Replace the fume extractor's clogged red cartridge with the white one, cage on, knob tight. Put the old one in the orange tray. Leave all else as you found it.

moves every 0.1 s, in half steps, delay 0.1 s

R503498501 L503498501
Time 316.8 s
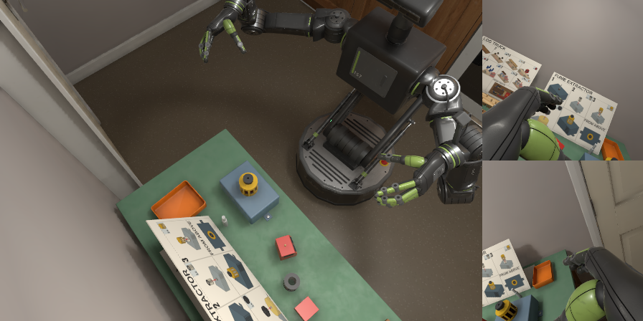C563 R479699441518550415402500480096t515488623i521606624m504606625r487607622l472604602e503743523 L577696334410540518528519594096t515512623i521394624m504394625r487393622l472396602e653754347

R503494501 L503494501
R503486501e500488500 L503486501e500488500
R503474501e501476502 L501474502e500476500
R501462502e500464500 L503462501e500464500
R501452502e499458496 L503454501e497456499
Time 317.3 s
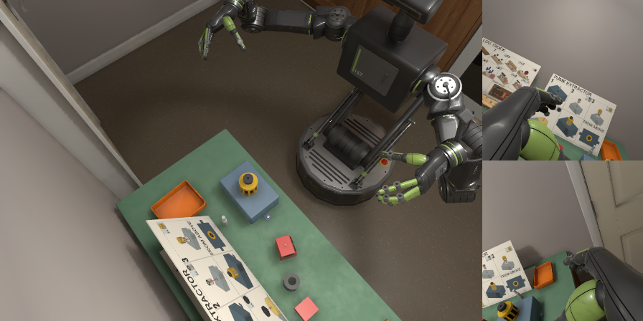C563 R479694442518550415402500480096t515488623i521606624m504606625r487607622l472604602e503738523 L577691334410540518528519594096t515512623i521394624m504394625r487393622l472396602e653749347

R503450501e498456494 L503450501e497454499
R503452501e499456496 L501452502e497454499
R503458501e500460500 L503458501e500462500
R503460501e501462502 L503460503e500462500
R503462501e501464502 L503460503e500464500
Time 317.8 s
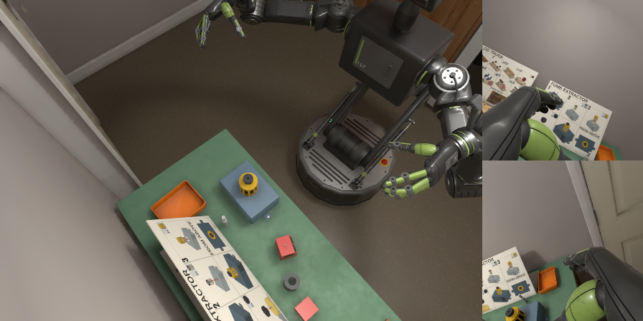C563 R480682441518550415402500480096t515488623i521606624m504606625r487607622l472604602e503726522 L577679334410540518528519594096t515512623i521394624m504394625r487393622l472396602e652737347

R501462502e501466502 L501462502e500466500
R501462502e500464500 L503462501e500466500
R503462501e500466500 L503464501e500466500
R503462501e500466500 L503464501e500466500
R503464501e500466500 L503464501e500466500
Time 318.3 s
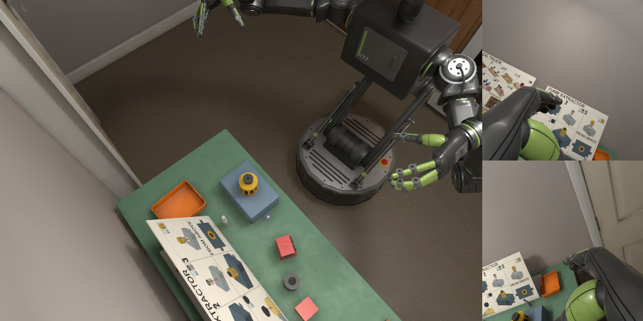C563 R479672441518550415402500480096t515488623i521606624m504606625r487607622l472604602e503716522 L577669334410540518528519594096t515512623i521394624m504394625r487393622l472396602e652727347

R503464501e500468500 L503464501e500466500
R503466503e500468500 L501464502e500468500
R503464503e500466500 L501464502e500466500
R501466502e500468500 L503466501e501470502
R501458502e499462498 L503458501e500462500
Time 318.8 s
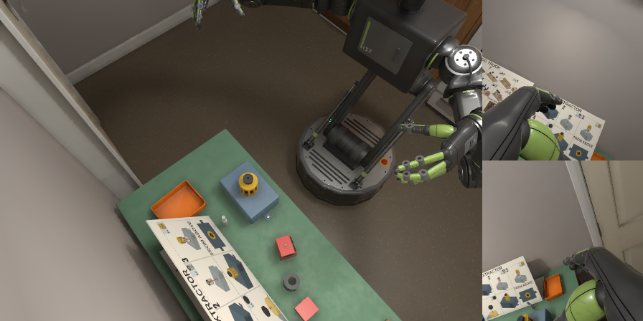C563 R479663442518550415402500480096t515488623i521606624m504606625r487607622l472604602e503707522 L577660334410540518528519594096t515512623i521394624m504394625r487393622l472396602e652718347

R503458501e500462500 L503458501e500462500
R503464501e501464502 L503464501e503466501
R503472501e503470508 L503472503e505474502
R503484501 L503484501e505488502
hold
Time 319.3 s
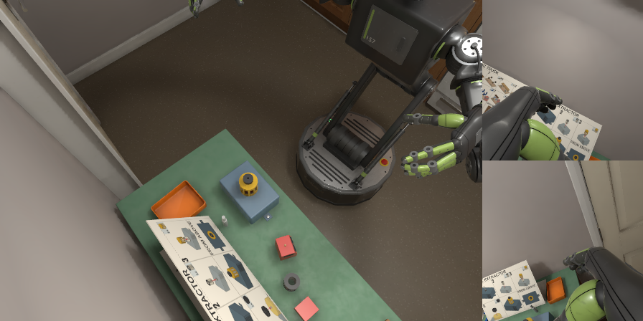C563 R479655441518550415402500480096t515488623i521606624m504606625r487607622l472604602e503699524 L577652334410540518528519594096t515512623i521394624m504394625r487393622l472396602e653710348

hold
hold
hold
hold
B502501499
B509503498
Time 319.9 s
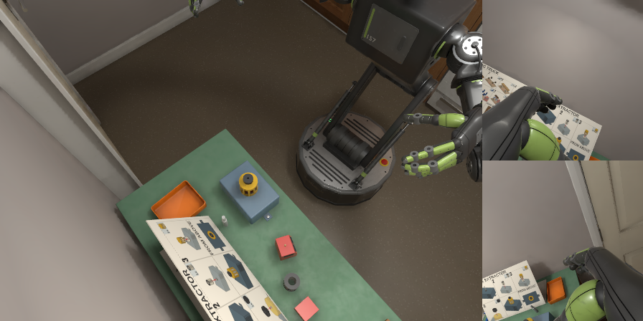C563 R479655441518550415402500480096t515488623i521606624m504606625r487607622l472604602e503699523 L577652334410540518528519594096t515512623i521394624m504394625r487393622l472396602e653710347

B519506496
L498502494 B530510493
B539513491
B546515490
B550516489
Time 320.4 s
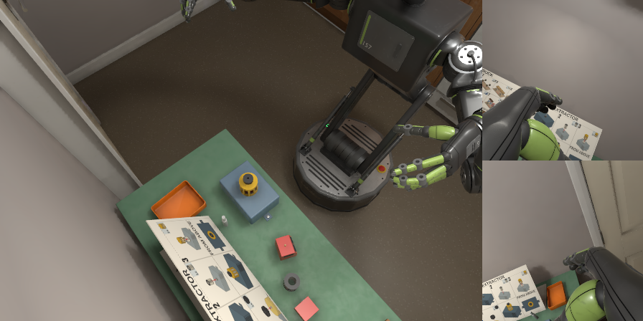C563 R470655430515550415402500483096t515488623i521606624m504606625r487607622l472604602e495699511 L564652320411540521530519594096t515512623i521394624m504394625r487393622l472396602e641710331

B554517488
B555518487
B556518487
B552517488
B548515489
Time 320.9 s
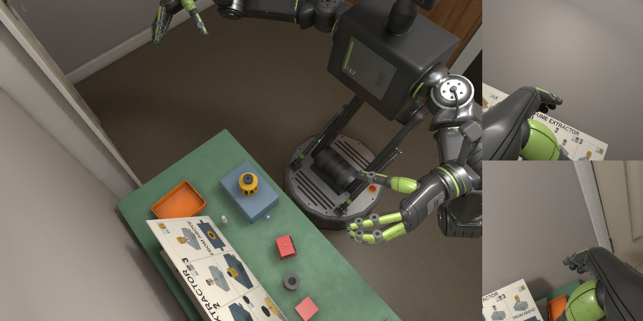C563 R454655412512550414401500487096t515488623i521606624m504606625r487607622l472604602e482699490 L543652298412540525534519592096t515512623i521394624m504394625r487393622l472396602e618710304

B542513490
B534511492
B525508495
B515505497
hold
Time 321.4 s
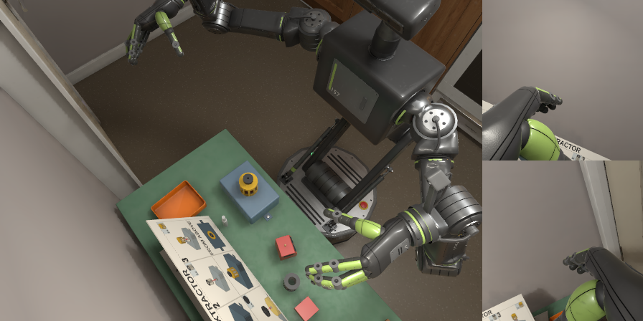C563 R442655399509551414401500490096t515488623i521606624m504606625r487607622l472604602e474699479 L528652283413540527537519591096t515512623i521394624m504394625r487393622l472396602e605710289

hold
hold
hold
hold
hold
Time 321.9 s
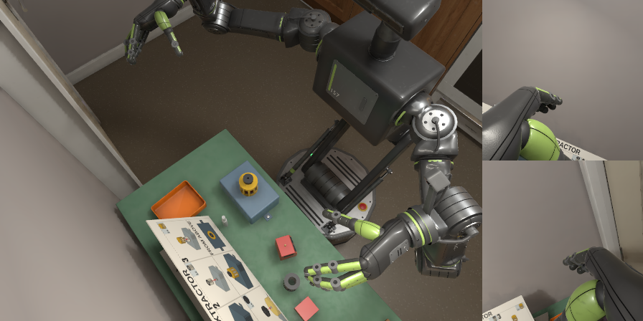C563 R442655400509550414401500490096t515488623i521606624m504606625r487607622l472604602e474699479 L529652284412540527537519591096t515512623i521394624m504394625r487393622l472396602e605710289

hold
hold
hold
hold
hold
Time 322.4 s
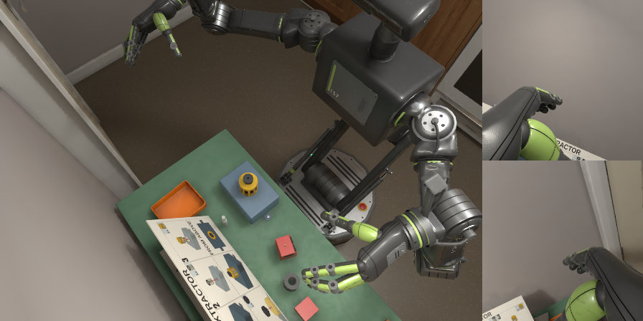C563 R442655400509550414401500490096t515488623i521606624m504606625r487607622l472604602e473699479 L528652283412540527537519591096t515512623i521394624m504394625r487393622l472396602e605710289

Rr500497501
Ri501500500m501500500r500476499l501488505
Ri502500500m502500500r501442481l504457504
Ri502500500r502440455l507437480
Rr503462450l506450456
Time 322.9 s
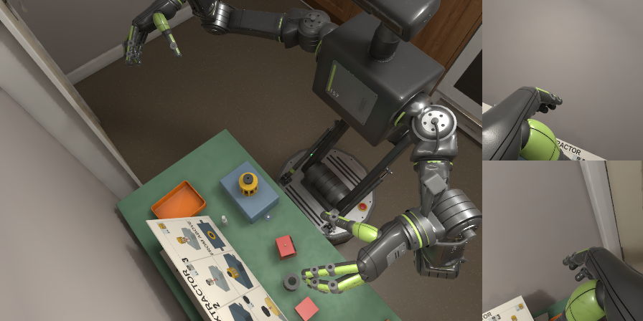C563 R442655400509550414401500490096t515488623i522605624m505606625r488562613l474574609e473699479 L528652283413540527537519591096t515512623i521394624m504394625r487393622l472396602e605710289

Rl503478458
Rr501499489l500498477
Rr500500498l500501492
Rr500501496l500501496
Lr500504501
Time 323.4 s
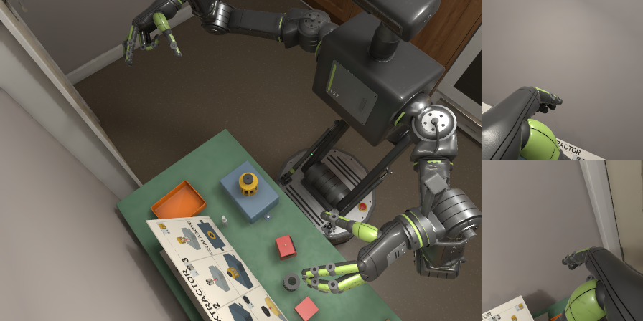C563 R442655400509550414401500490096t515488623i523606624m506606625r490539569l478538561e473699479 L528652283413540527537519591096t515512623i521394624m504394625r487393622l472396602e605710289

Li501500500m501500500r500524499l501512505
Li502500500m502500500r501558481l505543504
Li502500500r502559455l507563480
Lr502538451l505550456
Lr501511468l503522458
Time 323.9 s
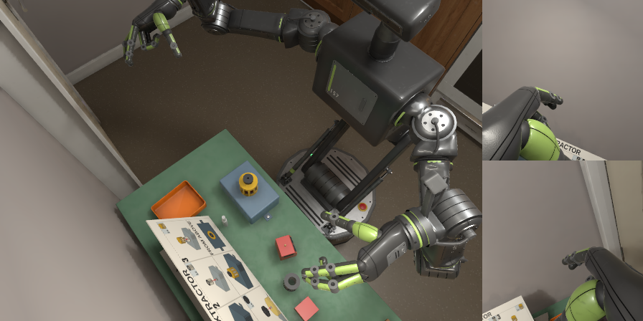C563 R442655400509550414401500490096t515488623i523606624m506606625r490540567l478539560e473699479 L528652283413540527537519591096t515512623i523395624m506394625r489457590l478453596e605710289

Lr501501489
Ll500498493
R506502498502502499500t500508501i500489501m500492500 Lr501500498l500499496
R517514489506512494500t500512501i500485501m500488500 Lr500500498l500499497
R531526480509522488500t500513501i501487500m500488500 Lr500499496
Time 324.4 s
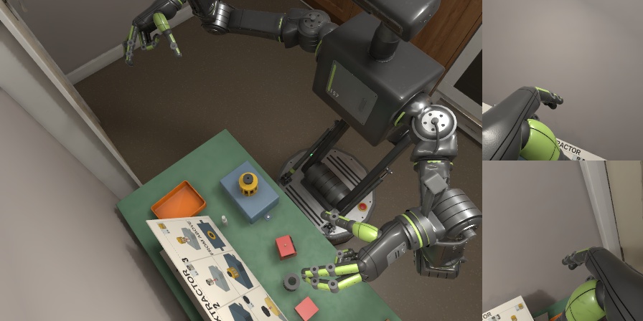C563 R442656399508551414400501492093t515492624i523599626m506602625r490540567l478539560e473698479 L528652283413540527537519591096t515512623i523394624m506394625r490461570l478461561e605710289

R540536470512528487500t500512500i501489500m500488500
R543540467515530484500t500513500i500488500m500488500 Lr500500498
R542540468515530484500t500513500i500489500m500488500e490468467
R542542470515530484500t500505500i500495500m500489500e495458474
R543542472515532484500t500504500i500497500m500495500e495452470
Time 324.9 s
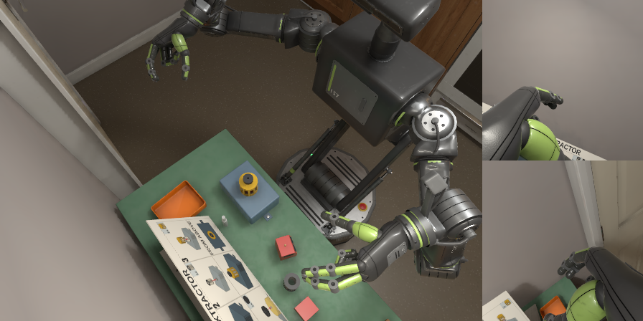C563 R452667391493561421403515519054t515512624i524579625m506582625r490540567l478539560e471692472 L528652283413540527537519591096t515512623i523394624m506394625r490460566l479461560e605710289

R544542469517532481500t500503500m500497500e495450462
R542542470517532481500e497448452
R542538468515532484500t500504500i500497500m500496500r500500499e504432458
R542542468515530484500t500501500i500499500m501499500e510424464
R540542470515532482500e515422460
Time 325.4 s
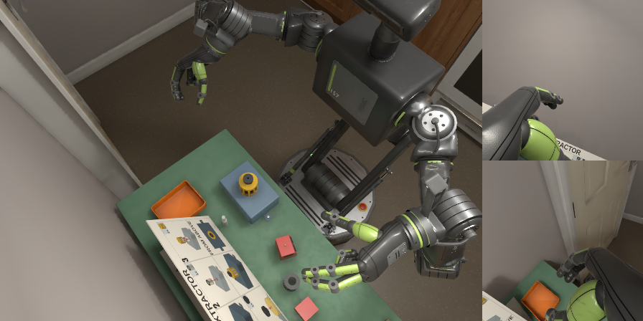C563 R462679382482573434417524550045t515516624i524576625m506576625r490540566l478539560e472676461 L528652283413540527537519591096t515512623i523394624m506394625r490460566l479461560e605710289

R540542470515532482500i500501500e519428448
R540542470515532484500m500501500e521438441
R538542469515532484500e523450434
R538540469515532482500e523460430
R540540469515530482500e527464428
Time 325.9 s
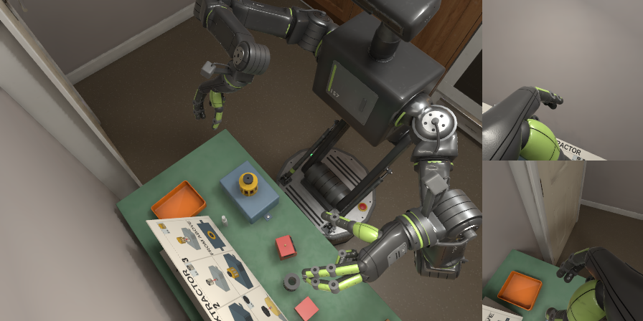C563 R473693373477585453443527578046t515516624i524577625m507577625r490540566l478539560e477660445 L528652283413540527537519591096t515512623i523394624m506394625r490460566l479461560e605710289

R540542470515530482500e532466429
R540542470515532484500e534472430
R538542469515532484500e538478429
R538542469515532482500e539484431
R538542469513530483500e541490432
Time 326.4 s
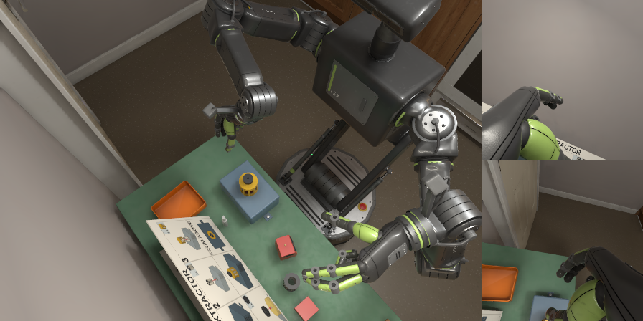C563 R483704365479593471470523593046t515516624i524577625m507577625r490540566l478539560e487652425 L528652283412540527537519591096t515512623i523394624m506394625r490460566l479461560e605710289

R536540470513530484500e541496432
R536542470513532483500e532516431
R533544473513532483500
R528550477515530482500
R519552482515530484500
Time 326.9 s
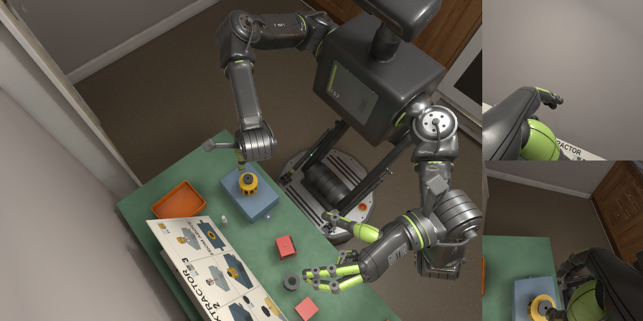C563 R492717357489599488503512599046t515516624i524577625m507577625r490540566l478539560e494658408 L528652283412540527537519591096t515512623i523394624m506394625r490460566l479461560e605710289

R513552489513530484500e498568460
R509546495510526486500e496558472
R504536499507520491500e501540480
R501518502e504518488
Re503504497
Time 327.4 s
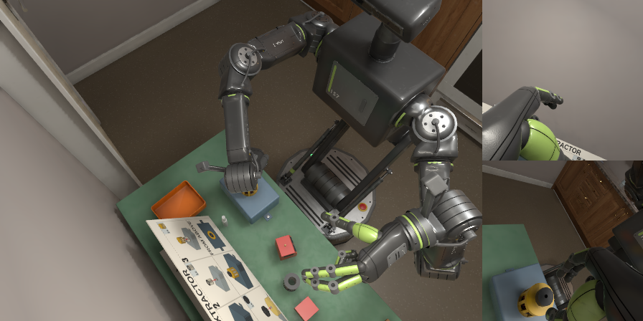C563 R495729354500600500526500596046t515516624i524577625m507577625r490540566l478539560e494670401 L528652283413540527537519591096t515512623i523394624m506394625r490460566l479461560e605710289

hold
R499498504499500498500
hold
hold
hold
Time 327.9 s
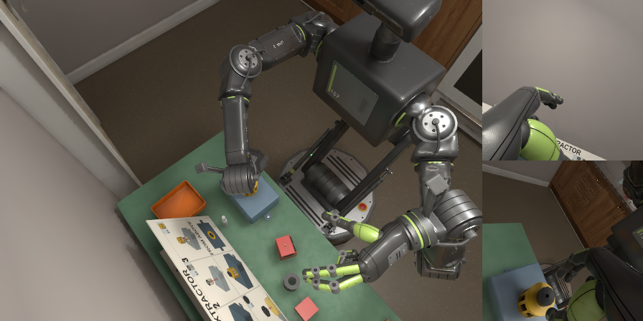C563 R495729354500600500526500596046t515516624i524577625m507577625r490540566l478539560e494670401 L528652283412540527537519591096t515512623i523394624m506394625r490460566l479461560e605710289

hold
R502496506
hold
hold
R501512504500512500500t500501500i500499500m500499500
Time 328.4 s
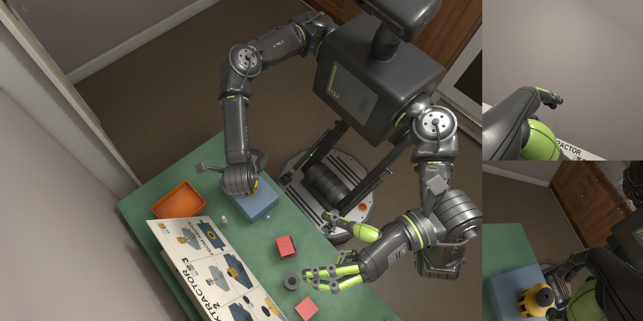C563 R495729355500600500526500596046t515516624i524577625m507577625r490540566l478539560e493670402 L528652283412540527537519591096t515512623i523394624m506394625r490460566l479461560e605710289

R499526504500526500500e485534501
R499534503500532500500
R499534503500534500500
R501532504500532500500
R501526504500526500500e493514505
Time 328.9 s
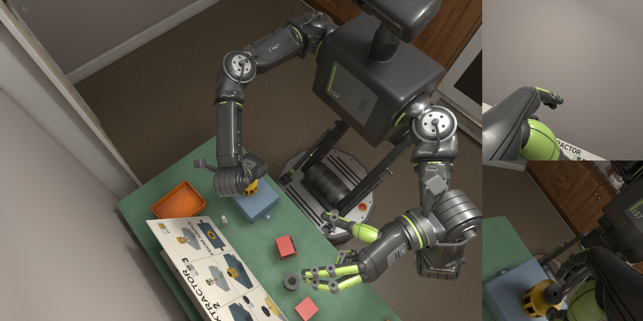C563 R495738355500600500552500585045t515517624i524576625m507577625r490540566l478539560e490677403 L528652283413540527537519591096t515512623i523394624m506394625r490460566l479461560e605710289

R501514504500516500500e498506501
hold
hold
hold
Rt500512500i500488500m500488500
hold
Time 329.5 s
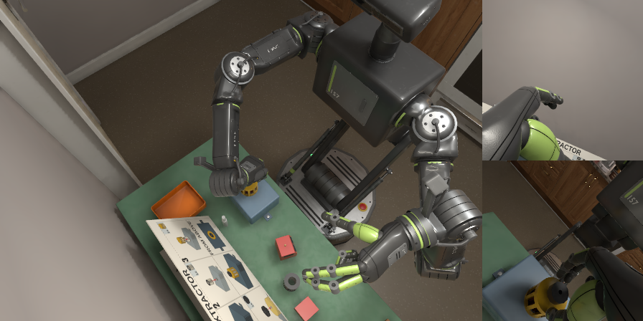C563 R495740355500600500558500582040t515519625i524574626m507574626r490540566l478539560e489678403 L528652283412540527537519591096t515512623i523394624m506394625r490460566l479461560e605710289

Rt500511500i500492500m500489500
Rt501510497i499496498m500496498l501500499
Rt503526491i498489496m499490495r500500497l501500498
Rt504539482i497481493m499484491l501500497
Rt505539482i498481493m499484492r500500497
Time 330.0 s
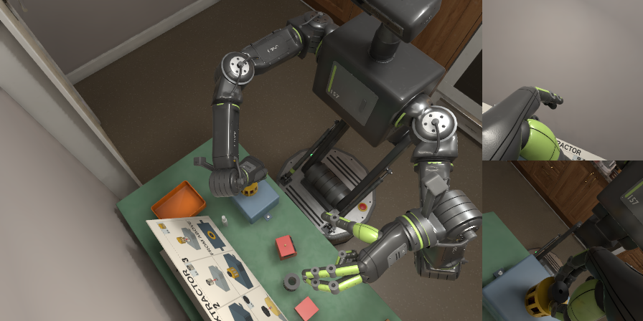C563 R495740354500600500558500582022t515528624i523566625m506564624r490540564l479539558e489678403 L528652283412540527537519591096t515512623i523394624m506394625r490460566l479461560e605710289

Rt505539481i498480493m499484492r500500497l501500497
Rt505538482r500500497
Rt504534484i497482493m500486493r500500497l500500498
Rt504531487i497483494m500488495r500500497l500500498
R502498506500474500500t503527489i498486495m500491496l500500498
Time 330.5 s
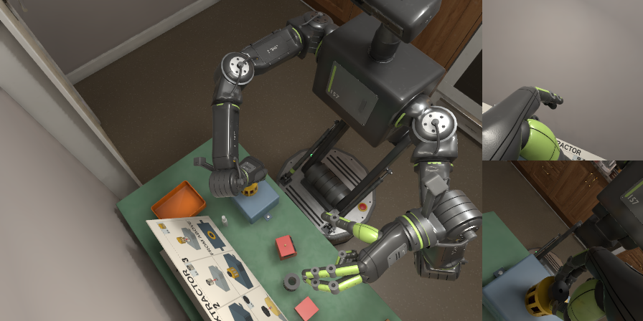C563 R495740354500600500556500583022t515528624i523566625m506564624r491540559l479539554e489678403 L528652283412540527537519591096t515512623i523394624m506394625r490460566l479461560e605710289

R500498506500430500500t503526490i499487496r500501498l500501498e512518485
R500498506498398501500t503525491m500492497
R500498506500388500500r499501499l500501499
R498498507500386500500e501490502
R498498505500388500500t502525491i498488496r499501499l500501499e500468511
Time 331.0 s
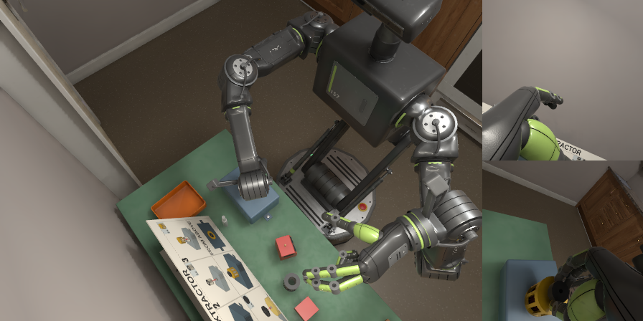C563 R495740354500600500476500597022t515528624i524566625m506564624r490541557l479540552e491677402 L529652283412540527537519591096t515512623i523394624m506394625r490460566l479461560e605710289

R498500505500388500500e504442518
R498500505500388500500
R498500505499388498500t503526490i498487496r500502499l500501499
R498500505499390498500t503527490
R498500505497390499500t503528489i498486495m500491496
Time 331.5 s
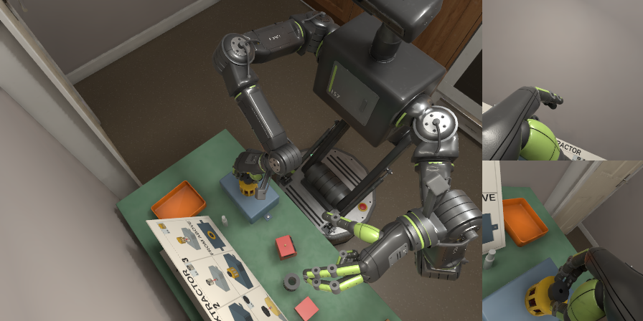C563 R495740355500600500404500528022t515528624i524566625m506564624r490543556l478542551e487666412 L528652283412540527537519591096t515512623i523394624m506394625r490460566l479461560e605710289

R498500505497390499500
R499500504500388500500
R499500504500388500500t503529488i497485495m500491496
R499498504499390498500
R499498504497392497500t503530488i497483495m500489496
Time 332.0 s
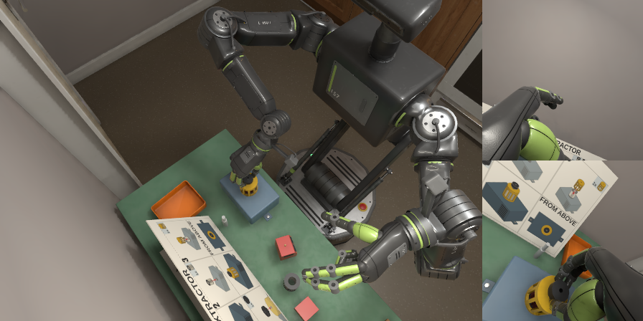C563 R495740355499600501427500431022t515529623i523566624m506564624r490543556l478542551e477665434 L528652283412540527537519591096t515512623i523394624m506394625r490460566l479461560e605710289

R501498504497400497500t503531487i498482494m500488495
R501498504497416499500e488510553
R501498504499428498500
R501498504499438498500t502529488
R501498504499464498500
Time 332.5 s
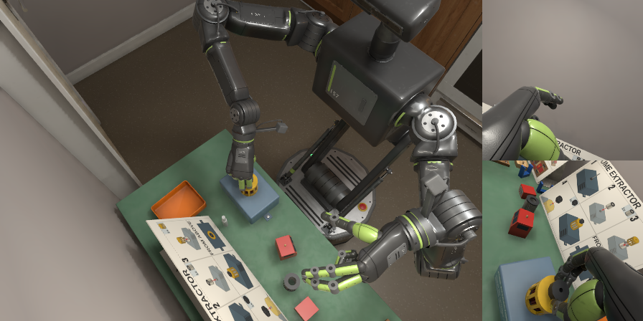C563 R494740355499600501495501400022t515529623i524567625m506565624r490543556l478542551e473669448 L528652283412540527537519591096t515512623i523394624m506394625r490460566l479461560e605710289

R501498504499488498500t503528489i497483495m499488496
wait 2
Rt503519494i498488497m500492497
Rt501506499i500496499m500497499
Rt500499500i500501500m500501500
Rt500497500i500503500m500503500
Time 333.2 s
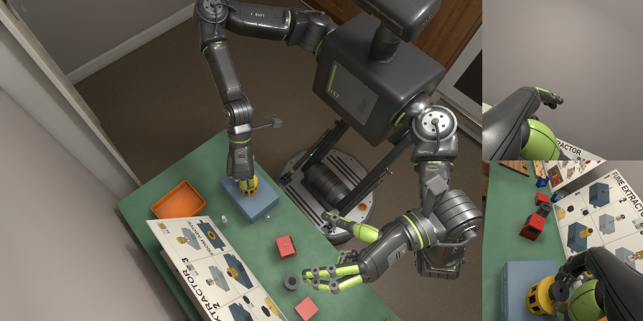C563 R495740355500600500501500400025t514527624i524568625m506567624r490543556l478542551e473669449 L528652283412540527537519591096t515512623i523394624m506394625r490460566l479461560e605710289

Rt500494500i500505500m500505500
Rt501492500i500507500m501508500r500499502l500499501
Rt501494500r500498506l501498505
Rt501498500i500501500m501502500r500499504l501497505
R501498502500506500500t501500501m500500501r500497504l501499506
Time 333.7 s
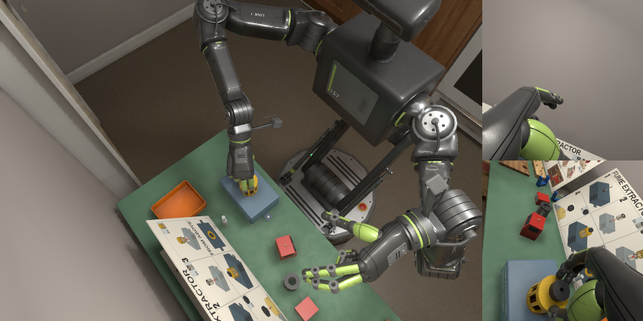C563 R495740355500600501500501400040t514520624i524575625m506574624r490541560l478540555e473669449 L528652283412540527537519591096t515512623i523394624m506394625r490460566l479461560e605710289

R501498504500532500500m500499501r500498504e497514497
R501498504500556500500e496518489
R501498502500570500500l500500502
R500496500501584502500r500501502
R501500502501598502500
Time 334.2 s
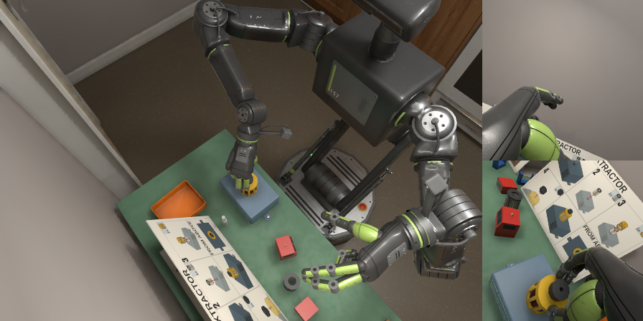C563 R494740355500600501450501413038t515520625i524573625m506573625r490539565l478539559e473670443 L528652283413540527537519591096t515512623i523394624m506394625r490460566l479461560e605710289

R503498501501606502500
R503498501501610502500
R501498502503612501500
R501500504503614501500
R501500504503614501500
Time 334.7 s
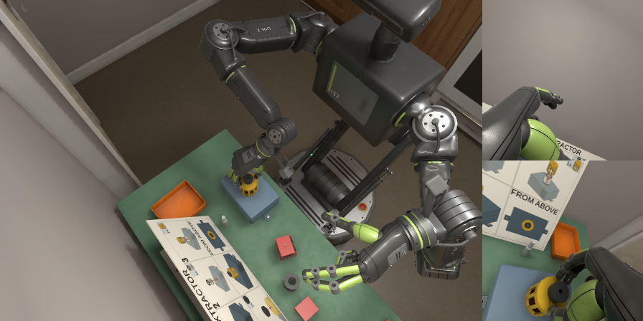C563 R495740355500600499400500497038t515520625i524573625m506573625r490540566l478539559e482670418 L528652283412540527537519591096t515512623i523394624m506394625r490460566l479461560e605710289

R501498504503612501500e547502425
R501498504502612499500e551486437
R501496502500610500500e543496448
R503496501500610500500e518540462
R501498502500610500500e501564474
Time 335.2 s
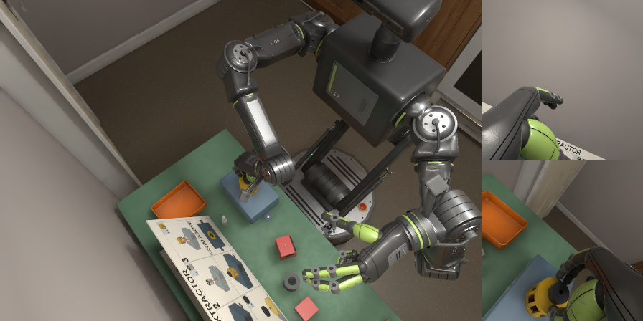C563 R495740354500600499448500585038t515520625i524573625m506573625r490540566l478539559e491673403 L529652283412540527537519591096t515512623i523394624m506394625r490460566l479461560e605710289

R498502505502610499500e502546482
R499500504502610499500
R501496502501610502500
R501498504501610502500
R499498504500610500500
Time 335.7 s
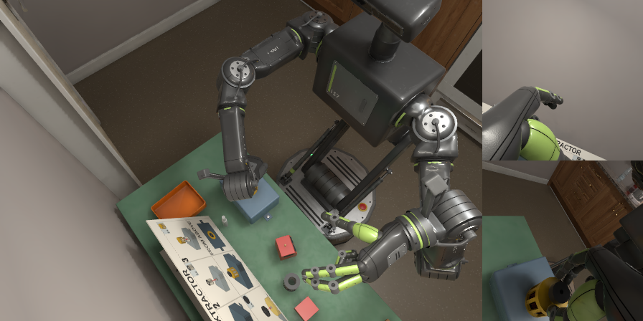C563 R495740355500600500547500588038t515520625i524573625m506573625r490540566l478539559e489682403 L528652283412540527537519591096t515512623i523394624m506394625r490460566l479461560e605710289

R498498505500612500500
R499498504500612500500
R501498504498610501500
R501498502498610501500e456484589
R499496503500612500500
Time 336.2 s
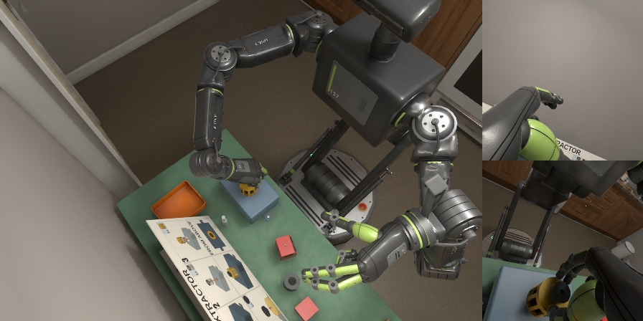C563 R495740355499600501600501503038t515520625i524573625m506573625r490540566l478539559e477681423 L528652283413540527537519591096t515512623i523394624m506394625r490460566l479461560e605710289

R499498504500612500500
R499498504498612501500
R501498504498608501500
R501498504499604503500
R502496506498574501500
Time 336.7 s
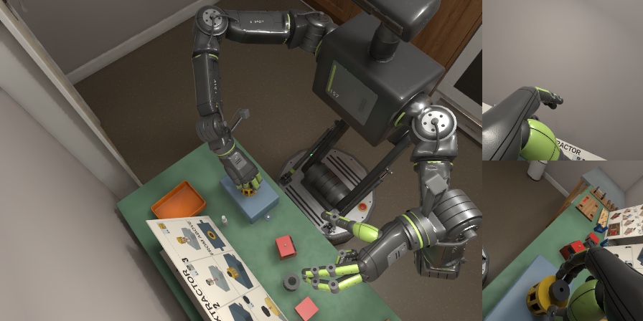C563 R494740355500600502555501417038t515520625i524573625m506573625r490540566l478539559e474668443 L528652283413540527537519591096t515512623i523394624m506394625r490460566l479461560e605710289

R503496503496534499500
hold
hold
R499498504t500502500m500498500
Rt500505500i500496500m500495500
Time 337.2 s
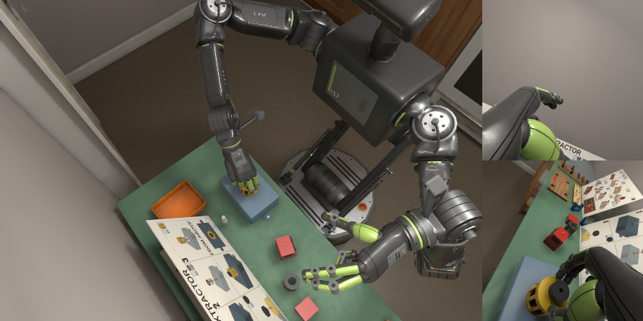C563 R494740355501600500542499409038t515521625i524573625m506573625r490540566l478539559e475664445 L528652283413540527537519591096t515512623i523394624m506394625r490460566l479461560e605710289

Rt500505500m500495500
Rt500505500i500496500m500495500
Rt500504500i500496500m500496500
Rt499500500i500498501m500499500
Rt500510497i499496499m500495498r500500499l501500499
Rt502522493i499491497m499489495r500500497l501500497
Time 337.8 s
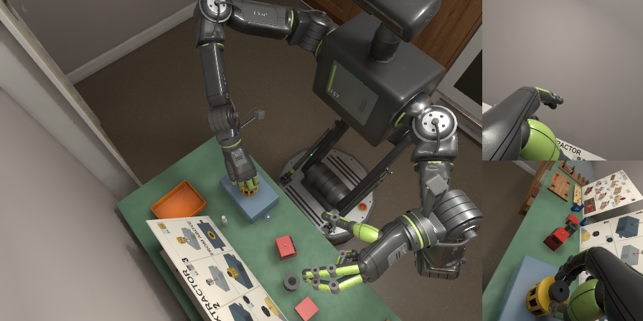C563 R495740355500600500542499409026t515527624i524568626m507568626r490540565l479539559e476664445 L528652283412540527537519591096t515512623i523394624m506394625r490460566l479461560e605710289

Rt503526490i498489496m499487494
R501498502501474502500t501516495i499493498m500491497r500500497
R501498502501432502500r500500497l501500498
R501498502500404500500t500516495m500491497l501500498
R503498501499394498500t500517495i499492498r500500497l500500498
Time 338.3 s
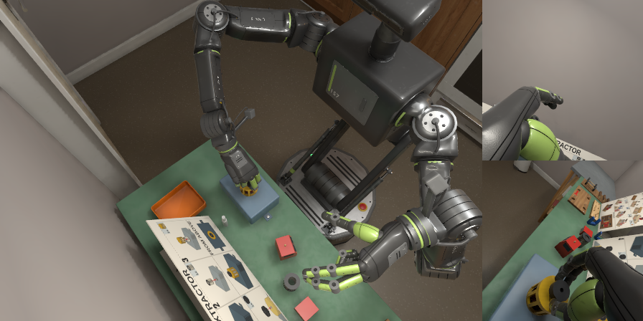C563 R494740355499600500576501435024t516529624i523567625m506567625r490540561l479539555e472675441 L528652283413540527537519591096t515512623i523394624m506394625r490460566l479461560e605710289

R503498501499390498500t500519494m499490496l500500498
R503496503498388501500t501521493i499490497m500489496r500501497l500500498
R503498503498388501500l500501498e540514398
R503498503500386500500m500489496l500501498
R504498505501386502500i499491498r500501499
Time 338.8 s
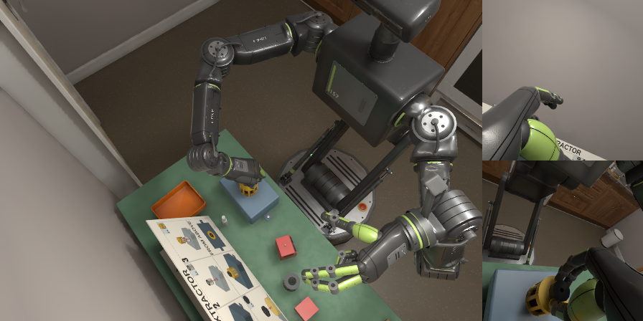C563 R494740354501600499591500542023t516529624i524566624m506566625r490541557l479540552e480683416 L528652283412540527537519591096t515512623i523394624m506394625r490460566l479461560e605710289

R504498505501388502500
R502498506501388502500t500520493i499492498m500490496r499501499l500501499e551492435
R502498506501386502500t500519494i499493498m500491497r499501499
R502498506499386503500t500518494i499494498m500492497
R500498506499388503500r500502499
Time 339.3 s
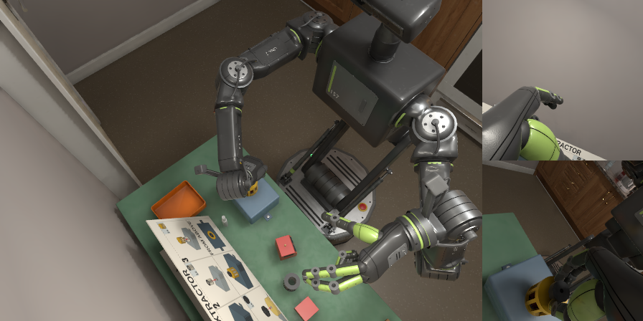C563 R495740354501600499520500598023t516528624i524566625m507566625r490542556l478541551e490681402 L528652283412540527537519591096t515512623i523394624m506394625r490460566l479461560e605710289

R500498506499388503500
R499498504499388503500t500520494
R499498504499386503500t500521493i499493498e508434516
R498498505499386503500t500522493m499491496e507422525
R498498505499386503500i499492498m499490496
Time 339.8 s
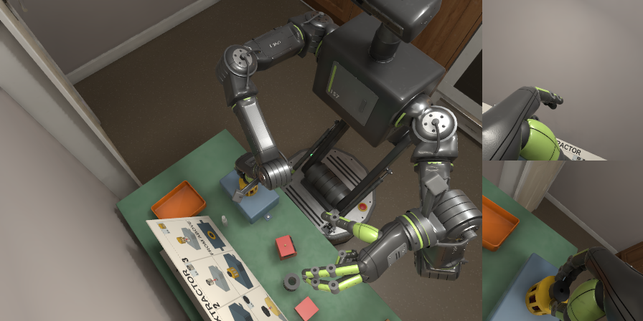C563 R495740354500600500425500566023t516528624i524566624m506566625r490543556l478542551e491668405 L528652283412540527537519591096t515512623i523394624m506394625r490460566l479461560e605710289

R496498506500388500500
R496498506500388500500e462484565
R498498505498388501500
R498498505497388499500
R498498505497388499500
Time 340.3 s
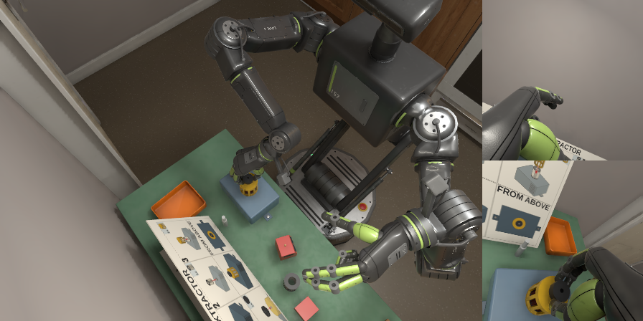C563 R495740354500600501405501469023t516528624i524566624m506566625r490543556l478542551e482663423 L528652283412540527537519591096t515512623i523394624m506394625r490460566l479461560e605710289

R497498503497388499500e460506600
R499498503497390499500t499521493m500491497
R499498503496398499500
R499498503497414499500
R499498503497428499500
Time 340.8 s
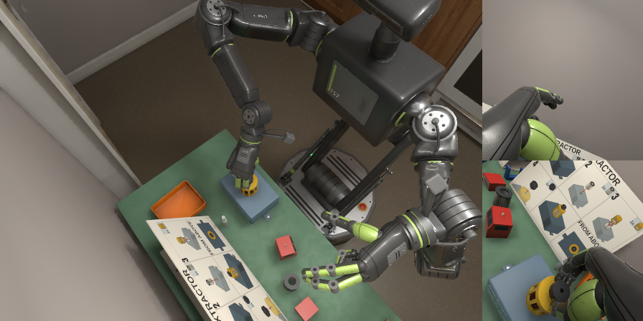C563 R495740355500600501470501405023t516528624i524566624m506566625r490543556l478542551e474666445 L528652283413540527537519591096t515512623i523394624m506394625r490460566l479461560e605710289

R499496503497436499500
R499496503497458499500t499520494i499493498m500491497e497506514
hold
R500496500497498499500
Rt499518494i499494498m500492497
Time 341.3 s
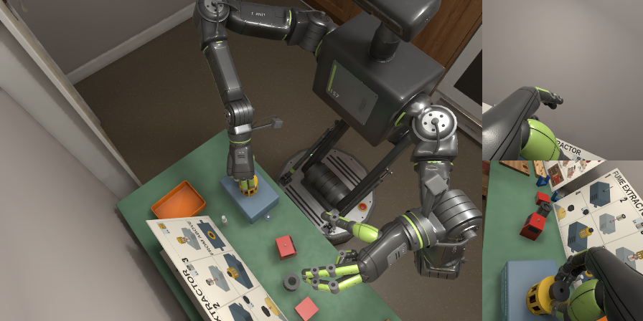C563 R495740355500600501501501400023t515528624i524566624m506566625r490543556l478542551e474668448 L528652283412540527537519591096t515512623i523394624m506394625r490460566l479461560e605710289

Rt499515496i499495499m500494498
Rt500506499i500498500m500497500
Rt500499500i500501500m500501500
R499498503t500497500i500503500m500503500
Rt500496500i500505500m500505500
Rt500495500i500507501m500506500r500499502l500499501
Ri500503501r500498506l501498505
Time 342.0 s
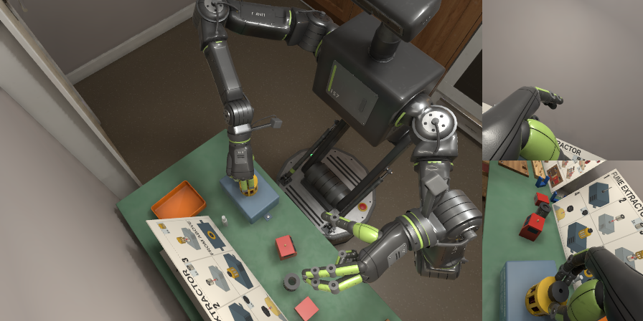C563 R495740354500600500501500400034t515523624i524571625m507571625r490543556l478541551e474668448 L528652283412540527537519591096t515512623i523394624m506394625r490460566l479461560e605710289

Ri500501500r500498504l500499504
R503498503500502500500t500499500r500498507l500499503
R503498503500524500500l500500502e498508494
R501500504502552499500i500501500r500499505e496516489
R501498502500566500500r500500502l501500502
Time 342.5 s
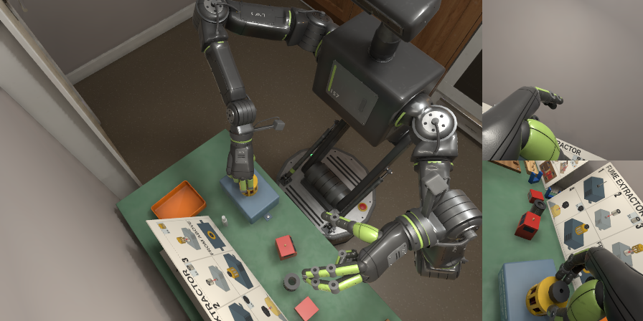C563 R495740355500600501475501403038t515520624i524573625m507574625r490540565l478540556e473669447 L528652283412540527537519591096t515512623i523394624m506394625r490460566l479461560e605710289

R501498502501578502500
R501498502501594502500l500500502
R503498501501604502500l500500502
R503498501501608502500
R501498502503612501500
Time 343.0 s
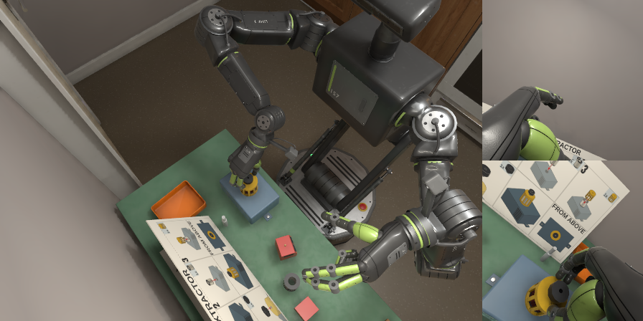C563 R495740354500600500413500451038t515520624i524573625m507574625r490540566l478539559e478667429 L528652283412540527537519591096t515512623i523394624m506394625r490460566l479461560e605710289

R501498502503612501500
R501500504503612501500
R501500504502612499500
R501500504502612499500e544506435
R503498503502614499500e546498441
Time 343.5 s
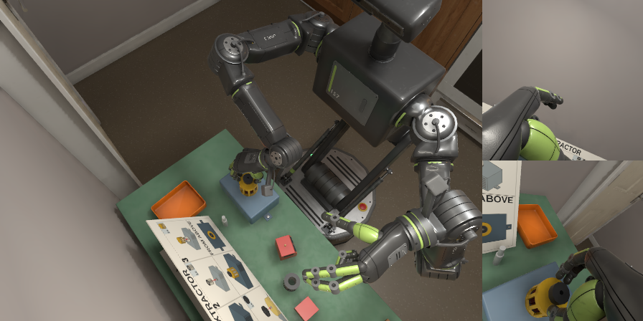C563 R494740354500600500414500551038t515520624i524573625m507574625r490540566l478540559e488670408 L528652283412540527537519591096t515512623i523394624m506394625r490460566l479461560e605710289

R503496501501612502500e524536455
R501498502501610502500
R499500504502610499500
R499498504500610500500e502530489
R501498504500610500500
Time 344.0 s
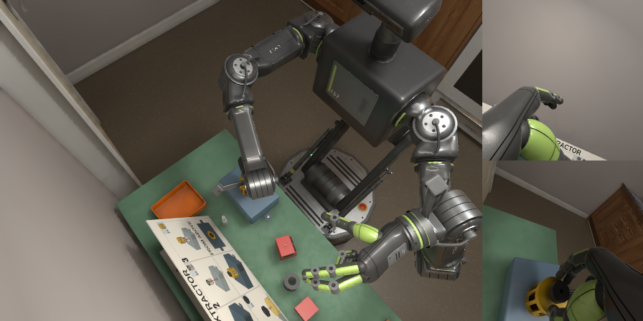C563 R495740354500600500501500600038t515520624i524573625m507574625r490540566l478540559e491679401 L528652283412540527537519591096t515512623i523394624m506394625r490460566l479461560e605710289

R501498504500612500500e485514512
R499498503500612500500
R499498503501610502500
R499498504500612500500
R499498504498610501500
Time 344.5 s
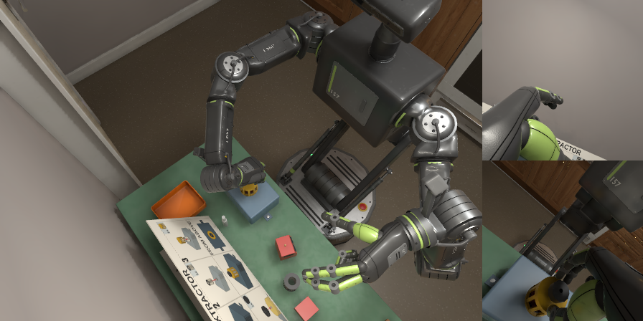C563 R495740354500600501587500549038t515520624i524573625m507574625r490540566l478540559e483681411 L528652283412540527537519591096t515512623i523394624m506394625r490460566l479461560e605710289

R499498504498612501500
R501496504500612500500
R501496504500612500500
R501498504498610501500
R501498504498610501500e494442583
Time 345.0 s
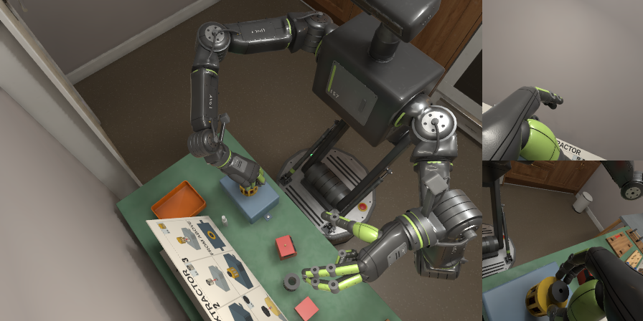C563 R495740354500600501586501450038t515520624i524573625m507574625r490540566l478540559e473675436 L528652283412540527537519591096t515512623i523394624m506394625r490460566l479461560e605710289

R501498504498610501500
R501498504498586501500
R501496504496544501500
hold
hold
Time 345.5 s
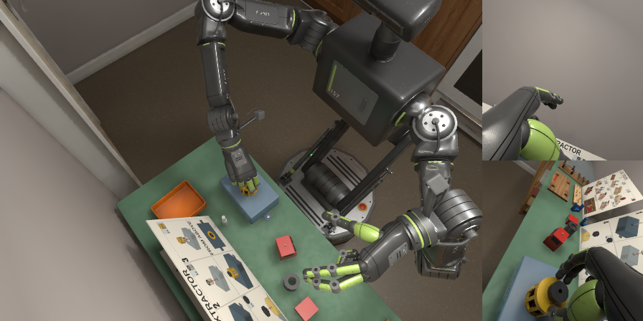C563 R495740354500600500542500409038t515520624i524573625m507574625r490540566l478540559e477660443 L528652283412540527537519591096t515512623i523394624m506394625r490460566l479461560e605710289

hold
Rt500505500i500496500m500495500
hold
Rt500505500i500496500m500495500
Rt500504500i500496500m500495500
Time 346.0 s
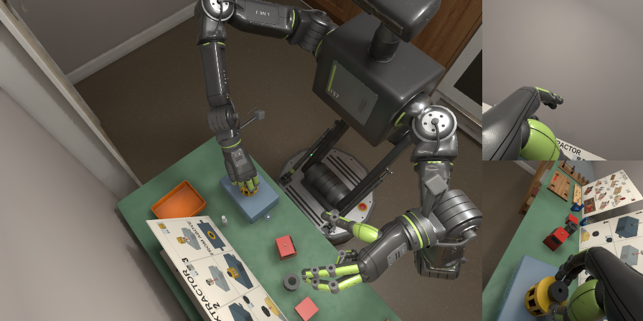C563 R495740354500600500542500409029t515525624i524569625m507569625r490540566l478540559e477660444 L528652283412540527537519591096t515512623i523394624m506394625r490460566l479461560e605710289

Rt500502500i500499500m500499500
Rt501516495i499493498m499493497r500500499l500500499
Rt502526491i498488497m499488495r500500497l501500497
Rt502520494i498491498m499491497
R503498501500480500500t502521493i498489497m500491497r500500497
R503498501500436500500t502520494m500492497r500500497l500500498
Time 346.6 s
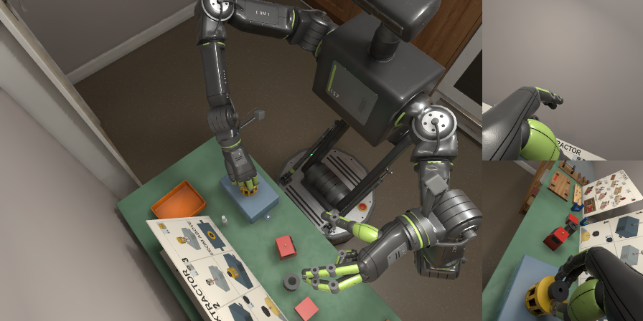C563 R495740354500600500544500410023t515528624i523567625m506565624r490540563l479540556e476662443 L528652283412540527537519591096t515512623i523394624m506394625r490460566l479461560e605710289

R501498502500402500500i499490497l500500498
R501498502499390498500t502521493r500500497l500501498
R503498503499386498500
R503498503498386501500t501519494r500501497l500501498
R503498503498386501500t501517494i499490497m500493497l500501498
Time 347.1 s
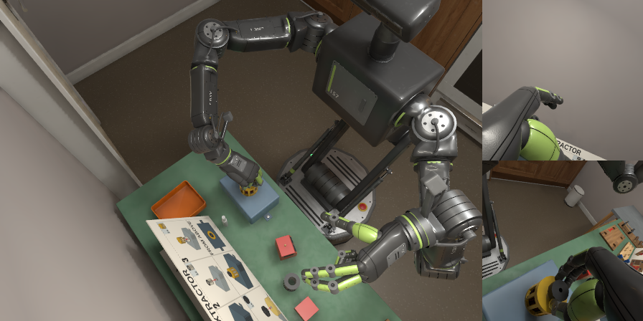C563 R494740354500600500598500481023t515529624i523567625m506565625r490540559l479541554e475680426 L528652283413540527537519591096t515512623i523394624m506394625r490460566l479461560e605710289

R501498504500388500500t501516495i499491498l500501498
R501498504501388502500m500494498r500501499l500501498e555504406
R502498506501388502500
R500498506501388502500t501516495r499501499
R500500506501388502500
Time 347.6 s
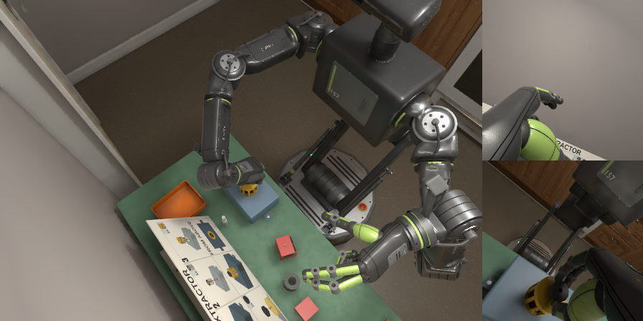C563 R495740354501600500566500575023t515528624i523567625m506565625r490541557l478542551e488682404 L528652283412540527537519591096t515512623i523394624m506394625r490460566l479461560e605710289

R499498504499388503500
R498498505498388501500i499492498r500502499
R498500505500388500500
R498498505501388502500
R499498503498390501500e501448519
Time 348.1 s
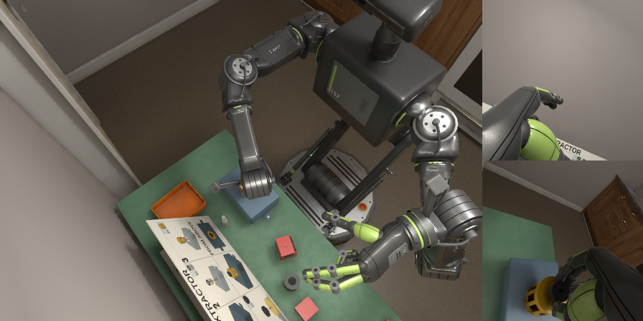C563 R495739354500600500467500595023t515528624i523567625m506565625r490543556l478542551e491675402 L529652283412540527537519591096t515512623i523394624m506394625r490460566l479461560e605710289

R497500503497390499500
R497498503499388498500e485454542
R497500503500390500500
R497500503498390501500t502518495i499492498e460486566
R499500503497388499500
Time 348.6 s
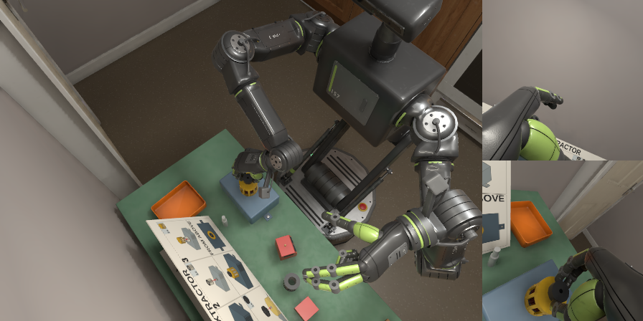C563 R495739354499600501400499509023t514528624i523566625m506565624r490543556l478542551e486665415 L529652283412540527537519591096t515512623i523394624m506394625r490460566l479461560e605710289

R499500503499390496500
R499498503499388496500
R499498503497390499500
R501500502497392499500e470514592
R501498502497398497500
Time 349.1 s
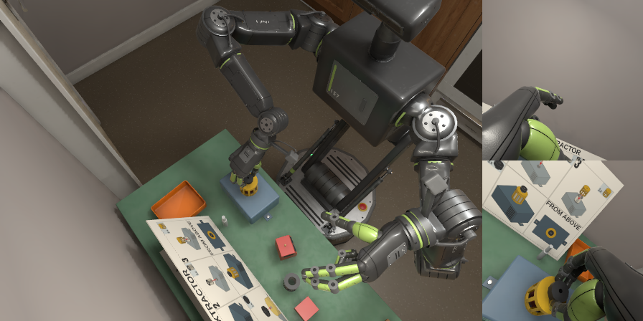C563 R495739354499600501433500426023t515528624i523567625m506565624r490543556l478542551e475667439 L528652283413540527537519591096t515512623i523394624m506394625r490460566l479461560e605710289

R501498502499414496500
R501498502499428496500
R501498502497438499500t501516495m500495498
R501498502497462499500e496508512
hold
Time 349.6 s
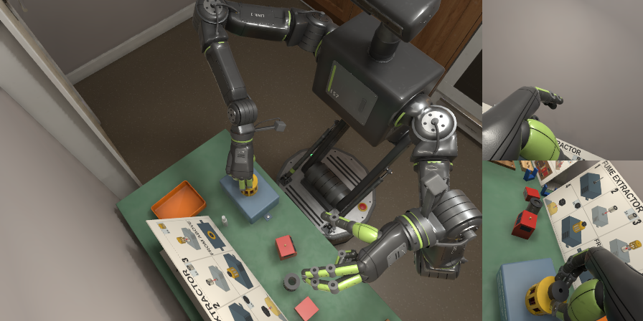C563 R494739354500600500497500400023t515528624i523567625m506565625r490543556l478542551e473670449 L528652283413540527537519591096t515512623i523394624m506394625r490460566l479461560e605710289

hold
R503498501
Rt501512497i499494499m500496499
Rt500504499i500498499m500499499
Rt500499500i500501500m500501500
R501498502500498500500t500497500i500503500m500503500
Rt500495500i500505500m500505500
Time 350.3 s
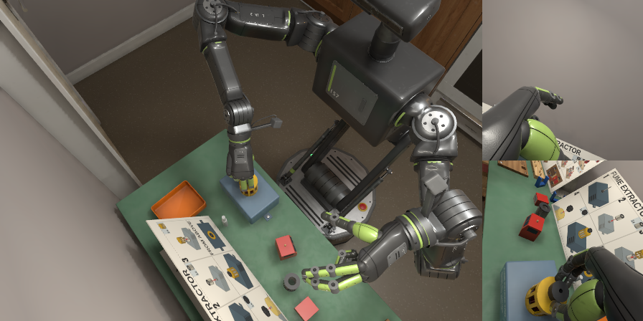C563 R495739354500600500500500400027t514526624i523568625m506567625r490543556l478542551e473670449 L528652283412540527537519591096t515512623i523394624m506394625r490460566l479461560e605710289

Rt501494500i500506500m500507500r500498504l500498504
Ri500503500r500499503l500499503
Rr500498507l501498506
R501498504500506500500r500499504
R501500504500530500500r500500504l500500503e497510497
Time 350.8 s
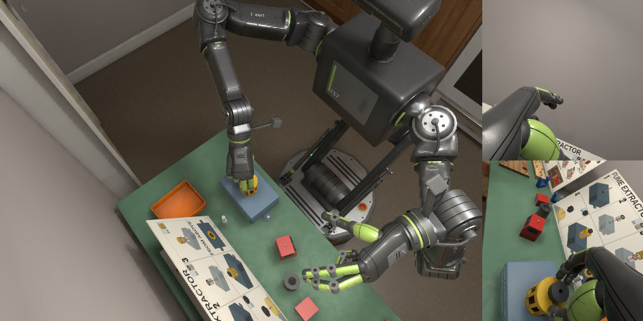C563 R495739354500600500499500400038t515520624i523573625m506574625r490541562l479539556e473670449 L528652283412540527537519591096t515512623i523394624m506394625r490460566l479461560e605710289

R501500504501556502500r500500502l500500502e495520487
R501498504501570502500r500500502l500500502
R503498501501584502500
R500498500501600502500r500499501
R500498500501608502500r500499501
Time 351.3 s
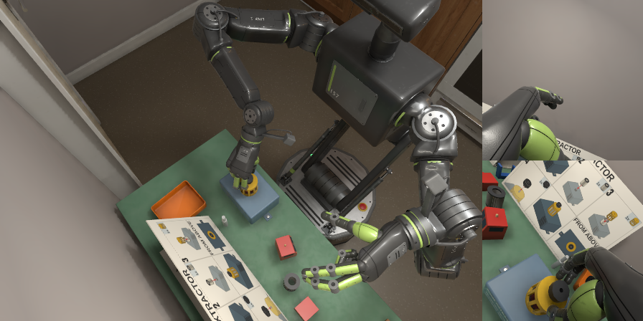C563 R495739354500600500435500424039t515520624i523573625m506574625r490541565l478539559e474671438 L528652283412540527537519591096t515512623i523394624m506394625r490460566l479461560e605710289

R501498502501610502500
R501498504503612501500r500500501
R501498504503614501500e544502405
R501498504503612501500
R501500504503612501500e548498427
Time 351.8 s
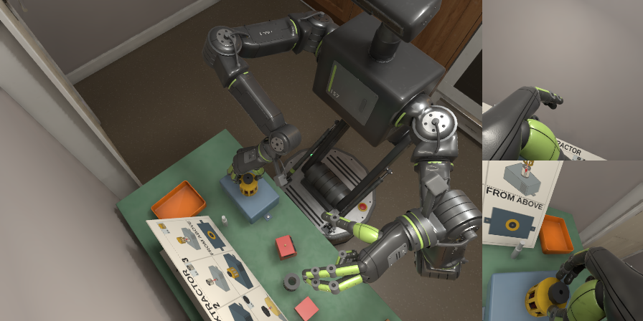C563 R495739354500600499402500518039t515520624i523573625m506574625r490540566l478540559e484671414 L528652283412540527537519591096t515512623i523394624m506394625r490460566l479461560e605710289

R501500504502612499500e553486436
R501496502501612502500
R501496502501612502500e516546462
R501498502500612500500
R499500504502610499500
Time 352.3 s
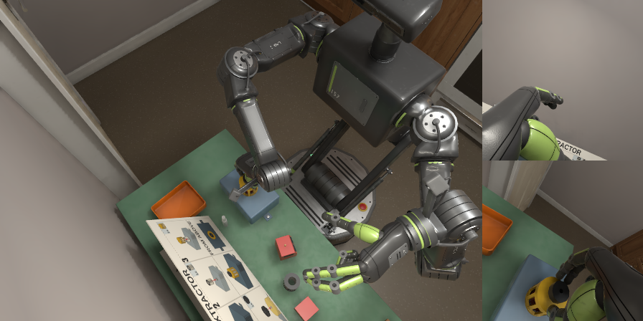C563 R495739354500600500467500594039t515520624i523573625m506574625r490540566l478540559e491676402 L528652283412540527537519591096t515512623i523394624m506394625r490460566l479461560e605710289

R499498504500610500500e501524491
R501498504500610500500
R499496503500610500500e483510517
R499498503500612500500
R499498503500612500500
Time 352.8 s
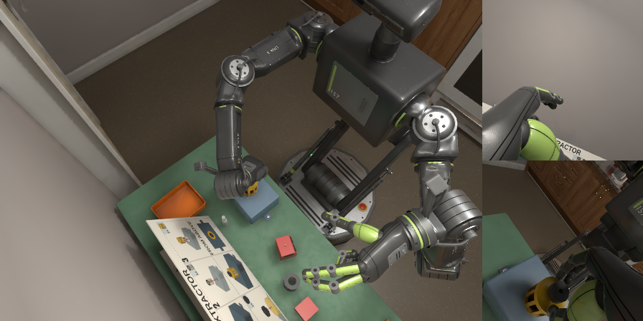C563 R495739354500600500564500577039t515520624i523573625m506574625r490540566l478540559e488680405 L528652283412540527537519591096t515512623i523394624m506394625r490460566l479461560e605710289

R499500504500612500500
R499498504500612500500
R499496504500612500500
R501496504498610501500
R501498504499610503500
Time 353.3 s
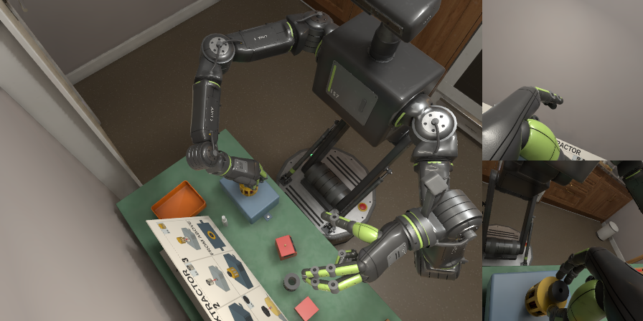C563 R495740354500600501598500482039t515520624i523573625m506574625r490540566l478540559e475678427 L528652283412540527537519591096t515512623i523394624m506394625r490460566l479461560e605710289

R501496504498610501500
R499498504498610501500
R501498504498606501500e520412548
R502496506498574501500
R504496505498530501500
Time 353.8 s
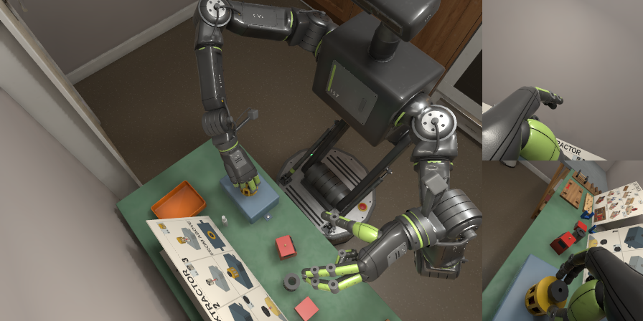C563 R494739354500600501545500411039t515520624i523573625m506574625r490540566l478540559e477661443 L528652283412540527537519591096t515512623i523394624m506394625r490460566l479461560e605710289

R501500504498506501500
hold
Rt500502500i500499500m501499500
Rt500504500i500496500m501496500
R503496503
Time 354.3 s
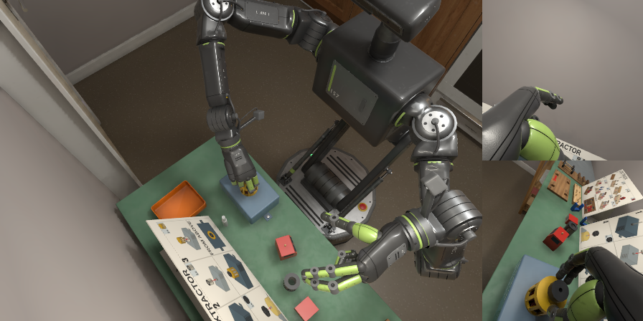C563 R494739355500600500542500409036t515522624i523572625m507572625r490540566l478540559e477660444 L528652283413540527537519591096t515512623i523394624m506394625r490460566l479461560e605710289

Rt500504500i500496500m500496500
R501498502t500503500i500496500m500496500
Rt500503500i500496500
Rt500503500m500497500
Rt500509498i499496499m499497499r500500499
Rt502524493i499489497m499491497r500500497l501500498
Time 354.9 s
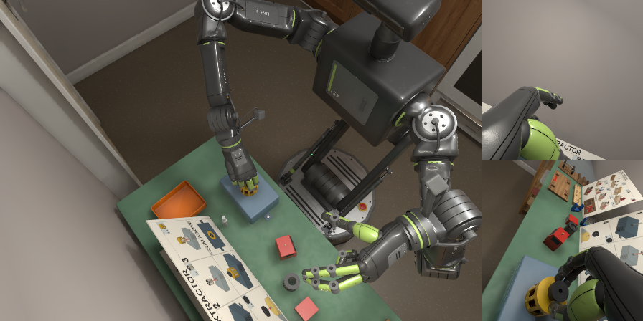C563 R495739354500600500542500409026t516526624i524567625m506567625r490540566l478540559e477660443 L528652283412540527537519591096t515512623i523394624m506394625r490460566l479461560e605710289

Rt503535485i498483494m499485493
Rt503532487m500486494r500500497l501500497
R502498499500468500500t503531488m500485494r500500497
R502498499500422500500t502530489r500500497l500500498
R501498502500394500500t502527490i498486496m499488496r500500497l500500498
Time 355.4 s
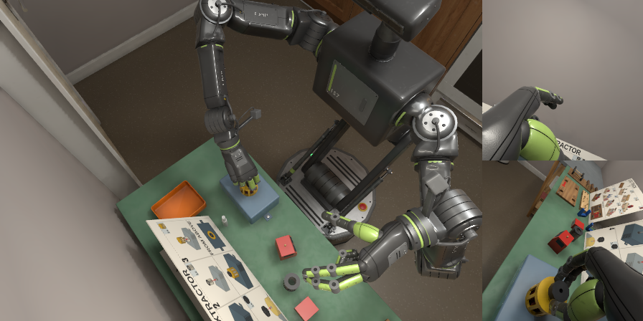C563 R495739354500600501565501424023t516528624i524565625m507566624r490540561l479540556e474668442 L528652283412540527537519591096t515512623i523394624m506394625r490460566l479461560e605710289

R501498502497388499500t501522493i498489497m499491497r500500497l500500498
R503498501497386499500t500516495i498491498m499493498l500501498
R503498501500386500500t500512496i499493498m500494498r500501497l500501498
R503498501500386500500t499509498i499494499m500496499l500501498
R503498503500386500500t499509498
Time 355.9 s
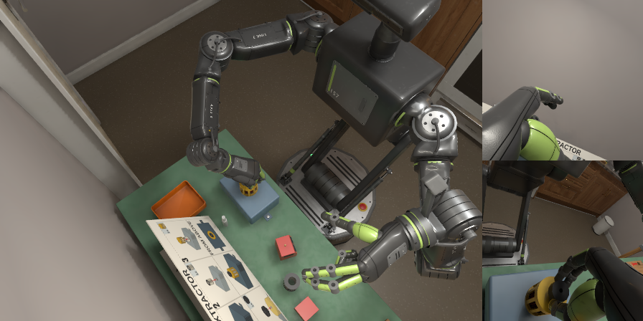C563 R495739354500600500598500517024t516527624i524566625m506566625r490541557l478541552e478681419 L528652283412540527537519591096t515512623i523394624m506394625r490460566l479461560e605710289

R501498504500386500500t500513497i499492498m500494498r499501499l500501499e555504412
R501500504500388500500t500515496m500493498
R501498504500386500500r500502499
R501498504501388502500t500514496
R499500504501386502500m500494498
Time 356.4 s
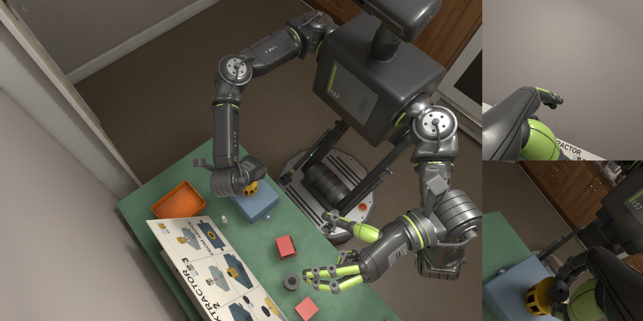C563 R495739354500600499534501594024t516527624i524566625m506566625r490543556l478542551e490680402 L528652283412540527537519591096t515512623i523394624m506394625r490460566l479461560e605710289

R499500504500386500500t500513497
R499498504500388500500
R499498504501388502500
R499500504498388501500i499494498e501444521
R499500504500390500500
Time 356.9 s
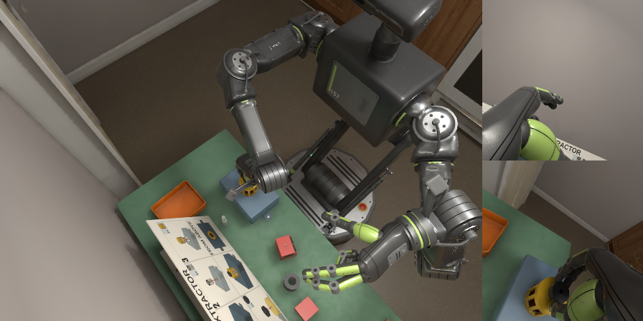C563 R495739354500600499435500576024t515527624i524565625m506566625r490543556l478542551e491670404 L528652283412540527537519591096t515512623i523394624m506394625r490460566l479461560e605710289

R499498504500390500500
R499500504500388500500
R499500504499390498500e460490566
R499500504499390498500t501515496m500495498
R499500503499388498500
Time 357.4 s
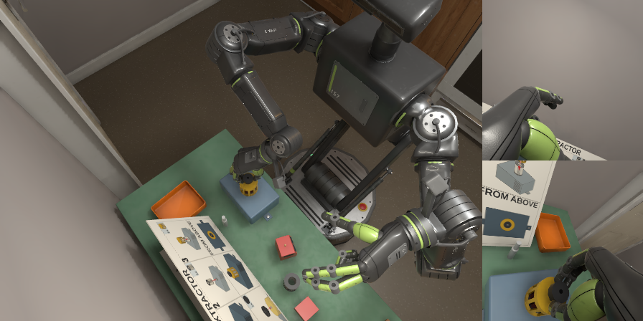C563 R495739354500600500402500482024t515526624i524565625m506565625r490543556l478542551e483664421 L528652283412540527537519591096t515512623i523394624m506394625r490460566l479461560e605710289

R499500503497388499500
R499498504497392499500t501516495i498493498m500494498
R499498504497394499500t501517495e471518589
R499498503497404499500i498491498
R499498503499418498500t500519495i499490498m500492497
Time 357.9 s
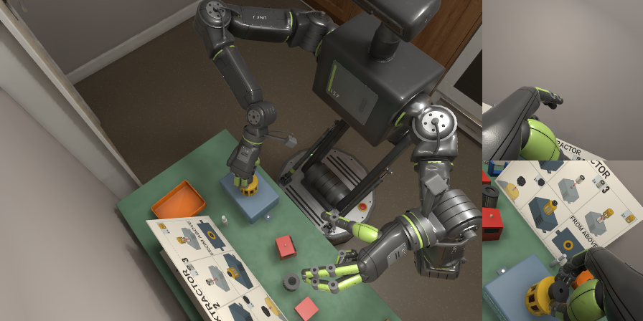C563 R495739355499600501461500408024t516528624i523566625m507566625r490543556l478542551e474667444 L528652283413540527537519591096t515512623i523394624m506394625r490460566l479461560e605710289

R499498503499428496500t500519494i499489497m500491497
R500498500499444496500
R500498500497472499500t501516495i498491497m499492497
Rt501515496i498492498
R499498503499500498500i499493498m500494498
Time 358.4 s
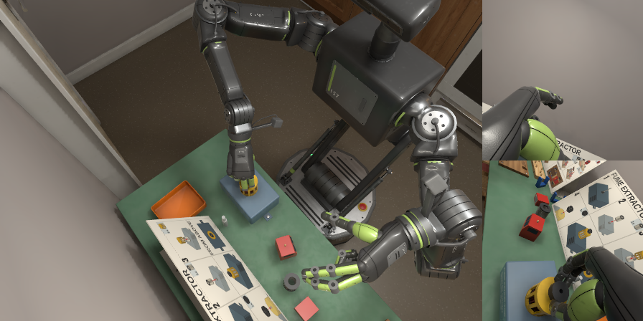C563 R495739354499600500501500400023t515527624i523565625m506566625r490543556l478542551e473670449 L528652283413540527537519591096t515512623i523394624m506394625r490460566l479461560e605710289

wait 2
Rt500509498i499496499m500496499
R501498502t500501500i499500500m499500500
Rt500498500i500502500m499502500
Rt500496500i500504500m500504500
Rt500495500i500506500m500506500r500499502l500499501
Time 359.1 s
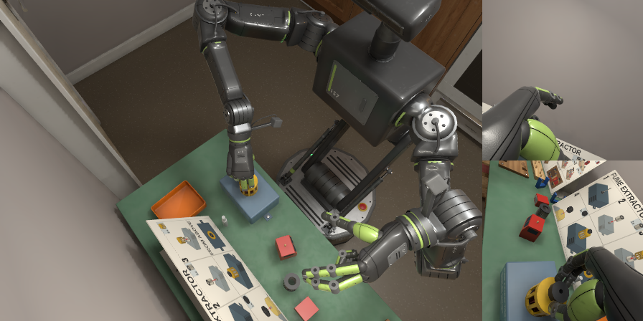C563 R495739354500600500501500400029t516524624i524568625m506568625r490543556l478542551e473671449 L528652283412540527537519591096t515512623i523394624m506394625r490460566l479461560e605710289

Rt500495500r500499504l501498503
Rt500497500m500503500l501498505
Rr500499506l500500504
R501498504500514500500l500499503
R501500504503542501500r499500503l500500502
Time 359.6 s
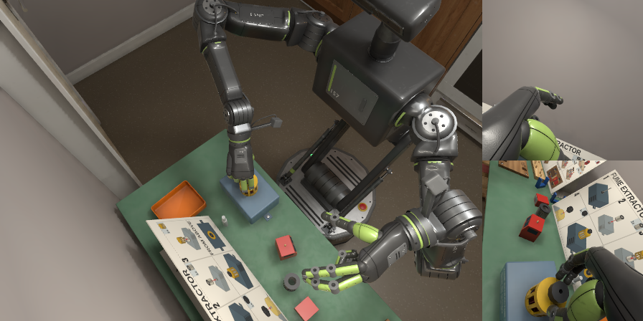C563 R495739354500600500497500400038t515520624i524573625m506573625r490541563l478540556e473670449 L528652283412540527537519591096t515512623i523394624m506394625r490460566l479461560e605710289

R501500504503562501500r500500502l500500502
R503498501500576500500r500500502l500500502
R501496502498590501500
R501498502501604502500r500499501
R501498502501610502500r500499501l501500501
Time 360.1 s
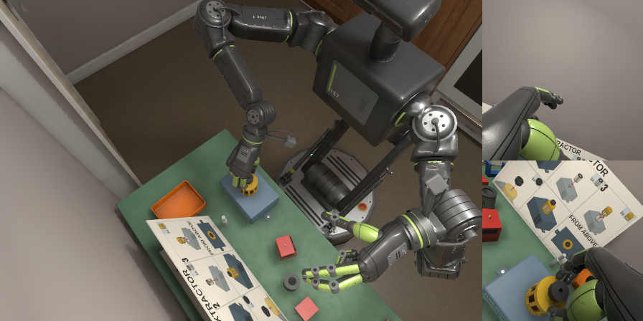C563 R495739355501600500429500430038t515520624i524573625m506573625r490541565l478539559e476666436 L528652283412540527537519591096t515512623i523394624m506394625r490460566l479461560e605710289

R502498499501612502500
R501498502503612501500
R501498504503612501500
R501500504503612501500
R503500503502612499500e539520433
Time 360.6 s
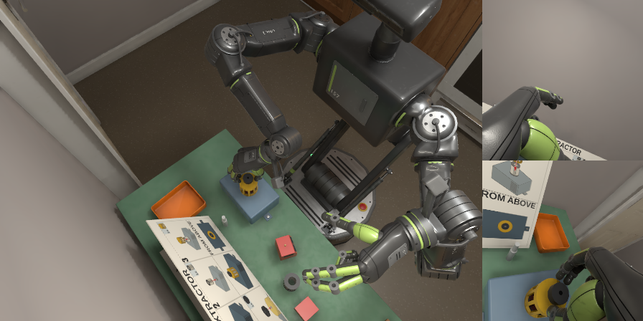C563 R494739354499600499404500526038t515520624i524573625m506573625r490540566l479539560e486668412 L528652283412540527537519591096t515512623i523394624m506394625r490460566l479461560e605710289

R503500503502612499500e543508442
R501498504502610499500
R501496502500610500500e509554467
R501498502500610500500
R499500504502610499500e505534483
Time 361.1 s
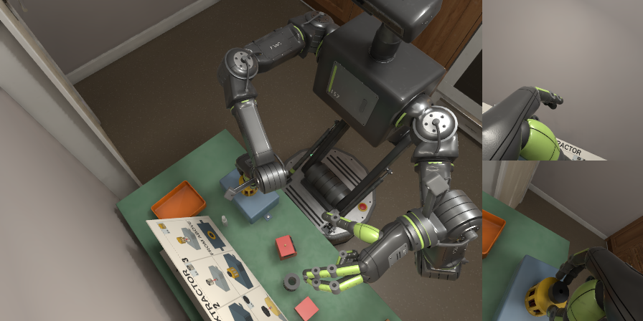C563 R495739354500600500475500597038t515520624i524573625m506573625r490540566l479539560e491677402 L528652283412540527537519591096t515512623i523394624m506394625r490460566l479461560e605710289

R501498504500610500500
R501498502500610500500
R499498503500612500500
R499498504500612500500e460522542
R499498504500612500500
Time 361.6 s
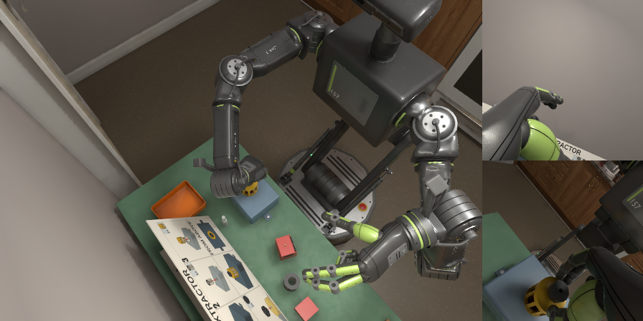C563 R495739354500600500571500571038t515520624i524573625m506573625r490540566l479539560e486682406 L528652283412540527537519591096t515512623i523394624m506394625r490460566l479461560e605710289

R499498504500610500500
R499498504500610500500
R501496504500612500500
R501498504500612500500
R501498504498612501500
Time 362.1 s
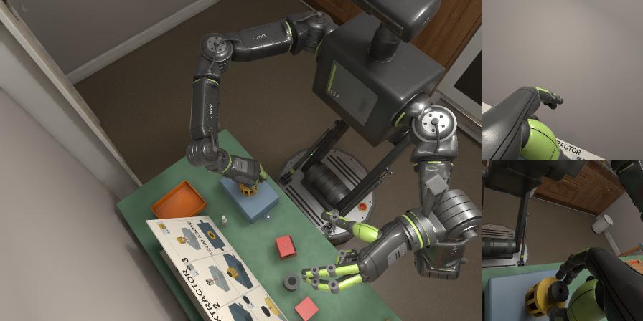C563 R495739354500600501593500464038t515520624i524573625m506573625r490540566l479539560e474680430 L528652283412540527537519591096t515512623i523394624m506394625r490460566l479461560e605710289

R501496504499608503500
R501496504499602503500
R501498504498594501500
R501498504496560499500
hold
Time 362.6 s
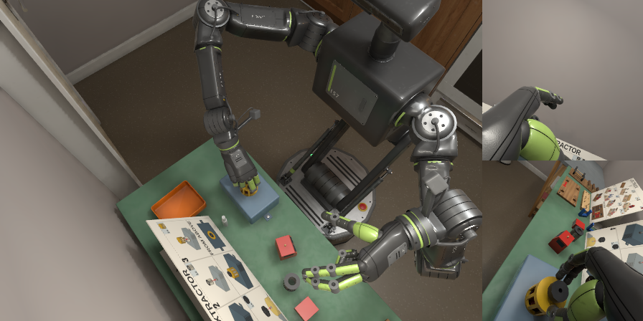C563 R495739354500600500544500410038t515520624i524573625m506573625r490540566l479539560e475665445 L528652283412540527537519591096t515512623i523394624m506394625r490460566l479461560e605710289

hold
R501498504500500500500
R501498504
hold
Rt500505500i500496500m500496500
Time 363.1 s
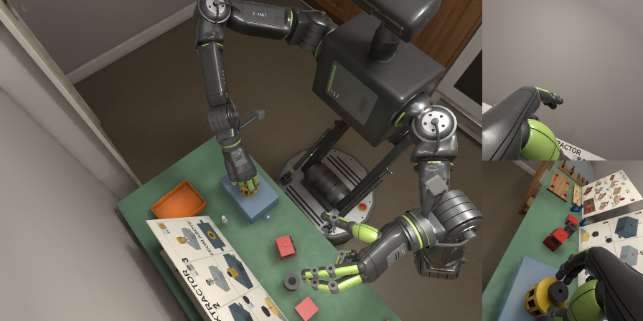C563 R495739354500600500542500409038t515520624i524573625m506573625r490540566l479539560e475665446 L528652283413540527537519591096t515512623i523394624m506394625r490460566l479461560e605710289

Ri500495500
Rt500505500m500496500
Rt500504500i500496500m500496500
Ri500499500m500499500
Rt501519495i499491498m500492497r500501498l500500498
R501498504500496500500t503534486i498483494m499485493r500500497
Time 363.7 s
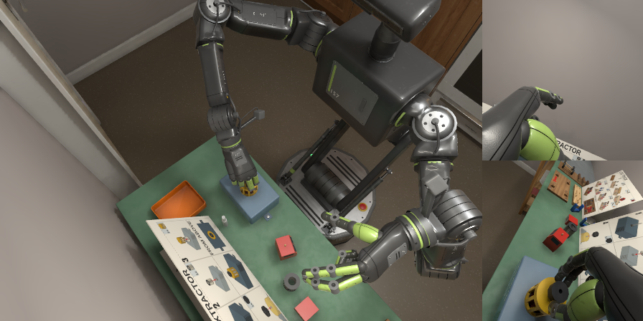C563 R495739354500600500542500409027t516526625i524568625m506568625r490540566l479539560e475665445 L528652283412540527537519591096t515512623i523394624m506394625r490460566l479461560e605710289

R501498502501464502500t504535484i498481493m499484493l501500497
R501496502500426500500t503532487i498482494m500485494r500500497
R501496502499402498500t503528489i498483495m500487496r500500497l501500498
R503496501497392499500t502525491i497486496m500489496r500500497l500500498
R503496501498390501500t502520494i497488497m500491497r500500497l500500498
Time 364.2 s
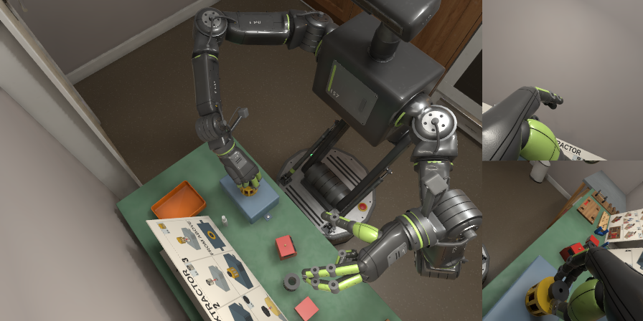C563 R494739354500600500584500446022t515529624i525567625m506565625r491540562l479539556e473680436 L528652283413540527537519591096t515512623i523394624m506394625r490460566l479461560e605710289

R503496501498390501500t501515496i498491498m501494498r500500497l500500498
R501498502500388500500t501511497i499492498m501496499l500501498
R501498504500388500500t500509498i499494499m500497499r499501498l500501498
R501498504499388503500t500506499i499495499m500498500l500501498
R499498504499388503500e554490421
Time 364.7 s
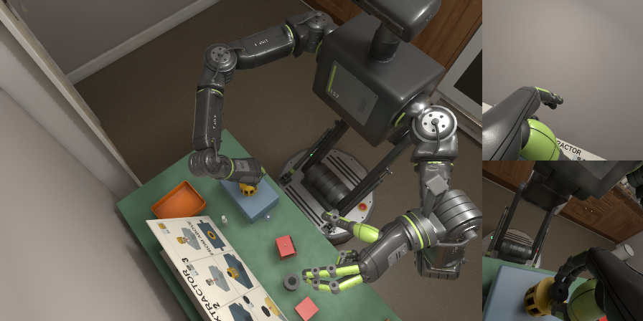C563 R495739354501600499589499545024t516527624i524567626m506566625r490540558l479540553e483684411 L528652283412540527537519591096t515512623i523394624m506394625r490460566l479461560e605710289

R499498504501388502500r500502499l500501499e555472435
R499498504499388503500m500498499
R499498503499388503500t500506498m500499499
R499498503501386502500i500496499r500500501l500500501
R499498504500390500500
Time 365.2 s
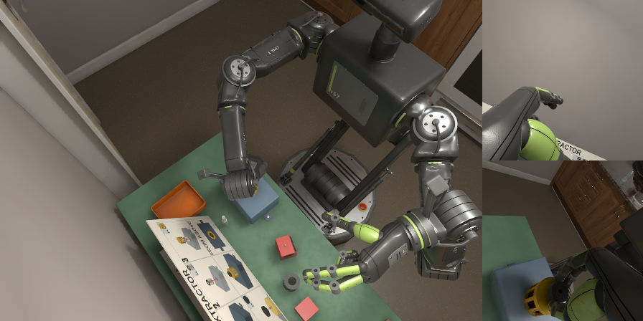C563 R495739354500600500494500600025t516527624i524567626m506566625r490542557l478541552e491678401 L528652283412540527537519591096t515512623i523394624m506394625r490460566l479461560e605710289

R499498503498388501500t500510498i499494498m500497499e500462513
R499498503498388501500t501516496i499491498m500494498e503440520
R499498504500390500500t502520494i498489497m500492497r500501499l501500499
R499496504500390500500t503520494m500492497
R499498503499388498500t502520494r500501498l500500499
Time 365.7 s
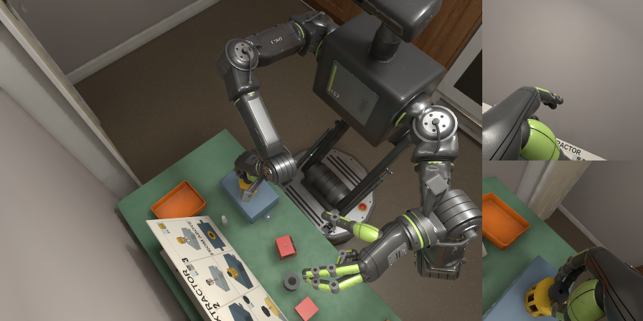C563 R495739354500600500416500554023t515527624i524566625m506565624r490542557l478541552e489666409 L529652283412540527537519591096t515512623i523394624m506394625r490460566l479461560e605710289

R499498503499388498500t502518495m500493498
R499496504499390498500t502517495i499490497m500494498
R499498504497390499500i499491497
R501498502497390499500t502516496i499491498m500495498
R501498502497392499500t502515496i499492498
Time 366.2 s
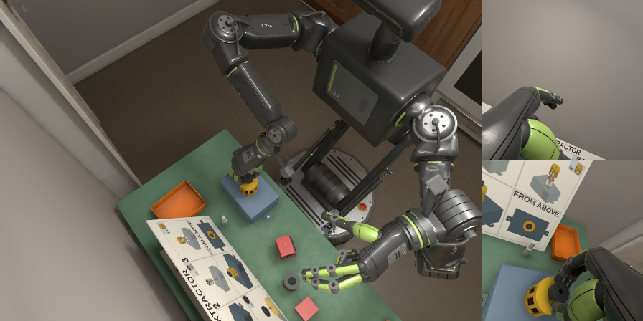C563 R495739354500600500411500454023t515527624i524566625m506565625r490543556l478541551e479664430 L528652283412540527537519591096t515512623i523394624m506394625r490460566l479461560e605710289

R501496504497394499500
R499496504497404499500t502513497e480516573
R499498503499418498500m500495499
R501498502499430498500t502512497
R501494502499442498500t502511498i498492498
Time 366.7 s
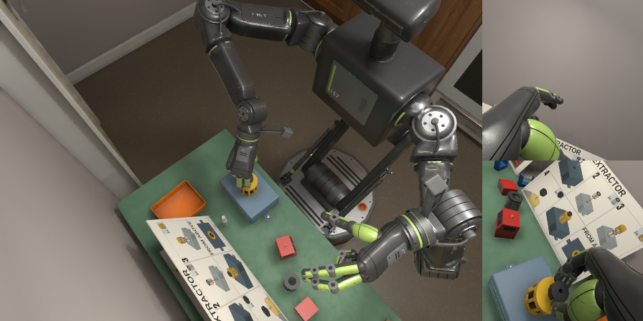C563 R495738354499600501480501402024t515528624i524567626m506566625r490543556l478541551e474668447 L528652283412540527537519591096t515512623i523394624m506394625r490460566l479461560e605710289

R499480503497468497500t502510497i498493498m500496498
R499466503497490499500t502509498m500496499
R499462503t501509498m500497499
R501468502t501511497
R500482500t501513497i499492498m500496499
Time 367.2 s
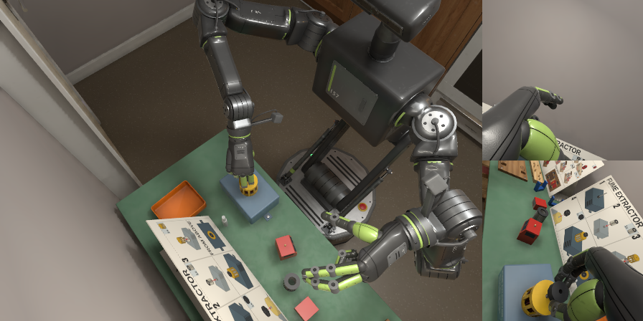C563 R495732355499600500501500400024t516527624i523566625m506565625r490543556l478541551e474667451 L528652283412540527537519591096t515512623i523394624m506394625r490460566l479461560e605710289

hold
hold
Rt502512497m500496498
R499492504500502500500t502511497i499493498 L499502509t500492501i500511501m500508500
R498474507496508501500t502510498e508478510 L493514522499500496500t500488501i500513501m500512500
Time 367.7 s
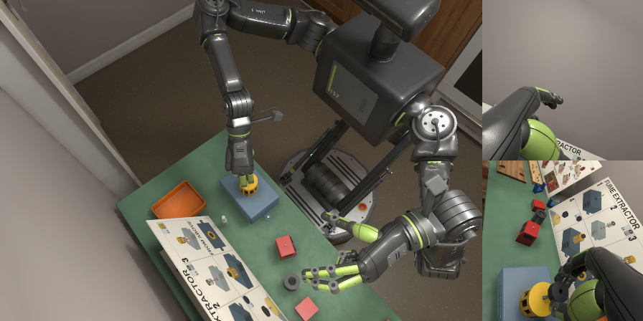C563 R495731354500600500500500400024t515527624i523566625m506565625r490543556l478541551e474666450 L528652283412540527537519591096t515512623i523395624m506394625r490460566l479461560e605710289

R491458516491516505500t501511497e511470524 L484530538499498492500t500492501i501506500m500512500
R471458538489524510500t501513497i499492498 L476548558499496485500t500495500i501503500m500505500
R452466560488530513500t501514496m500496499 L468562571498496484500t500497500i500502500
R436482576488532513500i499491498 L465570579499496481500t500488501i500507501m500503500r500499498l500500498
R430494583485532512500 L463572579499496481500t500497500i500501500m500502500r500499500l501500500
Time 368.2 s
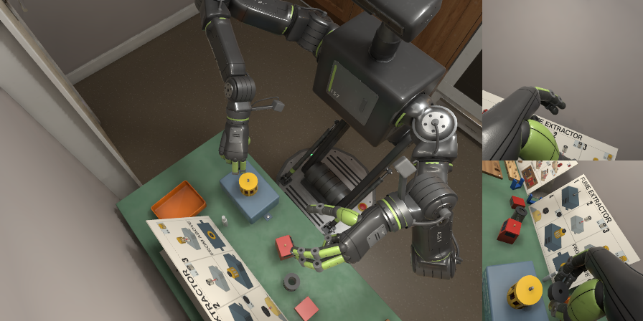C563 R487722363491599492481490402024t515527624i524566625m506566625r490543556l478541551e476663467 L523665296417549524536516592078t515500624i524407625m506406625r490460566l479461560e602714290

R428500584485532512500t502513497 L465570579499496481500t500501500m500501500
R428500582488532513500t502512497e517538594 L464572577499498481500r500500501l500500501
R429498579488532513500i499492498e523538585 L466570576499498481500e464496507
R429498581488532513500t501511498e527546586 L466572576499496481500e474474499
R432498582488532513500 L468570576498496482500e473460497
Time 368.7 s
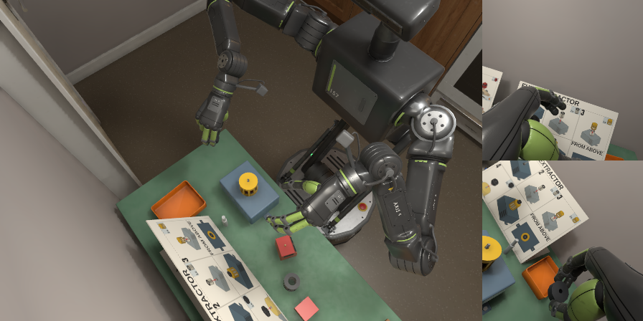C563 R466722385476596483455474415024t516527624i524567626m506566625r490543556l478541551e482675493 L513686317426563521535510593076t515498625i524408625m506408625r490459566l479461560e593713292

R431498580488530513500t501510498m500497499 L468572576499498481500e463456503
R432498576488530513500t501509498i498494498 L468572576499496481500e451456507
R439500567490528512500t501507498m500498499 L466572576499496479500e439456514
R456500550493520509500i499495499m501499500r500500501 L467574574499496479500e434452522
R473498531496512506500l501500501 L467574574499496481500e430450530
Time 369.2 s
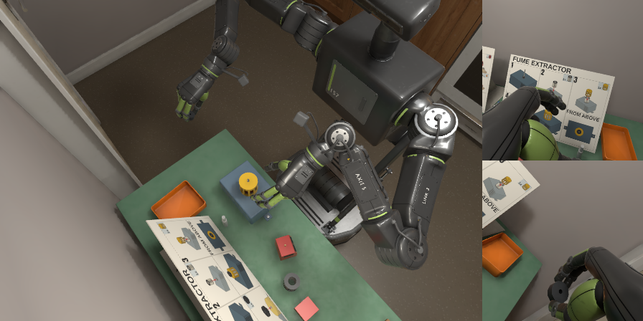C563 R448722406461590482438459433025t515526624i523566625m506565625r490543556l478541551e491687508 L504706338437576517533506594076t515499625i524408625m506408625r490459566l479461560e578701295

R490496514497506503500t502511497i499494498m500497499 L469574573499496481500e425456540
Rt502513497i499492498m500495498 L471576568501498480500e429478545
Rr499500499l500500499 L475580554499498481500e437510549
Rt502515496i499491497m500494498 L483580540499496481500e452528539
L493562522500498487500
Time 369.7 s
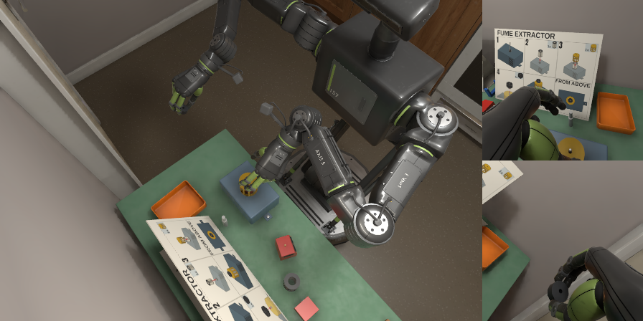C563 R445722409459589481436457437024t516527624i524567625m507566625r490543557l478541551e492688509 L496728355451586514530502596076t515499625i524408625m506408625r490459566l479461560e561699307

Rt502514496 L500538506500498494500
Rt502515496 L503520501
Rt502517496i498490498
Rm500494498
hold
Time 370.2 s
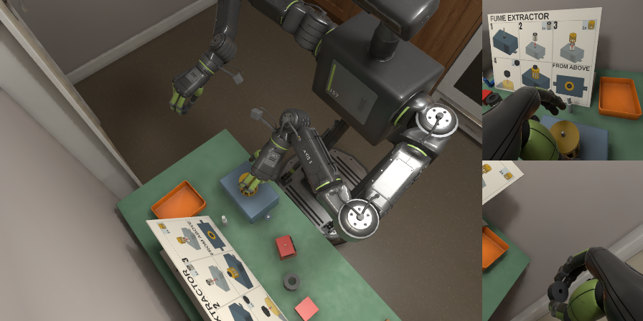C563 R446722409459589481436457437023t516528624i524567625m506565625r489543556l478541551e492688509 L495736357455588513528500596076t515499625i524408625m506408625r490459566l479461560e560701308

R502498499t502514496i499491497
Rt502511497i499492498m500496499
R503498497t501508498i499494498m500498499 L506496498
R504496494t501507499i499495499
Rt501507498 L504496499
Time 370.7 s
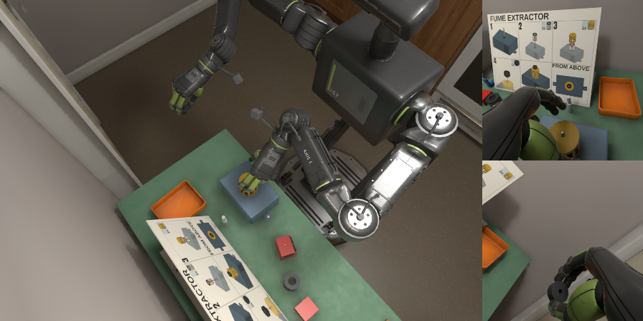C563 R445722408459589481436457437024t516527624i524566625m507566625r489543556l478541551e492688509 L496736357455588513528500596076t515499625i524408625m506408625r490459566l479461560e560701308

Rt501509498i499494499
hold
Rt501511497i499493498m500496499
Rt501512497i499492498 L505506496
L506520487
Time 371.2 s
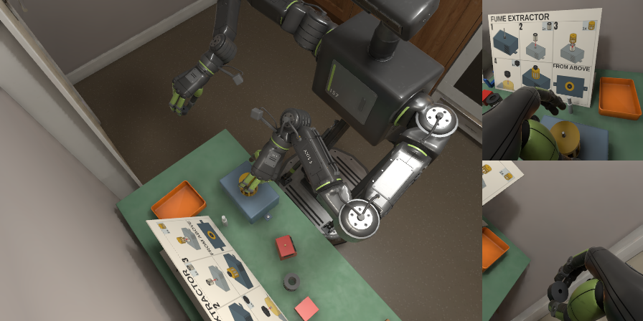C563 R446722408459589481436457437024t516527624i524566626m507566625r489543556l478541551e491687509 L496736357454588513528500596076t515499625i524408625m506408625r490459566l479461560e560702308

L506532483
L507538485
L505536490
Rt502510498i499493498 L503532497
R503498501 L502522499
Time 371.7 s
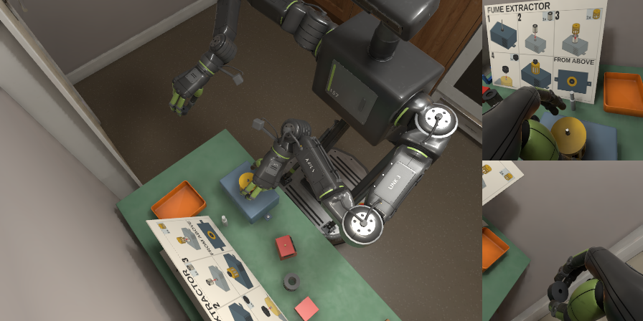C563 R446722408459589481436457437024t515527624i524566626m507566625r489543556l478541551e491687509 L496745353455588513528500596076t515499625i524408625m506408625r490459566l479461560e564707306

Le498496501
hold
Ri499494498m500498499
Rt501510498
Rt501509498i499494499 Lt500489500i500512500m500512500
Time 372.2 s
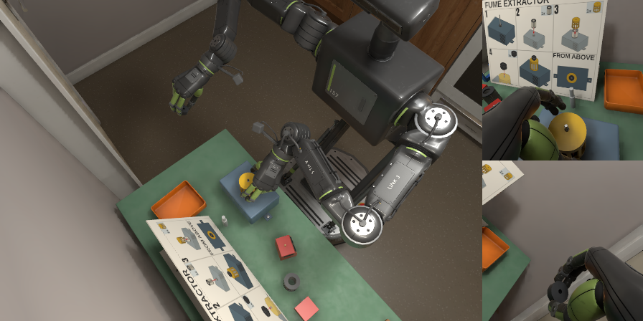C563 R446722408459589481436457437024t516527624i524566625m507565625r489543556l478541551e491688509 L496747353455588513528500596076t515499625i524408625m506408625r490459566l479461560e564707306

Rt501511497m500497499
Rt502512497i499492498m499496499 Lt500489500i500511500m500512500
Lt500490500i500512500m500512500
Rt501510498m500496499 Lt500502500i500502500m500512500
Ri499493498m500497499 Lt500498499m500500499
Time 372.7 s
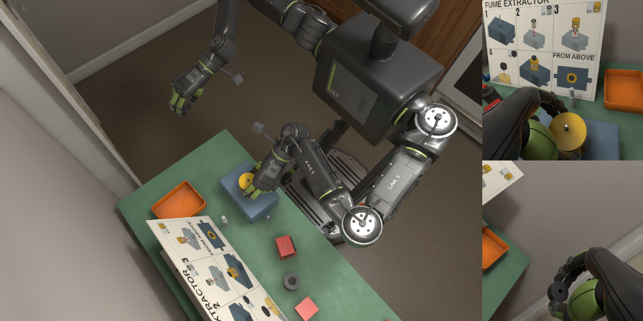C563 R446722408459589481436457437024t516527624i524566626m506565625r489543556l478541551e491688509 L496747353455588513528500596053t515489625i524422626m506422626r490459566l479461560e564707306

Lt501491499i499501499m500500498r500500497l500500497
Rm500498499 Lt501488499i499502499l501500497
Rt502509498i499494499 L504488501i499505499m500504499r500500497
L504470499i500506500r500500497l501499497
L504444499t500492500m500506500
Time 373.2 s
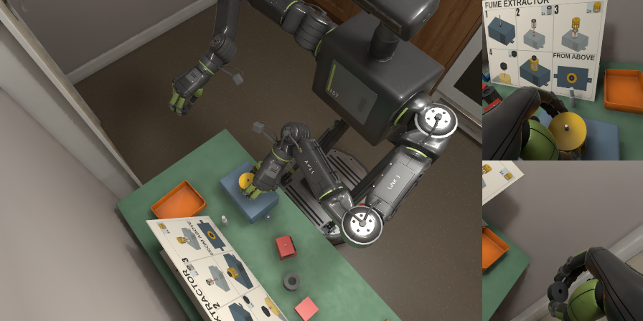C563 R446722408459589481436457437024t516527625i524567626m506566625r489543556l478541551e492688509 L497746353455588513528500596052t515488624i524420625m506421625r490460563l479461557e564706306

L502420499r500500497e493454498
Rt501508498i499494498 L504404499m500505499r500500497l500500498e494418496
Rt501507498l500500501 L506396498e501388497
Rm500499500r500500501 L522416479499496498500t500490499m500503499r499499497l500500498e524388489
Rt501510498m500498500 L548454451499488498500e549434471
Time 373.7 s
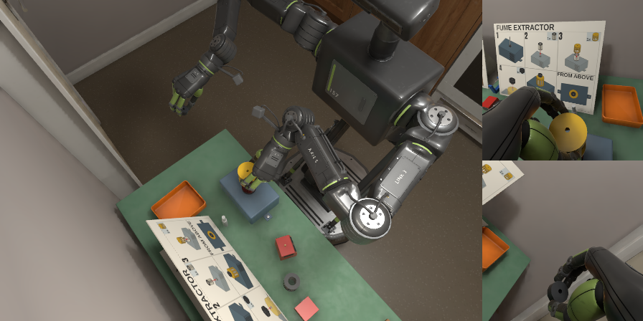C563 R445722408459589481436457437025t516526624i524566625m506565625r489543556l478541551e491687509 L497723353454588513528500596052t515489625i524422626m506422625r491460559l479460553e565683304

Rt501515497i499492498m500496499l501500500 L564488430502482499500e564482460
Rt502518495i498490497m500494497r500500499 L569510422501482502500m500504499r500499499l500499499e573510454
Rt502516496m500494498 L569524422500484500500e578518457
Rt502514497i498491498m500495499 L566526425499484498500
Rt501512497m500496499 L565524427500482500500t501491499r500499499l500499499
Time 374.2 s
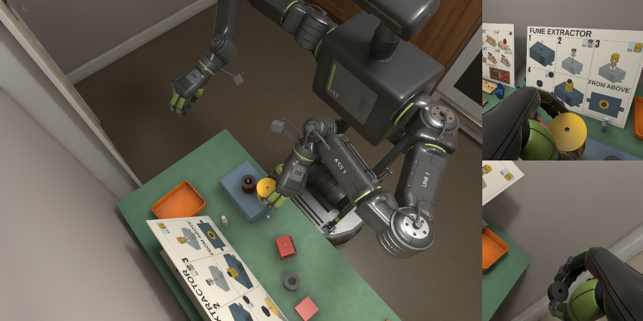C563 R446722408459589481436457436023t516528624i523566625m506565625r490543556l478541551e492688509 L514723333453588506513500599052t514489624i524421626m506422625r490458557l478459552e585684292

Rt501511497i499492498 L567526427500482500500
Rt501509498i499493498m500497499r500501499 L569526426500482500500e591518480
Rt501507499i500494499m500499500r500501500 L568526424500482500500e598514483
Rt501506499i500495499r500500501l500500501 L566524425500482500500e600516489
Rt501506499r500499502 L567526427499482498500e597516497
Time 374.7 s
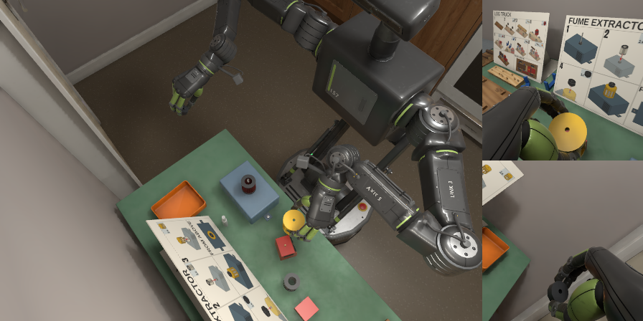C563 R446722408459589481436457437025t515527625i524566626m506566626r490543556l478541551e492688509 L531731312453588499496500600052t515489624i524421626m506422625r490457556l478458551e611689287

Rt501505499i499496499m500499500r500499503l501499502 L567526427499482498500
Rt501504499i499497499m500500499r500499503l501499503 L567528427500482500500
Rt501503499r500499503l501499503 L564532430498480501500
Rt500503499r500499503 L559544434498480501500t502490499
Rt500506499m500499500l500499502 L545554449500480500500
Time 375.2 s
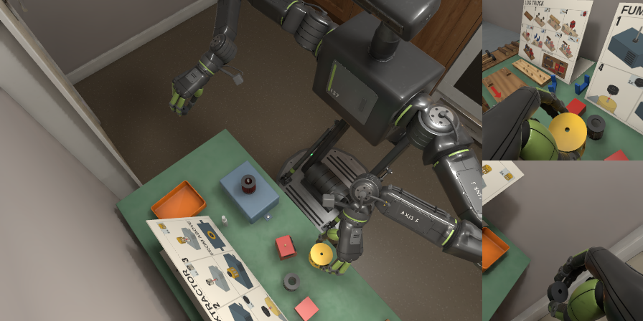C563 R446722408459589481436457437026t516526625i524567626m506566625r490541561l479540555e492688509 L548739292454588490479500598052t515489624i524421626m506422625r490457556l478458551e635694289

Rt501510498i499494499m500497500r500499500l500500501 L534562464500482500500
Rt502515496i499492498m500494498r500500498l500501498 L520568478500484500500
Rt502516496i499491498r500500497l501501498 L510572488500484500500
Rt502513497i499492498m500495498l501501498 L505562496500488500500
Rt502511497i499493498m500496499r500501497l500501498 L503546501500492500500
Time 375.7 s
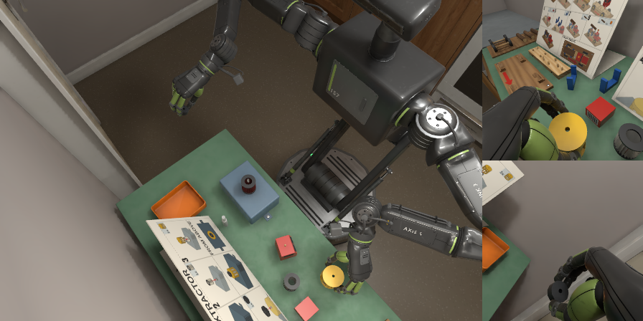C563 R446722408458589481436457437023t515528624i524567626m506565625r490541560l479541554e492688509 L555758284456588483464500593052t516488624i524421626m506422625r490457556l478458551e636700290

Rt502509498m500497499 L501534502
Rt501508498i499494498m500498499r500501498l500500498 L501526502
Rr500501499l500500499 L503516501
Rt501507499 Lt500491500
Rt501510498i499493499m500497499 L503502501
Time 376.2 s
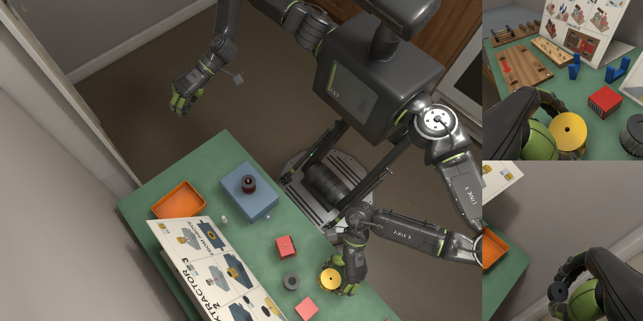C563 R446721408458589481436457437024t515527624i524566625m506566625r490542557l478541552e491687509 L555765284456588482462500593052t516489624i524421626m506422625r490457556l478458551e634703289

Rt502513497m500496499
Ri499493498r500501499
Rt502510497i499493498m500497499l500500499 Lt500495500i499502500m500502500
Rt501508498i499494498m500498499 Lt500500499i500500501m500500501
Rt501507499i499495499l501500500 Lt500502500i500498500m500498500
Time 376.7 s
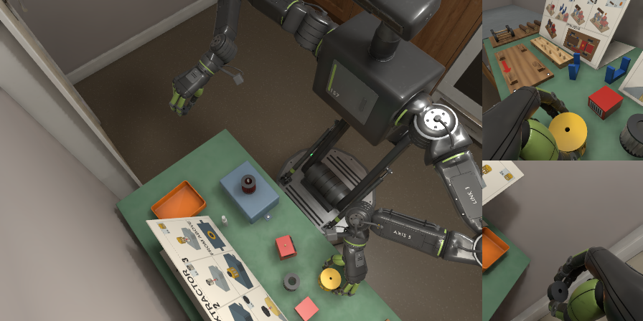C563 R446722408458589481436457437024t516527624i524566626m506565625r490543556l478541551e491688509 L555765284456588482462500593053t516489624i524421626m506422625r490457556l478458551e634703289

Rt501509498i499494498r500499501l501500501 Lt500504500i500496500m500496500
Rt502511497i498493498m500497499 Lt500509500i500489499m500489499r500501502l500501501
Rr499500500 Lt500506500i500491500r500503503l501503503
Rt502510498l500500499 Lt500502500m500494500r500502506l500501504
Rt502513497i499491498m500495499 Lr500501504l500501503
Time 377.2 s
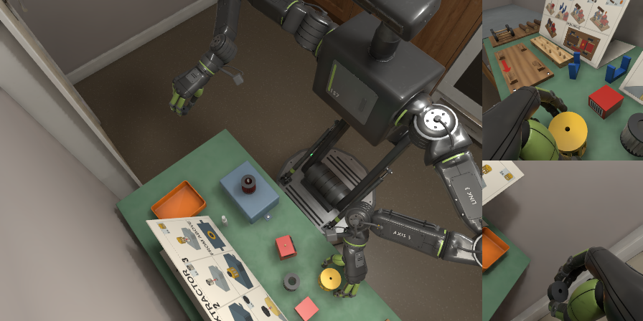C563 R446722408458589481436457437024t516527624i523567625m506565625r490543557l478541552e491688509 L555766284457588482462500593071t516497624i524411626m506411625r490460558l478460553e634703289

Rt502516496i499490498r500500499 Lr500500503l501501505
Lr500500502
Rt501513497i499492498 L500486500t499500500r500500502l501500504
Rt501510498i499493498m500497499 L500466500r500500502l500500502
Rt501508498i499494498m500498499 L501440502500504500500r500500502
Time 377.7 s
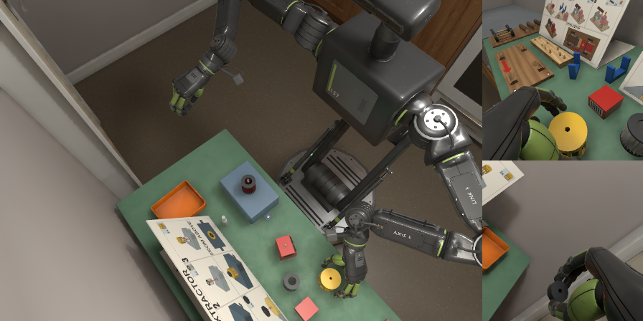C563 R446722408458589481436457437024t516527624i524567626m506565625r490543556l478541551e491688509 L555763284457588482462500593071t515496624i524410626m506411625r490460564l479461559e634702290

Rt501506499i499495499m500499500r500500501l500500501 L501414504499510503500r500500502e525464506
Rt501505499i499496499r500499502l501500502 L495400510499514503500
Rr500499503l501499502 L484398521500518500500
Rm500499499l501499502 L469414537500520500500
Rt500504499r500499502l500499502 L453436558499522503500
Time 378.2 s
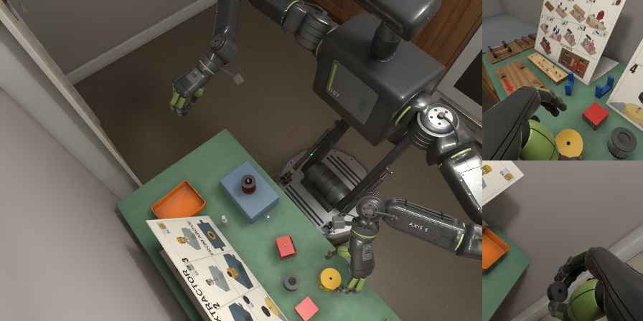C563 R446721408458589481436457437025t516527625i524567626m506566626r490542558l479541553e491687509 L552740287454588487473500596071t515496624i524410626m506411625r490460566l479461559e637694290

Rr500499502 L439460573499522503500
Rt501506499 L431480578501520502500e404492482
Rt501510498i499494499m500497500r500501500 L429490581501518502500e390490489
Rt502513497i499493498m500496499r500501498l501501498 L432494582501516502500e386490497
Rt501512497i499492498r500501497 L432494582501516502500
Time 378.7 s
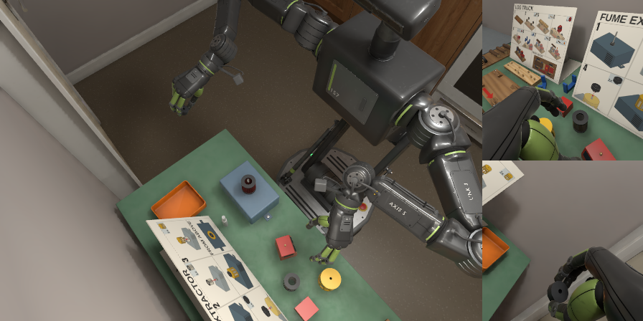C563 R446722408459589481436457437024t516527625i524567626m506566625r490542560l478540554e491688509 L535733308451587496491500600071t515496624i524410626m506411625r490460566l479461559e611691287

Rt501510498i499493499m500497499l501501498 L432492582501516502500
Rt501508498i499494499m500498499r500501498l500501498 L432492582501516502500
Rt501507498l500501499 L432492582500516500500e392496531
Rt501506499i499495499m500499500 L432492582501516502500e400488536
Rt501505499i500496499r500499502l500499502 L431492580501516502500
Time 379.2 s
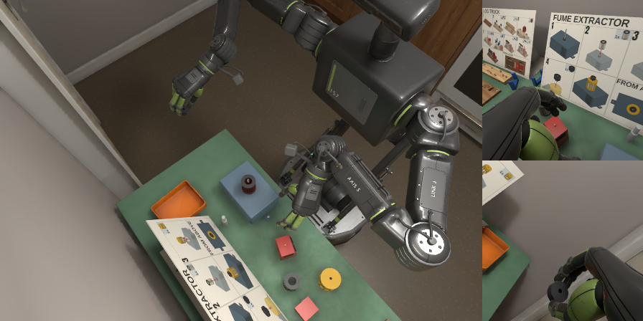C563 R446721408458589481436457437024t516527624i524567626m506565625r490543557l478542551e492688509 L516731331451587503506500600071t515496624i524410626m506411625r490460566l479461559e581690294

L433498580501518502500
Rt501504499r500499503l501499503 L435506579499518503500
Ri499497499m500500499 L447524564499518503500e443514538
Rt500503500r500499502l501499502 L463548545501518504500e468520522
Rt500505499r500499502 L481560524501516504500
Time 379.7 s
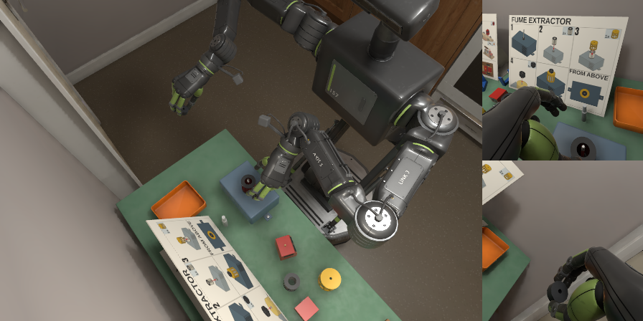C563 R445722408459589481436457437025t516526624i524567626m506566625r490542560l479540555e491688509 L498735351451586511522500597071t515496624i524410626m506411625r490460566l479461559e563693305

Rt501509498i499494498m500497499r500500501 L496558508501510502500
Rt502512497i499493498m500496499r500501498l500501498 L502548499
L504540499
Rt502513497i499492498m500496499r500500497 L504528499
Rr500501497l500501498 L504512499
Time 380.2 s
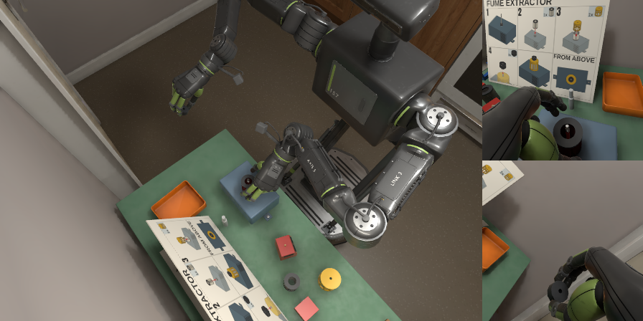C563 R446722408459589481436457437024t516527624i524566625m506565625r490542559l479541554e491688509 L497749353451586514528500596071t515496624i524410626m506411625r490460566l479461559e564701305

Rt501512497
Rt501511497l500501498
Ri499493498r499501498 L502498499500502500500
Rt502510498m500497499
hold
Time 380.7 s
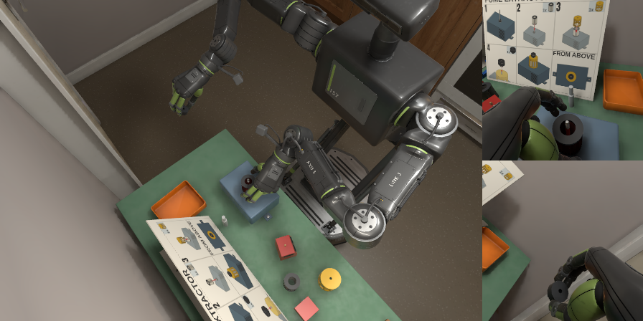C563 R446722408459589481436457437024t515527624i524566625m506565625r490543556l478542551e492688509 L497749353451586515529500596071t515496624i524410626m506411625r490460566l479461559e564701305

Lt500488500i499510500m500512500
hold
Rt501510498i499494499 Lt500488500i500510500m500512500
Rt501509498 Lt500490500i500511500m500512500
Rm500498500 Lt500491500i500512500m500511500
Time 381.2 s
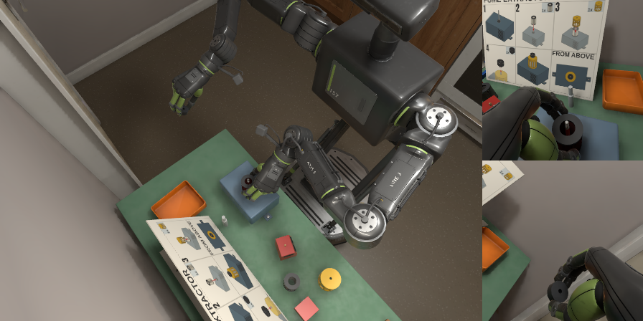C563 R446722408459589481436457437024t516527625i524567626m506565625r490543556l478542551e491688509 L497749353451586515529500596046t515484624i524421626m506424625r490460566l479461559e564701305

Rt501508498 Lt500499500i500507499m500501500
Rt501507499i499495499r500500501l500500501 Lt500498499i500502499m500501499
Rt501505499m500499499r500499502l501499502 Lt501492499i500502499m500503499r500500499l500499499
Rt501504499i499496499r500499503 Lt501489498i499503499m500504498r500500497l501500497
Rt501504499r500499503l501499503 Lt501490499m500504499
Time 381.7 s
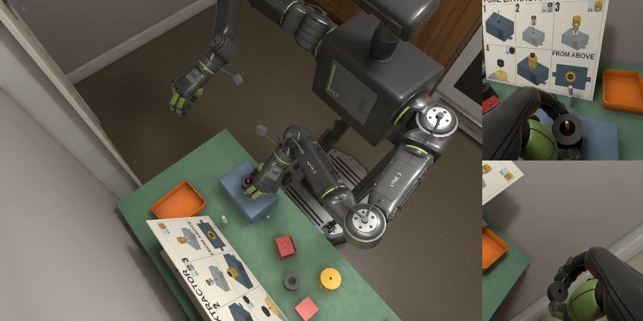C563 R446722408459589481436457437025t516527625i524567626m506566625r490542557l478541552e491688509 L497749353451586515529500596041t515483624i524427625m506427626r490460565l479461559e564701305

Rt501504499i500497499m500500501r500499503 L504486501t500490499i499505500m500505499r500500497l501500497
Rt501507499i500495499m500499500l500499502 L504468501r500500497l501500497e499478498
Rt501510497i499494498m500497499r500500499l500500499 L502444499e496464501
Rt501510498r500501497l500501498 L502418499i500505499r500500497l500500498e499454496
Rt501509498 L502404499e499448503
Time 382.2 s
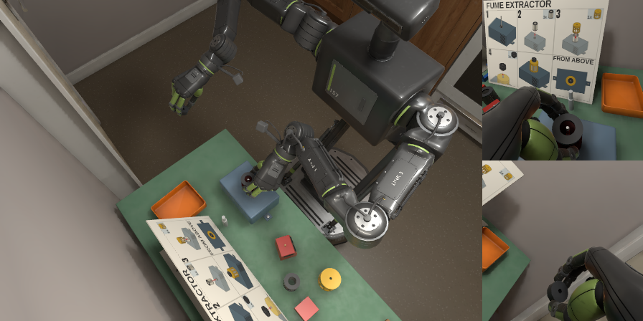C563 R446722408459589481436457437024t516527624i524567626m506566625r490541560l478540554e492688509 L497741353451586515529500596040t515482625i524427626m506428626r490460560l480461554e564694304

Rt501510498i499493498m500497499r500501498l500501498 L502396499r500499497l500499498e499442504
Rt501513497i499492498m500495499r500501498 L478418499e493456509
L442454498e478480521
L413492495r499499499l500499499e466500529
Rt502512497m500496498 L405522496e460514536
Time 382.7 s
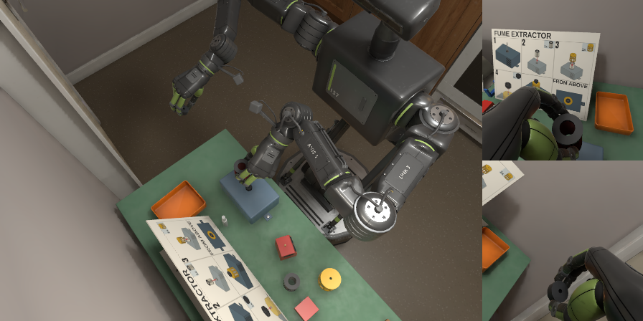C563 R446722408458589481436457437024t515527624i524566625m506565625r490543557l478542552e491687509 L488722353451586515529500596040t515482625i524427626m506428626r491459557l479460552e560686308

Rt502510498i499493499m500497499l500500499 L405536496e459522538
Rt501509498i499494499m500498499 L407538496r500499499l500499499e458524543
L407538496e460522547
Rt501507498l501500501 L407540496e461524550
Rt501506499i500495499m500499500r500499501 L409544495e458528556
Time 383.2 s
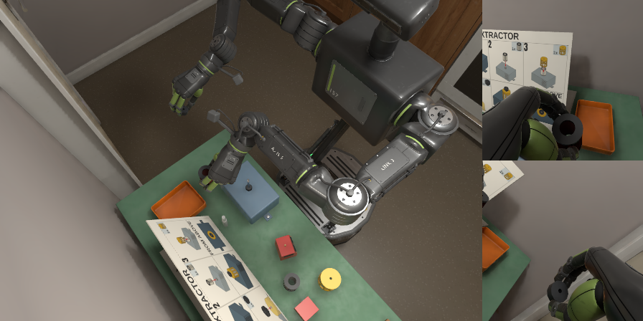C563 R446722408459589481436457437024t516527624i524567626m506565625r490543556l478542551e491688509 L461732353452586515529500596040t515483625i524427626m506428626r490458556l478458551e549691320

Rt501505499r500499502l501499502 L413552495
Rt501507499r500499502l501499502 L428560496499502503500
Rm500498499 L450566497
Rt501506499r500500501 L471560498
Rt501505499i499496499m500499499r500500501l500500501 L489550500
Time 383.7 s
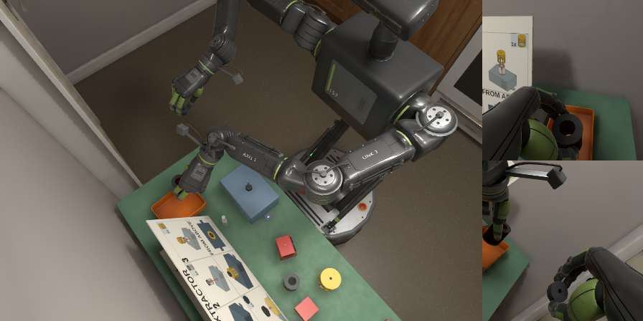C563 R445722408459589481436457437024t516527625i524566626m506565625r490542559l479541553e491688509 L442747352451586515530500595040t515483625i524427626m506428626r490458556l478458551e542701334

Rt501504499r500499502l500500502 L500532500e498534513
Ri499497499r500499502 L504514499
Ri499496499r500499502l501499502
Rt501508499i499495499 Lt502491498r500499500
Rt501511497i499494498m500497499r500501499l500500499
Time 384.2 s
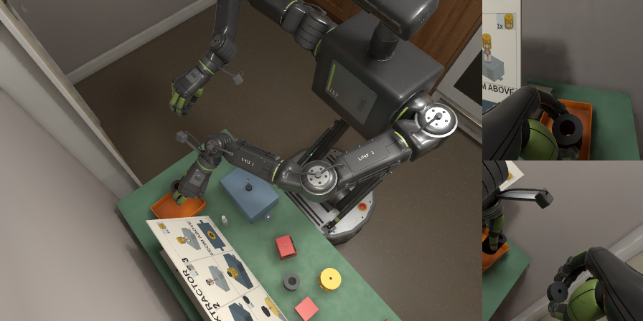C563 R446722408459589481436457437025t516526625i524566626m506566625r490541561l479540556e491687509 L441753352451586515530500595040t515483625i524427626m506428626r490458556l478458551e542705335

Rt501512497i499493498r500500497l500501498 L504504499
Rt501510497r500500497 L504518499
Rt501509498r500501497l501501498 L502534499
Rt501511498i499492498m500496499r500501498l500501498 L503542501
Rt502512497m500495499r500501498l500501498 L504540501t500490499
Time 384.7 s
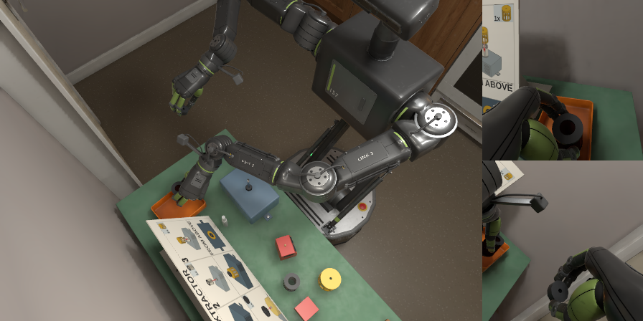C563 R446722408459589481436457437024t515527624i524567626m506566625r490542558l479541553e491687509 L441759352451586515530500595040t516483624i524427626m506428626r490457556l478458551e542709337

Rr499501498 L503528501
Rt502511497m500497499l500500499 L503522501
Rt501509498i499494498 L504518499
Rt501507499i499494499m500498500 L504512499
Rr500500501l501500501
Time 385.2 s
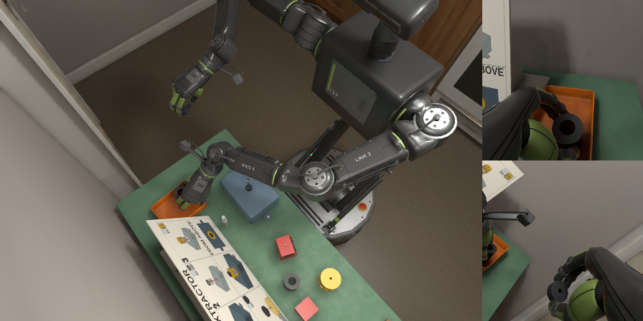C563 R446722408459589481436457437024t516527624i524566625m507565625r490543556l478541551e491687509 L441766352451586515530501595040t516483624i524427626m506428626r490457556l478458551e542713338

hold
Rt501506499i499495499m500499499r500500502
Rt501505499i499496499r500499502l500499502
Rt501504499i499497499m500500499r500499503l500499502 Lt500495500i500502500m500502500
Rr500499503l501499503 Lt500499500i500500501m500501500
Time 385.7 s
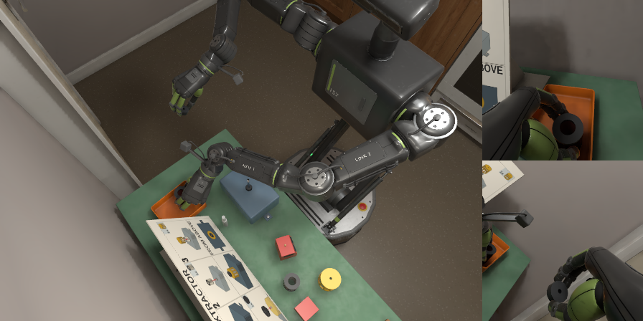C563 R446722408459589481436457437025t516526625i524566626m507565625r490542559l478541554e491687509 L441766352451586515530501595041t516483624i524427626m506428626r490457556l478458551e542713338

Rt500503499r500499503 Lt500502500i500498500m500498500
Rt500506499l501499502 Lt500504500i500496500m500496500
Rt501509498i499495499m500498500l500499500 Lt500510500i500488499m500487500r500501502l500501501
Rt501512497i499493498m500496499r500501498l500501498 Lt500512500i500487500m500486500r500503503l501503503
Rl500501498 Lt500507500r500502506l501502505
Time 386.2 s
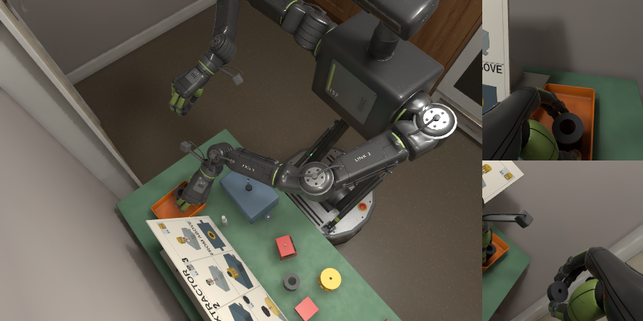C563 R445722408459589481436457437024t515527624i524567626m507566625r490541561l478540555e491687509 L441767352451586515530500595061t516492625i524416626m506416626r490459558l478460552e542713338

Rt501510498r500501497l501501498 Lt499502500i499497500r500501504l500501503
Rt501509498i499494499r500501497l500501498 Lr500500503l500500502
Rm500497499 Lr500500502l500500502
Rt502508498r500501498l500501498 Lr500500502
Rt502507499m500498500l500500499 Lr500500502l500500502
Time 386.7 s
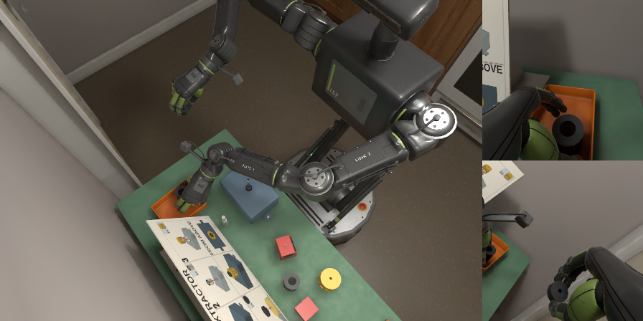C563 R446722408459589481436457437024t516527624i524567626m507565625r490543557l478542552e491687509 L441767352451586515530500595067t515494625i523413626m506412626r490460563l478461557e542713338

Rt501506499i499495499r500500501l501499500 L503488501r500500502l500500502
Rt501505499m500499500l501499502 L503468501r500500502
Rt501505499i500496499r500499502 L504442499l501500502
Rt501504499m500500499r500499503l500499503 L506418498500502500500
Rt500504499i500497499r500499503 L509402497
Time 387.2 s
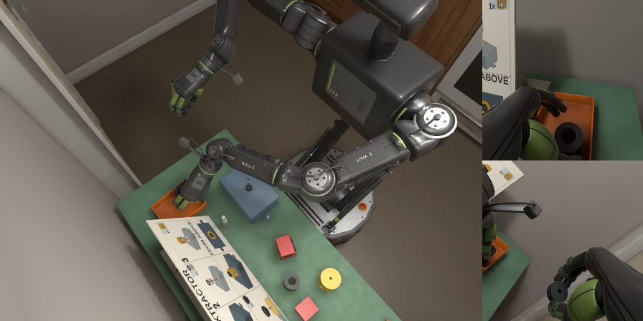C563 R445722408459589481436457437025t516526625i524566626m507565626r490542559l479540554e491687509 L441756352451586515530501595067t515494625i523413626m506412626r490460566l479461560e542708335

Rt500503499r500499503l500499502 L516396490500504500500
Rt500506499i499496499l501500502 L527402480m500501500e515446458
Rt501510498i499494499m499497500r499500500l501500500 L543414467499504498500
Rt502514497i499492498m499495499r500501498l500501498 L562438454501506497500
Rr500500497l500500498 L576466445502506499500
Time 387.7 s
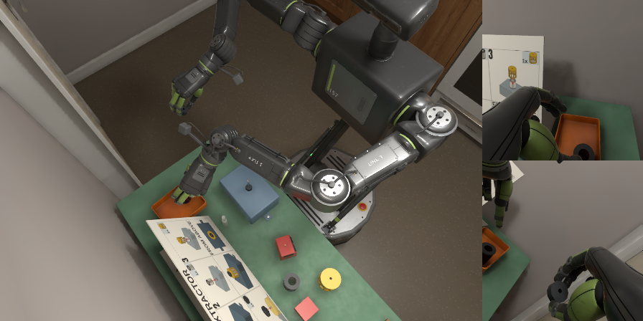C563 R445722408459589481436457437024t515527624i524566626m506565625r490541561l479540555e491688509 L450732345452586517534500594066t515494625i523413626m506413626r490460566l479461560e548696321

Rt502511498i499493498m500496499r500501497l500501498 L584488438500504500500
Rt501508498i498494498m500498499r500501497l500501498 L587498434499504498500e573502425
Rt501506499i499495499m500499500 L586500437e580496428
Rt501505499i499496499r500501500 L586500437500504500500
Rt501504499m501500500r500499502l501499501 L587502436499504498500
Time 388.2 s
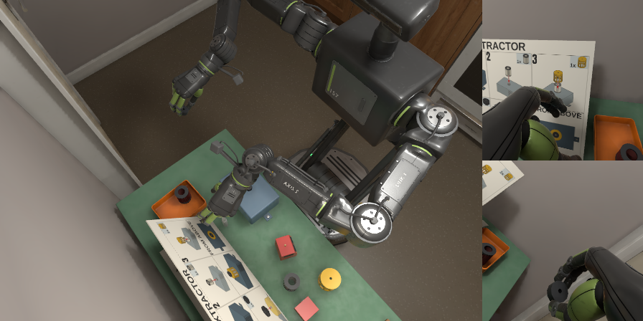C563 R446722408459589481436457437024t515527625i524567626m506565626r490542558l478541553e492688509 L472731328453586518537501593066t515494625i523413626m506413626r490460566l479461560e569696300

Ri499496499r500499503l501499502 L586498437501504497500
Rt501503499i499497499r500499503l501499503 L585500435501504497500e595502457
Rr500499503 L585500435500504500500e603494461
Rt501506499i499496499l500500502e499498498 L587500434500504500500
Rt501510498i499494499m499497499r500500499l500501500 L587502436
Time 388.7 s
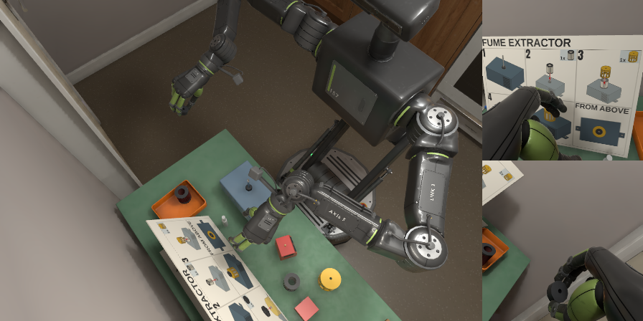C563 R446722408459589481436457437025t516526624i524567626m507565626r490541562l479540556e492688509 L495732310454587520540500592066t515494625i523413626m506413626r490460566l479461560e596696289

Rt501514497i499492498m499496498r500500497l500501498 L586492437500504500500
Rt501513497 L586500437499504498500
Rt501511497i499493498r500500497l500501498 L585502435499504498500
Rt501509498m500497499l500501498 L584506438500504500500
Rm500498499r500501498 L575526443500504500500
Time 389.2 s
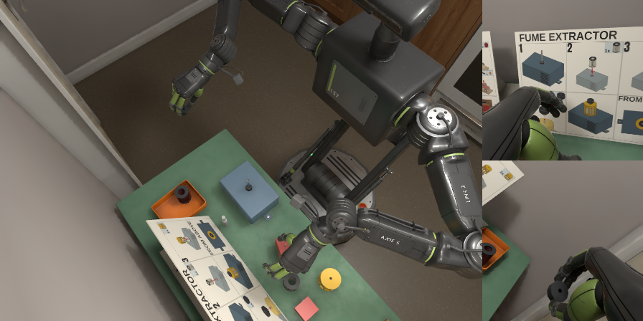C563 R446722408459589481436457437023t515527624i524567626m506565625r490541558l478542553e492687509 L520732291455587521544500590066t515494625i523413626m506413626r490460566l479461560e625696287

Rt501508498l500500498 L562554454499504498500
L545576467499504498500
Rr499501499 L525586482500504500500
Rt501510498 L512576491
Rt502512497i499493498m500497499 L506556498
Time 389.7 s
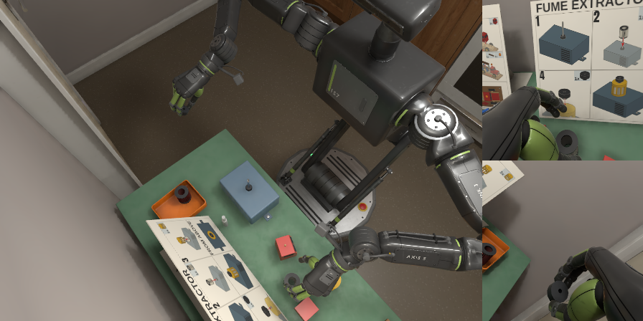C563 R446722408459589481436457437024t515527624i524566625m506565625r490542557l478541551e492687509 L528751284457587523547500588066t515494625i523413626m506413626r490460566l479461560e637701290

Ri499492498r500501499 L503530501500500500500
L501512502e493496498
hold
hold
hold
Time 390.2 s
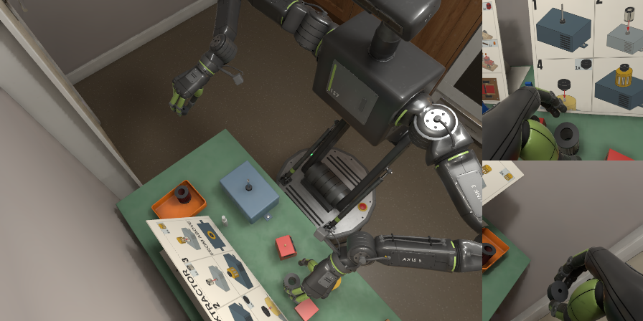C563 R446722408459589481436457436023t515527624i524566625m506565625r490543556l478541551e491687509 L528755284457587523547500589066t515494625i523413626m506413626r490460566l479461560e636701290

hold
hold
L501496502
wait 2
L501498502
hold
L503500501
L501514496
L498528488
L496536489
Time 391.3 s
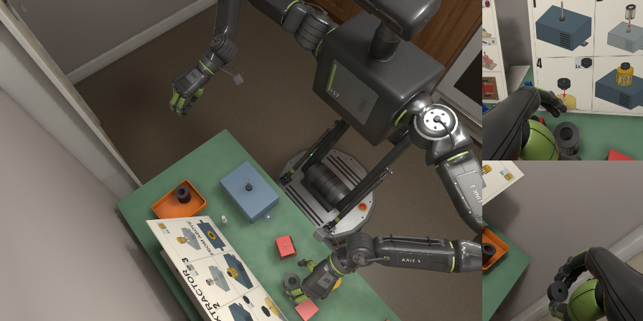C563 R446722408458589481436457437023t515527624i524566625m506565625r490543556l478541551e492687509 L527758283457587523547500588066t515494625i523413626m506413626r490460566l479461560e635702290

L499538492
L501534496
L502528499
L503516501
hold
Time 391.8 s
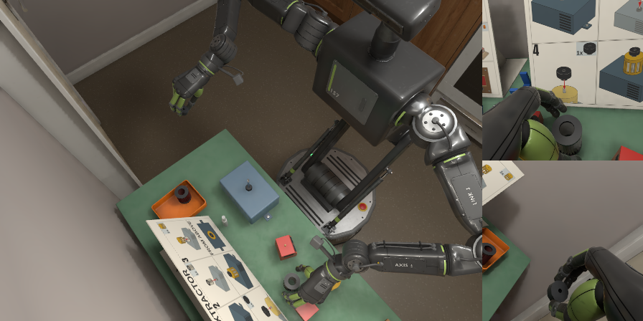C563 R446722408459589481436457437023t515527624i524566625m506565625r490543556l478541551e492687509 L527767282457587523547500588066t515494625i523413626m506413626r490460566l479461560e633705290

hold
hold
Lt500489500i500510500m500512500
hold
Lt500489500i500510500m500513500
Lt500490499i500513499m500511499
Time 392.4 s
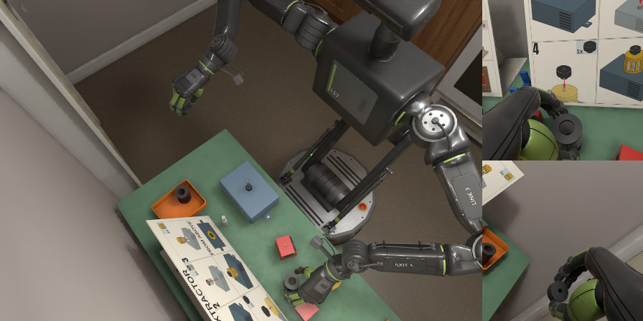C563 R446722408459589481436457437023t515527624i524566625m506565625r490543556l478541551e492687509 L527767282457587523547500588045t515484625i523423626m506425626r490460566l479461560e633705290

Lt500490500i500507500m500506500
Lt500501499i500502499m500502499
Lt501496499i500502499m500503499l500500499
Lt501491498i499504499m500505498r500500497l500500497
L500488500
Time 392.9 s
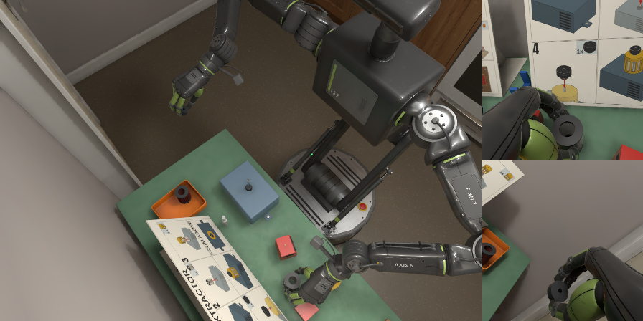C563 R446722408459589481436457437023t515527624i524566625m506565625r490543556l478541551e492687509 L527767282457587523547500588041t515483624i524427625m507428626r490460565l479461559e634705290

L501468502t501490499i500505500r500500497l501500497
L501442502i500505499m500505499r500500497l501499498
L503420501l501499498
L503404501r500500497l500500498
L503398501
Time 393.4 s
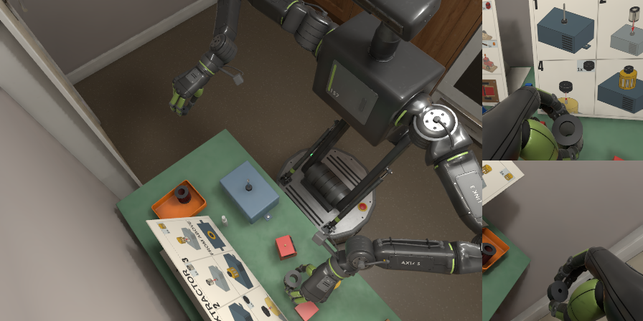C563 R446722408458589481436457437023t515527624i524566625m506565625r490543556l478541551e492687509 L527751282457587523546500589040t515483624i524428625m507428626r491460560l479460555e636700290

L499396504t501491499r500500497l500500498
L498396507e499468496
L491412527
Rt501511498m501498500 L477438559500496500500r499499499l500499498
L465462585500494500500
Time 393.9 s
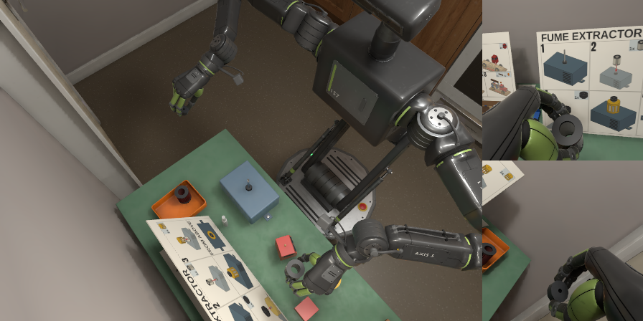C563 R446721408458589481436457437024t515527624i524566625m506565625r490543556l478541551e492687509 L524727288456587522545500589040t515483624i524428625m507429626r490460558l479460552e633694289

L460482593499494498500
Rt501509498i499493498 L458490596500494500500r500499499l500499499
Rt501507499i499494499m500498500 L461494597500492500500e406492494
Rt501506499i499495499m500499500r500500501l501500501 L462496595500492500500e401492498
Rt502505499i499496499r500499502l501499502 L460496595500494500500r500498499e392490507
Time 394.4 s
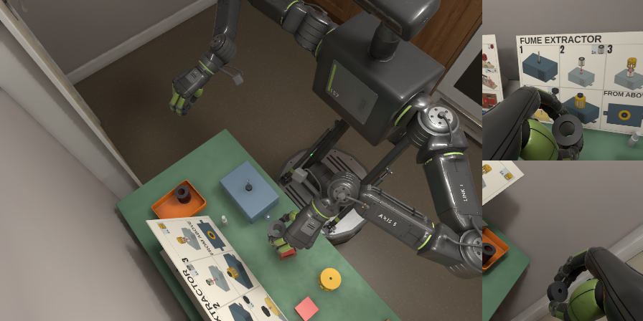C563 R446722408458589481436457437024t515527625i524567626m507566626r490543557l478541552e491687509 L512724316455587518538500592040t515483624i524428625m507429626r490458556l478458551e609693287

Rt502504499r500499503l501499503 L460496595500494500500e388488515
Ri500497499m500500499r500499504l500499503 L461494597500494500500
Rt500503499l500499503 L461494597502494499500
Rr500499503l500499503 L462496595502494499500
Rt500506499i499495499m500499500 L463502590500494500500e396492553
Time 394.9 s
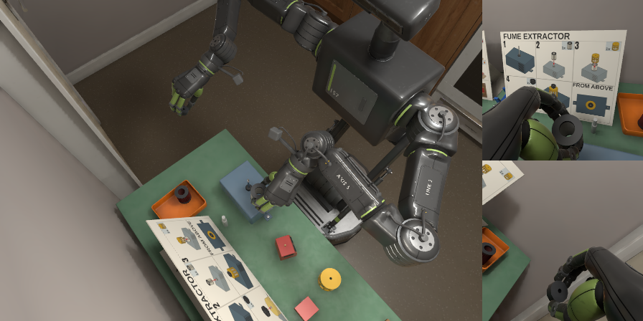C563 R445722408459589481436457437025t516526625i524567625m507566625r490541561l478540556e492687509 L502723340454588516533500594040t515483624i524428625m507429626r490457556l478458551e578691295

Rt501511498i499493499m500496500r500500499l501501499 L465510585500494500500
Rt502515496i499492498m499495498r500500497l501501498 L476518564500494500500
Rt502513497m499495498l501501498 L491526533
Rt501509498i499494498m500497499r500501497l500500498 L498524507501498502500
Rt501507499m500499500l500500498 L504512499
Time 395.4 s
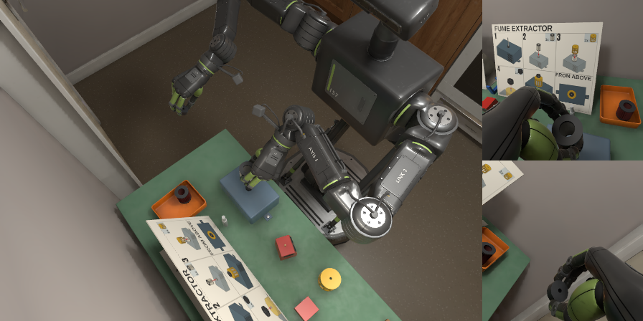C563 R445722408459589481436457437023t515527624i524566626m506565625r490541559l479540554e491687509 L496729354454587514529500596040t515483624i524428625m507429626r490457556l478458551e563693305

Rt501506499i499495499l500501498
Rt501505499i499496499m500499500l500501500
Rt501505499r500500502l500500501
Rt501504499i499497499m501500500r500499503l501499502 L502506499499500498500
Rt501503500r500499503l501499503 L501522497500498494500
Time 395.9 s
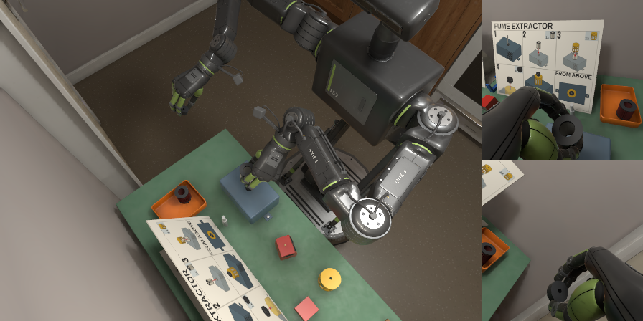C563 R446722408459589481436457437025t515527625i524567625m506565626r490542560l478541554e492687509 L496730354454588514529500596040t515483624i524428625m507429626r490457556l478458551e563693305

Rr500499503 L501540497499498492500
Rt501505499m499499500 L504550499499500496500e497520503
Rt501505499 L504554501
Rt501504499 L504552499
Ri500497500l500499501 L502540499
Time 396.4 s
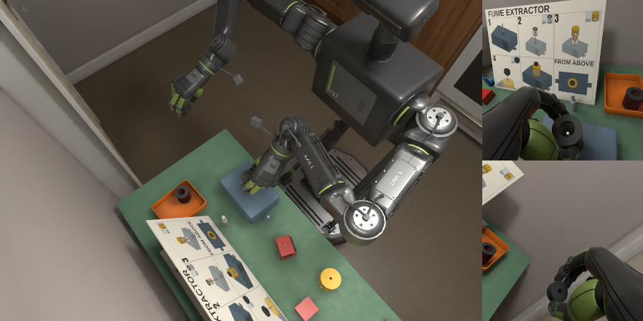C563 R446722408459589481436457437025t516526625i524567625m506566626r490541562l479540556e492688509 L496743353457589513529500596040t515483624i524428625m507429626r490457556l478458551e562700306

Rr500500501 L502528499
Rt500503499m501500500 L503520501
L504516501
Rl500500501 L504510499
Rr500500501
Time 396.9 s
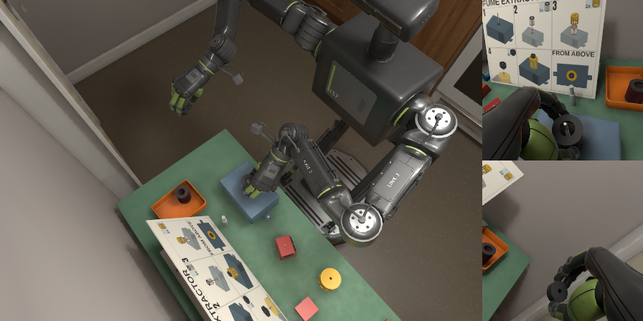C563 R446722408459589481436457437025t515526625i524567626m507566626r490541564l479539558e492688509 L496749353457589513529500596040t515483624i524428625m507429626r490457556l478458551e563703306

hold
Rt501505499i499496499m500499499 L503500501
Rr500500499l500500499
Rr500500498 Lt501495500i500502500m500502499
Rt501507499i499495499m500498500l501501498 Lt500501500i500501500m500501500
Rt501509498m499497499r500500497l501501498 Lt500502500i500498500m500498500
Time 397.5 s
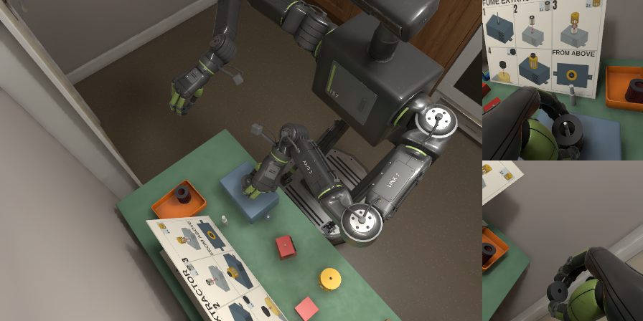C563 R446722408459589481436457437025t516526625i524567626m507566625r490541563l478539557e492688509 L496749353457589513528500596041t515483624i524427625m507428626r490457556l478458551e563704306

Ri499494499l501501498 Lt500504500i500496500m500496500
Rt501507498i499495498m500498499r500500497l500500498 Lt500510500i500488500m500486500r500501502l500501501
Rt501506499i499495499m500499500r500501498l500501498 Lt500515500i500481500m500479499r500503503l500502505
Rt501505499i500496499l500500499 Lt500511500i500485500m500484500r500502506l500501504
Rt501508498i499495499m500498499 Lm500493500r500501504l501502504
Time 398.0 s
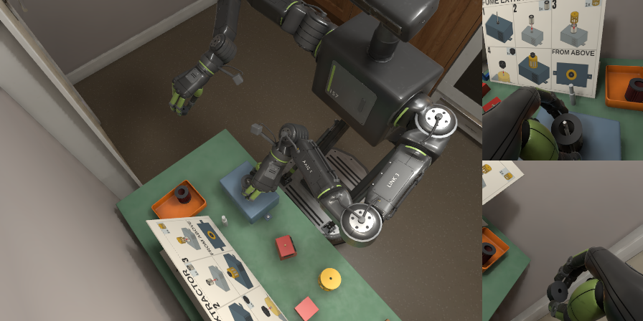C563 R446722408459589481436457437024t516527624i524567626m506565625r490541559l479541554e492688509 L496750353457589513529500596070t515496625i524411626m507411626r490459558l478460553e563704306

Ri499494498 Ll501501504
Rr499501499l500501499 Lr500500502l501501504
Lr500500502
Rt501512497i499493498m500497499 Lr500500502
Rt502515496i499491498m500495498r500501498l500500499 L502486499r500500502l500500501
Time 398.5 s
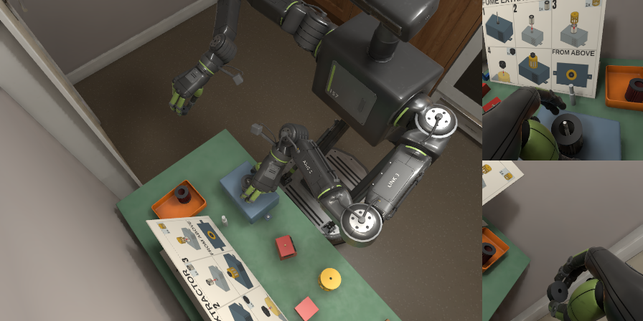C563 R446722408459589481436457437024t516527624i524566625m506565625r490542558l478541553e492688509 L496750353457589513529500596077t515499624i524407626m507408626r490459563l479461559e563704306

Rt502516496 L502466499r500500502e496476501
Rl500500499 L507442495500496500500r500500502e497466499
Rt502514497 L515420488500486500500e496456499
L533426469500480500500e513458484
Rt502511497i499492498m500497499r500500499l500500499 L554452444500480500500e542454468
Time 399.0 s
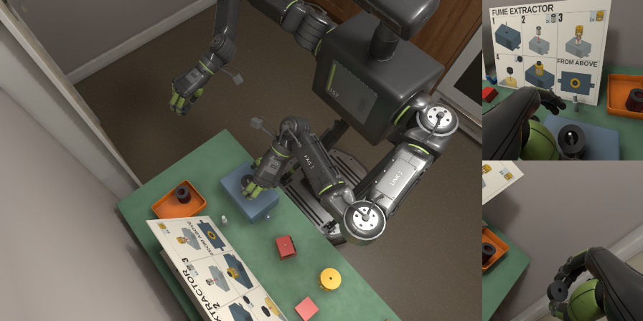C563 R445722408459589481436457436023t516528624i524567626m506565625r490543556l478541552e492688509 L498736351456589510522500598077t515499624i524407626m507408626r490459566l479461559e563695305

Rt501509498i499493499 L570476423500480500500e568464452
Rt501507499i499494499m500499500 L574496418500482500500e578486452
Rt501506499i499495499r500500501l501500501 L572504418500482500500e584502455
Rt501505499r500499502l501500502 L573504420500482500500e591504458
Rt501505499i499496499m500499500r500499503l501499503 L573504420498482501500e594504466
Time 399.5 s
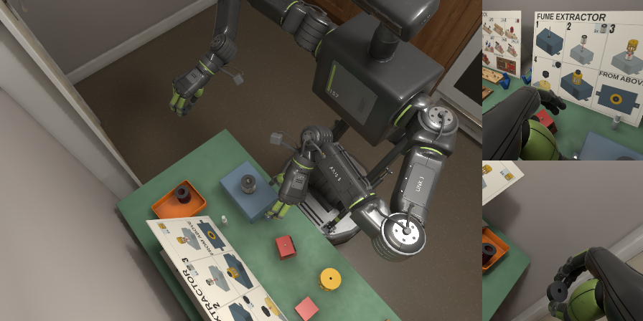C563 R446721408458589481436457436024t516527625i524567626m506565625r490543556l478541551e492687509 L516732330454589503505500600077t515499624i524407626m507408626r490459566l479461559e585691292

Rt501504499m500501500r500499503l501499503 L573506420498482501500e599504473
Rt501504499i500497499r500499503 L573504420500482500500
Rt500503499r500499503l500499502 L573506420500482500500
Rr500499503l500499502 L574504418500482500500
Rt501507499i499495499m500497499r500500501 L572504418500482500500
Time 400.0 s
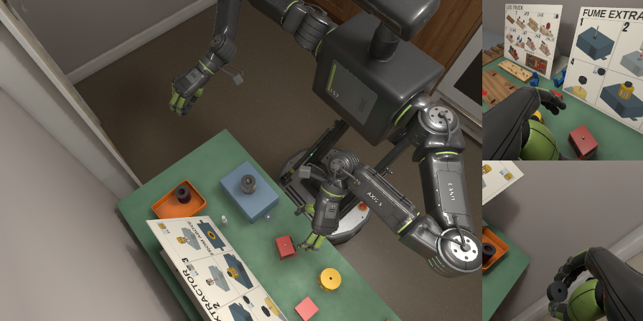C563 R446722408459589481436457437025t515526624i524567626m506566625r490541561l479540555e492687509 L535734308454589495488500599077t515499624i524407626m507408626r490459566l479461559e615693286

Rt501511498i499493499m500495499r500501499l500501499 L572514423498480501500
Rt502514497i499492498m500494498r500500497l501501498 L568532429498478501500
Rt502512497m500496499r500500497l501501498 L553552442500478500500
Rt501509498i499494498m500498499r500500497l501501498 L535572462500478500500
Rt501507499i499495499l500501498 L518574481500482500500
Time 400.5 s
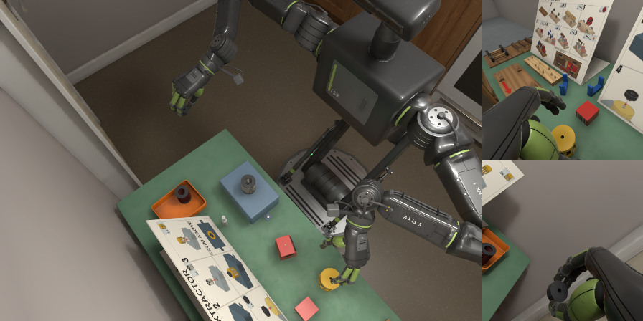C563 R446721408458589481436457437023t515527625i524566626m506565625r490541559l479541554e492687509 L553746288456588485467500594077t515499624i524407626m507408626r490459566l479461559e634697289

Rt501505499i499496499m500499500r500501499l500500499 L506558494498488501500
Rt501504499r500501501l500499501 L502534499
Rt501504499i499496499m499500500r500500502l500499502 L501512502500498500500
Rt501504499i499497499r500499503l500499503
Rt501503499m500501500r500499503
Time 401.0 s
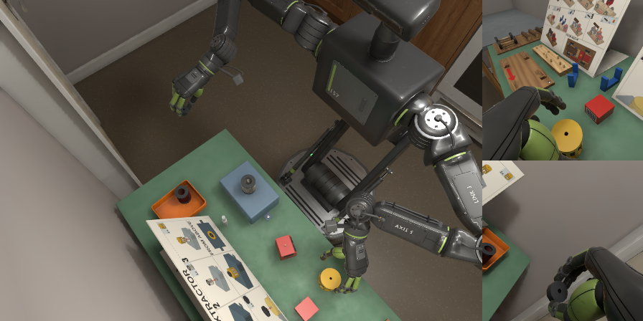C563 R446722408459589481436457437025t515526625i524566626m506565625r490541560l478540555e492687509 L553755287457588482462500592077t515499624i524407626m507408626r490459566l479461559e632701289

Rt501504499m501500500
Rt501507499i499495499m501498499 L503504497
Rt501511498i499493499m500496499r499501499l501501499 L507516491
Rt501514497i499492498m500495498r500500497l501501498 L510526488
Rt501512497r500500497 L509532488
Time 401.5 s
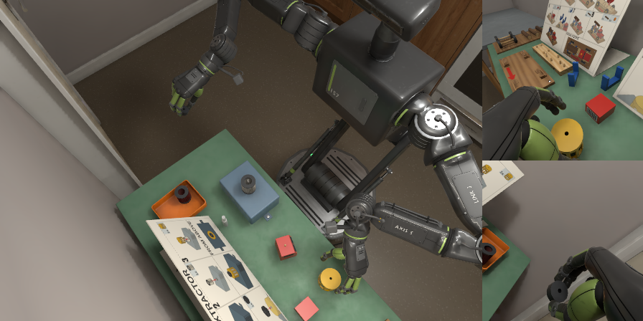C563 R446722408459589481436457437024t516527625i524567626m506565625r490541561l479540555e492687509 L554757286457588482462500593077t515499624i524407626m507408626r490459566l479461559e634701289

Rt501509498i499494498m500497499r500501497l500500498 L504532494e502504499
Rt501507499i499495499m500498500l500500498 L502528499e493502498
Rt501506499m500499500 L500518500
Rt501505499i500496499r500500501l500500501
Rt501504499m500499500r500499502 L503500501
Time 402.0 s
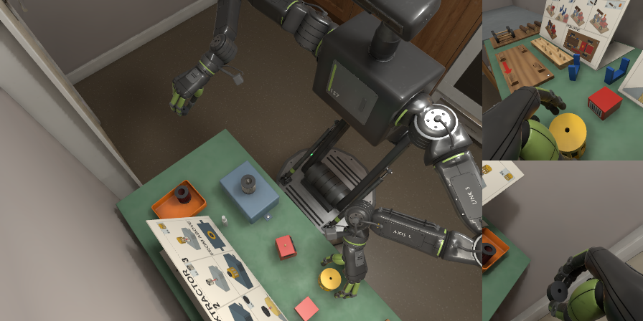C563 R446722408459589481436457437024t515527625i524567626m506565625r490542558l479541552e492687509 L554765284457588482462500592077t515499624i524407626m507408626r490459566l479461559e633703289

Rr500499503l500500502
Rt501504499i499497499m499500500r500499503l501499502
Rt501503500l501499502 Lt500488500i499511500m499511500
Rr500500502l500499502
Rt501505499m501499499 Lt500489500i500511500m500512500
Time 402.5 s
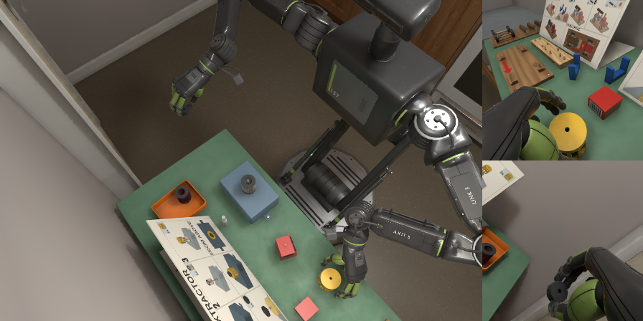C563 R446722408458589481436457437025t516526625i524566625m506565625r490541562l479540556e492687509 L555765284457588482462500593065t515493625i524413626m506413626r490459566l479461559e633703289

Lt500490500i500511500m500513500
Rt500505499 Lt499500500i500512500m500513500
Rt500505499m500499500 Lt500498500i500500499m500501499
Rt501508498i500495499m499498499r500500499l501501499 Lt500491499i499499499m500500498r500500498l500499498
Rt501509498r500500497l501501498 Lt501487499r500500497l501500497
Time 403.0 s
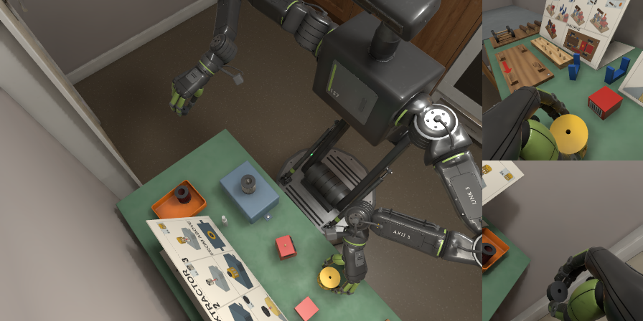C563 R446722408458589481436457437025t515526625i524567625m507565625r490541563l478539557e492687509 L555765284457588482462500593054t515491625i524422626m506423626r490459566l479461559e633703289

Rt501508498 L501488502t501488499i500503500m500503499l501500497
Rt501508498i499494499m500497500r500500497l500500498 L501468502i500505500m500506499r500500497l501499497
Rr500501498l500501498 L502444499i500506500r500500497l501500498
Rt501508498r500501498 L502420499l500500498
Rt501507498m500498499l500501499 L503404501t500491499r500500497l500500498
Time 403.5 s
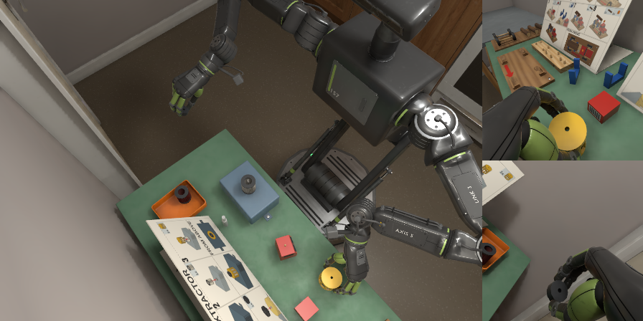C563 R446722408459589481436457437024t516527624i524567626m506565625r490541559l479541553e492687509 L555756284457588482462500592052t515487624i524420626m506421625r491460561l479460555e635699290

Rt501506499i499495499m500499499 L503398501
Rt501505499i499496499r499500501l500499501 L499396503r499499497l500499498
Re501500502 L493398509e488466496
Rt501506499 L478416527500508500500
Rt501507499i499495499 L457444552500516500500t501491499m500505499r500499499l500499499
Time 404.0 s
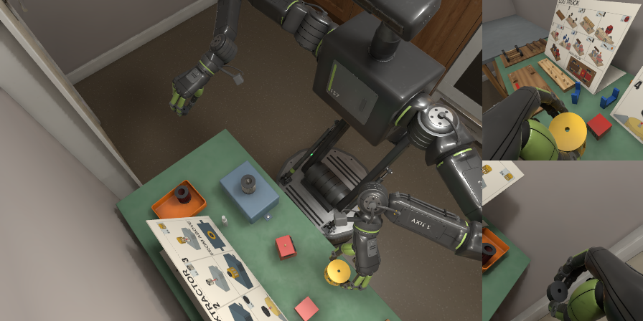C563 R446721408458589481436457437024t516527624i524567626m506565625r490542559l478540554e492687509 L554729286456588482462500593052t515488624i524420626m506421625r490459557l479460552e634691289

Rt501508499 L441470571500520500500
Rr500500499 L434484575500520500500
Rt501506499 L434492577500520500500r500499499e404488492
Rt501505499m500499500r501500500 L434496577500520500500e401480502
Rt501504499i500496499r500500501l501500501 L434496577500522500500e407468508
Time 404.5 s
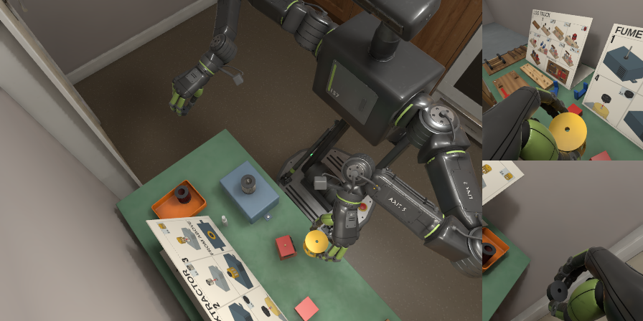C563 R446721408459589481436457437024t516527625i524567626m506565625r490542559l478540554e491687509 L537723305454588491480500598052t515488624i524420626m506421625r490458556l478459551e609687287

Rt501503499m501500500r500500502 L435496579500522500500e407468515
Rr500499503l501500502 L437494578501522502500e413458523
Rt500503499i499497499 L436496576501522502500e417464528
Rt500504499r500499502l500499502 L436494576500520500500
Rt501507499i499496499m499499500 L436494576500520500500
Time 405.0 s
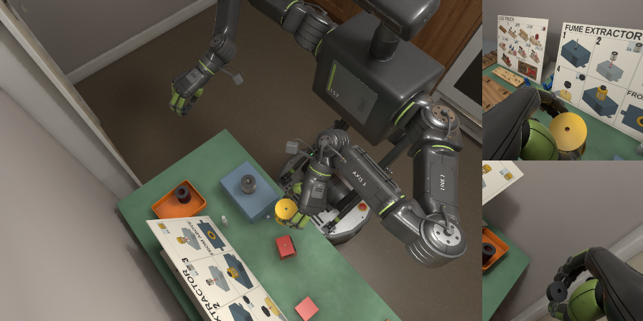C563 R446722408458589481436457437025t516526625i524566626m507565625r490541562l479540556e492687509 L519723327453588500500501600052t515488624i524420626m506421625r490457556l478459551e584679294

Rt501510498i499494499m499497499r500501499l500500499 L436496576501520502500
Rt502512497i499493498m500496498r500500497l501501498 L436496576501520502500e425496544
Rt501510498m500497499r500500497 L437502574500520500500e433494544
Rt501508498i499494498r500500497l500501498 L442508568500520500500e442502540
Rm500498500l500500498 L459518551501520502500e463510526
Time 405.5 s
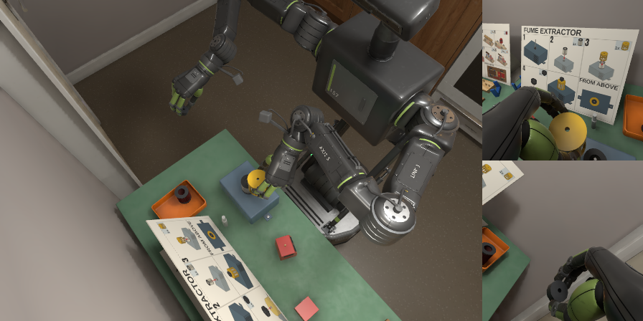C563 R445722408459589481436457437023t516527624i524567626m506565625r490541560l479540555e492687509 L501723348454589508518501598052t515488624i524420626m506421625r490457556l478459551e565678306

Rr500501498l500501498 L482526526501516502500
L498522505503510501500
L504510499
L504500499501502502500
L503498501
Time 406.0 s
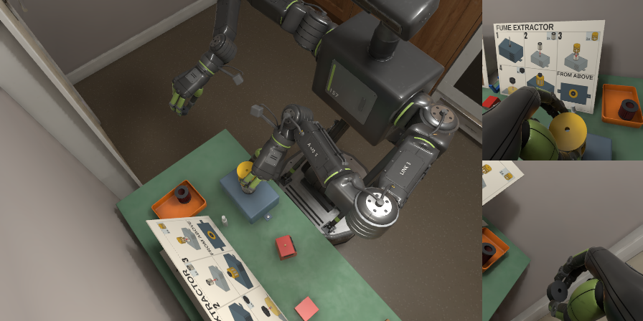C563 R446722408458589481436457436024t516527624i524567625m506565625r490542558l479541553e491687509 L496728353455588513528500596052t515488624i524420626m506421625r490457556l478459551e563681306

hold
L504506499
L506518498
L506528498
L504530499
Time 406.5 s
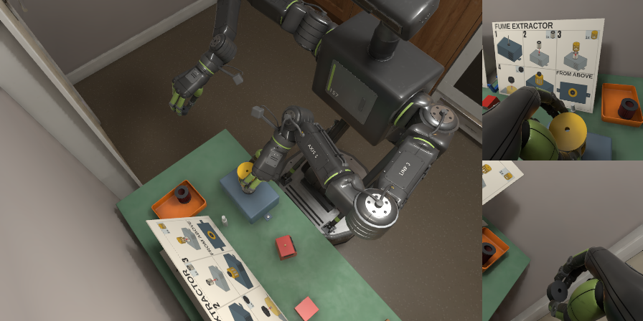C563 R446722408459589481436457437024t516527624i524567625m506565625r490542558l479541553e491687509 L496731354455588514529500596052t515488624i524420626m506421625r490457556l478459551e563684306

L502532499
L503532501
L504534501e496514501
L504532499
L502524499t502490499
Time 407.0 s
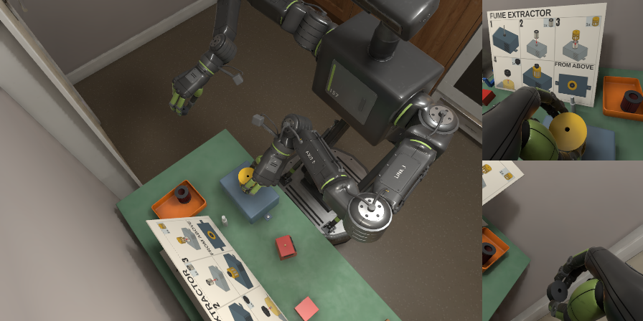C563 R446722408459589481436457437024t516527624i524567625m506565625r490542558l479541553e492687509 L497740353455588513529500596052t515488624i524420626m506421625r490457556l478459551e562688306

hold
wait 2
Lt500491499
L504498499
hold
L504498499
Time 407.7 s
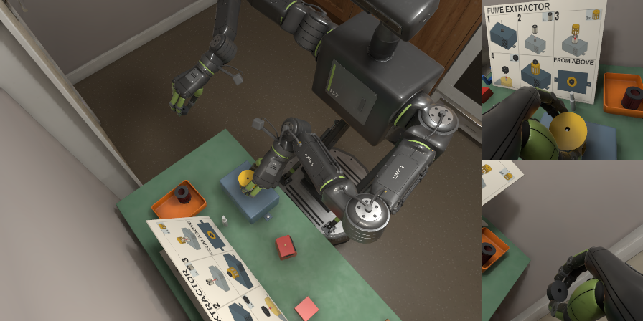C563 R446722408459589481436457437024t516527624i524567625m506565625r490542558l479541553e492687509 L497743353455588513529500596052t516488624i524420626m506421625r490457556l478459551e562689306

L504498499
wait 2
L504504501
L504510501
L503512501
Rt502508498 L502512499
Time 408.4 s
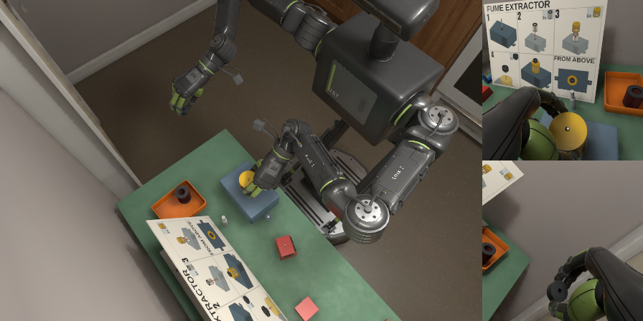C563 R446722408459589481436457437024t516527624i524567625m506565625r490542558l479541553e492687509 L497745353455588513529500596052t516488624i524420626m506421625r490457556l478459551e562691306

L502514499
L504512499
Rt501509498r499501500 L504506501t499490499
Rt501510498i499493499r499501499l500500499
Rm500497499 L503500501502500499500
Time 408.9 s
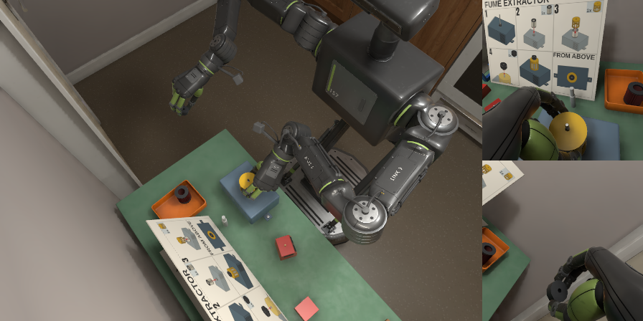C563 R446722408459589481436457437023t516527624i524567626m506565625r490542557l478541552e492687509 L497747353455588513529500596052t516488624i524420626m506421625r490457556l478459551e562693306

Rr500501498
Rt501508498i500494498m500498499r500501499 Lt500493500i499503500m500504500
Rt501506499i500495499m500499500r500500501 Lt500498500i500501500m500501500
Rt501505499r500499502l501499502 Lt500501500i500499500m500499500
Rt501504499i499496499r500499503 Lt500503500i500497500m500497500
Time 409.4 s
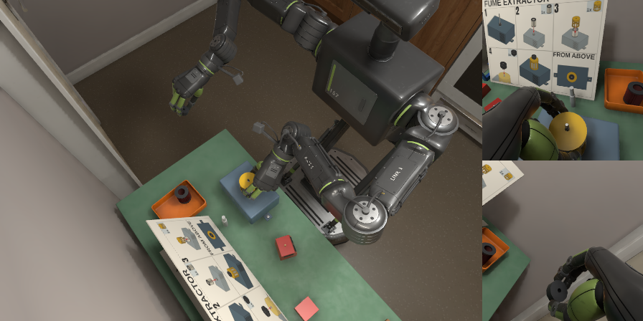C563 R446722408459589481436457437024t516527624i525567626m506565625r490542557l478541552e492687509 L497747353455588514529499596054t515489624i524419626m507420626r490457556l478459551e562693306

Rt500504499m500500499r500499503l501499503 Lt500505500i500495500m500495500
Rt500503499i499497499r500499503 Lt500512500i500488500m500487500r500500503l500501502
Rt500504499l500500502 Lt500509500i500490500m500489500r500501504l500502505
Rt501508499i499495499m500498500 Lt500505500r500502507l500501504
Rt501513497i499493498m500496499r500500499l500500499 Lm500499499r500501504
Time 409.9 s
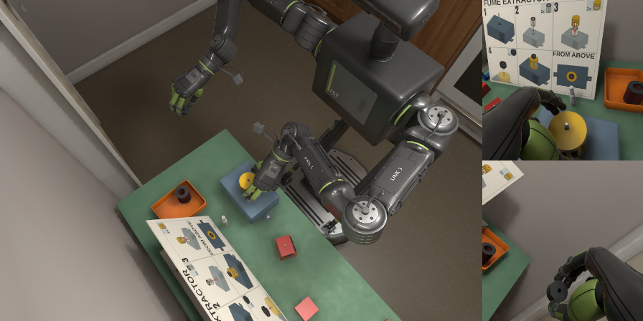C563 R446722408459589481436457437024t516527624i524567626m506565625r490541561l479540555e492687509 L497748354455588514529499596077t515499624i524408626m507407626r490459561l478460555e562693306

Rt501516496i499490497m500494498r500501497l500501498 Lr500499503l501500502
Rt501513497i499491498 Lr500500502
Rt501511497i499493498m500497499r500501497l500501498 Ll500500502
Rt502509498l500501498 L504494499r500500502l500500502
Rt502508499i499495499m500499500r500501498 L504478499r500500502
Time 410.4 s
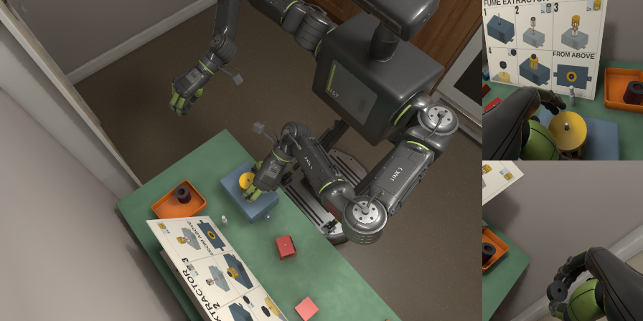C563 R446722408459589481436457437023t515527624i524566625m506564625r490542558l478541552e492687509 L497747353455588514529499596077t515499624i524407626m507408625r490459565l478460558e562693306

Rt502507499l501500500 L504456499500496500500r500501501e500472500
Rt501506499r500500501 L504428499500490500500r500501501e496456506
R506498498t501505499i499495499m500499500r500499502l501499502 L508412493498484501500l500501501e496450508
R516498486503494497500t500504499i499496499r500499503 L523416468498480501500e515456495
R531498469507488495500t500503499m499500500r500499503l500499503 L541434443500478500500e541468472
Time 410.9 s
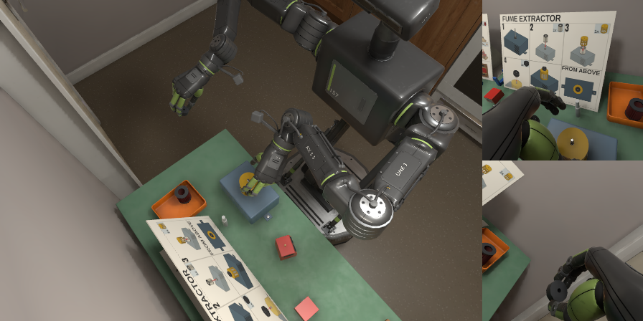C563 R447722407460590481436458435024t516527625i524567626m506565625r490542559l479541553e491686508 L499729350453588508518500598077t515499624i524407626m507408625r490460566l478461560e563682306

R549496448510480492500r500499503 L554456421500480500500e565480455
R563496433511474490500i499497499l500499502 L560478412500484500500e575494454
R571496425513470489500m501500499r500500502l501499502 L561486410500484500500e582500455
R573498425513468489500t501507499i500496499m501498499r500500501l501500501 L558488413500482500500e582498462
R571498425515468488500t501509498i500494499m500497499r500500499l500501499 L558488415500482500500e586500467
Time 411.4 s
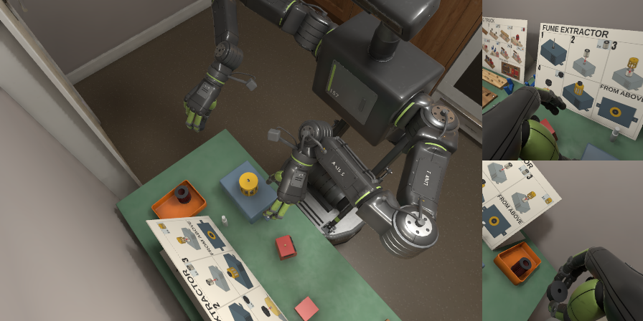C563 R463722389472595483451471417025t516526625i524567626m506565625r490541563l479539557e482675494 L513722327453588501501499600077t515499624i524407626m507408625r490460566l478461560e584680294

R570498423514468486500t501512497i499493498m500496499r500500497l500500498 L560490414499482498500e588502472
R574498422512468487500l500500498 L560490412499482498500
R574498422512468487500t501509498m500497499r500500497l500501498 L559490410498482501500
R574498422512470487500t501508498i499494499m500498499r500501497l501501498 L558488413498482501500
R572500423512470487500l500501498 L553490423500484500500
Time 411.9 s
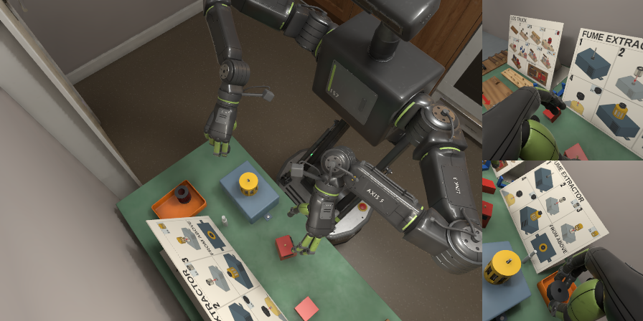C563 R482722368488599490475488404023t516527624i524567625m506564625r490541559l479541553e477663469 L529720303453588493484500599077t515499624i524407626m507408625r490460566l478461560e608682287

R568508429512468487500 L541492443500488500500e559502500
R557516439510470488500t501507499 L527494463500492500500
R535526462509476490500m500498500 L511496483
R517528483506482494500i499495499r499500501
R506518498502490495500t501506499m500499500l501500501
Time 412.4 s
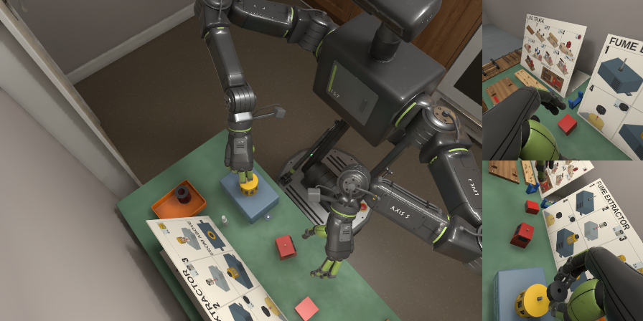C563 R495728354499600500499500400024t515527625i524567626m506564625r490542557l478541552e475664450 L535719293454588490478499598077t515499624i524407626m507408625r490460566l478461560e618683287

Rt501505499i499496499r500500502 L500496506
Rt501504499m500500499r500500502l501499502
R501496502i500496499r500499503l500499502
Rt501503499i500497499l500499503
Rt501504499r500500502
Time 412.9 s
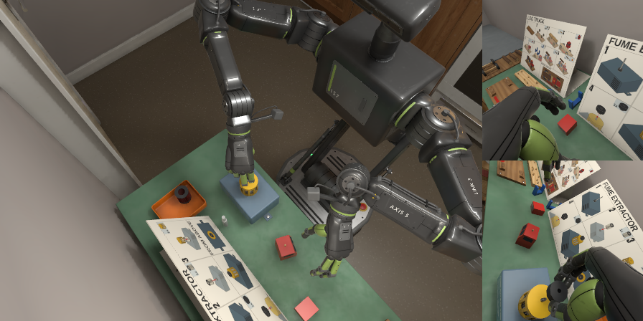C563 R495729354500600500501500400025t516526625i524567626m506565624r490541561l479540555e475665450 L535719293454588490478499598077t515499624i524407626m507408625r490460566l478461560e618683287

R498500505t501507499i499495499m500499500l500500501 L499498503
Rt501511498i499493499m500497500r500501499l500500498 L498498505
Rt501514497i499492498m500495499r500500497
Rt501512497m500496499r500500497l501501498
Rt501508498i499493498m500498499r500501497l501501498
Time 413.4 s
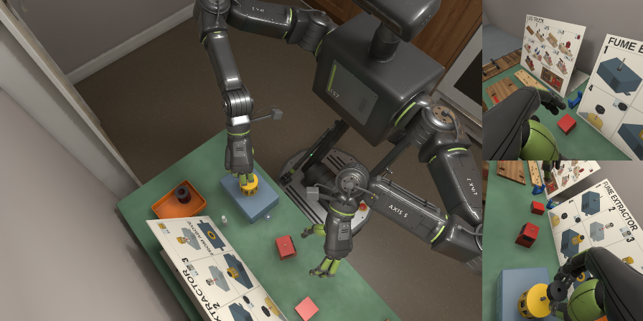C563 R495729354500600500501500400023t515528625i524567626m506564625r490541560l478540554e475665450 L534719293454588490478500598077t515499624i524407626m507408625r490460566l478461560e618683287

Rt501506499i499495499m500499500
R499504504t501505499i499496499m499500500r500500499
R498516505t501504499r500499501l500500501
R498526505t501503499i499496499r500499503l500499502 L501498502
R499530503i499497499m501500500l500499503
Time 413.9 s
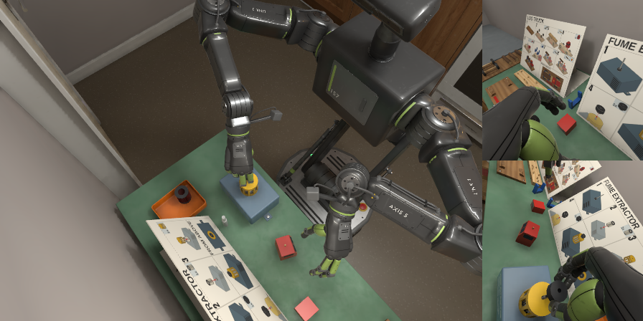C563 R494732354500600500500500400024t515526625i524567626m505565625r490541559l479541554e474666450 L534719293454588490478499598077t515499624i524407626m507408625r490460566l478461560e618683287

R501524502r500500503
R501516504t501506499i500496499m501499499
R501510504t501510498i499494499m500497499r500500499l501500499e501498496
R501508502t501512497i499493498m500496498r500500497l501501498
R501504502
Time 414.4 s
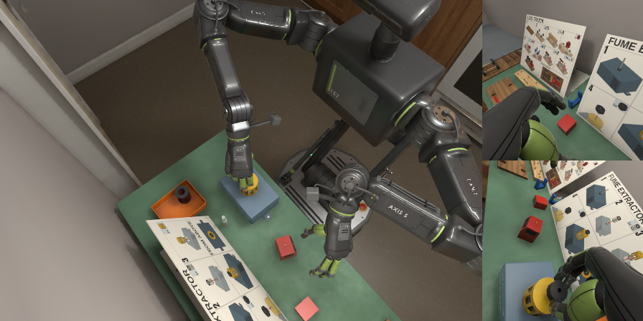C563 R494737354500600500501500400023t516527624i524567626m506565625r490541561l479540555e474668449 L534719293454588490478499598077t515499624i524407626m507408625r490460566l478461560e618682287

Rt501510498m500497499r500501497l500501498
Rl500500498
Ri499492498r500501498l500500498
Ri499493498r499501498l500501498
R501502502t502509498i499494499
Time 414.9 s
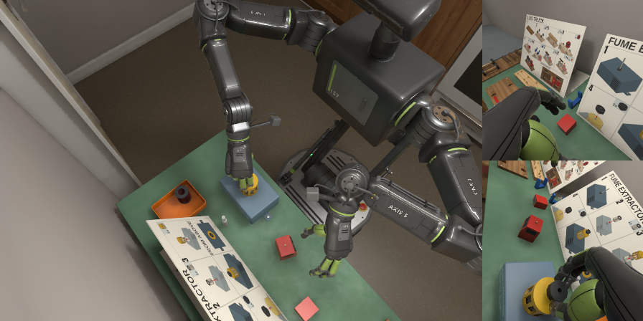C563 R494737355500600500500500400023t515527624i524567625m506565625r490542557l479541552e473668449 L534719293454588490478499598077t515499624i524407626m507408625r490460566l478461560e618683287

R501506502t502508498m500498500
R501508504501516502500t502507499l500500501e498508494
R502504506503542501500t501506499i499494499r500500501e497518491
R502500506502562499500t501505499i499495499m500499500r500499502l501499502
R502502506500576500500t501503499i499496499r500499503l501499502
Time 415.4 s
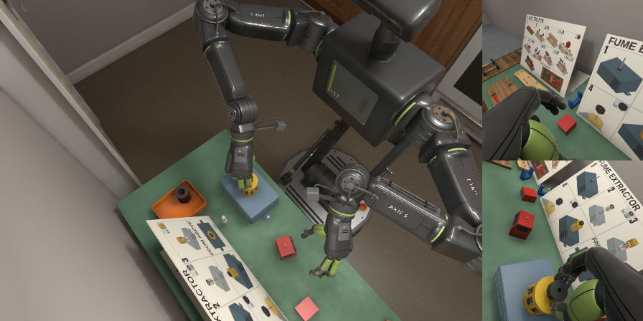C563 R494739355500600500474501403024t516527625i524567626m506565625r490542557l478542552e473670447 L534719293454588490478499598077t515499624i524407626m507408625r490460566l478461560e618683287

R504502505501590502500r500499503l501499503
R503502503503602501500t501502499m500500499r500499503l500499503
R503502503503610501500t501503499r500499503
R503500503503612501500t501506499i500495499m500498499
R503500503503612501500t502511498i499494499m499496500r500500499l501500499
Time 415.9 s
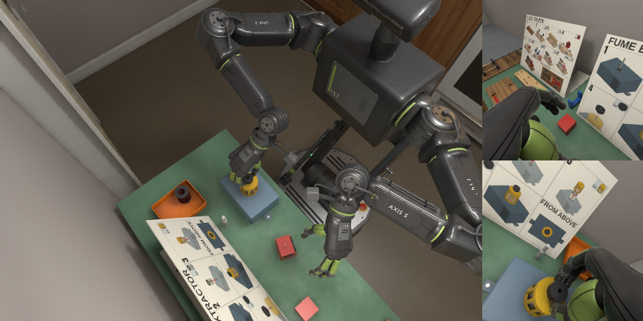C563 R494739355501600499407500464024t515526624i524566626m506565625r490541562l478540556e479667426 L534719293454588490478500598077t515499624i524407626m507408625r490460566l478461560e618683287

R503500503503614501500t503517496i499491498m499494499r500501497l501501498
R503500503503614501500t504518495m500494498
R503500503503612501500t504514497i499493498m500496498r500501497l500501498e546506428
R503500501503612501500t504510498i499494498m500498499r500501497l500500498e550494437
R502498499500612500500t503508499i499495499m500499500l500501498e530528449
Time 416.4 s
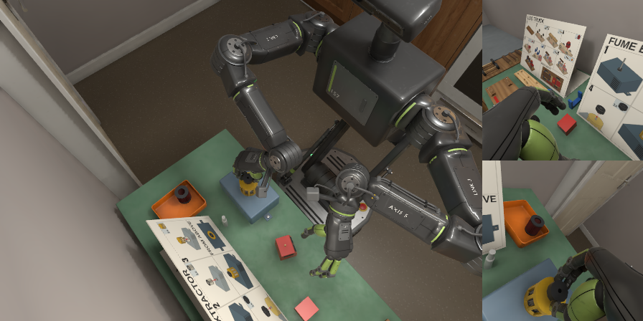C563 R495739355500600500422500563023t515527624i524566626m506564625r490542558l478541553e490669406 L534719293454588490478499598077t515499624i524407626m507408625r490460566l478461560e617683287

R502498499500612500500t503506499i499496499m501500500l500500499e510560462
R500500500502612499500t503504499i499496499m500499500r500500501l500500501e508552474
R500500500502612499500t502503499r500499503l501499502e510526481
R500500500500614500500i499497499m500500499l501499503
R497500499500614500500i499496499m500499499r500499503l501499503
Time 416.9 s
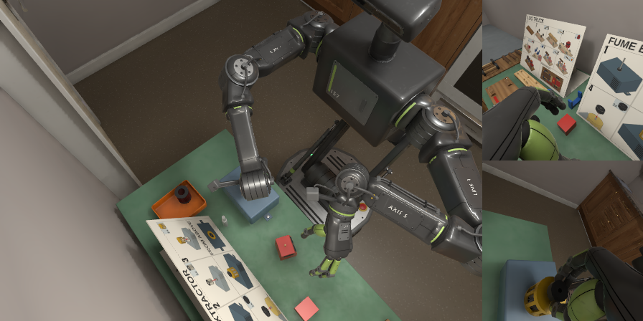C563 R495739354499600500515500599024t515527624i524567626m506565625r490541559l479541554e492679401 L534719293454588490478499598077t515499624i524407626m507408625r490460566l478461560e617683287

R498498501499612498500t503507499i499494499m500497499
R498498501499612498500t503511498i499492498m500495499r500500499l500500499
R496498501500612500500t504515496i499490497m500493498r500501497
R496498501500614500500t503513497i499491498m500495498l500501498
R497498503498612501500t503509498i499492498m500496499r500501497l500501498
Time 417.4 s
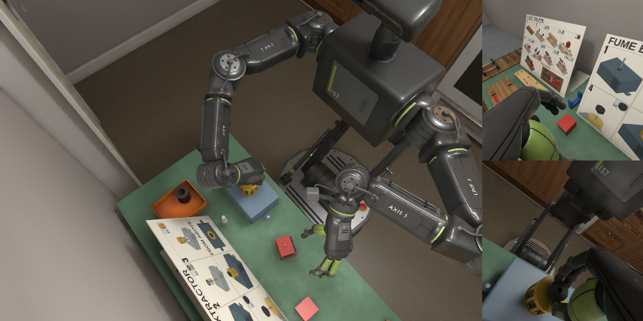C563 R495739354499600501593500537022t515528624i524567626m506565625r490542559l478540554e481682413 L534719293454588490478499598077t515499624i524407626m507408625r490460566l478461560e617683287

R497498503497614499500t503508498i499493498m500497499l500501498
R497498503499614498500t503506499i499494499m500498500
R497498503499614498500t503505499i499495499
R498498505498612501500r500500501l501500501
R498498505498608501500t501504499i499495499m500499499r500500502l501499502
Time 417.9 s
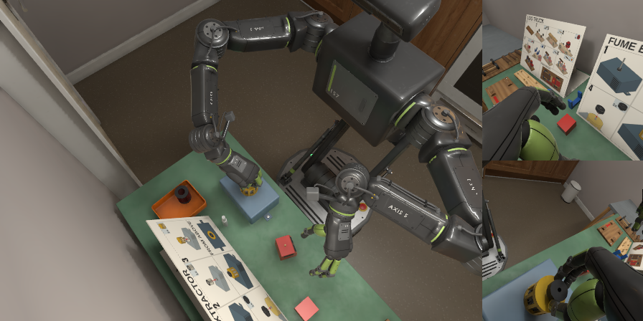C563 R494739354499600501578501438024t516527624i524567626m506565625r490542557l478541552e473675439 L534719293454588490478499598077t515499624i524407626m507408625r490460566l478461560e618683287

R500498506497596499500t501503499i499496499r500499503e518416544
R499498504497560499500r500499503l500499503
Rt501505499i499495499r500499503
Rt502509498i499493498m500496499r500500501l500500501
Rt502514497i499491498m499495499r500501498l500501498
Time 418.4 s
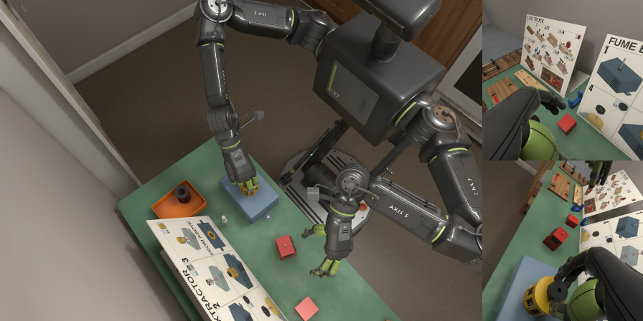C563 R494739354500600500543500410024t515527624i524567626m506565625r490541561l478540555e476663444 L534719293454588490478499598077t515499624i524407626m507408625r490460566l478461560e618683287

Rt502510498i499494499m500496499r500500498l500500498
Rt501503500i499498500m500499500r500499500l501500500
R501498504500502500500t500498500i500501500m500502500r500500502l500500501
Rt500496500i500503500m500504500r500500502l500500502
Rt500494500i500505500m500506500r500500501
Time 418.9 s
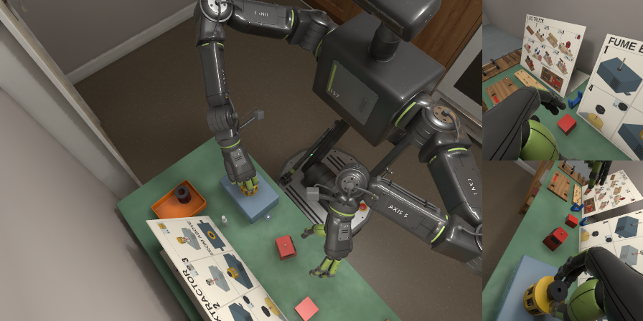C563 R494739354500600500542500409027t515526624i525568626m506566625r490541561l478540555e476662444 L534719293454588490478499598077t515499624i524407626m507408625r490460566l478461560e618683287

Rt500494500i499507499m500507500r500500502l500500502
Rt500496500i499504499
Rr500500502l500500502
R501498502500492500500r500500502
R501498502500458500500i500499500
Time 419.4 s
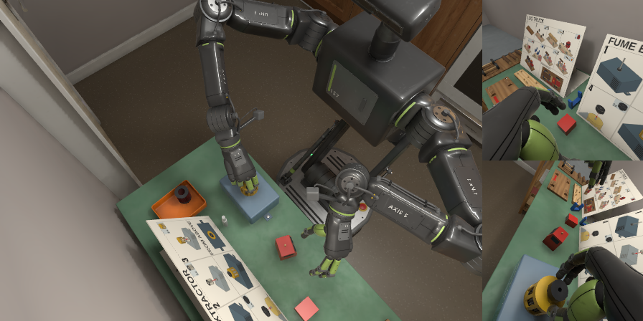C563 R494739354500600500544500410039t515520624i523574625m506573625r490541564l478540558e476663444 L534719293454588490478499598077t515499624i524407626m507408625r490460566l478461560e618683287

R501498502500420500500r500499502l501499502
R499500503500398500500
R500498500497390499500
R504498501497390499500
R505498502500388500500
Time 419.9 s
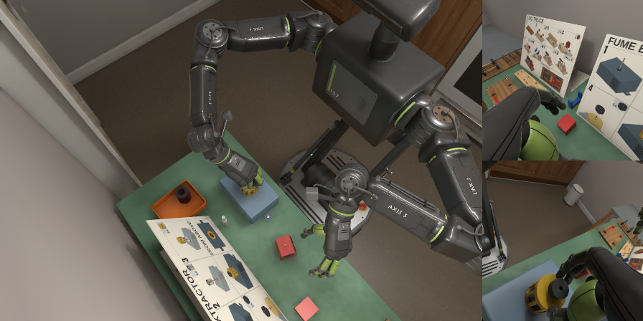C563 R494739354500600499598500479038t515520624i524573625m506573625r491540566l479539560e474680429 L534719293454588490478500598077t515499624i524407626m507408625r490460566l478461560e618683287

R505498502500388500500
R503498501500388500500
R501500502501388502500
R503498503499388503500
R503498503499388503500e549480442
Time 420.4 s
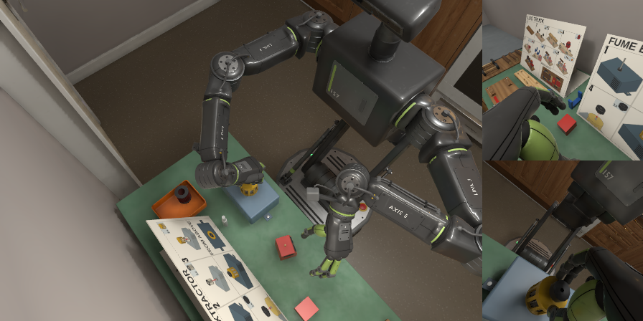C563 R494739354501600499567500574038t515520624i524573625m506573625r491540566l479539560e486684406 L534719293454588490478499598077t515499624i524407626m507408625r490460566l478461560e618682287

R499498503499388503500
R499498503499388503500e531468474
R501498504499388503500
R501498504501388502500e502480506
R501498502499390503500e498466513
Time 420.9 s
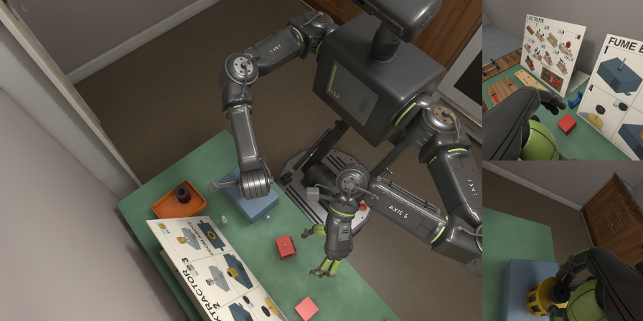C563 R495739354500600500470500595038t515520624i524573625m506573625r491540566l479539560e491676402 L535719293454588490478499598077t515499624i524407626m507408625r490460566l478461560e617683287

R499498503498390501500e502440523
R499496504500390500500
R502498506500390500500
R501498504499388498500
R501498504499388498500
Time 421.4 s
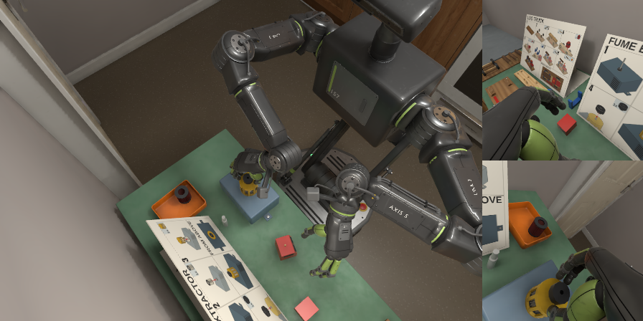C563 R495739354500600500402500521038t515520624i524573625m506573625r491540566l479539560e487664413 L535719293454588490478499598077t515499624i524407626m507408625r490460566l478461560e617683287

R501498504500390500500
R501498504498390501500
R501498502497390499500
R501498502499392498500
R499498504499392498500
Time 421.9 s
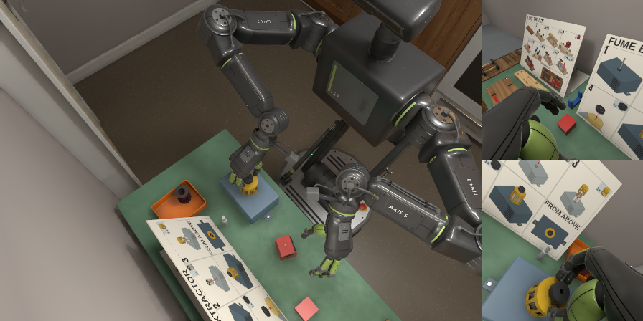C563 R495739354500600501432500427038t515520624i524573625m506573625r491540566l479539560e477665436 L534719293454588490478499598077t515499624i524407626m507408625r490460566l478461560e618683287

R499498504497406499500
R499498503497422497500
R498498501499432496500
R497496499499446498500e495506517
R498496501498472501500
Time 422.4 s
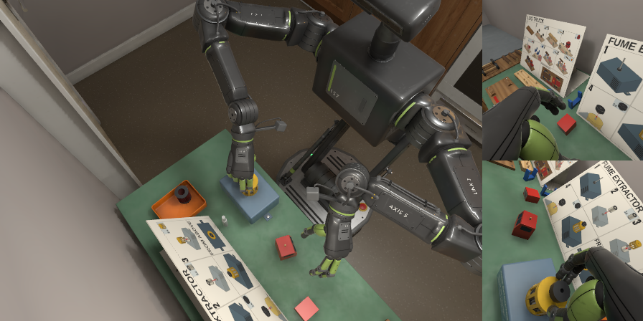C563 R495739354500600501497501400038t515520624i524573625m506573625r491540566l479539560e473669448 L534719293454588490478499598077t515499624i524407626m507408625r490460566l478461560e618683287

R501498502
hold
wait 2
Rt500505500i500496500m500495500
hold
Rt500505500i500496500m500495500
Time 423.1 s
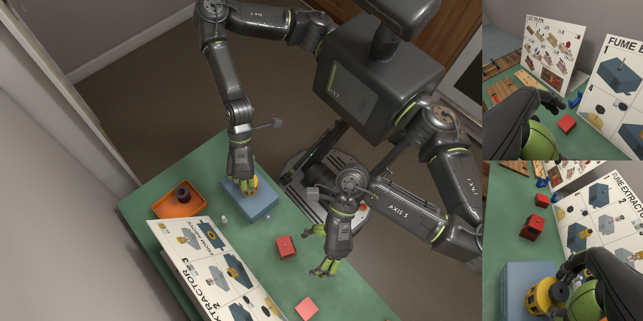C563 R495739354500600500501500400034t515522624i524571625m506571625r491540566l479539560e473669448 L534719293454588490478499598077t515499624i524407626m507408625r490460566l478461560e618683287

Rt500504500i500496500m500496500
Rt500499500i500501500m501500500
Rt501515496i499494498m500493497r500500499l500500499
Rt503531489i498486496m499486494r500500497l500500497
Rt504539483i498481494m499481492
R501498502500504500500t504536483r500500497l501500497
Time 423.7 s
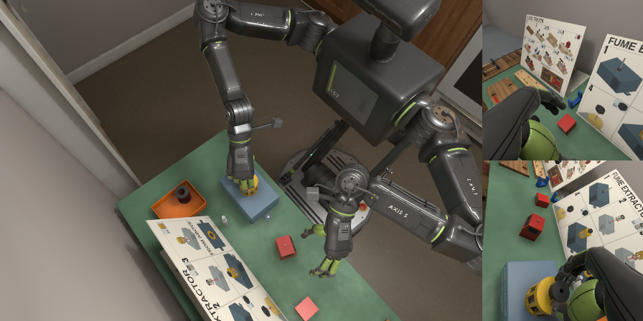C563 R495739355500600500501500400023t515529624i523566625m506566625r491540563l479539557e473669448 L534719293454588490478500598077t515499624i524407626m507408625r490460566l478461560e618683287

R501498502500526500500t504534485r500500497l501501498e497512497
R501498502502552499500t503530488i498485496m499484494l501501498e496518489
R501498502500568500500t502525491i498488497m499487495r499500497l500500498
R501498502501582502500t501519494i498491498m499490497l500500498
R501500502501596502500t501515495i498493498m500492497r500501497l500500498
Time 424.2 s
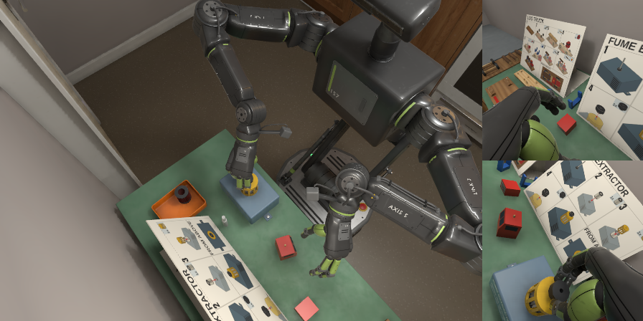C563 R495739355500600500453500411023t515529624i524566625m506567625r490540559l479540554e473670443 L534719293454588490478500598077t515499624i524407626m507408625r490460566l478461560e618683287

R501500502500606500500t501510498i499495499m500494499l500501498
R499500503502610499500t500508498i499496499m500495499r500501498
R499500503503612501500t501509498r499501499l500501499
R501500502503612501500t501511497m500495498r499501499l500501499
R501500504502612499500t501512497
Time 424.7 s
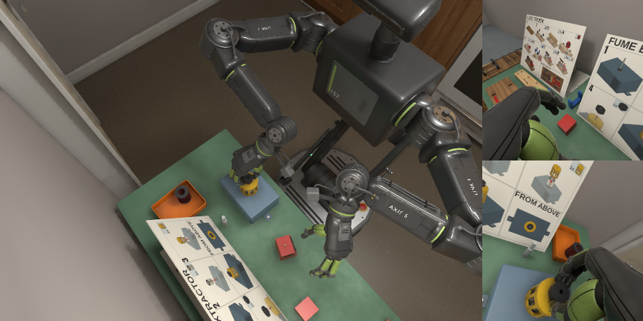C563 R495739354500600500400500493025t515527624i524566625m506566625r490541557l478541552e482669419 L535719293454588490478499598077t515499624i524407626m507408625r490460566l478461560e617683287

R499500504502612499500t502515496i499495499m500493498r500502499e545504426
R499500504502612499500t502517495i499494498m500492497e551490435
R501500504503612501500t502519495i499493498m500492497
R501498502500612500500e519542459
R499498503500612500500t502518495
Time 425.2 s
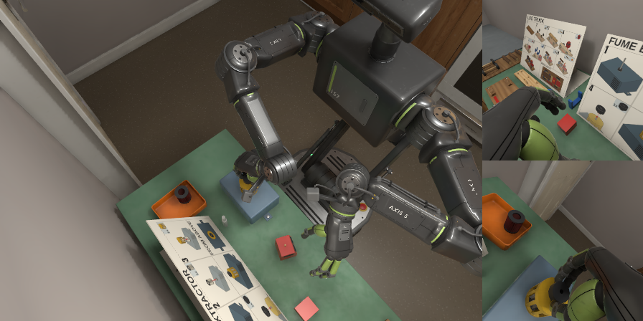C563 R495739354500600500444500583024t515528624i524566625m506567625r490543556l478542551e491673403 L535719293454588490478499598077t515499624i524407626m507408625r490460566l478461560e617683287

R499500504500612500500
R501500504500610500500t503516496e502526489
R501498502500612500500
R499498503500612500500t502515496i499494498
R499498503500610500500e472510529
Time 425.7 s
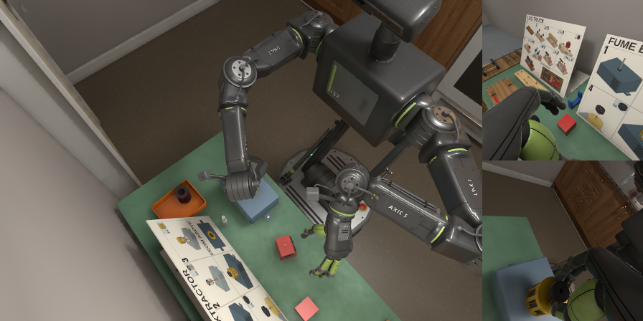C563 R495739354500600500544500590024t515528624i524566625m506567625r490543556l478542551e489681402 L534719293454588490478499598077t515499624i524407626m507408625r490460566l478461560e617683287

R501498502500610500500t502513496m500492497
R501498504501612502500
R499498504500610500500t501514496
R499498503500612500500t501518495i498492498m500491497
R499498503500612500500t502521493i498490498m499489496
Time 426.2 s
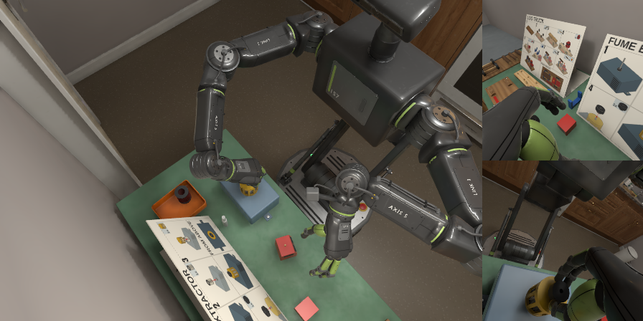C563 R495740354500600501600500508024t515528624i524566625m507566625r490543556l478542551e478680421 L534719293454588490478499598077t515499624i524407626m507408625r490460566l478461560e618683287

R499498504498612501500t502522493
R501498502498610501500t502521493
R501498502498582501500t502520494m500489496
R501498502498538501500t501519494i499491497m500490496
Rt501517495i499492498m500491497
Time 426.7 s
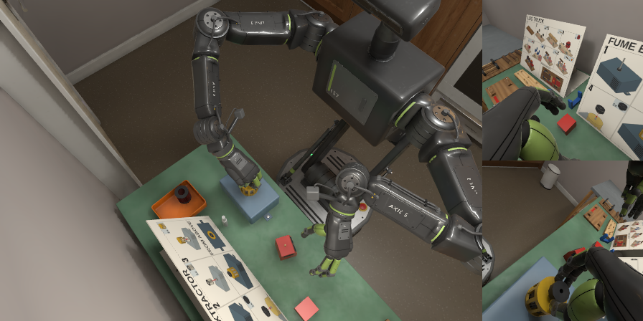C563 R495740354500600500576500435023t515528624i524566625m506566625r490543556l478542551e473672440 L534719293454588490478500598077t515499624i524407626m507408625r490460566l478461560e618683287

Rt501516496i499493498m500492497
Rt501514496i499494498
Rt500507498i499497499m500496499
R501498502t500500499i500501500m499500500
Rt500498500i500502500m500502500
Rt500496500i500504500m500504500
Rt500494500i500506500m501506500r500499502l500499502
Ri500506500r500499504l501498503
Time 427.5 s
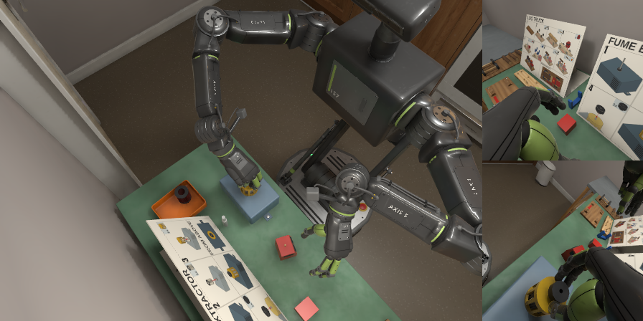C563 R495740354500600500575500434030t515524624i524569625m506569625r490543556l478542551e473672440 L534719293454588490478499598077t515499624i524407626m507408625r490460566l478461560e618683287

Ri500503500r500497505l501497504
Rt500499500r500499506l501499505
R501498504500472500500r500500504
R501498502500426500500r500501503l500500503
R501500502500398500500r500500502
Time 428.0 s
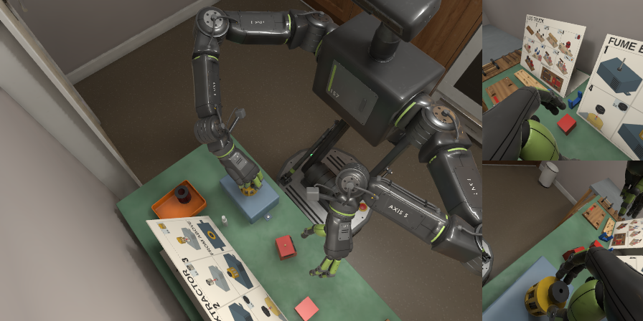C563 R495740355500600500585500447039t515520624i524574625m506573625r490541563l479539557e473676435 L534719293454588490478500598077t515499624i524407626m507408625r490460566l478461560e618683287

R503500501500388500500l500500502
R503498501500386500500r500499501
R503496501500388500500r500499501
R501498504500388500500
R502498506500386500500
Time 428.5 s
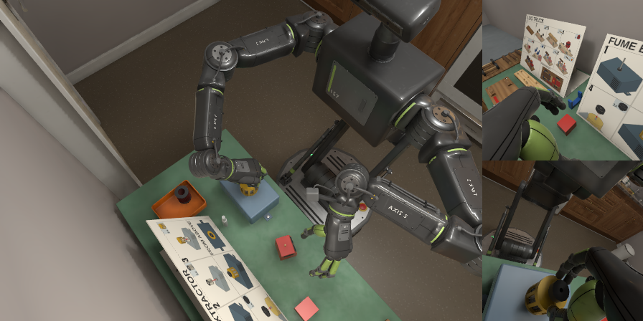C563 R495740354500600499589500545039t515520624i524574625m506573625r490540566l479539560e483682410 L534719293454588490478499598077t515499624i524407626m507408625r490460566l478461560e618683287

R501498504501388502500
R501498502501388502500
R501498504501388502500e531474474
R499498504500388500500
R499498504498388501500e503476503
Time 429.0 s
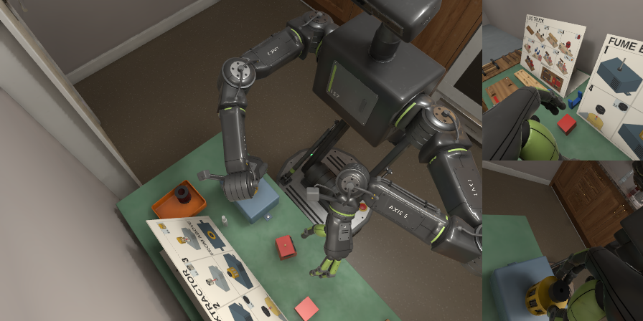C563 R495740354500600500505500600039t515520624i524574625m506573625r490540566l479539560e492678401 L534719293454588490478499598077t515499624i524407626m507408625r490460566l478461560e617683287

R499498504498388501500e497468514
R501498502498388501500e507434519
R501498502500388500500e506426528
R499498504500388500500
R499498504500390500500e465482555
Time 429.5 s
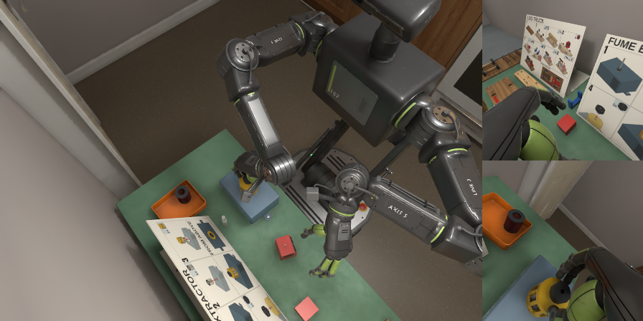C563 R495740354500600500416500554039t515520624i524574625m506573625r490540566l479539560e491664408 L535719293454588490478499598077t515499624i524407626m507408625r490460566l478461560e617683287

R499498504500390500500
R499498504499392498500
R501496504497390499500
R503498503497390499500
R501498504499390498500e464510594
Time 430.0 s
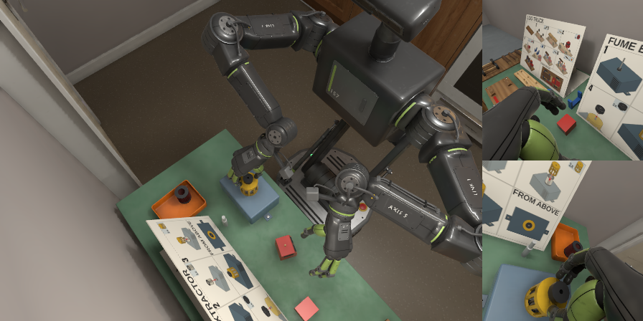C563 R495740354500600500411500454039t515520624i524574625m506573625r490540566l479539560e479663430 L534719293454588490478499598077t515499624i524407626m507408625r490460566l478461560e618683287

R499498503499394498500
R498496501497404499500
R499498503497420499500
R498498501497432497500
R498496501497442499500e495508521
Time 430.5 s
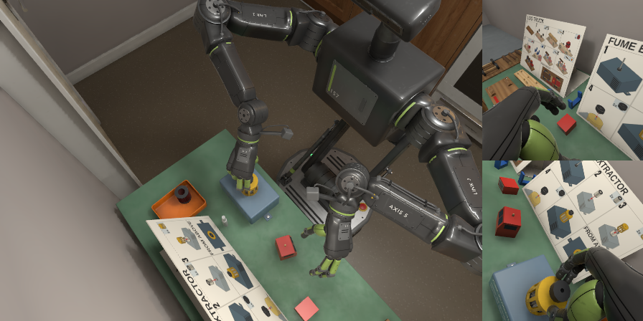C563 R495740355499600501479501402039t515520624i524574625m506573625r490540566l479539560e474667447 L534719293454588490478499598077t515499624i524407626m507408625r490460566l478461560e618683287

R498496501497466499500
hold
R501500502500498500500
hold
hold
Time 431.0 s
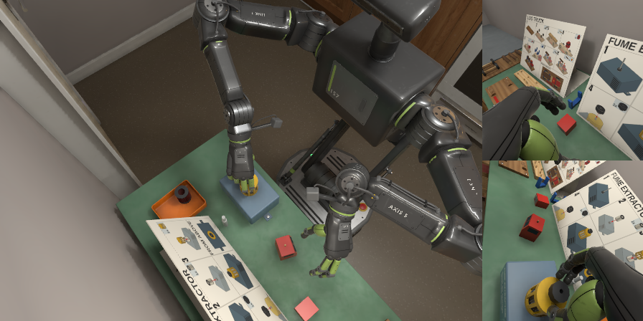C563 R495740354500600500501500400039t515520624i524574625m506573625r490540566l479539560e474668448 L534719293454588490478499598077t515499624i524407626m507408625r490460566l478461560e618683287

Rt500504501i500496501m500495500
hold
Rt500504500i500495500m500495500
Rt500505500i500494500m500496500
Rt500506499i499496499m500498499
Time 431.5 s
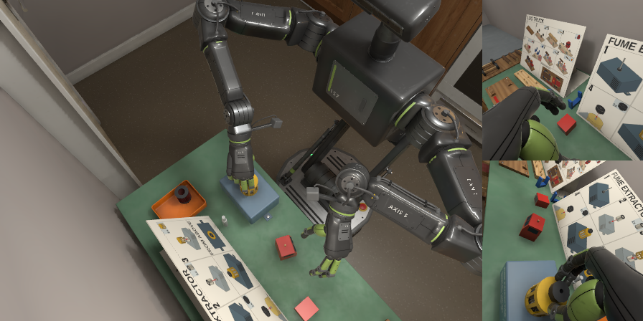C563 R495740354500600500501500400029t515525624i524568626m506568626r490540566l479539560e474668448 L534719293454588490478499598077t515499624i524407626m507408625r490460566l478461560e618683287

Rt501518495i499491498m500492497r500501498l500500498
R501498504500506500500t503529489i498486495m499487494r500500497
R501498504502530499500m499487495r500500497l501500497e497508497
R501498502502554499500t503526491i498485496m499486495r500500497e495518487
R501496502500568500500t502524492i498486496m500487495r500500497l501501498
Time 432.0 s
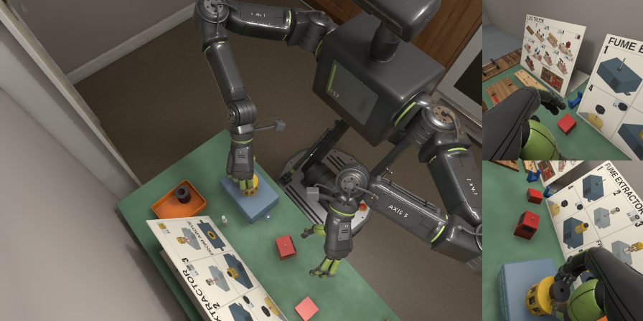C563 R495740354500600501480501402023t515529624i524566625m505566625r490540562l479539557e473670447 L534719293454588490478500598077t515499624i524407626m507408625r490460566l478461560e618683287

R501498502501582502500t502521493i498487496m500489496r500500497l501500498
R501498502501596502500t502518494i498490497m500491497r500500497l500500498
R501498502501606502500t501512497i498493498m500494498l500500498
R499498503501612502500t501510498i498495499m501496499r500501497l500500498
R499498503503612501500t501509498l500501498e543492401
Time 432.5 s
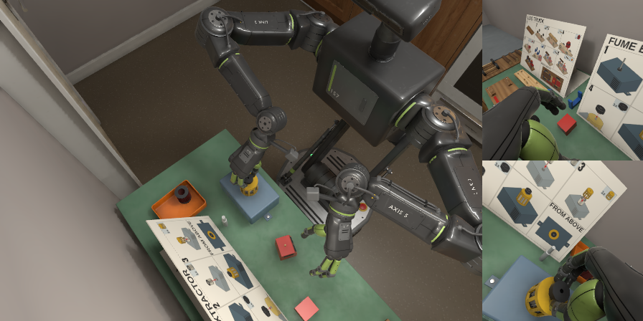C563 R495740354500600500411500455024t515527624i524566625m506566625r490540558l479540554e478667428 L534719293454588490478499598077t515499624i524407626m507408625r490460566l478461560e618683287

R499498503502612499500l500501498
R499498504502612499500t502509498i499496499m500496499r499501499
R501498504503612501500l500501499
R501498504503614501500r499501499l500501499e544508435
R501498502500612500500t502511498i499495499r500502499
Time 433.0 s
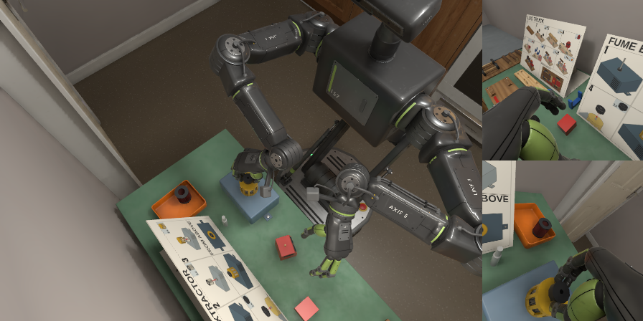C563 R495740354500600500416500555025t514526624i524566625m506566625r490542556l478542551e489670407 L534719293454588490478499598077t515499624i524407626m507408625r490460566l478461560e617683287

R501496502500612500500t502512497e516544462
R501498502500612500500t503511497m500495498
R499498503500612500500t503509498
R499498503500610500500t503508498m500495498e503522490
R501496502500610500500t503509498i499494498
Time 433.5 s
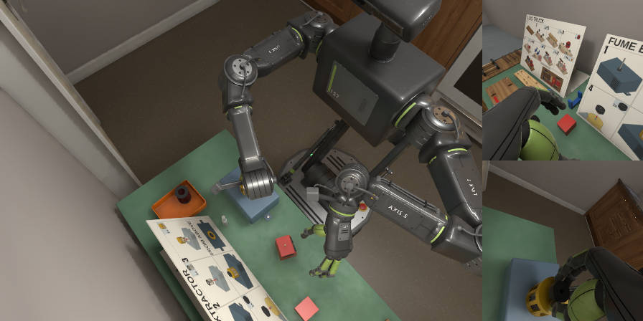C563 R495740354500600500505500600025t515527624i524567626m506567625r490543556l478542551e491679401 L534719293454588490478499598077t515499624i524407626m507408625r490460566l478461560e617682287

R499496503500612500500e483512517
R499498503500612500500t502511497i499493498m500494498
R499496503500612500500t502512497
R499496503498612501500t502514497i499492498m499493498
R499496504498612501500t502514496m499493497
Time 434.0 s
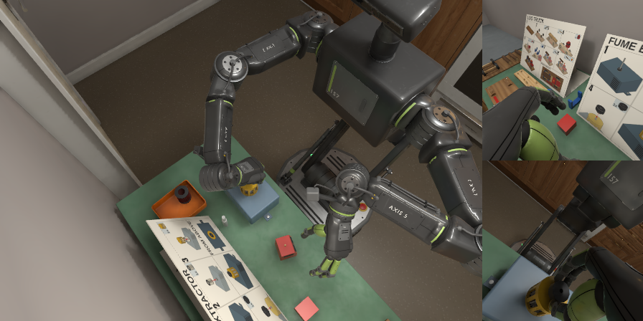C563 R495740354500600501589500546024t515528624i524567625m506567625r490543556l478542551e483681411 L534719293454588490478499598077t515499624i524407626m507408625r490460566l478461560e618683287

R499496504500612500500
R501496502500612500500t502512497i498492498m500494498
R501496502498612501500t503511497
R501494504498612501500
R501494504497580499500e495458562
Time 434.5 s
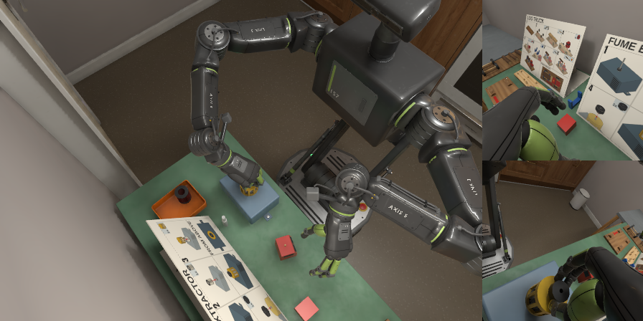C563 R495740354500600501584501446024t516527624i524567625m506566625r490543556l478542551e473675436 L534719293454588490478499598077t515499624i524407626m507408625r490460566l478461560e618683287

R501494502497534499500t502512497
hold
hold
hold
hold
hold
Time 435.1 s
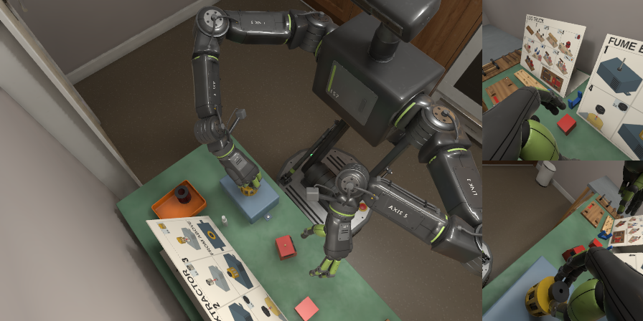C563 R495740354500600500576500435024t516527624i524567626m506566625r490543556l478542551e474672439 L534719293454588490478499598077t515499624i524407626m507408625r490460566l478461560e618683287

R501492502t501511497i499493498m500495498
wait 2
Rt501507498i499495499m500497499
Rt500502500i500499500m500499500
Rt500499500i500502500m500502500
Rt500497500i500504500m500504500
Rt500494500i500506500m500507500r500499501l500500501
R501500504r500498504l500498504
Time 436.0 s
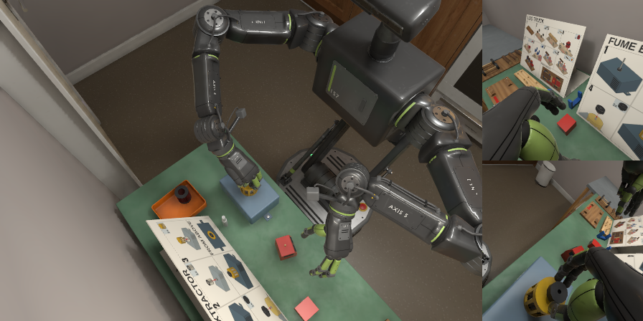C563 R495739354500600500575500434032t515523624i524571626m506570625r490543556l478542551e474671440 L534719293454588490478500598077t515499624i524407626m507408625r490460566l478461560e618683287

Rt500497500r500499503l500499503
R501500504i499501500r500499506l501498505
R501498504500486500500l500500503
R501498504498444501500l500500503
R501500502498406501500r500500502l500500502
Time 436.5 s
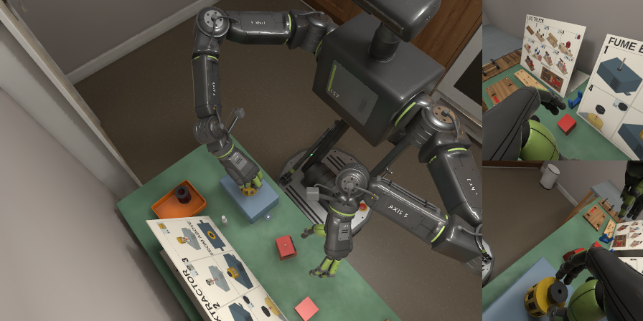C563 R495739355500600500586500449038t515520624i523574626m506573626r490541563l478540557e474674436 L534719293454588490478500598077t515499624i524407626m507408625r490460566l478461560e618683287

R502500499500392500500m501500500r500500502
R503500501500388500500r500500502
R503498503500386500500l501500501
R503498503500388500500r500499501
R503498503501388502500
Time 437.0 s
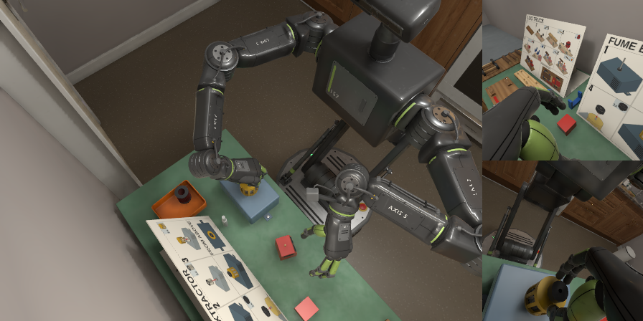C563 R495739354501600499588500547038t515520624i523574626m507573626r490541565l479540559e482682412 L534719293454588490478499598077t515499624i524407626m507408625r490460566l478461560e618683287

R501500504501386502500l500499501
R499500504501388502500
R499498504500388500500e535478466
R501498504500386500500
R501498504499388503500e508478499
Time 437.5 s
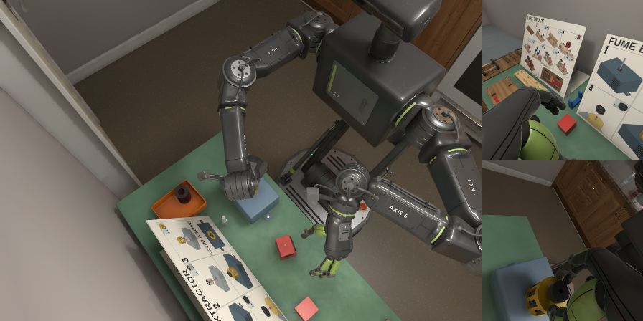C563 R495739354501600500503500600038t515520624i523574626m507573626r490540566l478539560e492678401 L534719293454588490478499598077t515499624i524407626m507408625r490460566l478461560e617682287

R499498504499388503500
R499496504498388501500e500452517
R501498504500390500500e499440526
R501498504500390500500
R501498504500390500500
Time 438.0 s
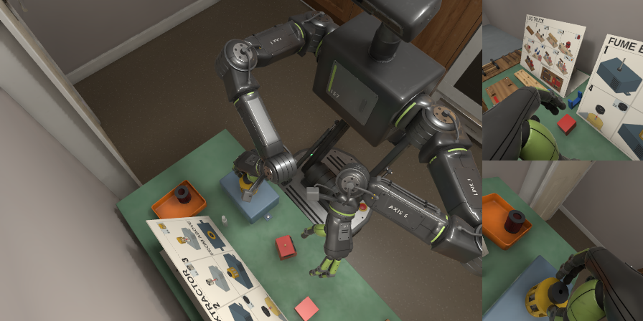C563 R495739354500600500415500552038t515520624i523574626m507573626r490540566l478539560e490667407 L535719293454588490478499598077t515499624i524407626m507408625r490460566l478461560e617682287

R499498504499390498500e463486562
R499498503499390498500
R499498503499390498500
R501496504498390501500
R501498504497390499500
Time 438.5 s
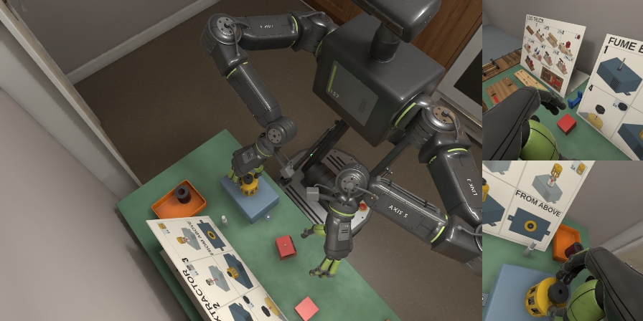C563 R495739354500600501412500453038t515520624i523574626m507573626r490540566l478539560e479665428 L534719293454588490478499598077t515499624i524407626m507408625r490460566l478461560e617683287

R501498502497392499500e466516593
R499498503497398499500
R499498503497410499500
R499500503499424498500
R498498501499434498500
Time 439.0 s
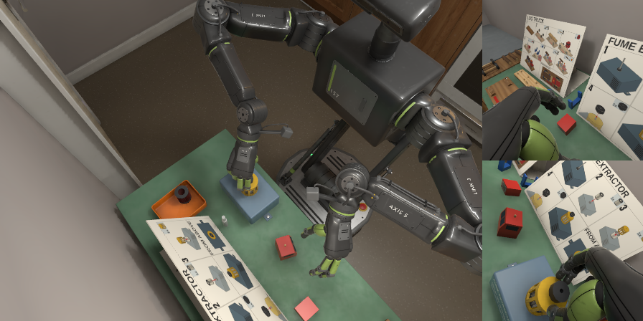C563 R495739355499600501482501402038t515520624i523574626m507573626r490540566l478539560e473669447 L534719293454588490478499598077t515499624i524407626m507408625r490460566l478461560e618683287

R497496499497458499500
R498496501
hold
hold
hold
hold
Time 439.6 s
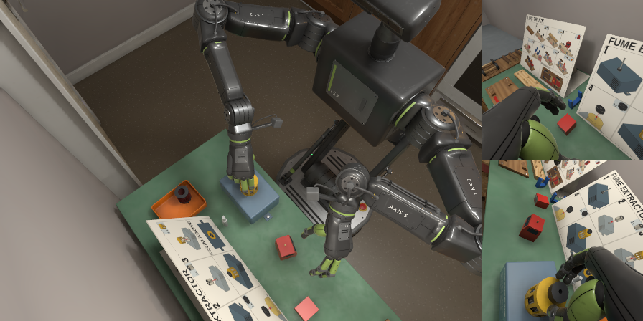C563 R495739354500600500500500400038t515520624i523574626m507573626r490540566l478539560e473670449 L534719293454588490478499598077t515499624i524407626m507408625r490460566l478461560e618683287

R501500502
R501502502
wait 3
Rt500505500i500493500m500494500
hold
Rt500505500i500493500m500494500
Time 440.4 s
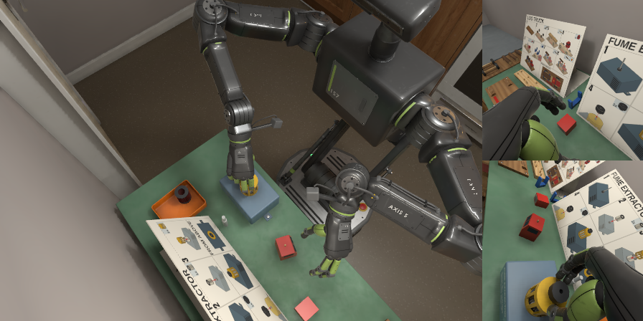C563 R495740354500600500500500400033t515523624i523570626m507570626r490540566l478539560e473671449 L534719293454588490478499598077t515499624i524407626m507408625r490460566l478461560e618683287

Rt500504500m500496500
Rt500505499i500495499m499497499
Rt501517495i499490496m499492496r500501498l501501498
R501500504502510499500t502524492i498486496m499488495r500500497
R502500506502538499500t502521493i498488496m500491496r500500497l501500497
R501498504500562500500i498487497m500490497r500500497l501500497e505490479
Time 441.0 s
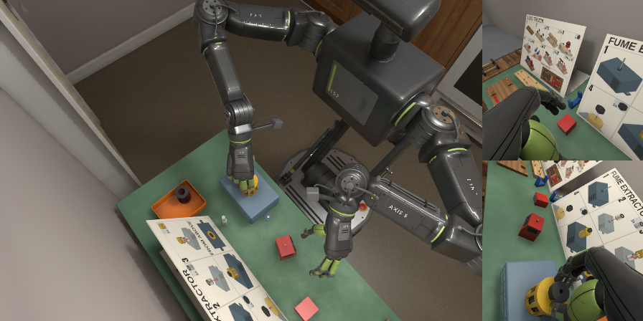C563 R495740354500600501493501400023t515528624i524566625m506566625r490540564l479540558e473669448 L534719293454588490478499598077t515499624i524407626m507408625r490460566l478461560e618683287

R501498504500574500500t503519494r500500497
R501500504501590502500t503517495m500491497r500500497l500500498
R501500504503602501500t503515496i499489497m500492497r500500497l500500498
R501500504503608501500t502512497i499491497m500494498l500500498
R501500504503612501500t502510498i499492498m500495499r500501497l500501498e542488398
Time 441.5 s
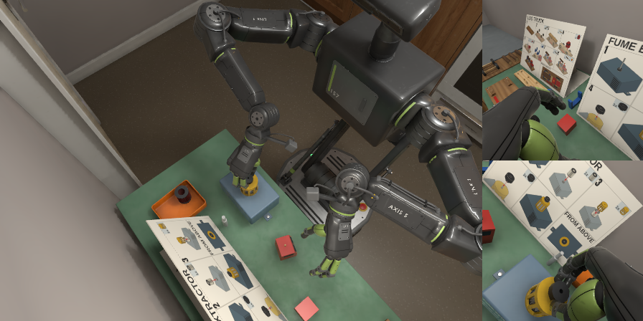C563 R495740354501600500424500436023t515527624i524566626m507566625r490540559l479539554e477667431 L534719293454588490478500598077t515499624i524407626m507408625r490460566l478461560e618683287

R501500504503614501500t502509498i499493498m500496499l500501498
R501500504503612501500t502508498i499494498m500497499
R501500504503612501500t502508498i499495499r499501499l500501499
R501500504502612499500t502507499m500498499e539520431
R501500504502612499500t503510498i498494499m499497499r499502499l500501499e542510440
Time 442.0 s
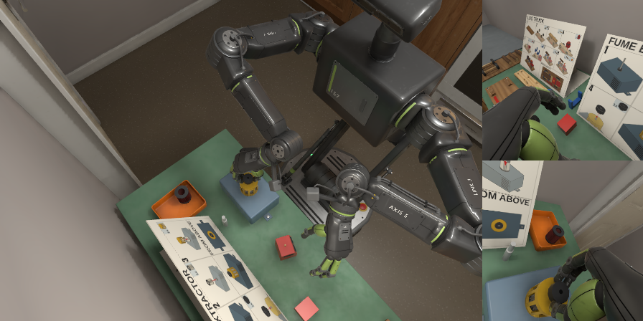C563 R495740354500600500406500534024t514526624i524565626m507565625r490541557l478541552e488669409 L534719293454588490478499598077t515499624i524407626m507408625r490460566l478461560e617683287

R501500502500612500500t503512497i498493498m499496498
R503498501501610502500e510558464
R501500502502610499500m500496499
R499500503502612499500i499492498e506534483
R501498502500610500500t503513497i499491498m500495499
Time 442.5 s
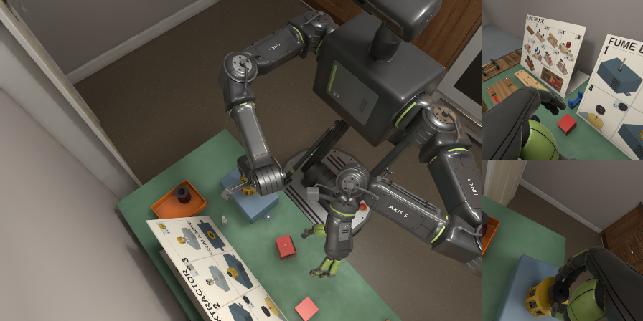C563 R495740354501600501482500598024t515527624i524566626m506565625r490543556l478542551e492678401 L534719293454588490478500598077t515499624i524407626m507408625r490460566l478461560e617682287

R501498504499612503500t504514496i499491497m500494498e488516507
R499500504498612501500t503513497i498490497
R499498503500610500500t502512497i498491497m500495498e468504539
R499498503500612500500
R499498503500612500500
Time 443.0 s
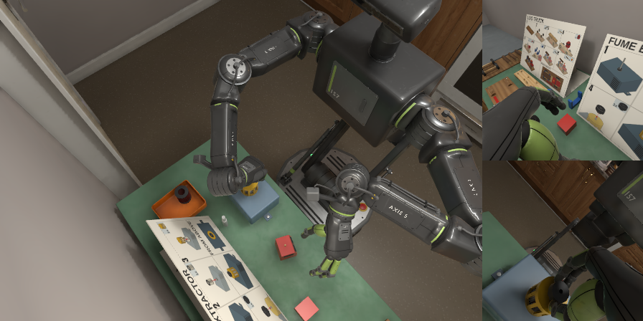C563 R495740354500600500576500565023t515527624i524566625m506565625r490543556l478542551e484681409 L534719293454588490478499598077t515499624i524407626m507408625r490460566l478461560e617683287

R499498503500610500500
R499498503500612500500t503514496
R499498504498612501500
R499498504499612503500
R501498504500602500500t503515496i498490497
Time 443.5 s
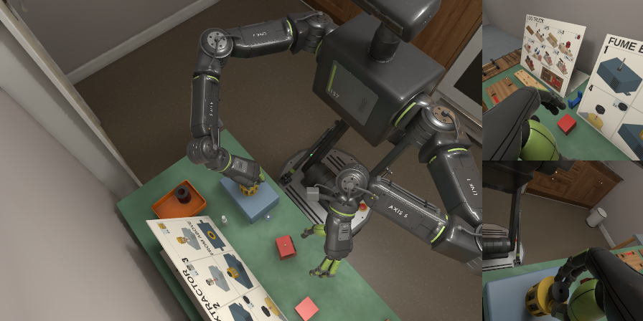C563 R495740354500600501594500467023t515527624i524566625m506565625r490543556l478542551e474675434 L534719293454588490478499598077t515499624i524407626m507408625r490460566l478461560e618683287

R501498504497562499500i498489497m500494498
Rt503516496
hold
hold
Rt502512497i499492498m500496498
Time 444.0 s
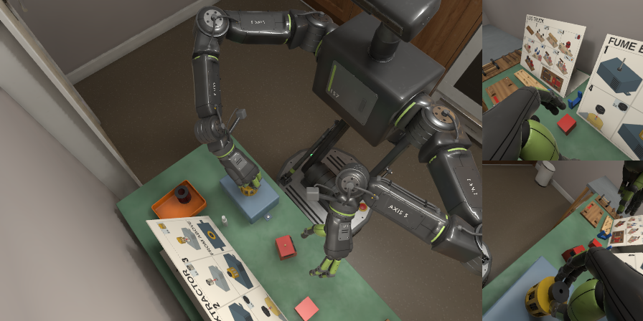C563 R495740354501600500575500434023t515527624i523566625m506565625r490543556l478542551e473672440 L534719293454588490478499598077t515499624i524407626m507408625r490460566l478461560e618683287

Rt501503500i500498500m500499500
Rt500499500i500501500m500501500
Rt500497500i500503500m500503500
Rt500495500i500506500m500506500
Rt500494500i500507500m500508500r500498503l500500503
Rt500496500i500504500m500505500r500498507l500499503
Rt500499500r500499505l501498506
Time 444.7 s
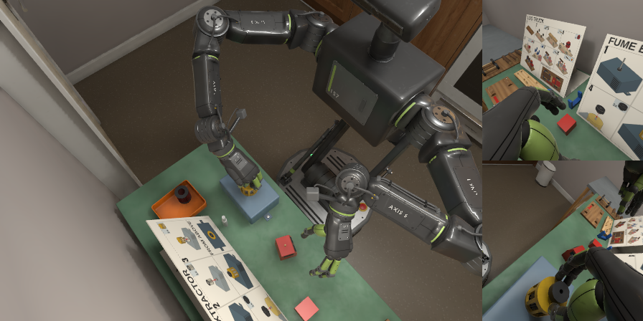C563 R495740354500600500576500435037t515521624i524573626m506573625r490541558l478542552e473672440 L534719293454588490478499598077t515499624i524407626m507408625r490460566l478461560e618683287

R501498502500490500500r500500502l501499503
R501498502501450502500r500500502
R501498502501410502500l500500502
R501498502500392500500r500500502
R503498501499388498500r500500502
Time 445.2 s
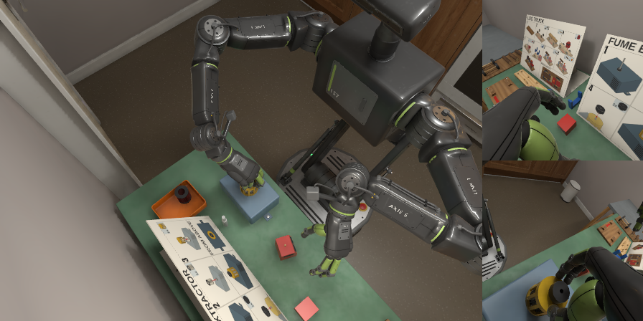C563 R495740355499600500597501474038t515521624i524574626m506573625r490541563l478540557e475679427 L534719293454588490478500598077t515499624i524407626m507408625r490460566l478461560e618683287

R503498501499386498500r500500502l500500501
R503498503500386500500
R503498503501388502500r500500501
R501500504501388502500l501499501
R499500504500388500500
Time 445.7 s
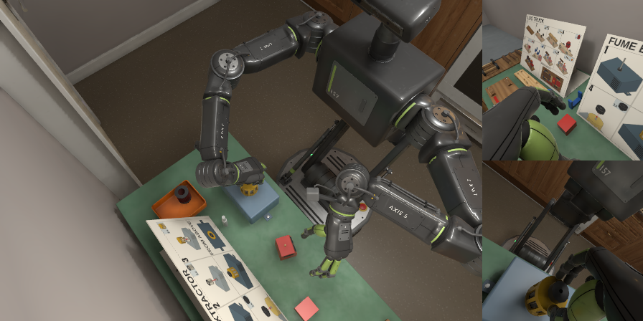C563 R495740354500600500571500571038t515521624i524574626m506573625r490541565l478540559e487682405 L535719293454588490478499598077t515499624i524407626m507408625r490460566l478461560e618683287

R499498504500388500500
R501498504499388503500
R501498504499388503500
R501498504500388500500
R499498503500390500500e501454515
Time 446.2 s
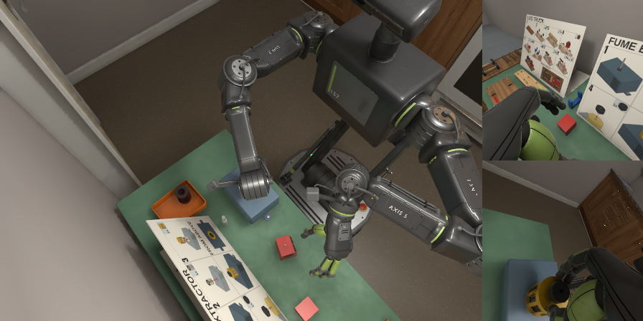C563 R495740354500600500473500596038t515521624i524574626m506573625r490541566l479539560e491677402 L534719293454588490478499598077t515499624i524407626m507408625r490460566l478461560e617683287

R499498503498390501500e498442524
R499498504498390501500
R501498504500390500500
R501498504500390500500
R499498504499390498500e458490573
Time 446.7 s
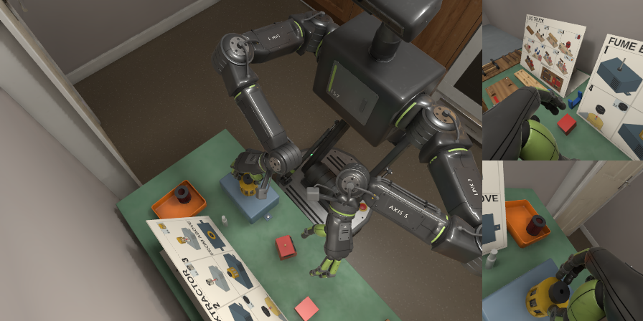C563 R495740354500600500403500526038t515521624i524574626m506573625r490541566l479539560e486665413 L534719293454588490478499598077t515499624i524407626m507408625r490460566l478461560e617682287

R499498504499388498500
R501498502499390498500
R501496502497390499500
R501496502497392499500
R499498504497396499500e476512585
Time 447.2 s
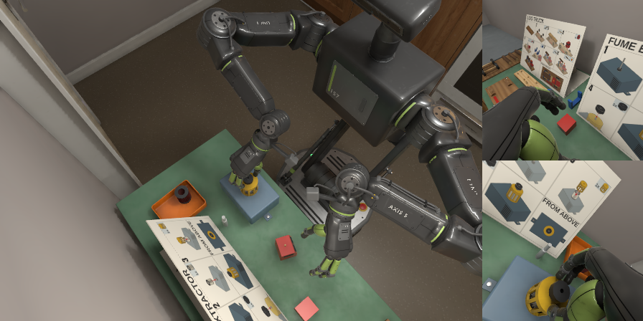C563 R495740354500600501429500429038t515521624i524574626m506573625r490541566l479539560e475667438 L534719293454588490478499598077t515499624i524407626m507408625r490460566l478461560e618683287

R499498503497412499500
R498496501497426499500
R498498501499434498500
R498498501499454498500
R498498501497480499500
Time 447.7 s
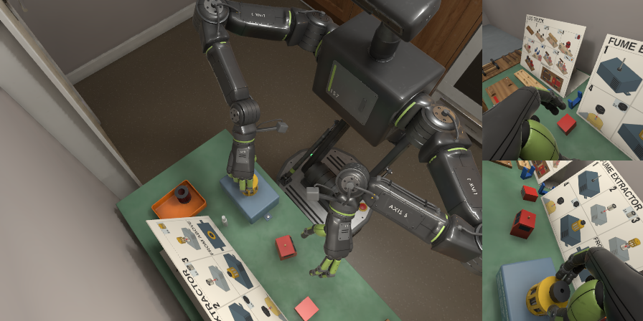C563 R495740355500600501496501400038t515521624i524574626m506573625r490541566l479539560e473669448 L534719293454588490478499598077t515499624i524407626m507408625r490460566l478461560e618683287

hold
hold
Rt500502500i500497499m500498500
Rt500504500i500494499m500496500
Rt500504500i500495500m500496500
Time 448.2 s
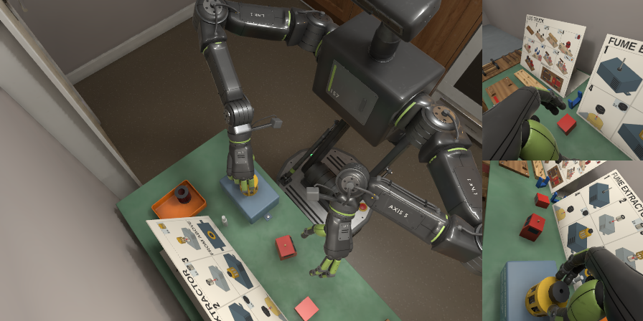C563 R495740354500600500501500400034t515522624i524571625m506572625r490541566l479539560e473670449 L534719293454588490478499598077t515499624i524407626m507408625r490460566l478461560e618683287

Rt500504500i500496500m500496500
Rt500504500i500496500m500496500
Rm500496500
Rt500502500i500499500m500499500
Rt502520494i499491497m500492497r500500498l500500498
Rt504535486i498483494m500485493r500500497
R501498504502520499500t503530488i498485495m500488494l501500497e499508496
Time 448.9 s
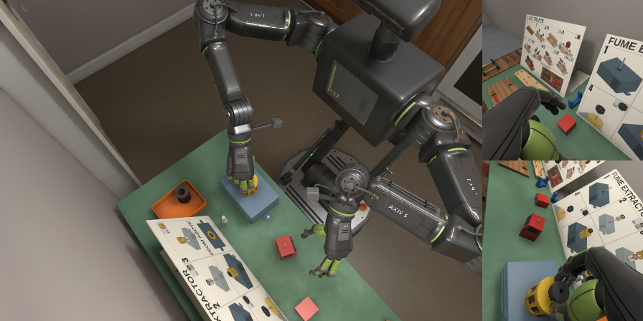C563 R495740354500600500501500400023t515528624i524566625m506566625r490541565l479539559e473670449 L534719293454588490478499598077t515499624i524407626m507408625r490460566l478461560e618683287

R503498503502550499500t503526491i498486496m499489496r500500497e496518489
R503498503501568502500t504523492r500500497l501501497
R501498502501582502500
R501498502501596502500t505524492r500500497l500500498
R501498502501606502500l500500498
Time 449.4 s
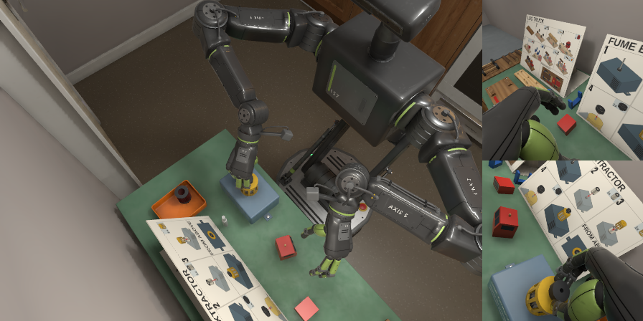C563 R495740355500600500447501415022t514529624i524566625m505565624r490540560l479540555e474671439 L534719293454588490478500598077t515499624i524407626m507408625r490460566l478461560e618683287

R501498502501610502500t504522493i498487497m500491497r500501497l500500498
R501498502503610501500t503520494i498489497m500492497l500501498
R501498502503612501500t503519494m500493497r500501498
R499498503503612501500t503517495i498491497m500494498r500501498l500501499
R499498503502612499500t503516496i498492498m500495498l500501499e547500425
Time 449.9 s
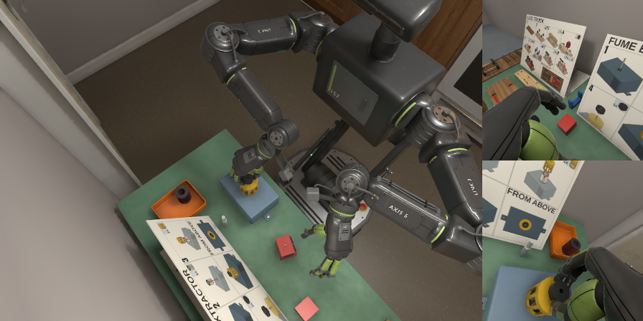C563 R495740354500600500401500511023t514527624i524565625m506565625r490541557l478541552e483671415 L535719293454588490478499598077t515499624i524407626m507408625r490460566l478461560e617683287

R499498504502614499500r500501499e551488435
R499498504501614502500t504517495m500494498r500501499e547494442
R501498502500612500500t504518495e525530457
R501498502500612500500t503517495e506560470
R499498503502610499500e504550482
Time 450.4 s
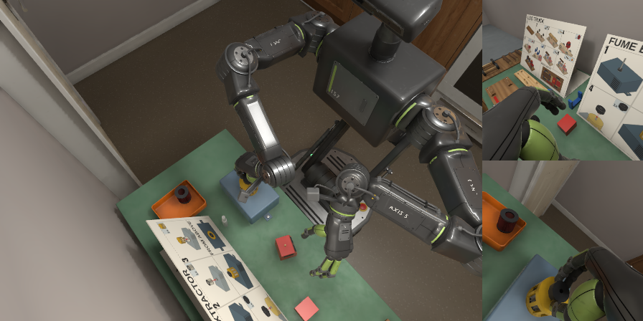C563 R495740354500600500451500587023t515528624i523566625m506565625r490543556l478541551e491676402 L535719293454588490478499598077t515499624i524407626m507408625r490460566l478461560e617683287

R499498503502610499500e506526487
R499498504500612500500
R499498504498612501500e482512515
R499498504500612500500t503514496m500495498
R501496504500612500500t504516496m500494498
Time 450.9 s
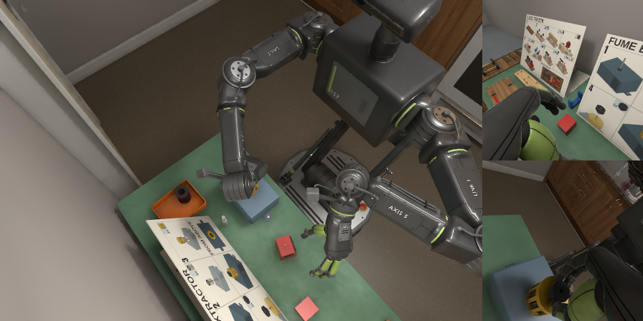C563 R495740354500600500551500586023t514528624i523566625m506565625r490543556l478541551e488681404 L534719293454588490478499598077t515499624i524407626m507408625r490460566l478461560e617683287

R501496504500612500500t505517495i499491497
R501496504500612500500
R501496502498612501500
R501496502498614501500
R501496502497588499500t509518495m500492497
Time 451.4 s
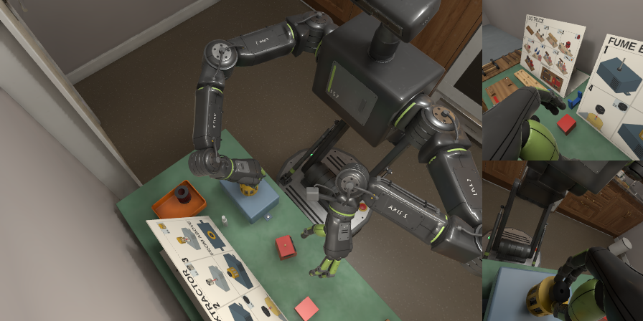C563 R495740355499600501600501500023t510528624i524565625m506566625r490543556l478541551e476679426 L534719293454588490478499598077t515499624i524407626m507408625r490460566l478461560e618683287

R501496502497542499500t511518495
Rt514518495
hold
R503496501500502500500
Rt515518495
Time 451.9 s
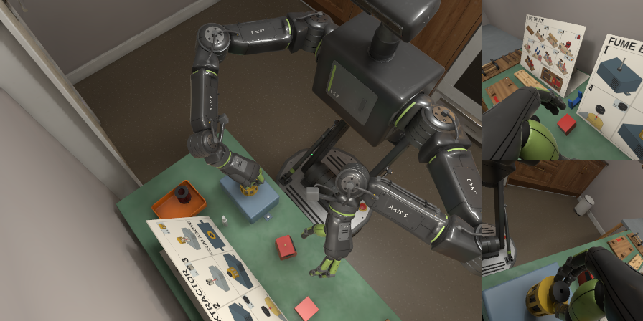C563 R495740354500600500596500472022t509528624i524565625m507566625r490543556l478541551e474678431 L534719293454588490478499598077t515499624i524407626m507408625r490460566l478461560e618683287

hold
R501496502498528501500
R501496502501572502500
R501496504500578500500
R501496504497544499500
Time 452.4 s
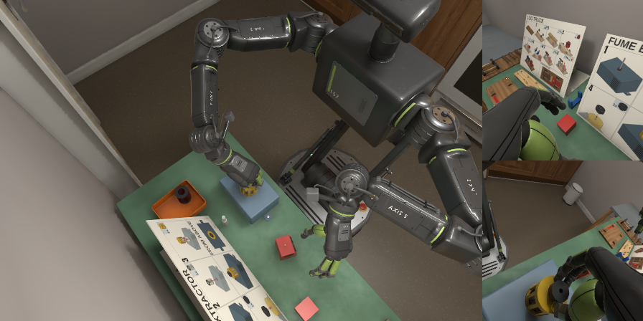C563 R495740354500600501582501443023t511527624i525565625m507566625r490543556l478541551e473674439 L534719293454588490478499598077t515499624i524407626m507408625r490460566l478461560e618683287

hold
R499496498500502500500t509519494i497492498m499489496
hold
hold
Rt505510498i499496499m500494498
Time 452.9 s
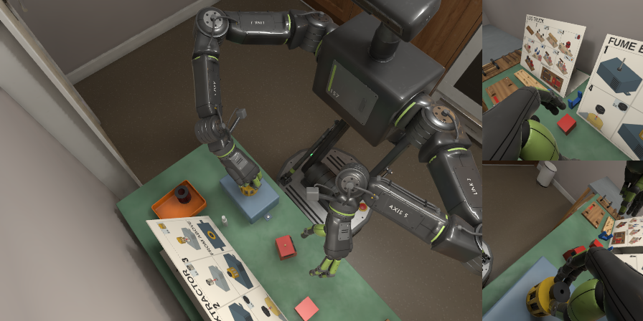C563 R495740355500600500576500435023t516528624i524564625m506567626r490543556l478541551e473673440 L534719293454588490478500598077t515499624i524407626m507408625r490460566l478461560e618683287

Rt501500500i501500500m501500500
Rt500498500i501502500m500502500
Rt500496500i500504500m500504500
Rt500490500i500511500m500510500r500499502l500499501
Rt500482500i500520500m500516500r500498506l501497503
Rt500486500i499516500r500499505l501498505
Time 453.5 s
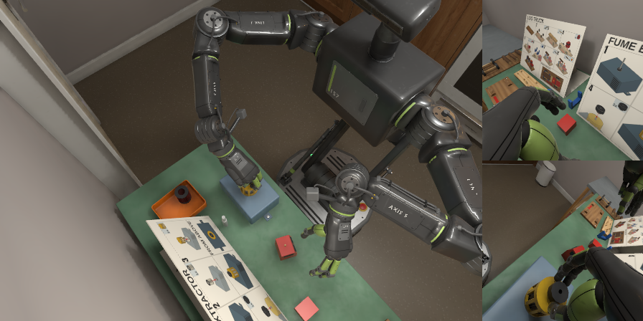C563 R495740354500600500576500434039t516520625i525572625m507575626r490542557l478541551e473673440 L534719293454588490478499598077t515499624i524407626m507408625r490460566l478461560e618683287

Rt500493500i499508500r500499503
Rm500501500r500500502l500500502
Rr500500502l500501503
Rr500500502
Rr500500502l500500503
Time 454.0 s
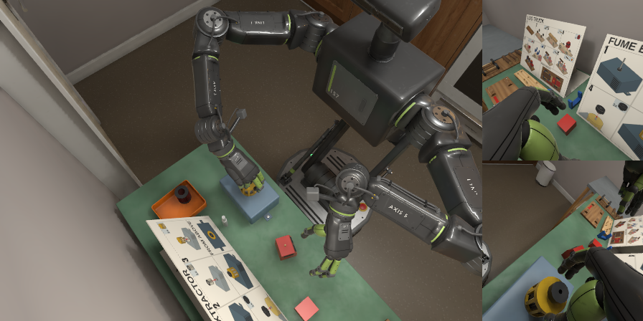C563 R495740354500600500576500434060t515509625i524584625m506584626r490541563l478540558e473673440 L534719293454588490478499598077t515499624i524407626m507408625r490460566l478461560e618683287

R501488504r500500502
R501472504499500503500r500500502
R500450506494500506500
R498428511486498514500r500500502
R488422526480496520500
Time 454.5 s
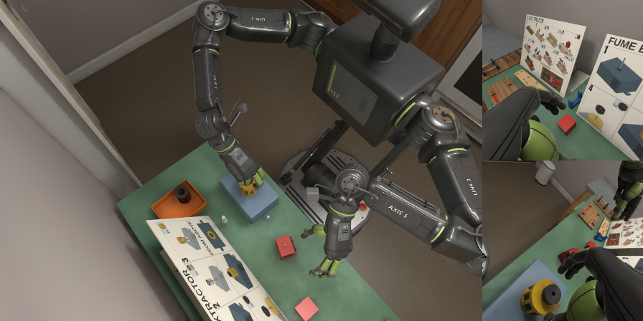C563 R494730355495600495576501435060t515509625i524584625m506584626r490541565l478539559e474667444 L534719293454588490478499598077t515499624i524407626m507408625r490460566l478461560e618683287

R471432549478496523500
R456450567480496522500
R448464579480496520500
R448472579482496519500e510510603
R452478573485496516500e514514591
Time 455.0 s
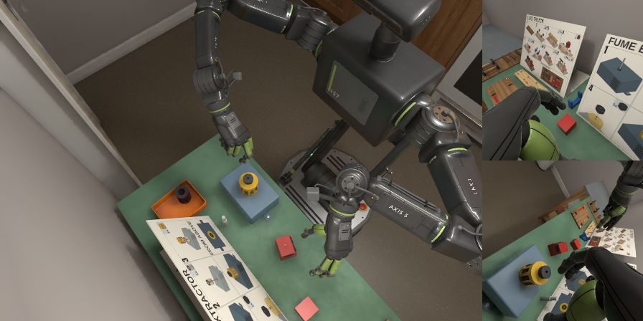C563 R483717371475594475578504437060t515509625i524584625m506584626r490541566l478539559e476664470 L534719293454588490478499598077t515499624i524407626m507408625r490460566l478461560e618683287

R460480559486498514500
R473486542491498510500
R485492524496498508500
R495496508
hold
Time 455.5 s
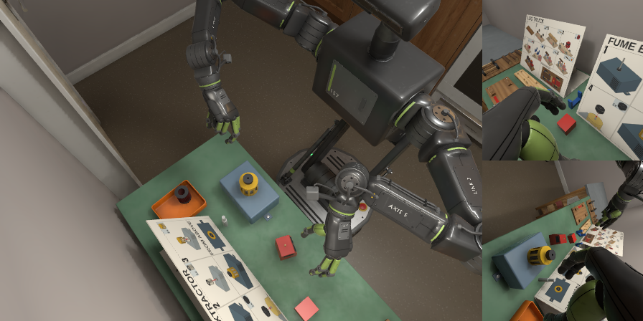C563 R475714381468589468579506438060t515509625i524584625m506584626r490541566l478539559e479668483 L534719293454588490478500598077t515499624i524407626m507408625r490460566l478461560e618683287

hold
hold
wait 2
R503496501
hold
hold
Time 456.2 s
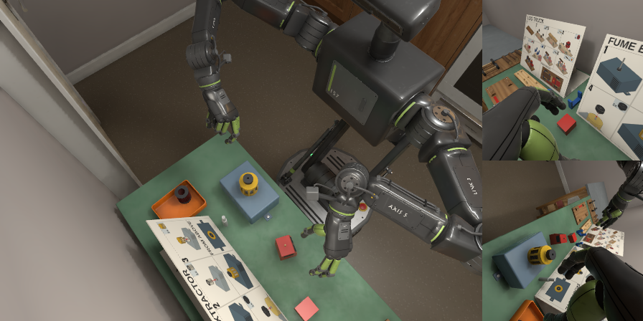C563 R476714381468589468578506438060t515509625i524584625m506584626r490541566l478539559e479668482 L534719293454588490478500598077t515499624i524407626m507408625r490460566l478461560e618683287

hold
hold
hold
hold
hold
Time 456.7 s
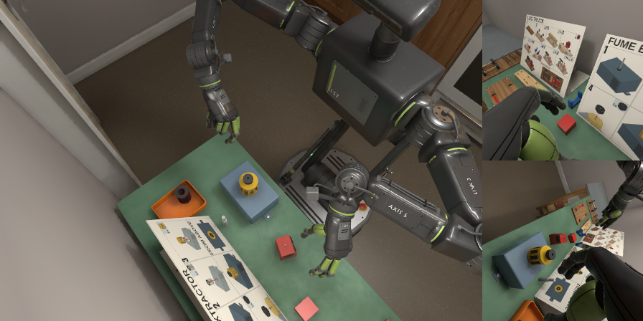C563 R476714381468589468578506438060t515509625i524584625m506584626r490541566l478539559e479668482 L534719293454588490478500598077t515499624i524407626m507408625r490460566l478461560e618683287

hold
hold
hold
hold
hold
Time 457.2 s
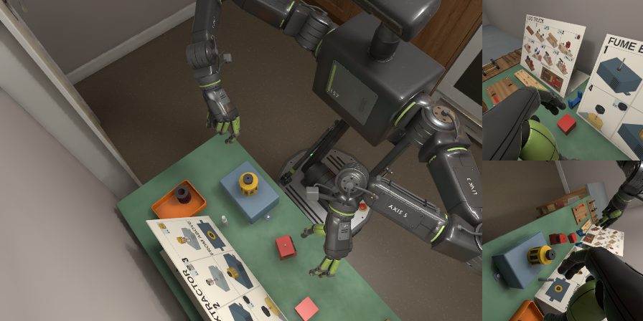C563 R476714381468589468578506438060t515509625i524584625m506584626r490541566l478539559e479668482 L534719293454588490478500598077t515499624i524407626m507408625r490460566l478461560e618683287

done
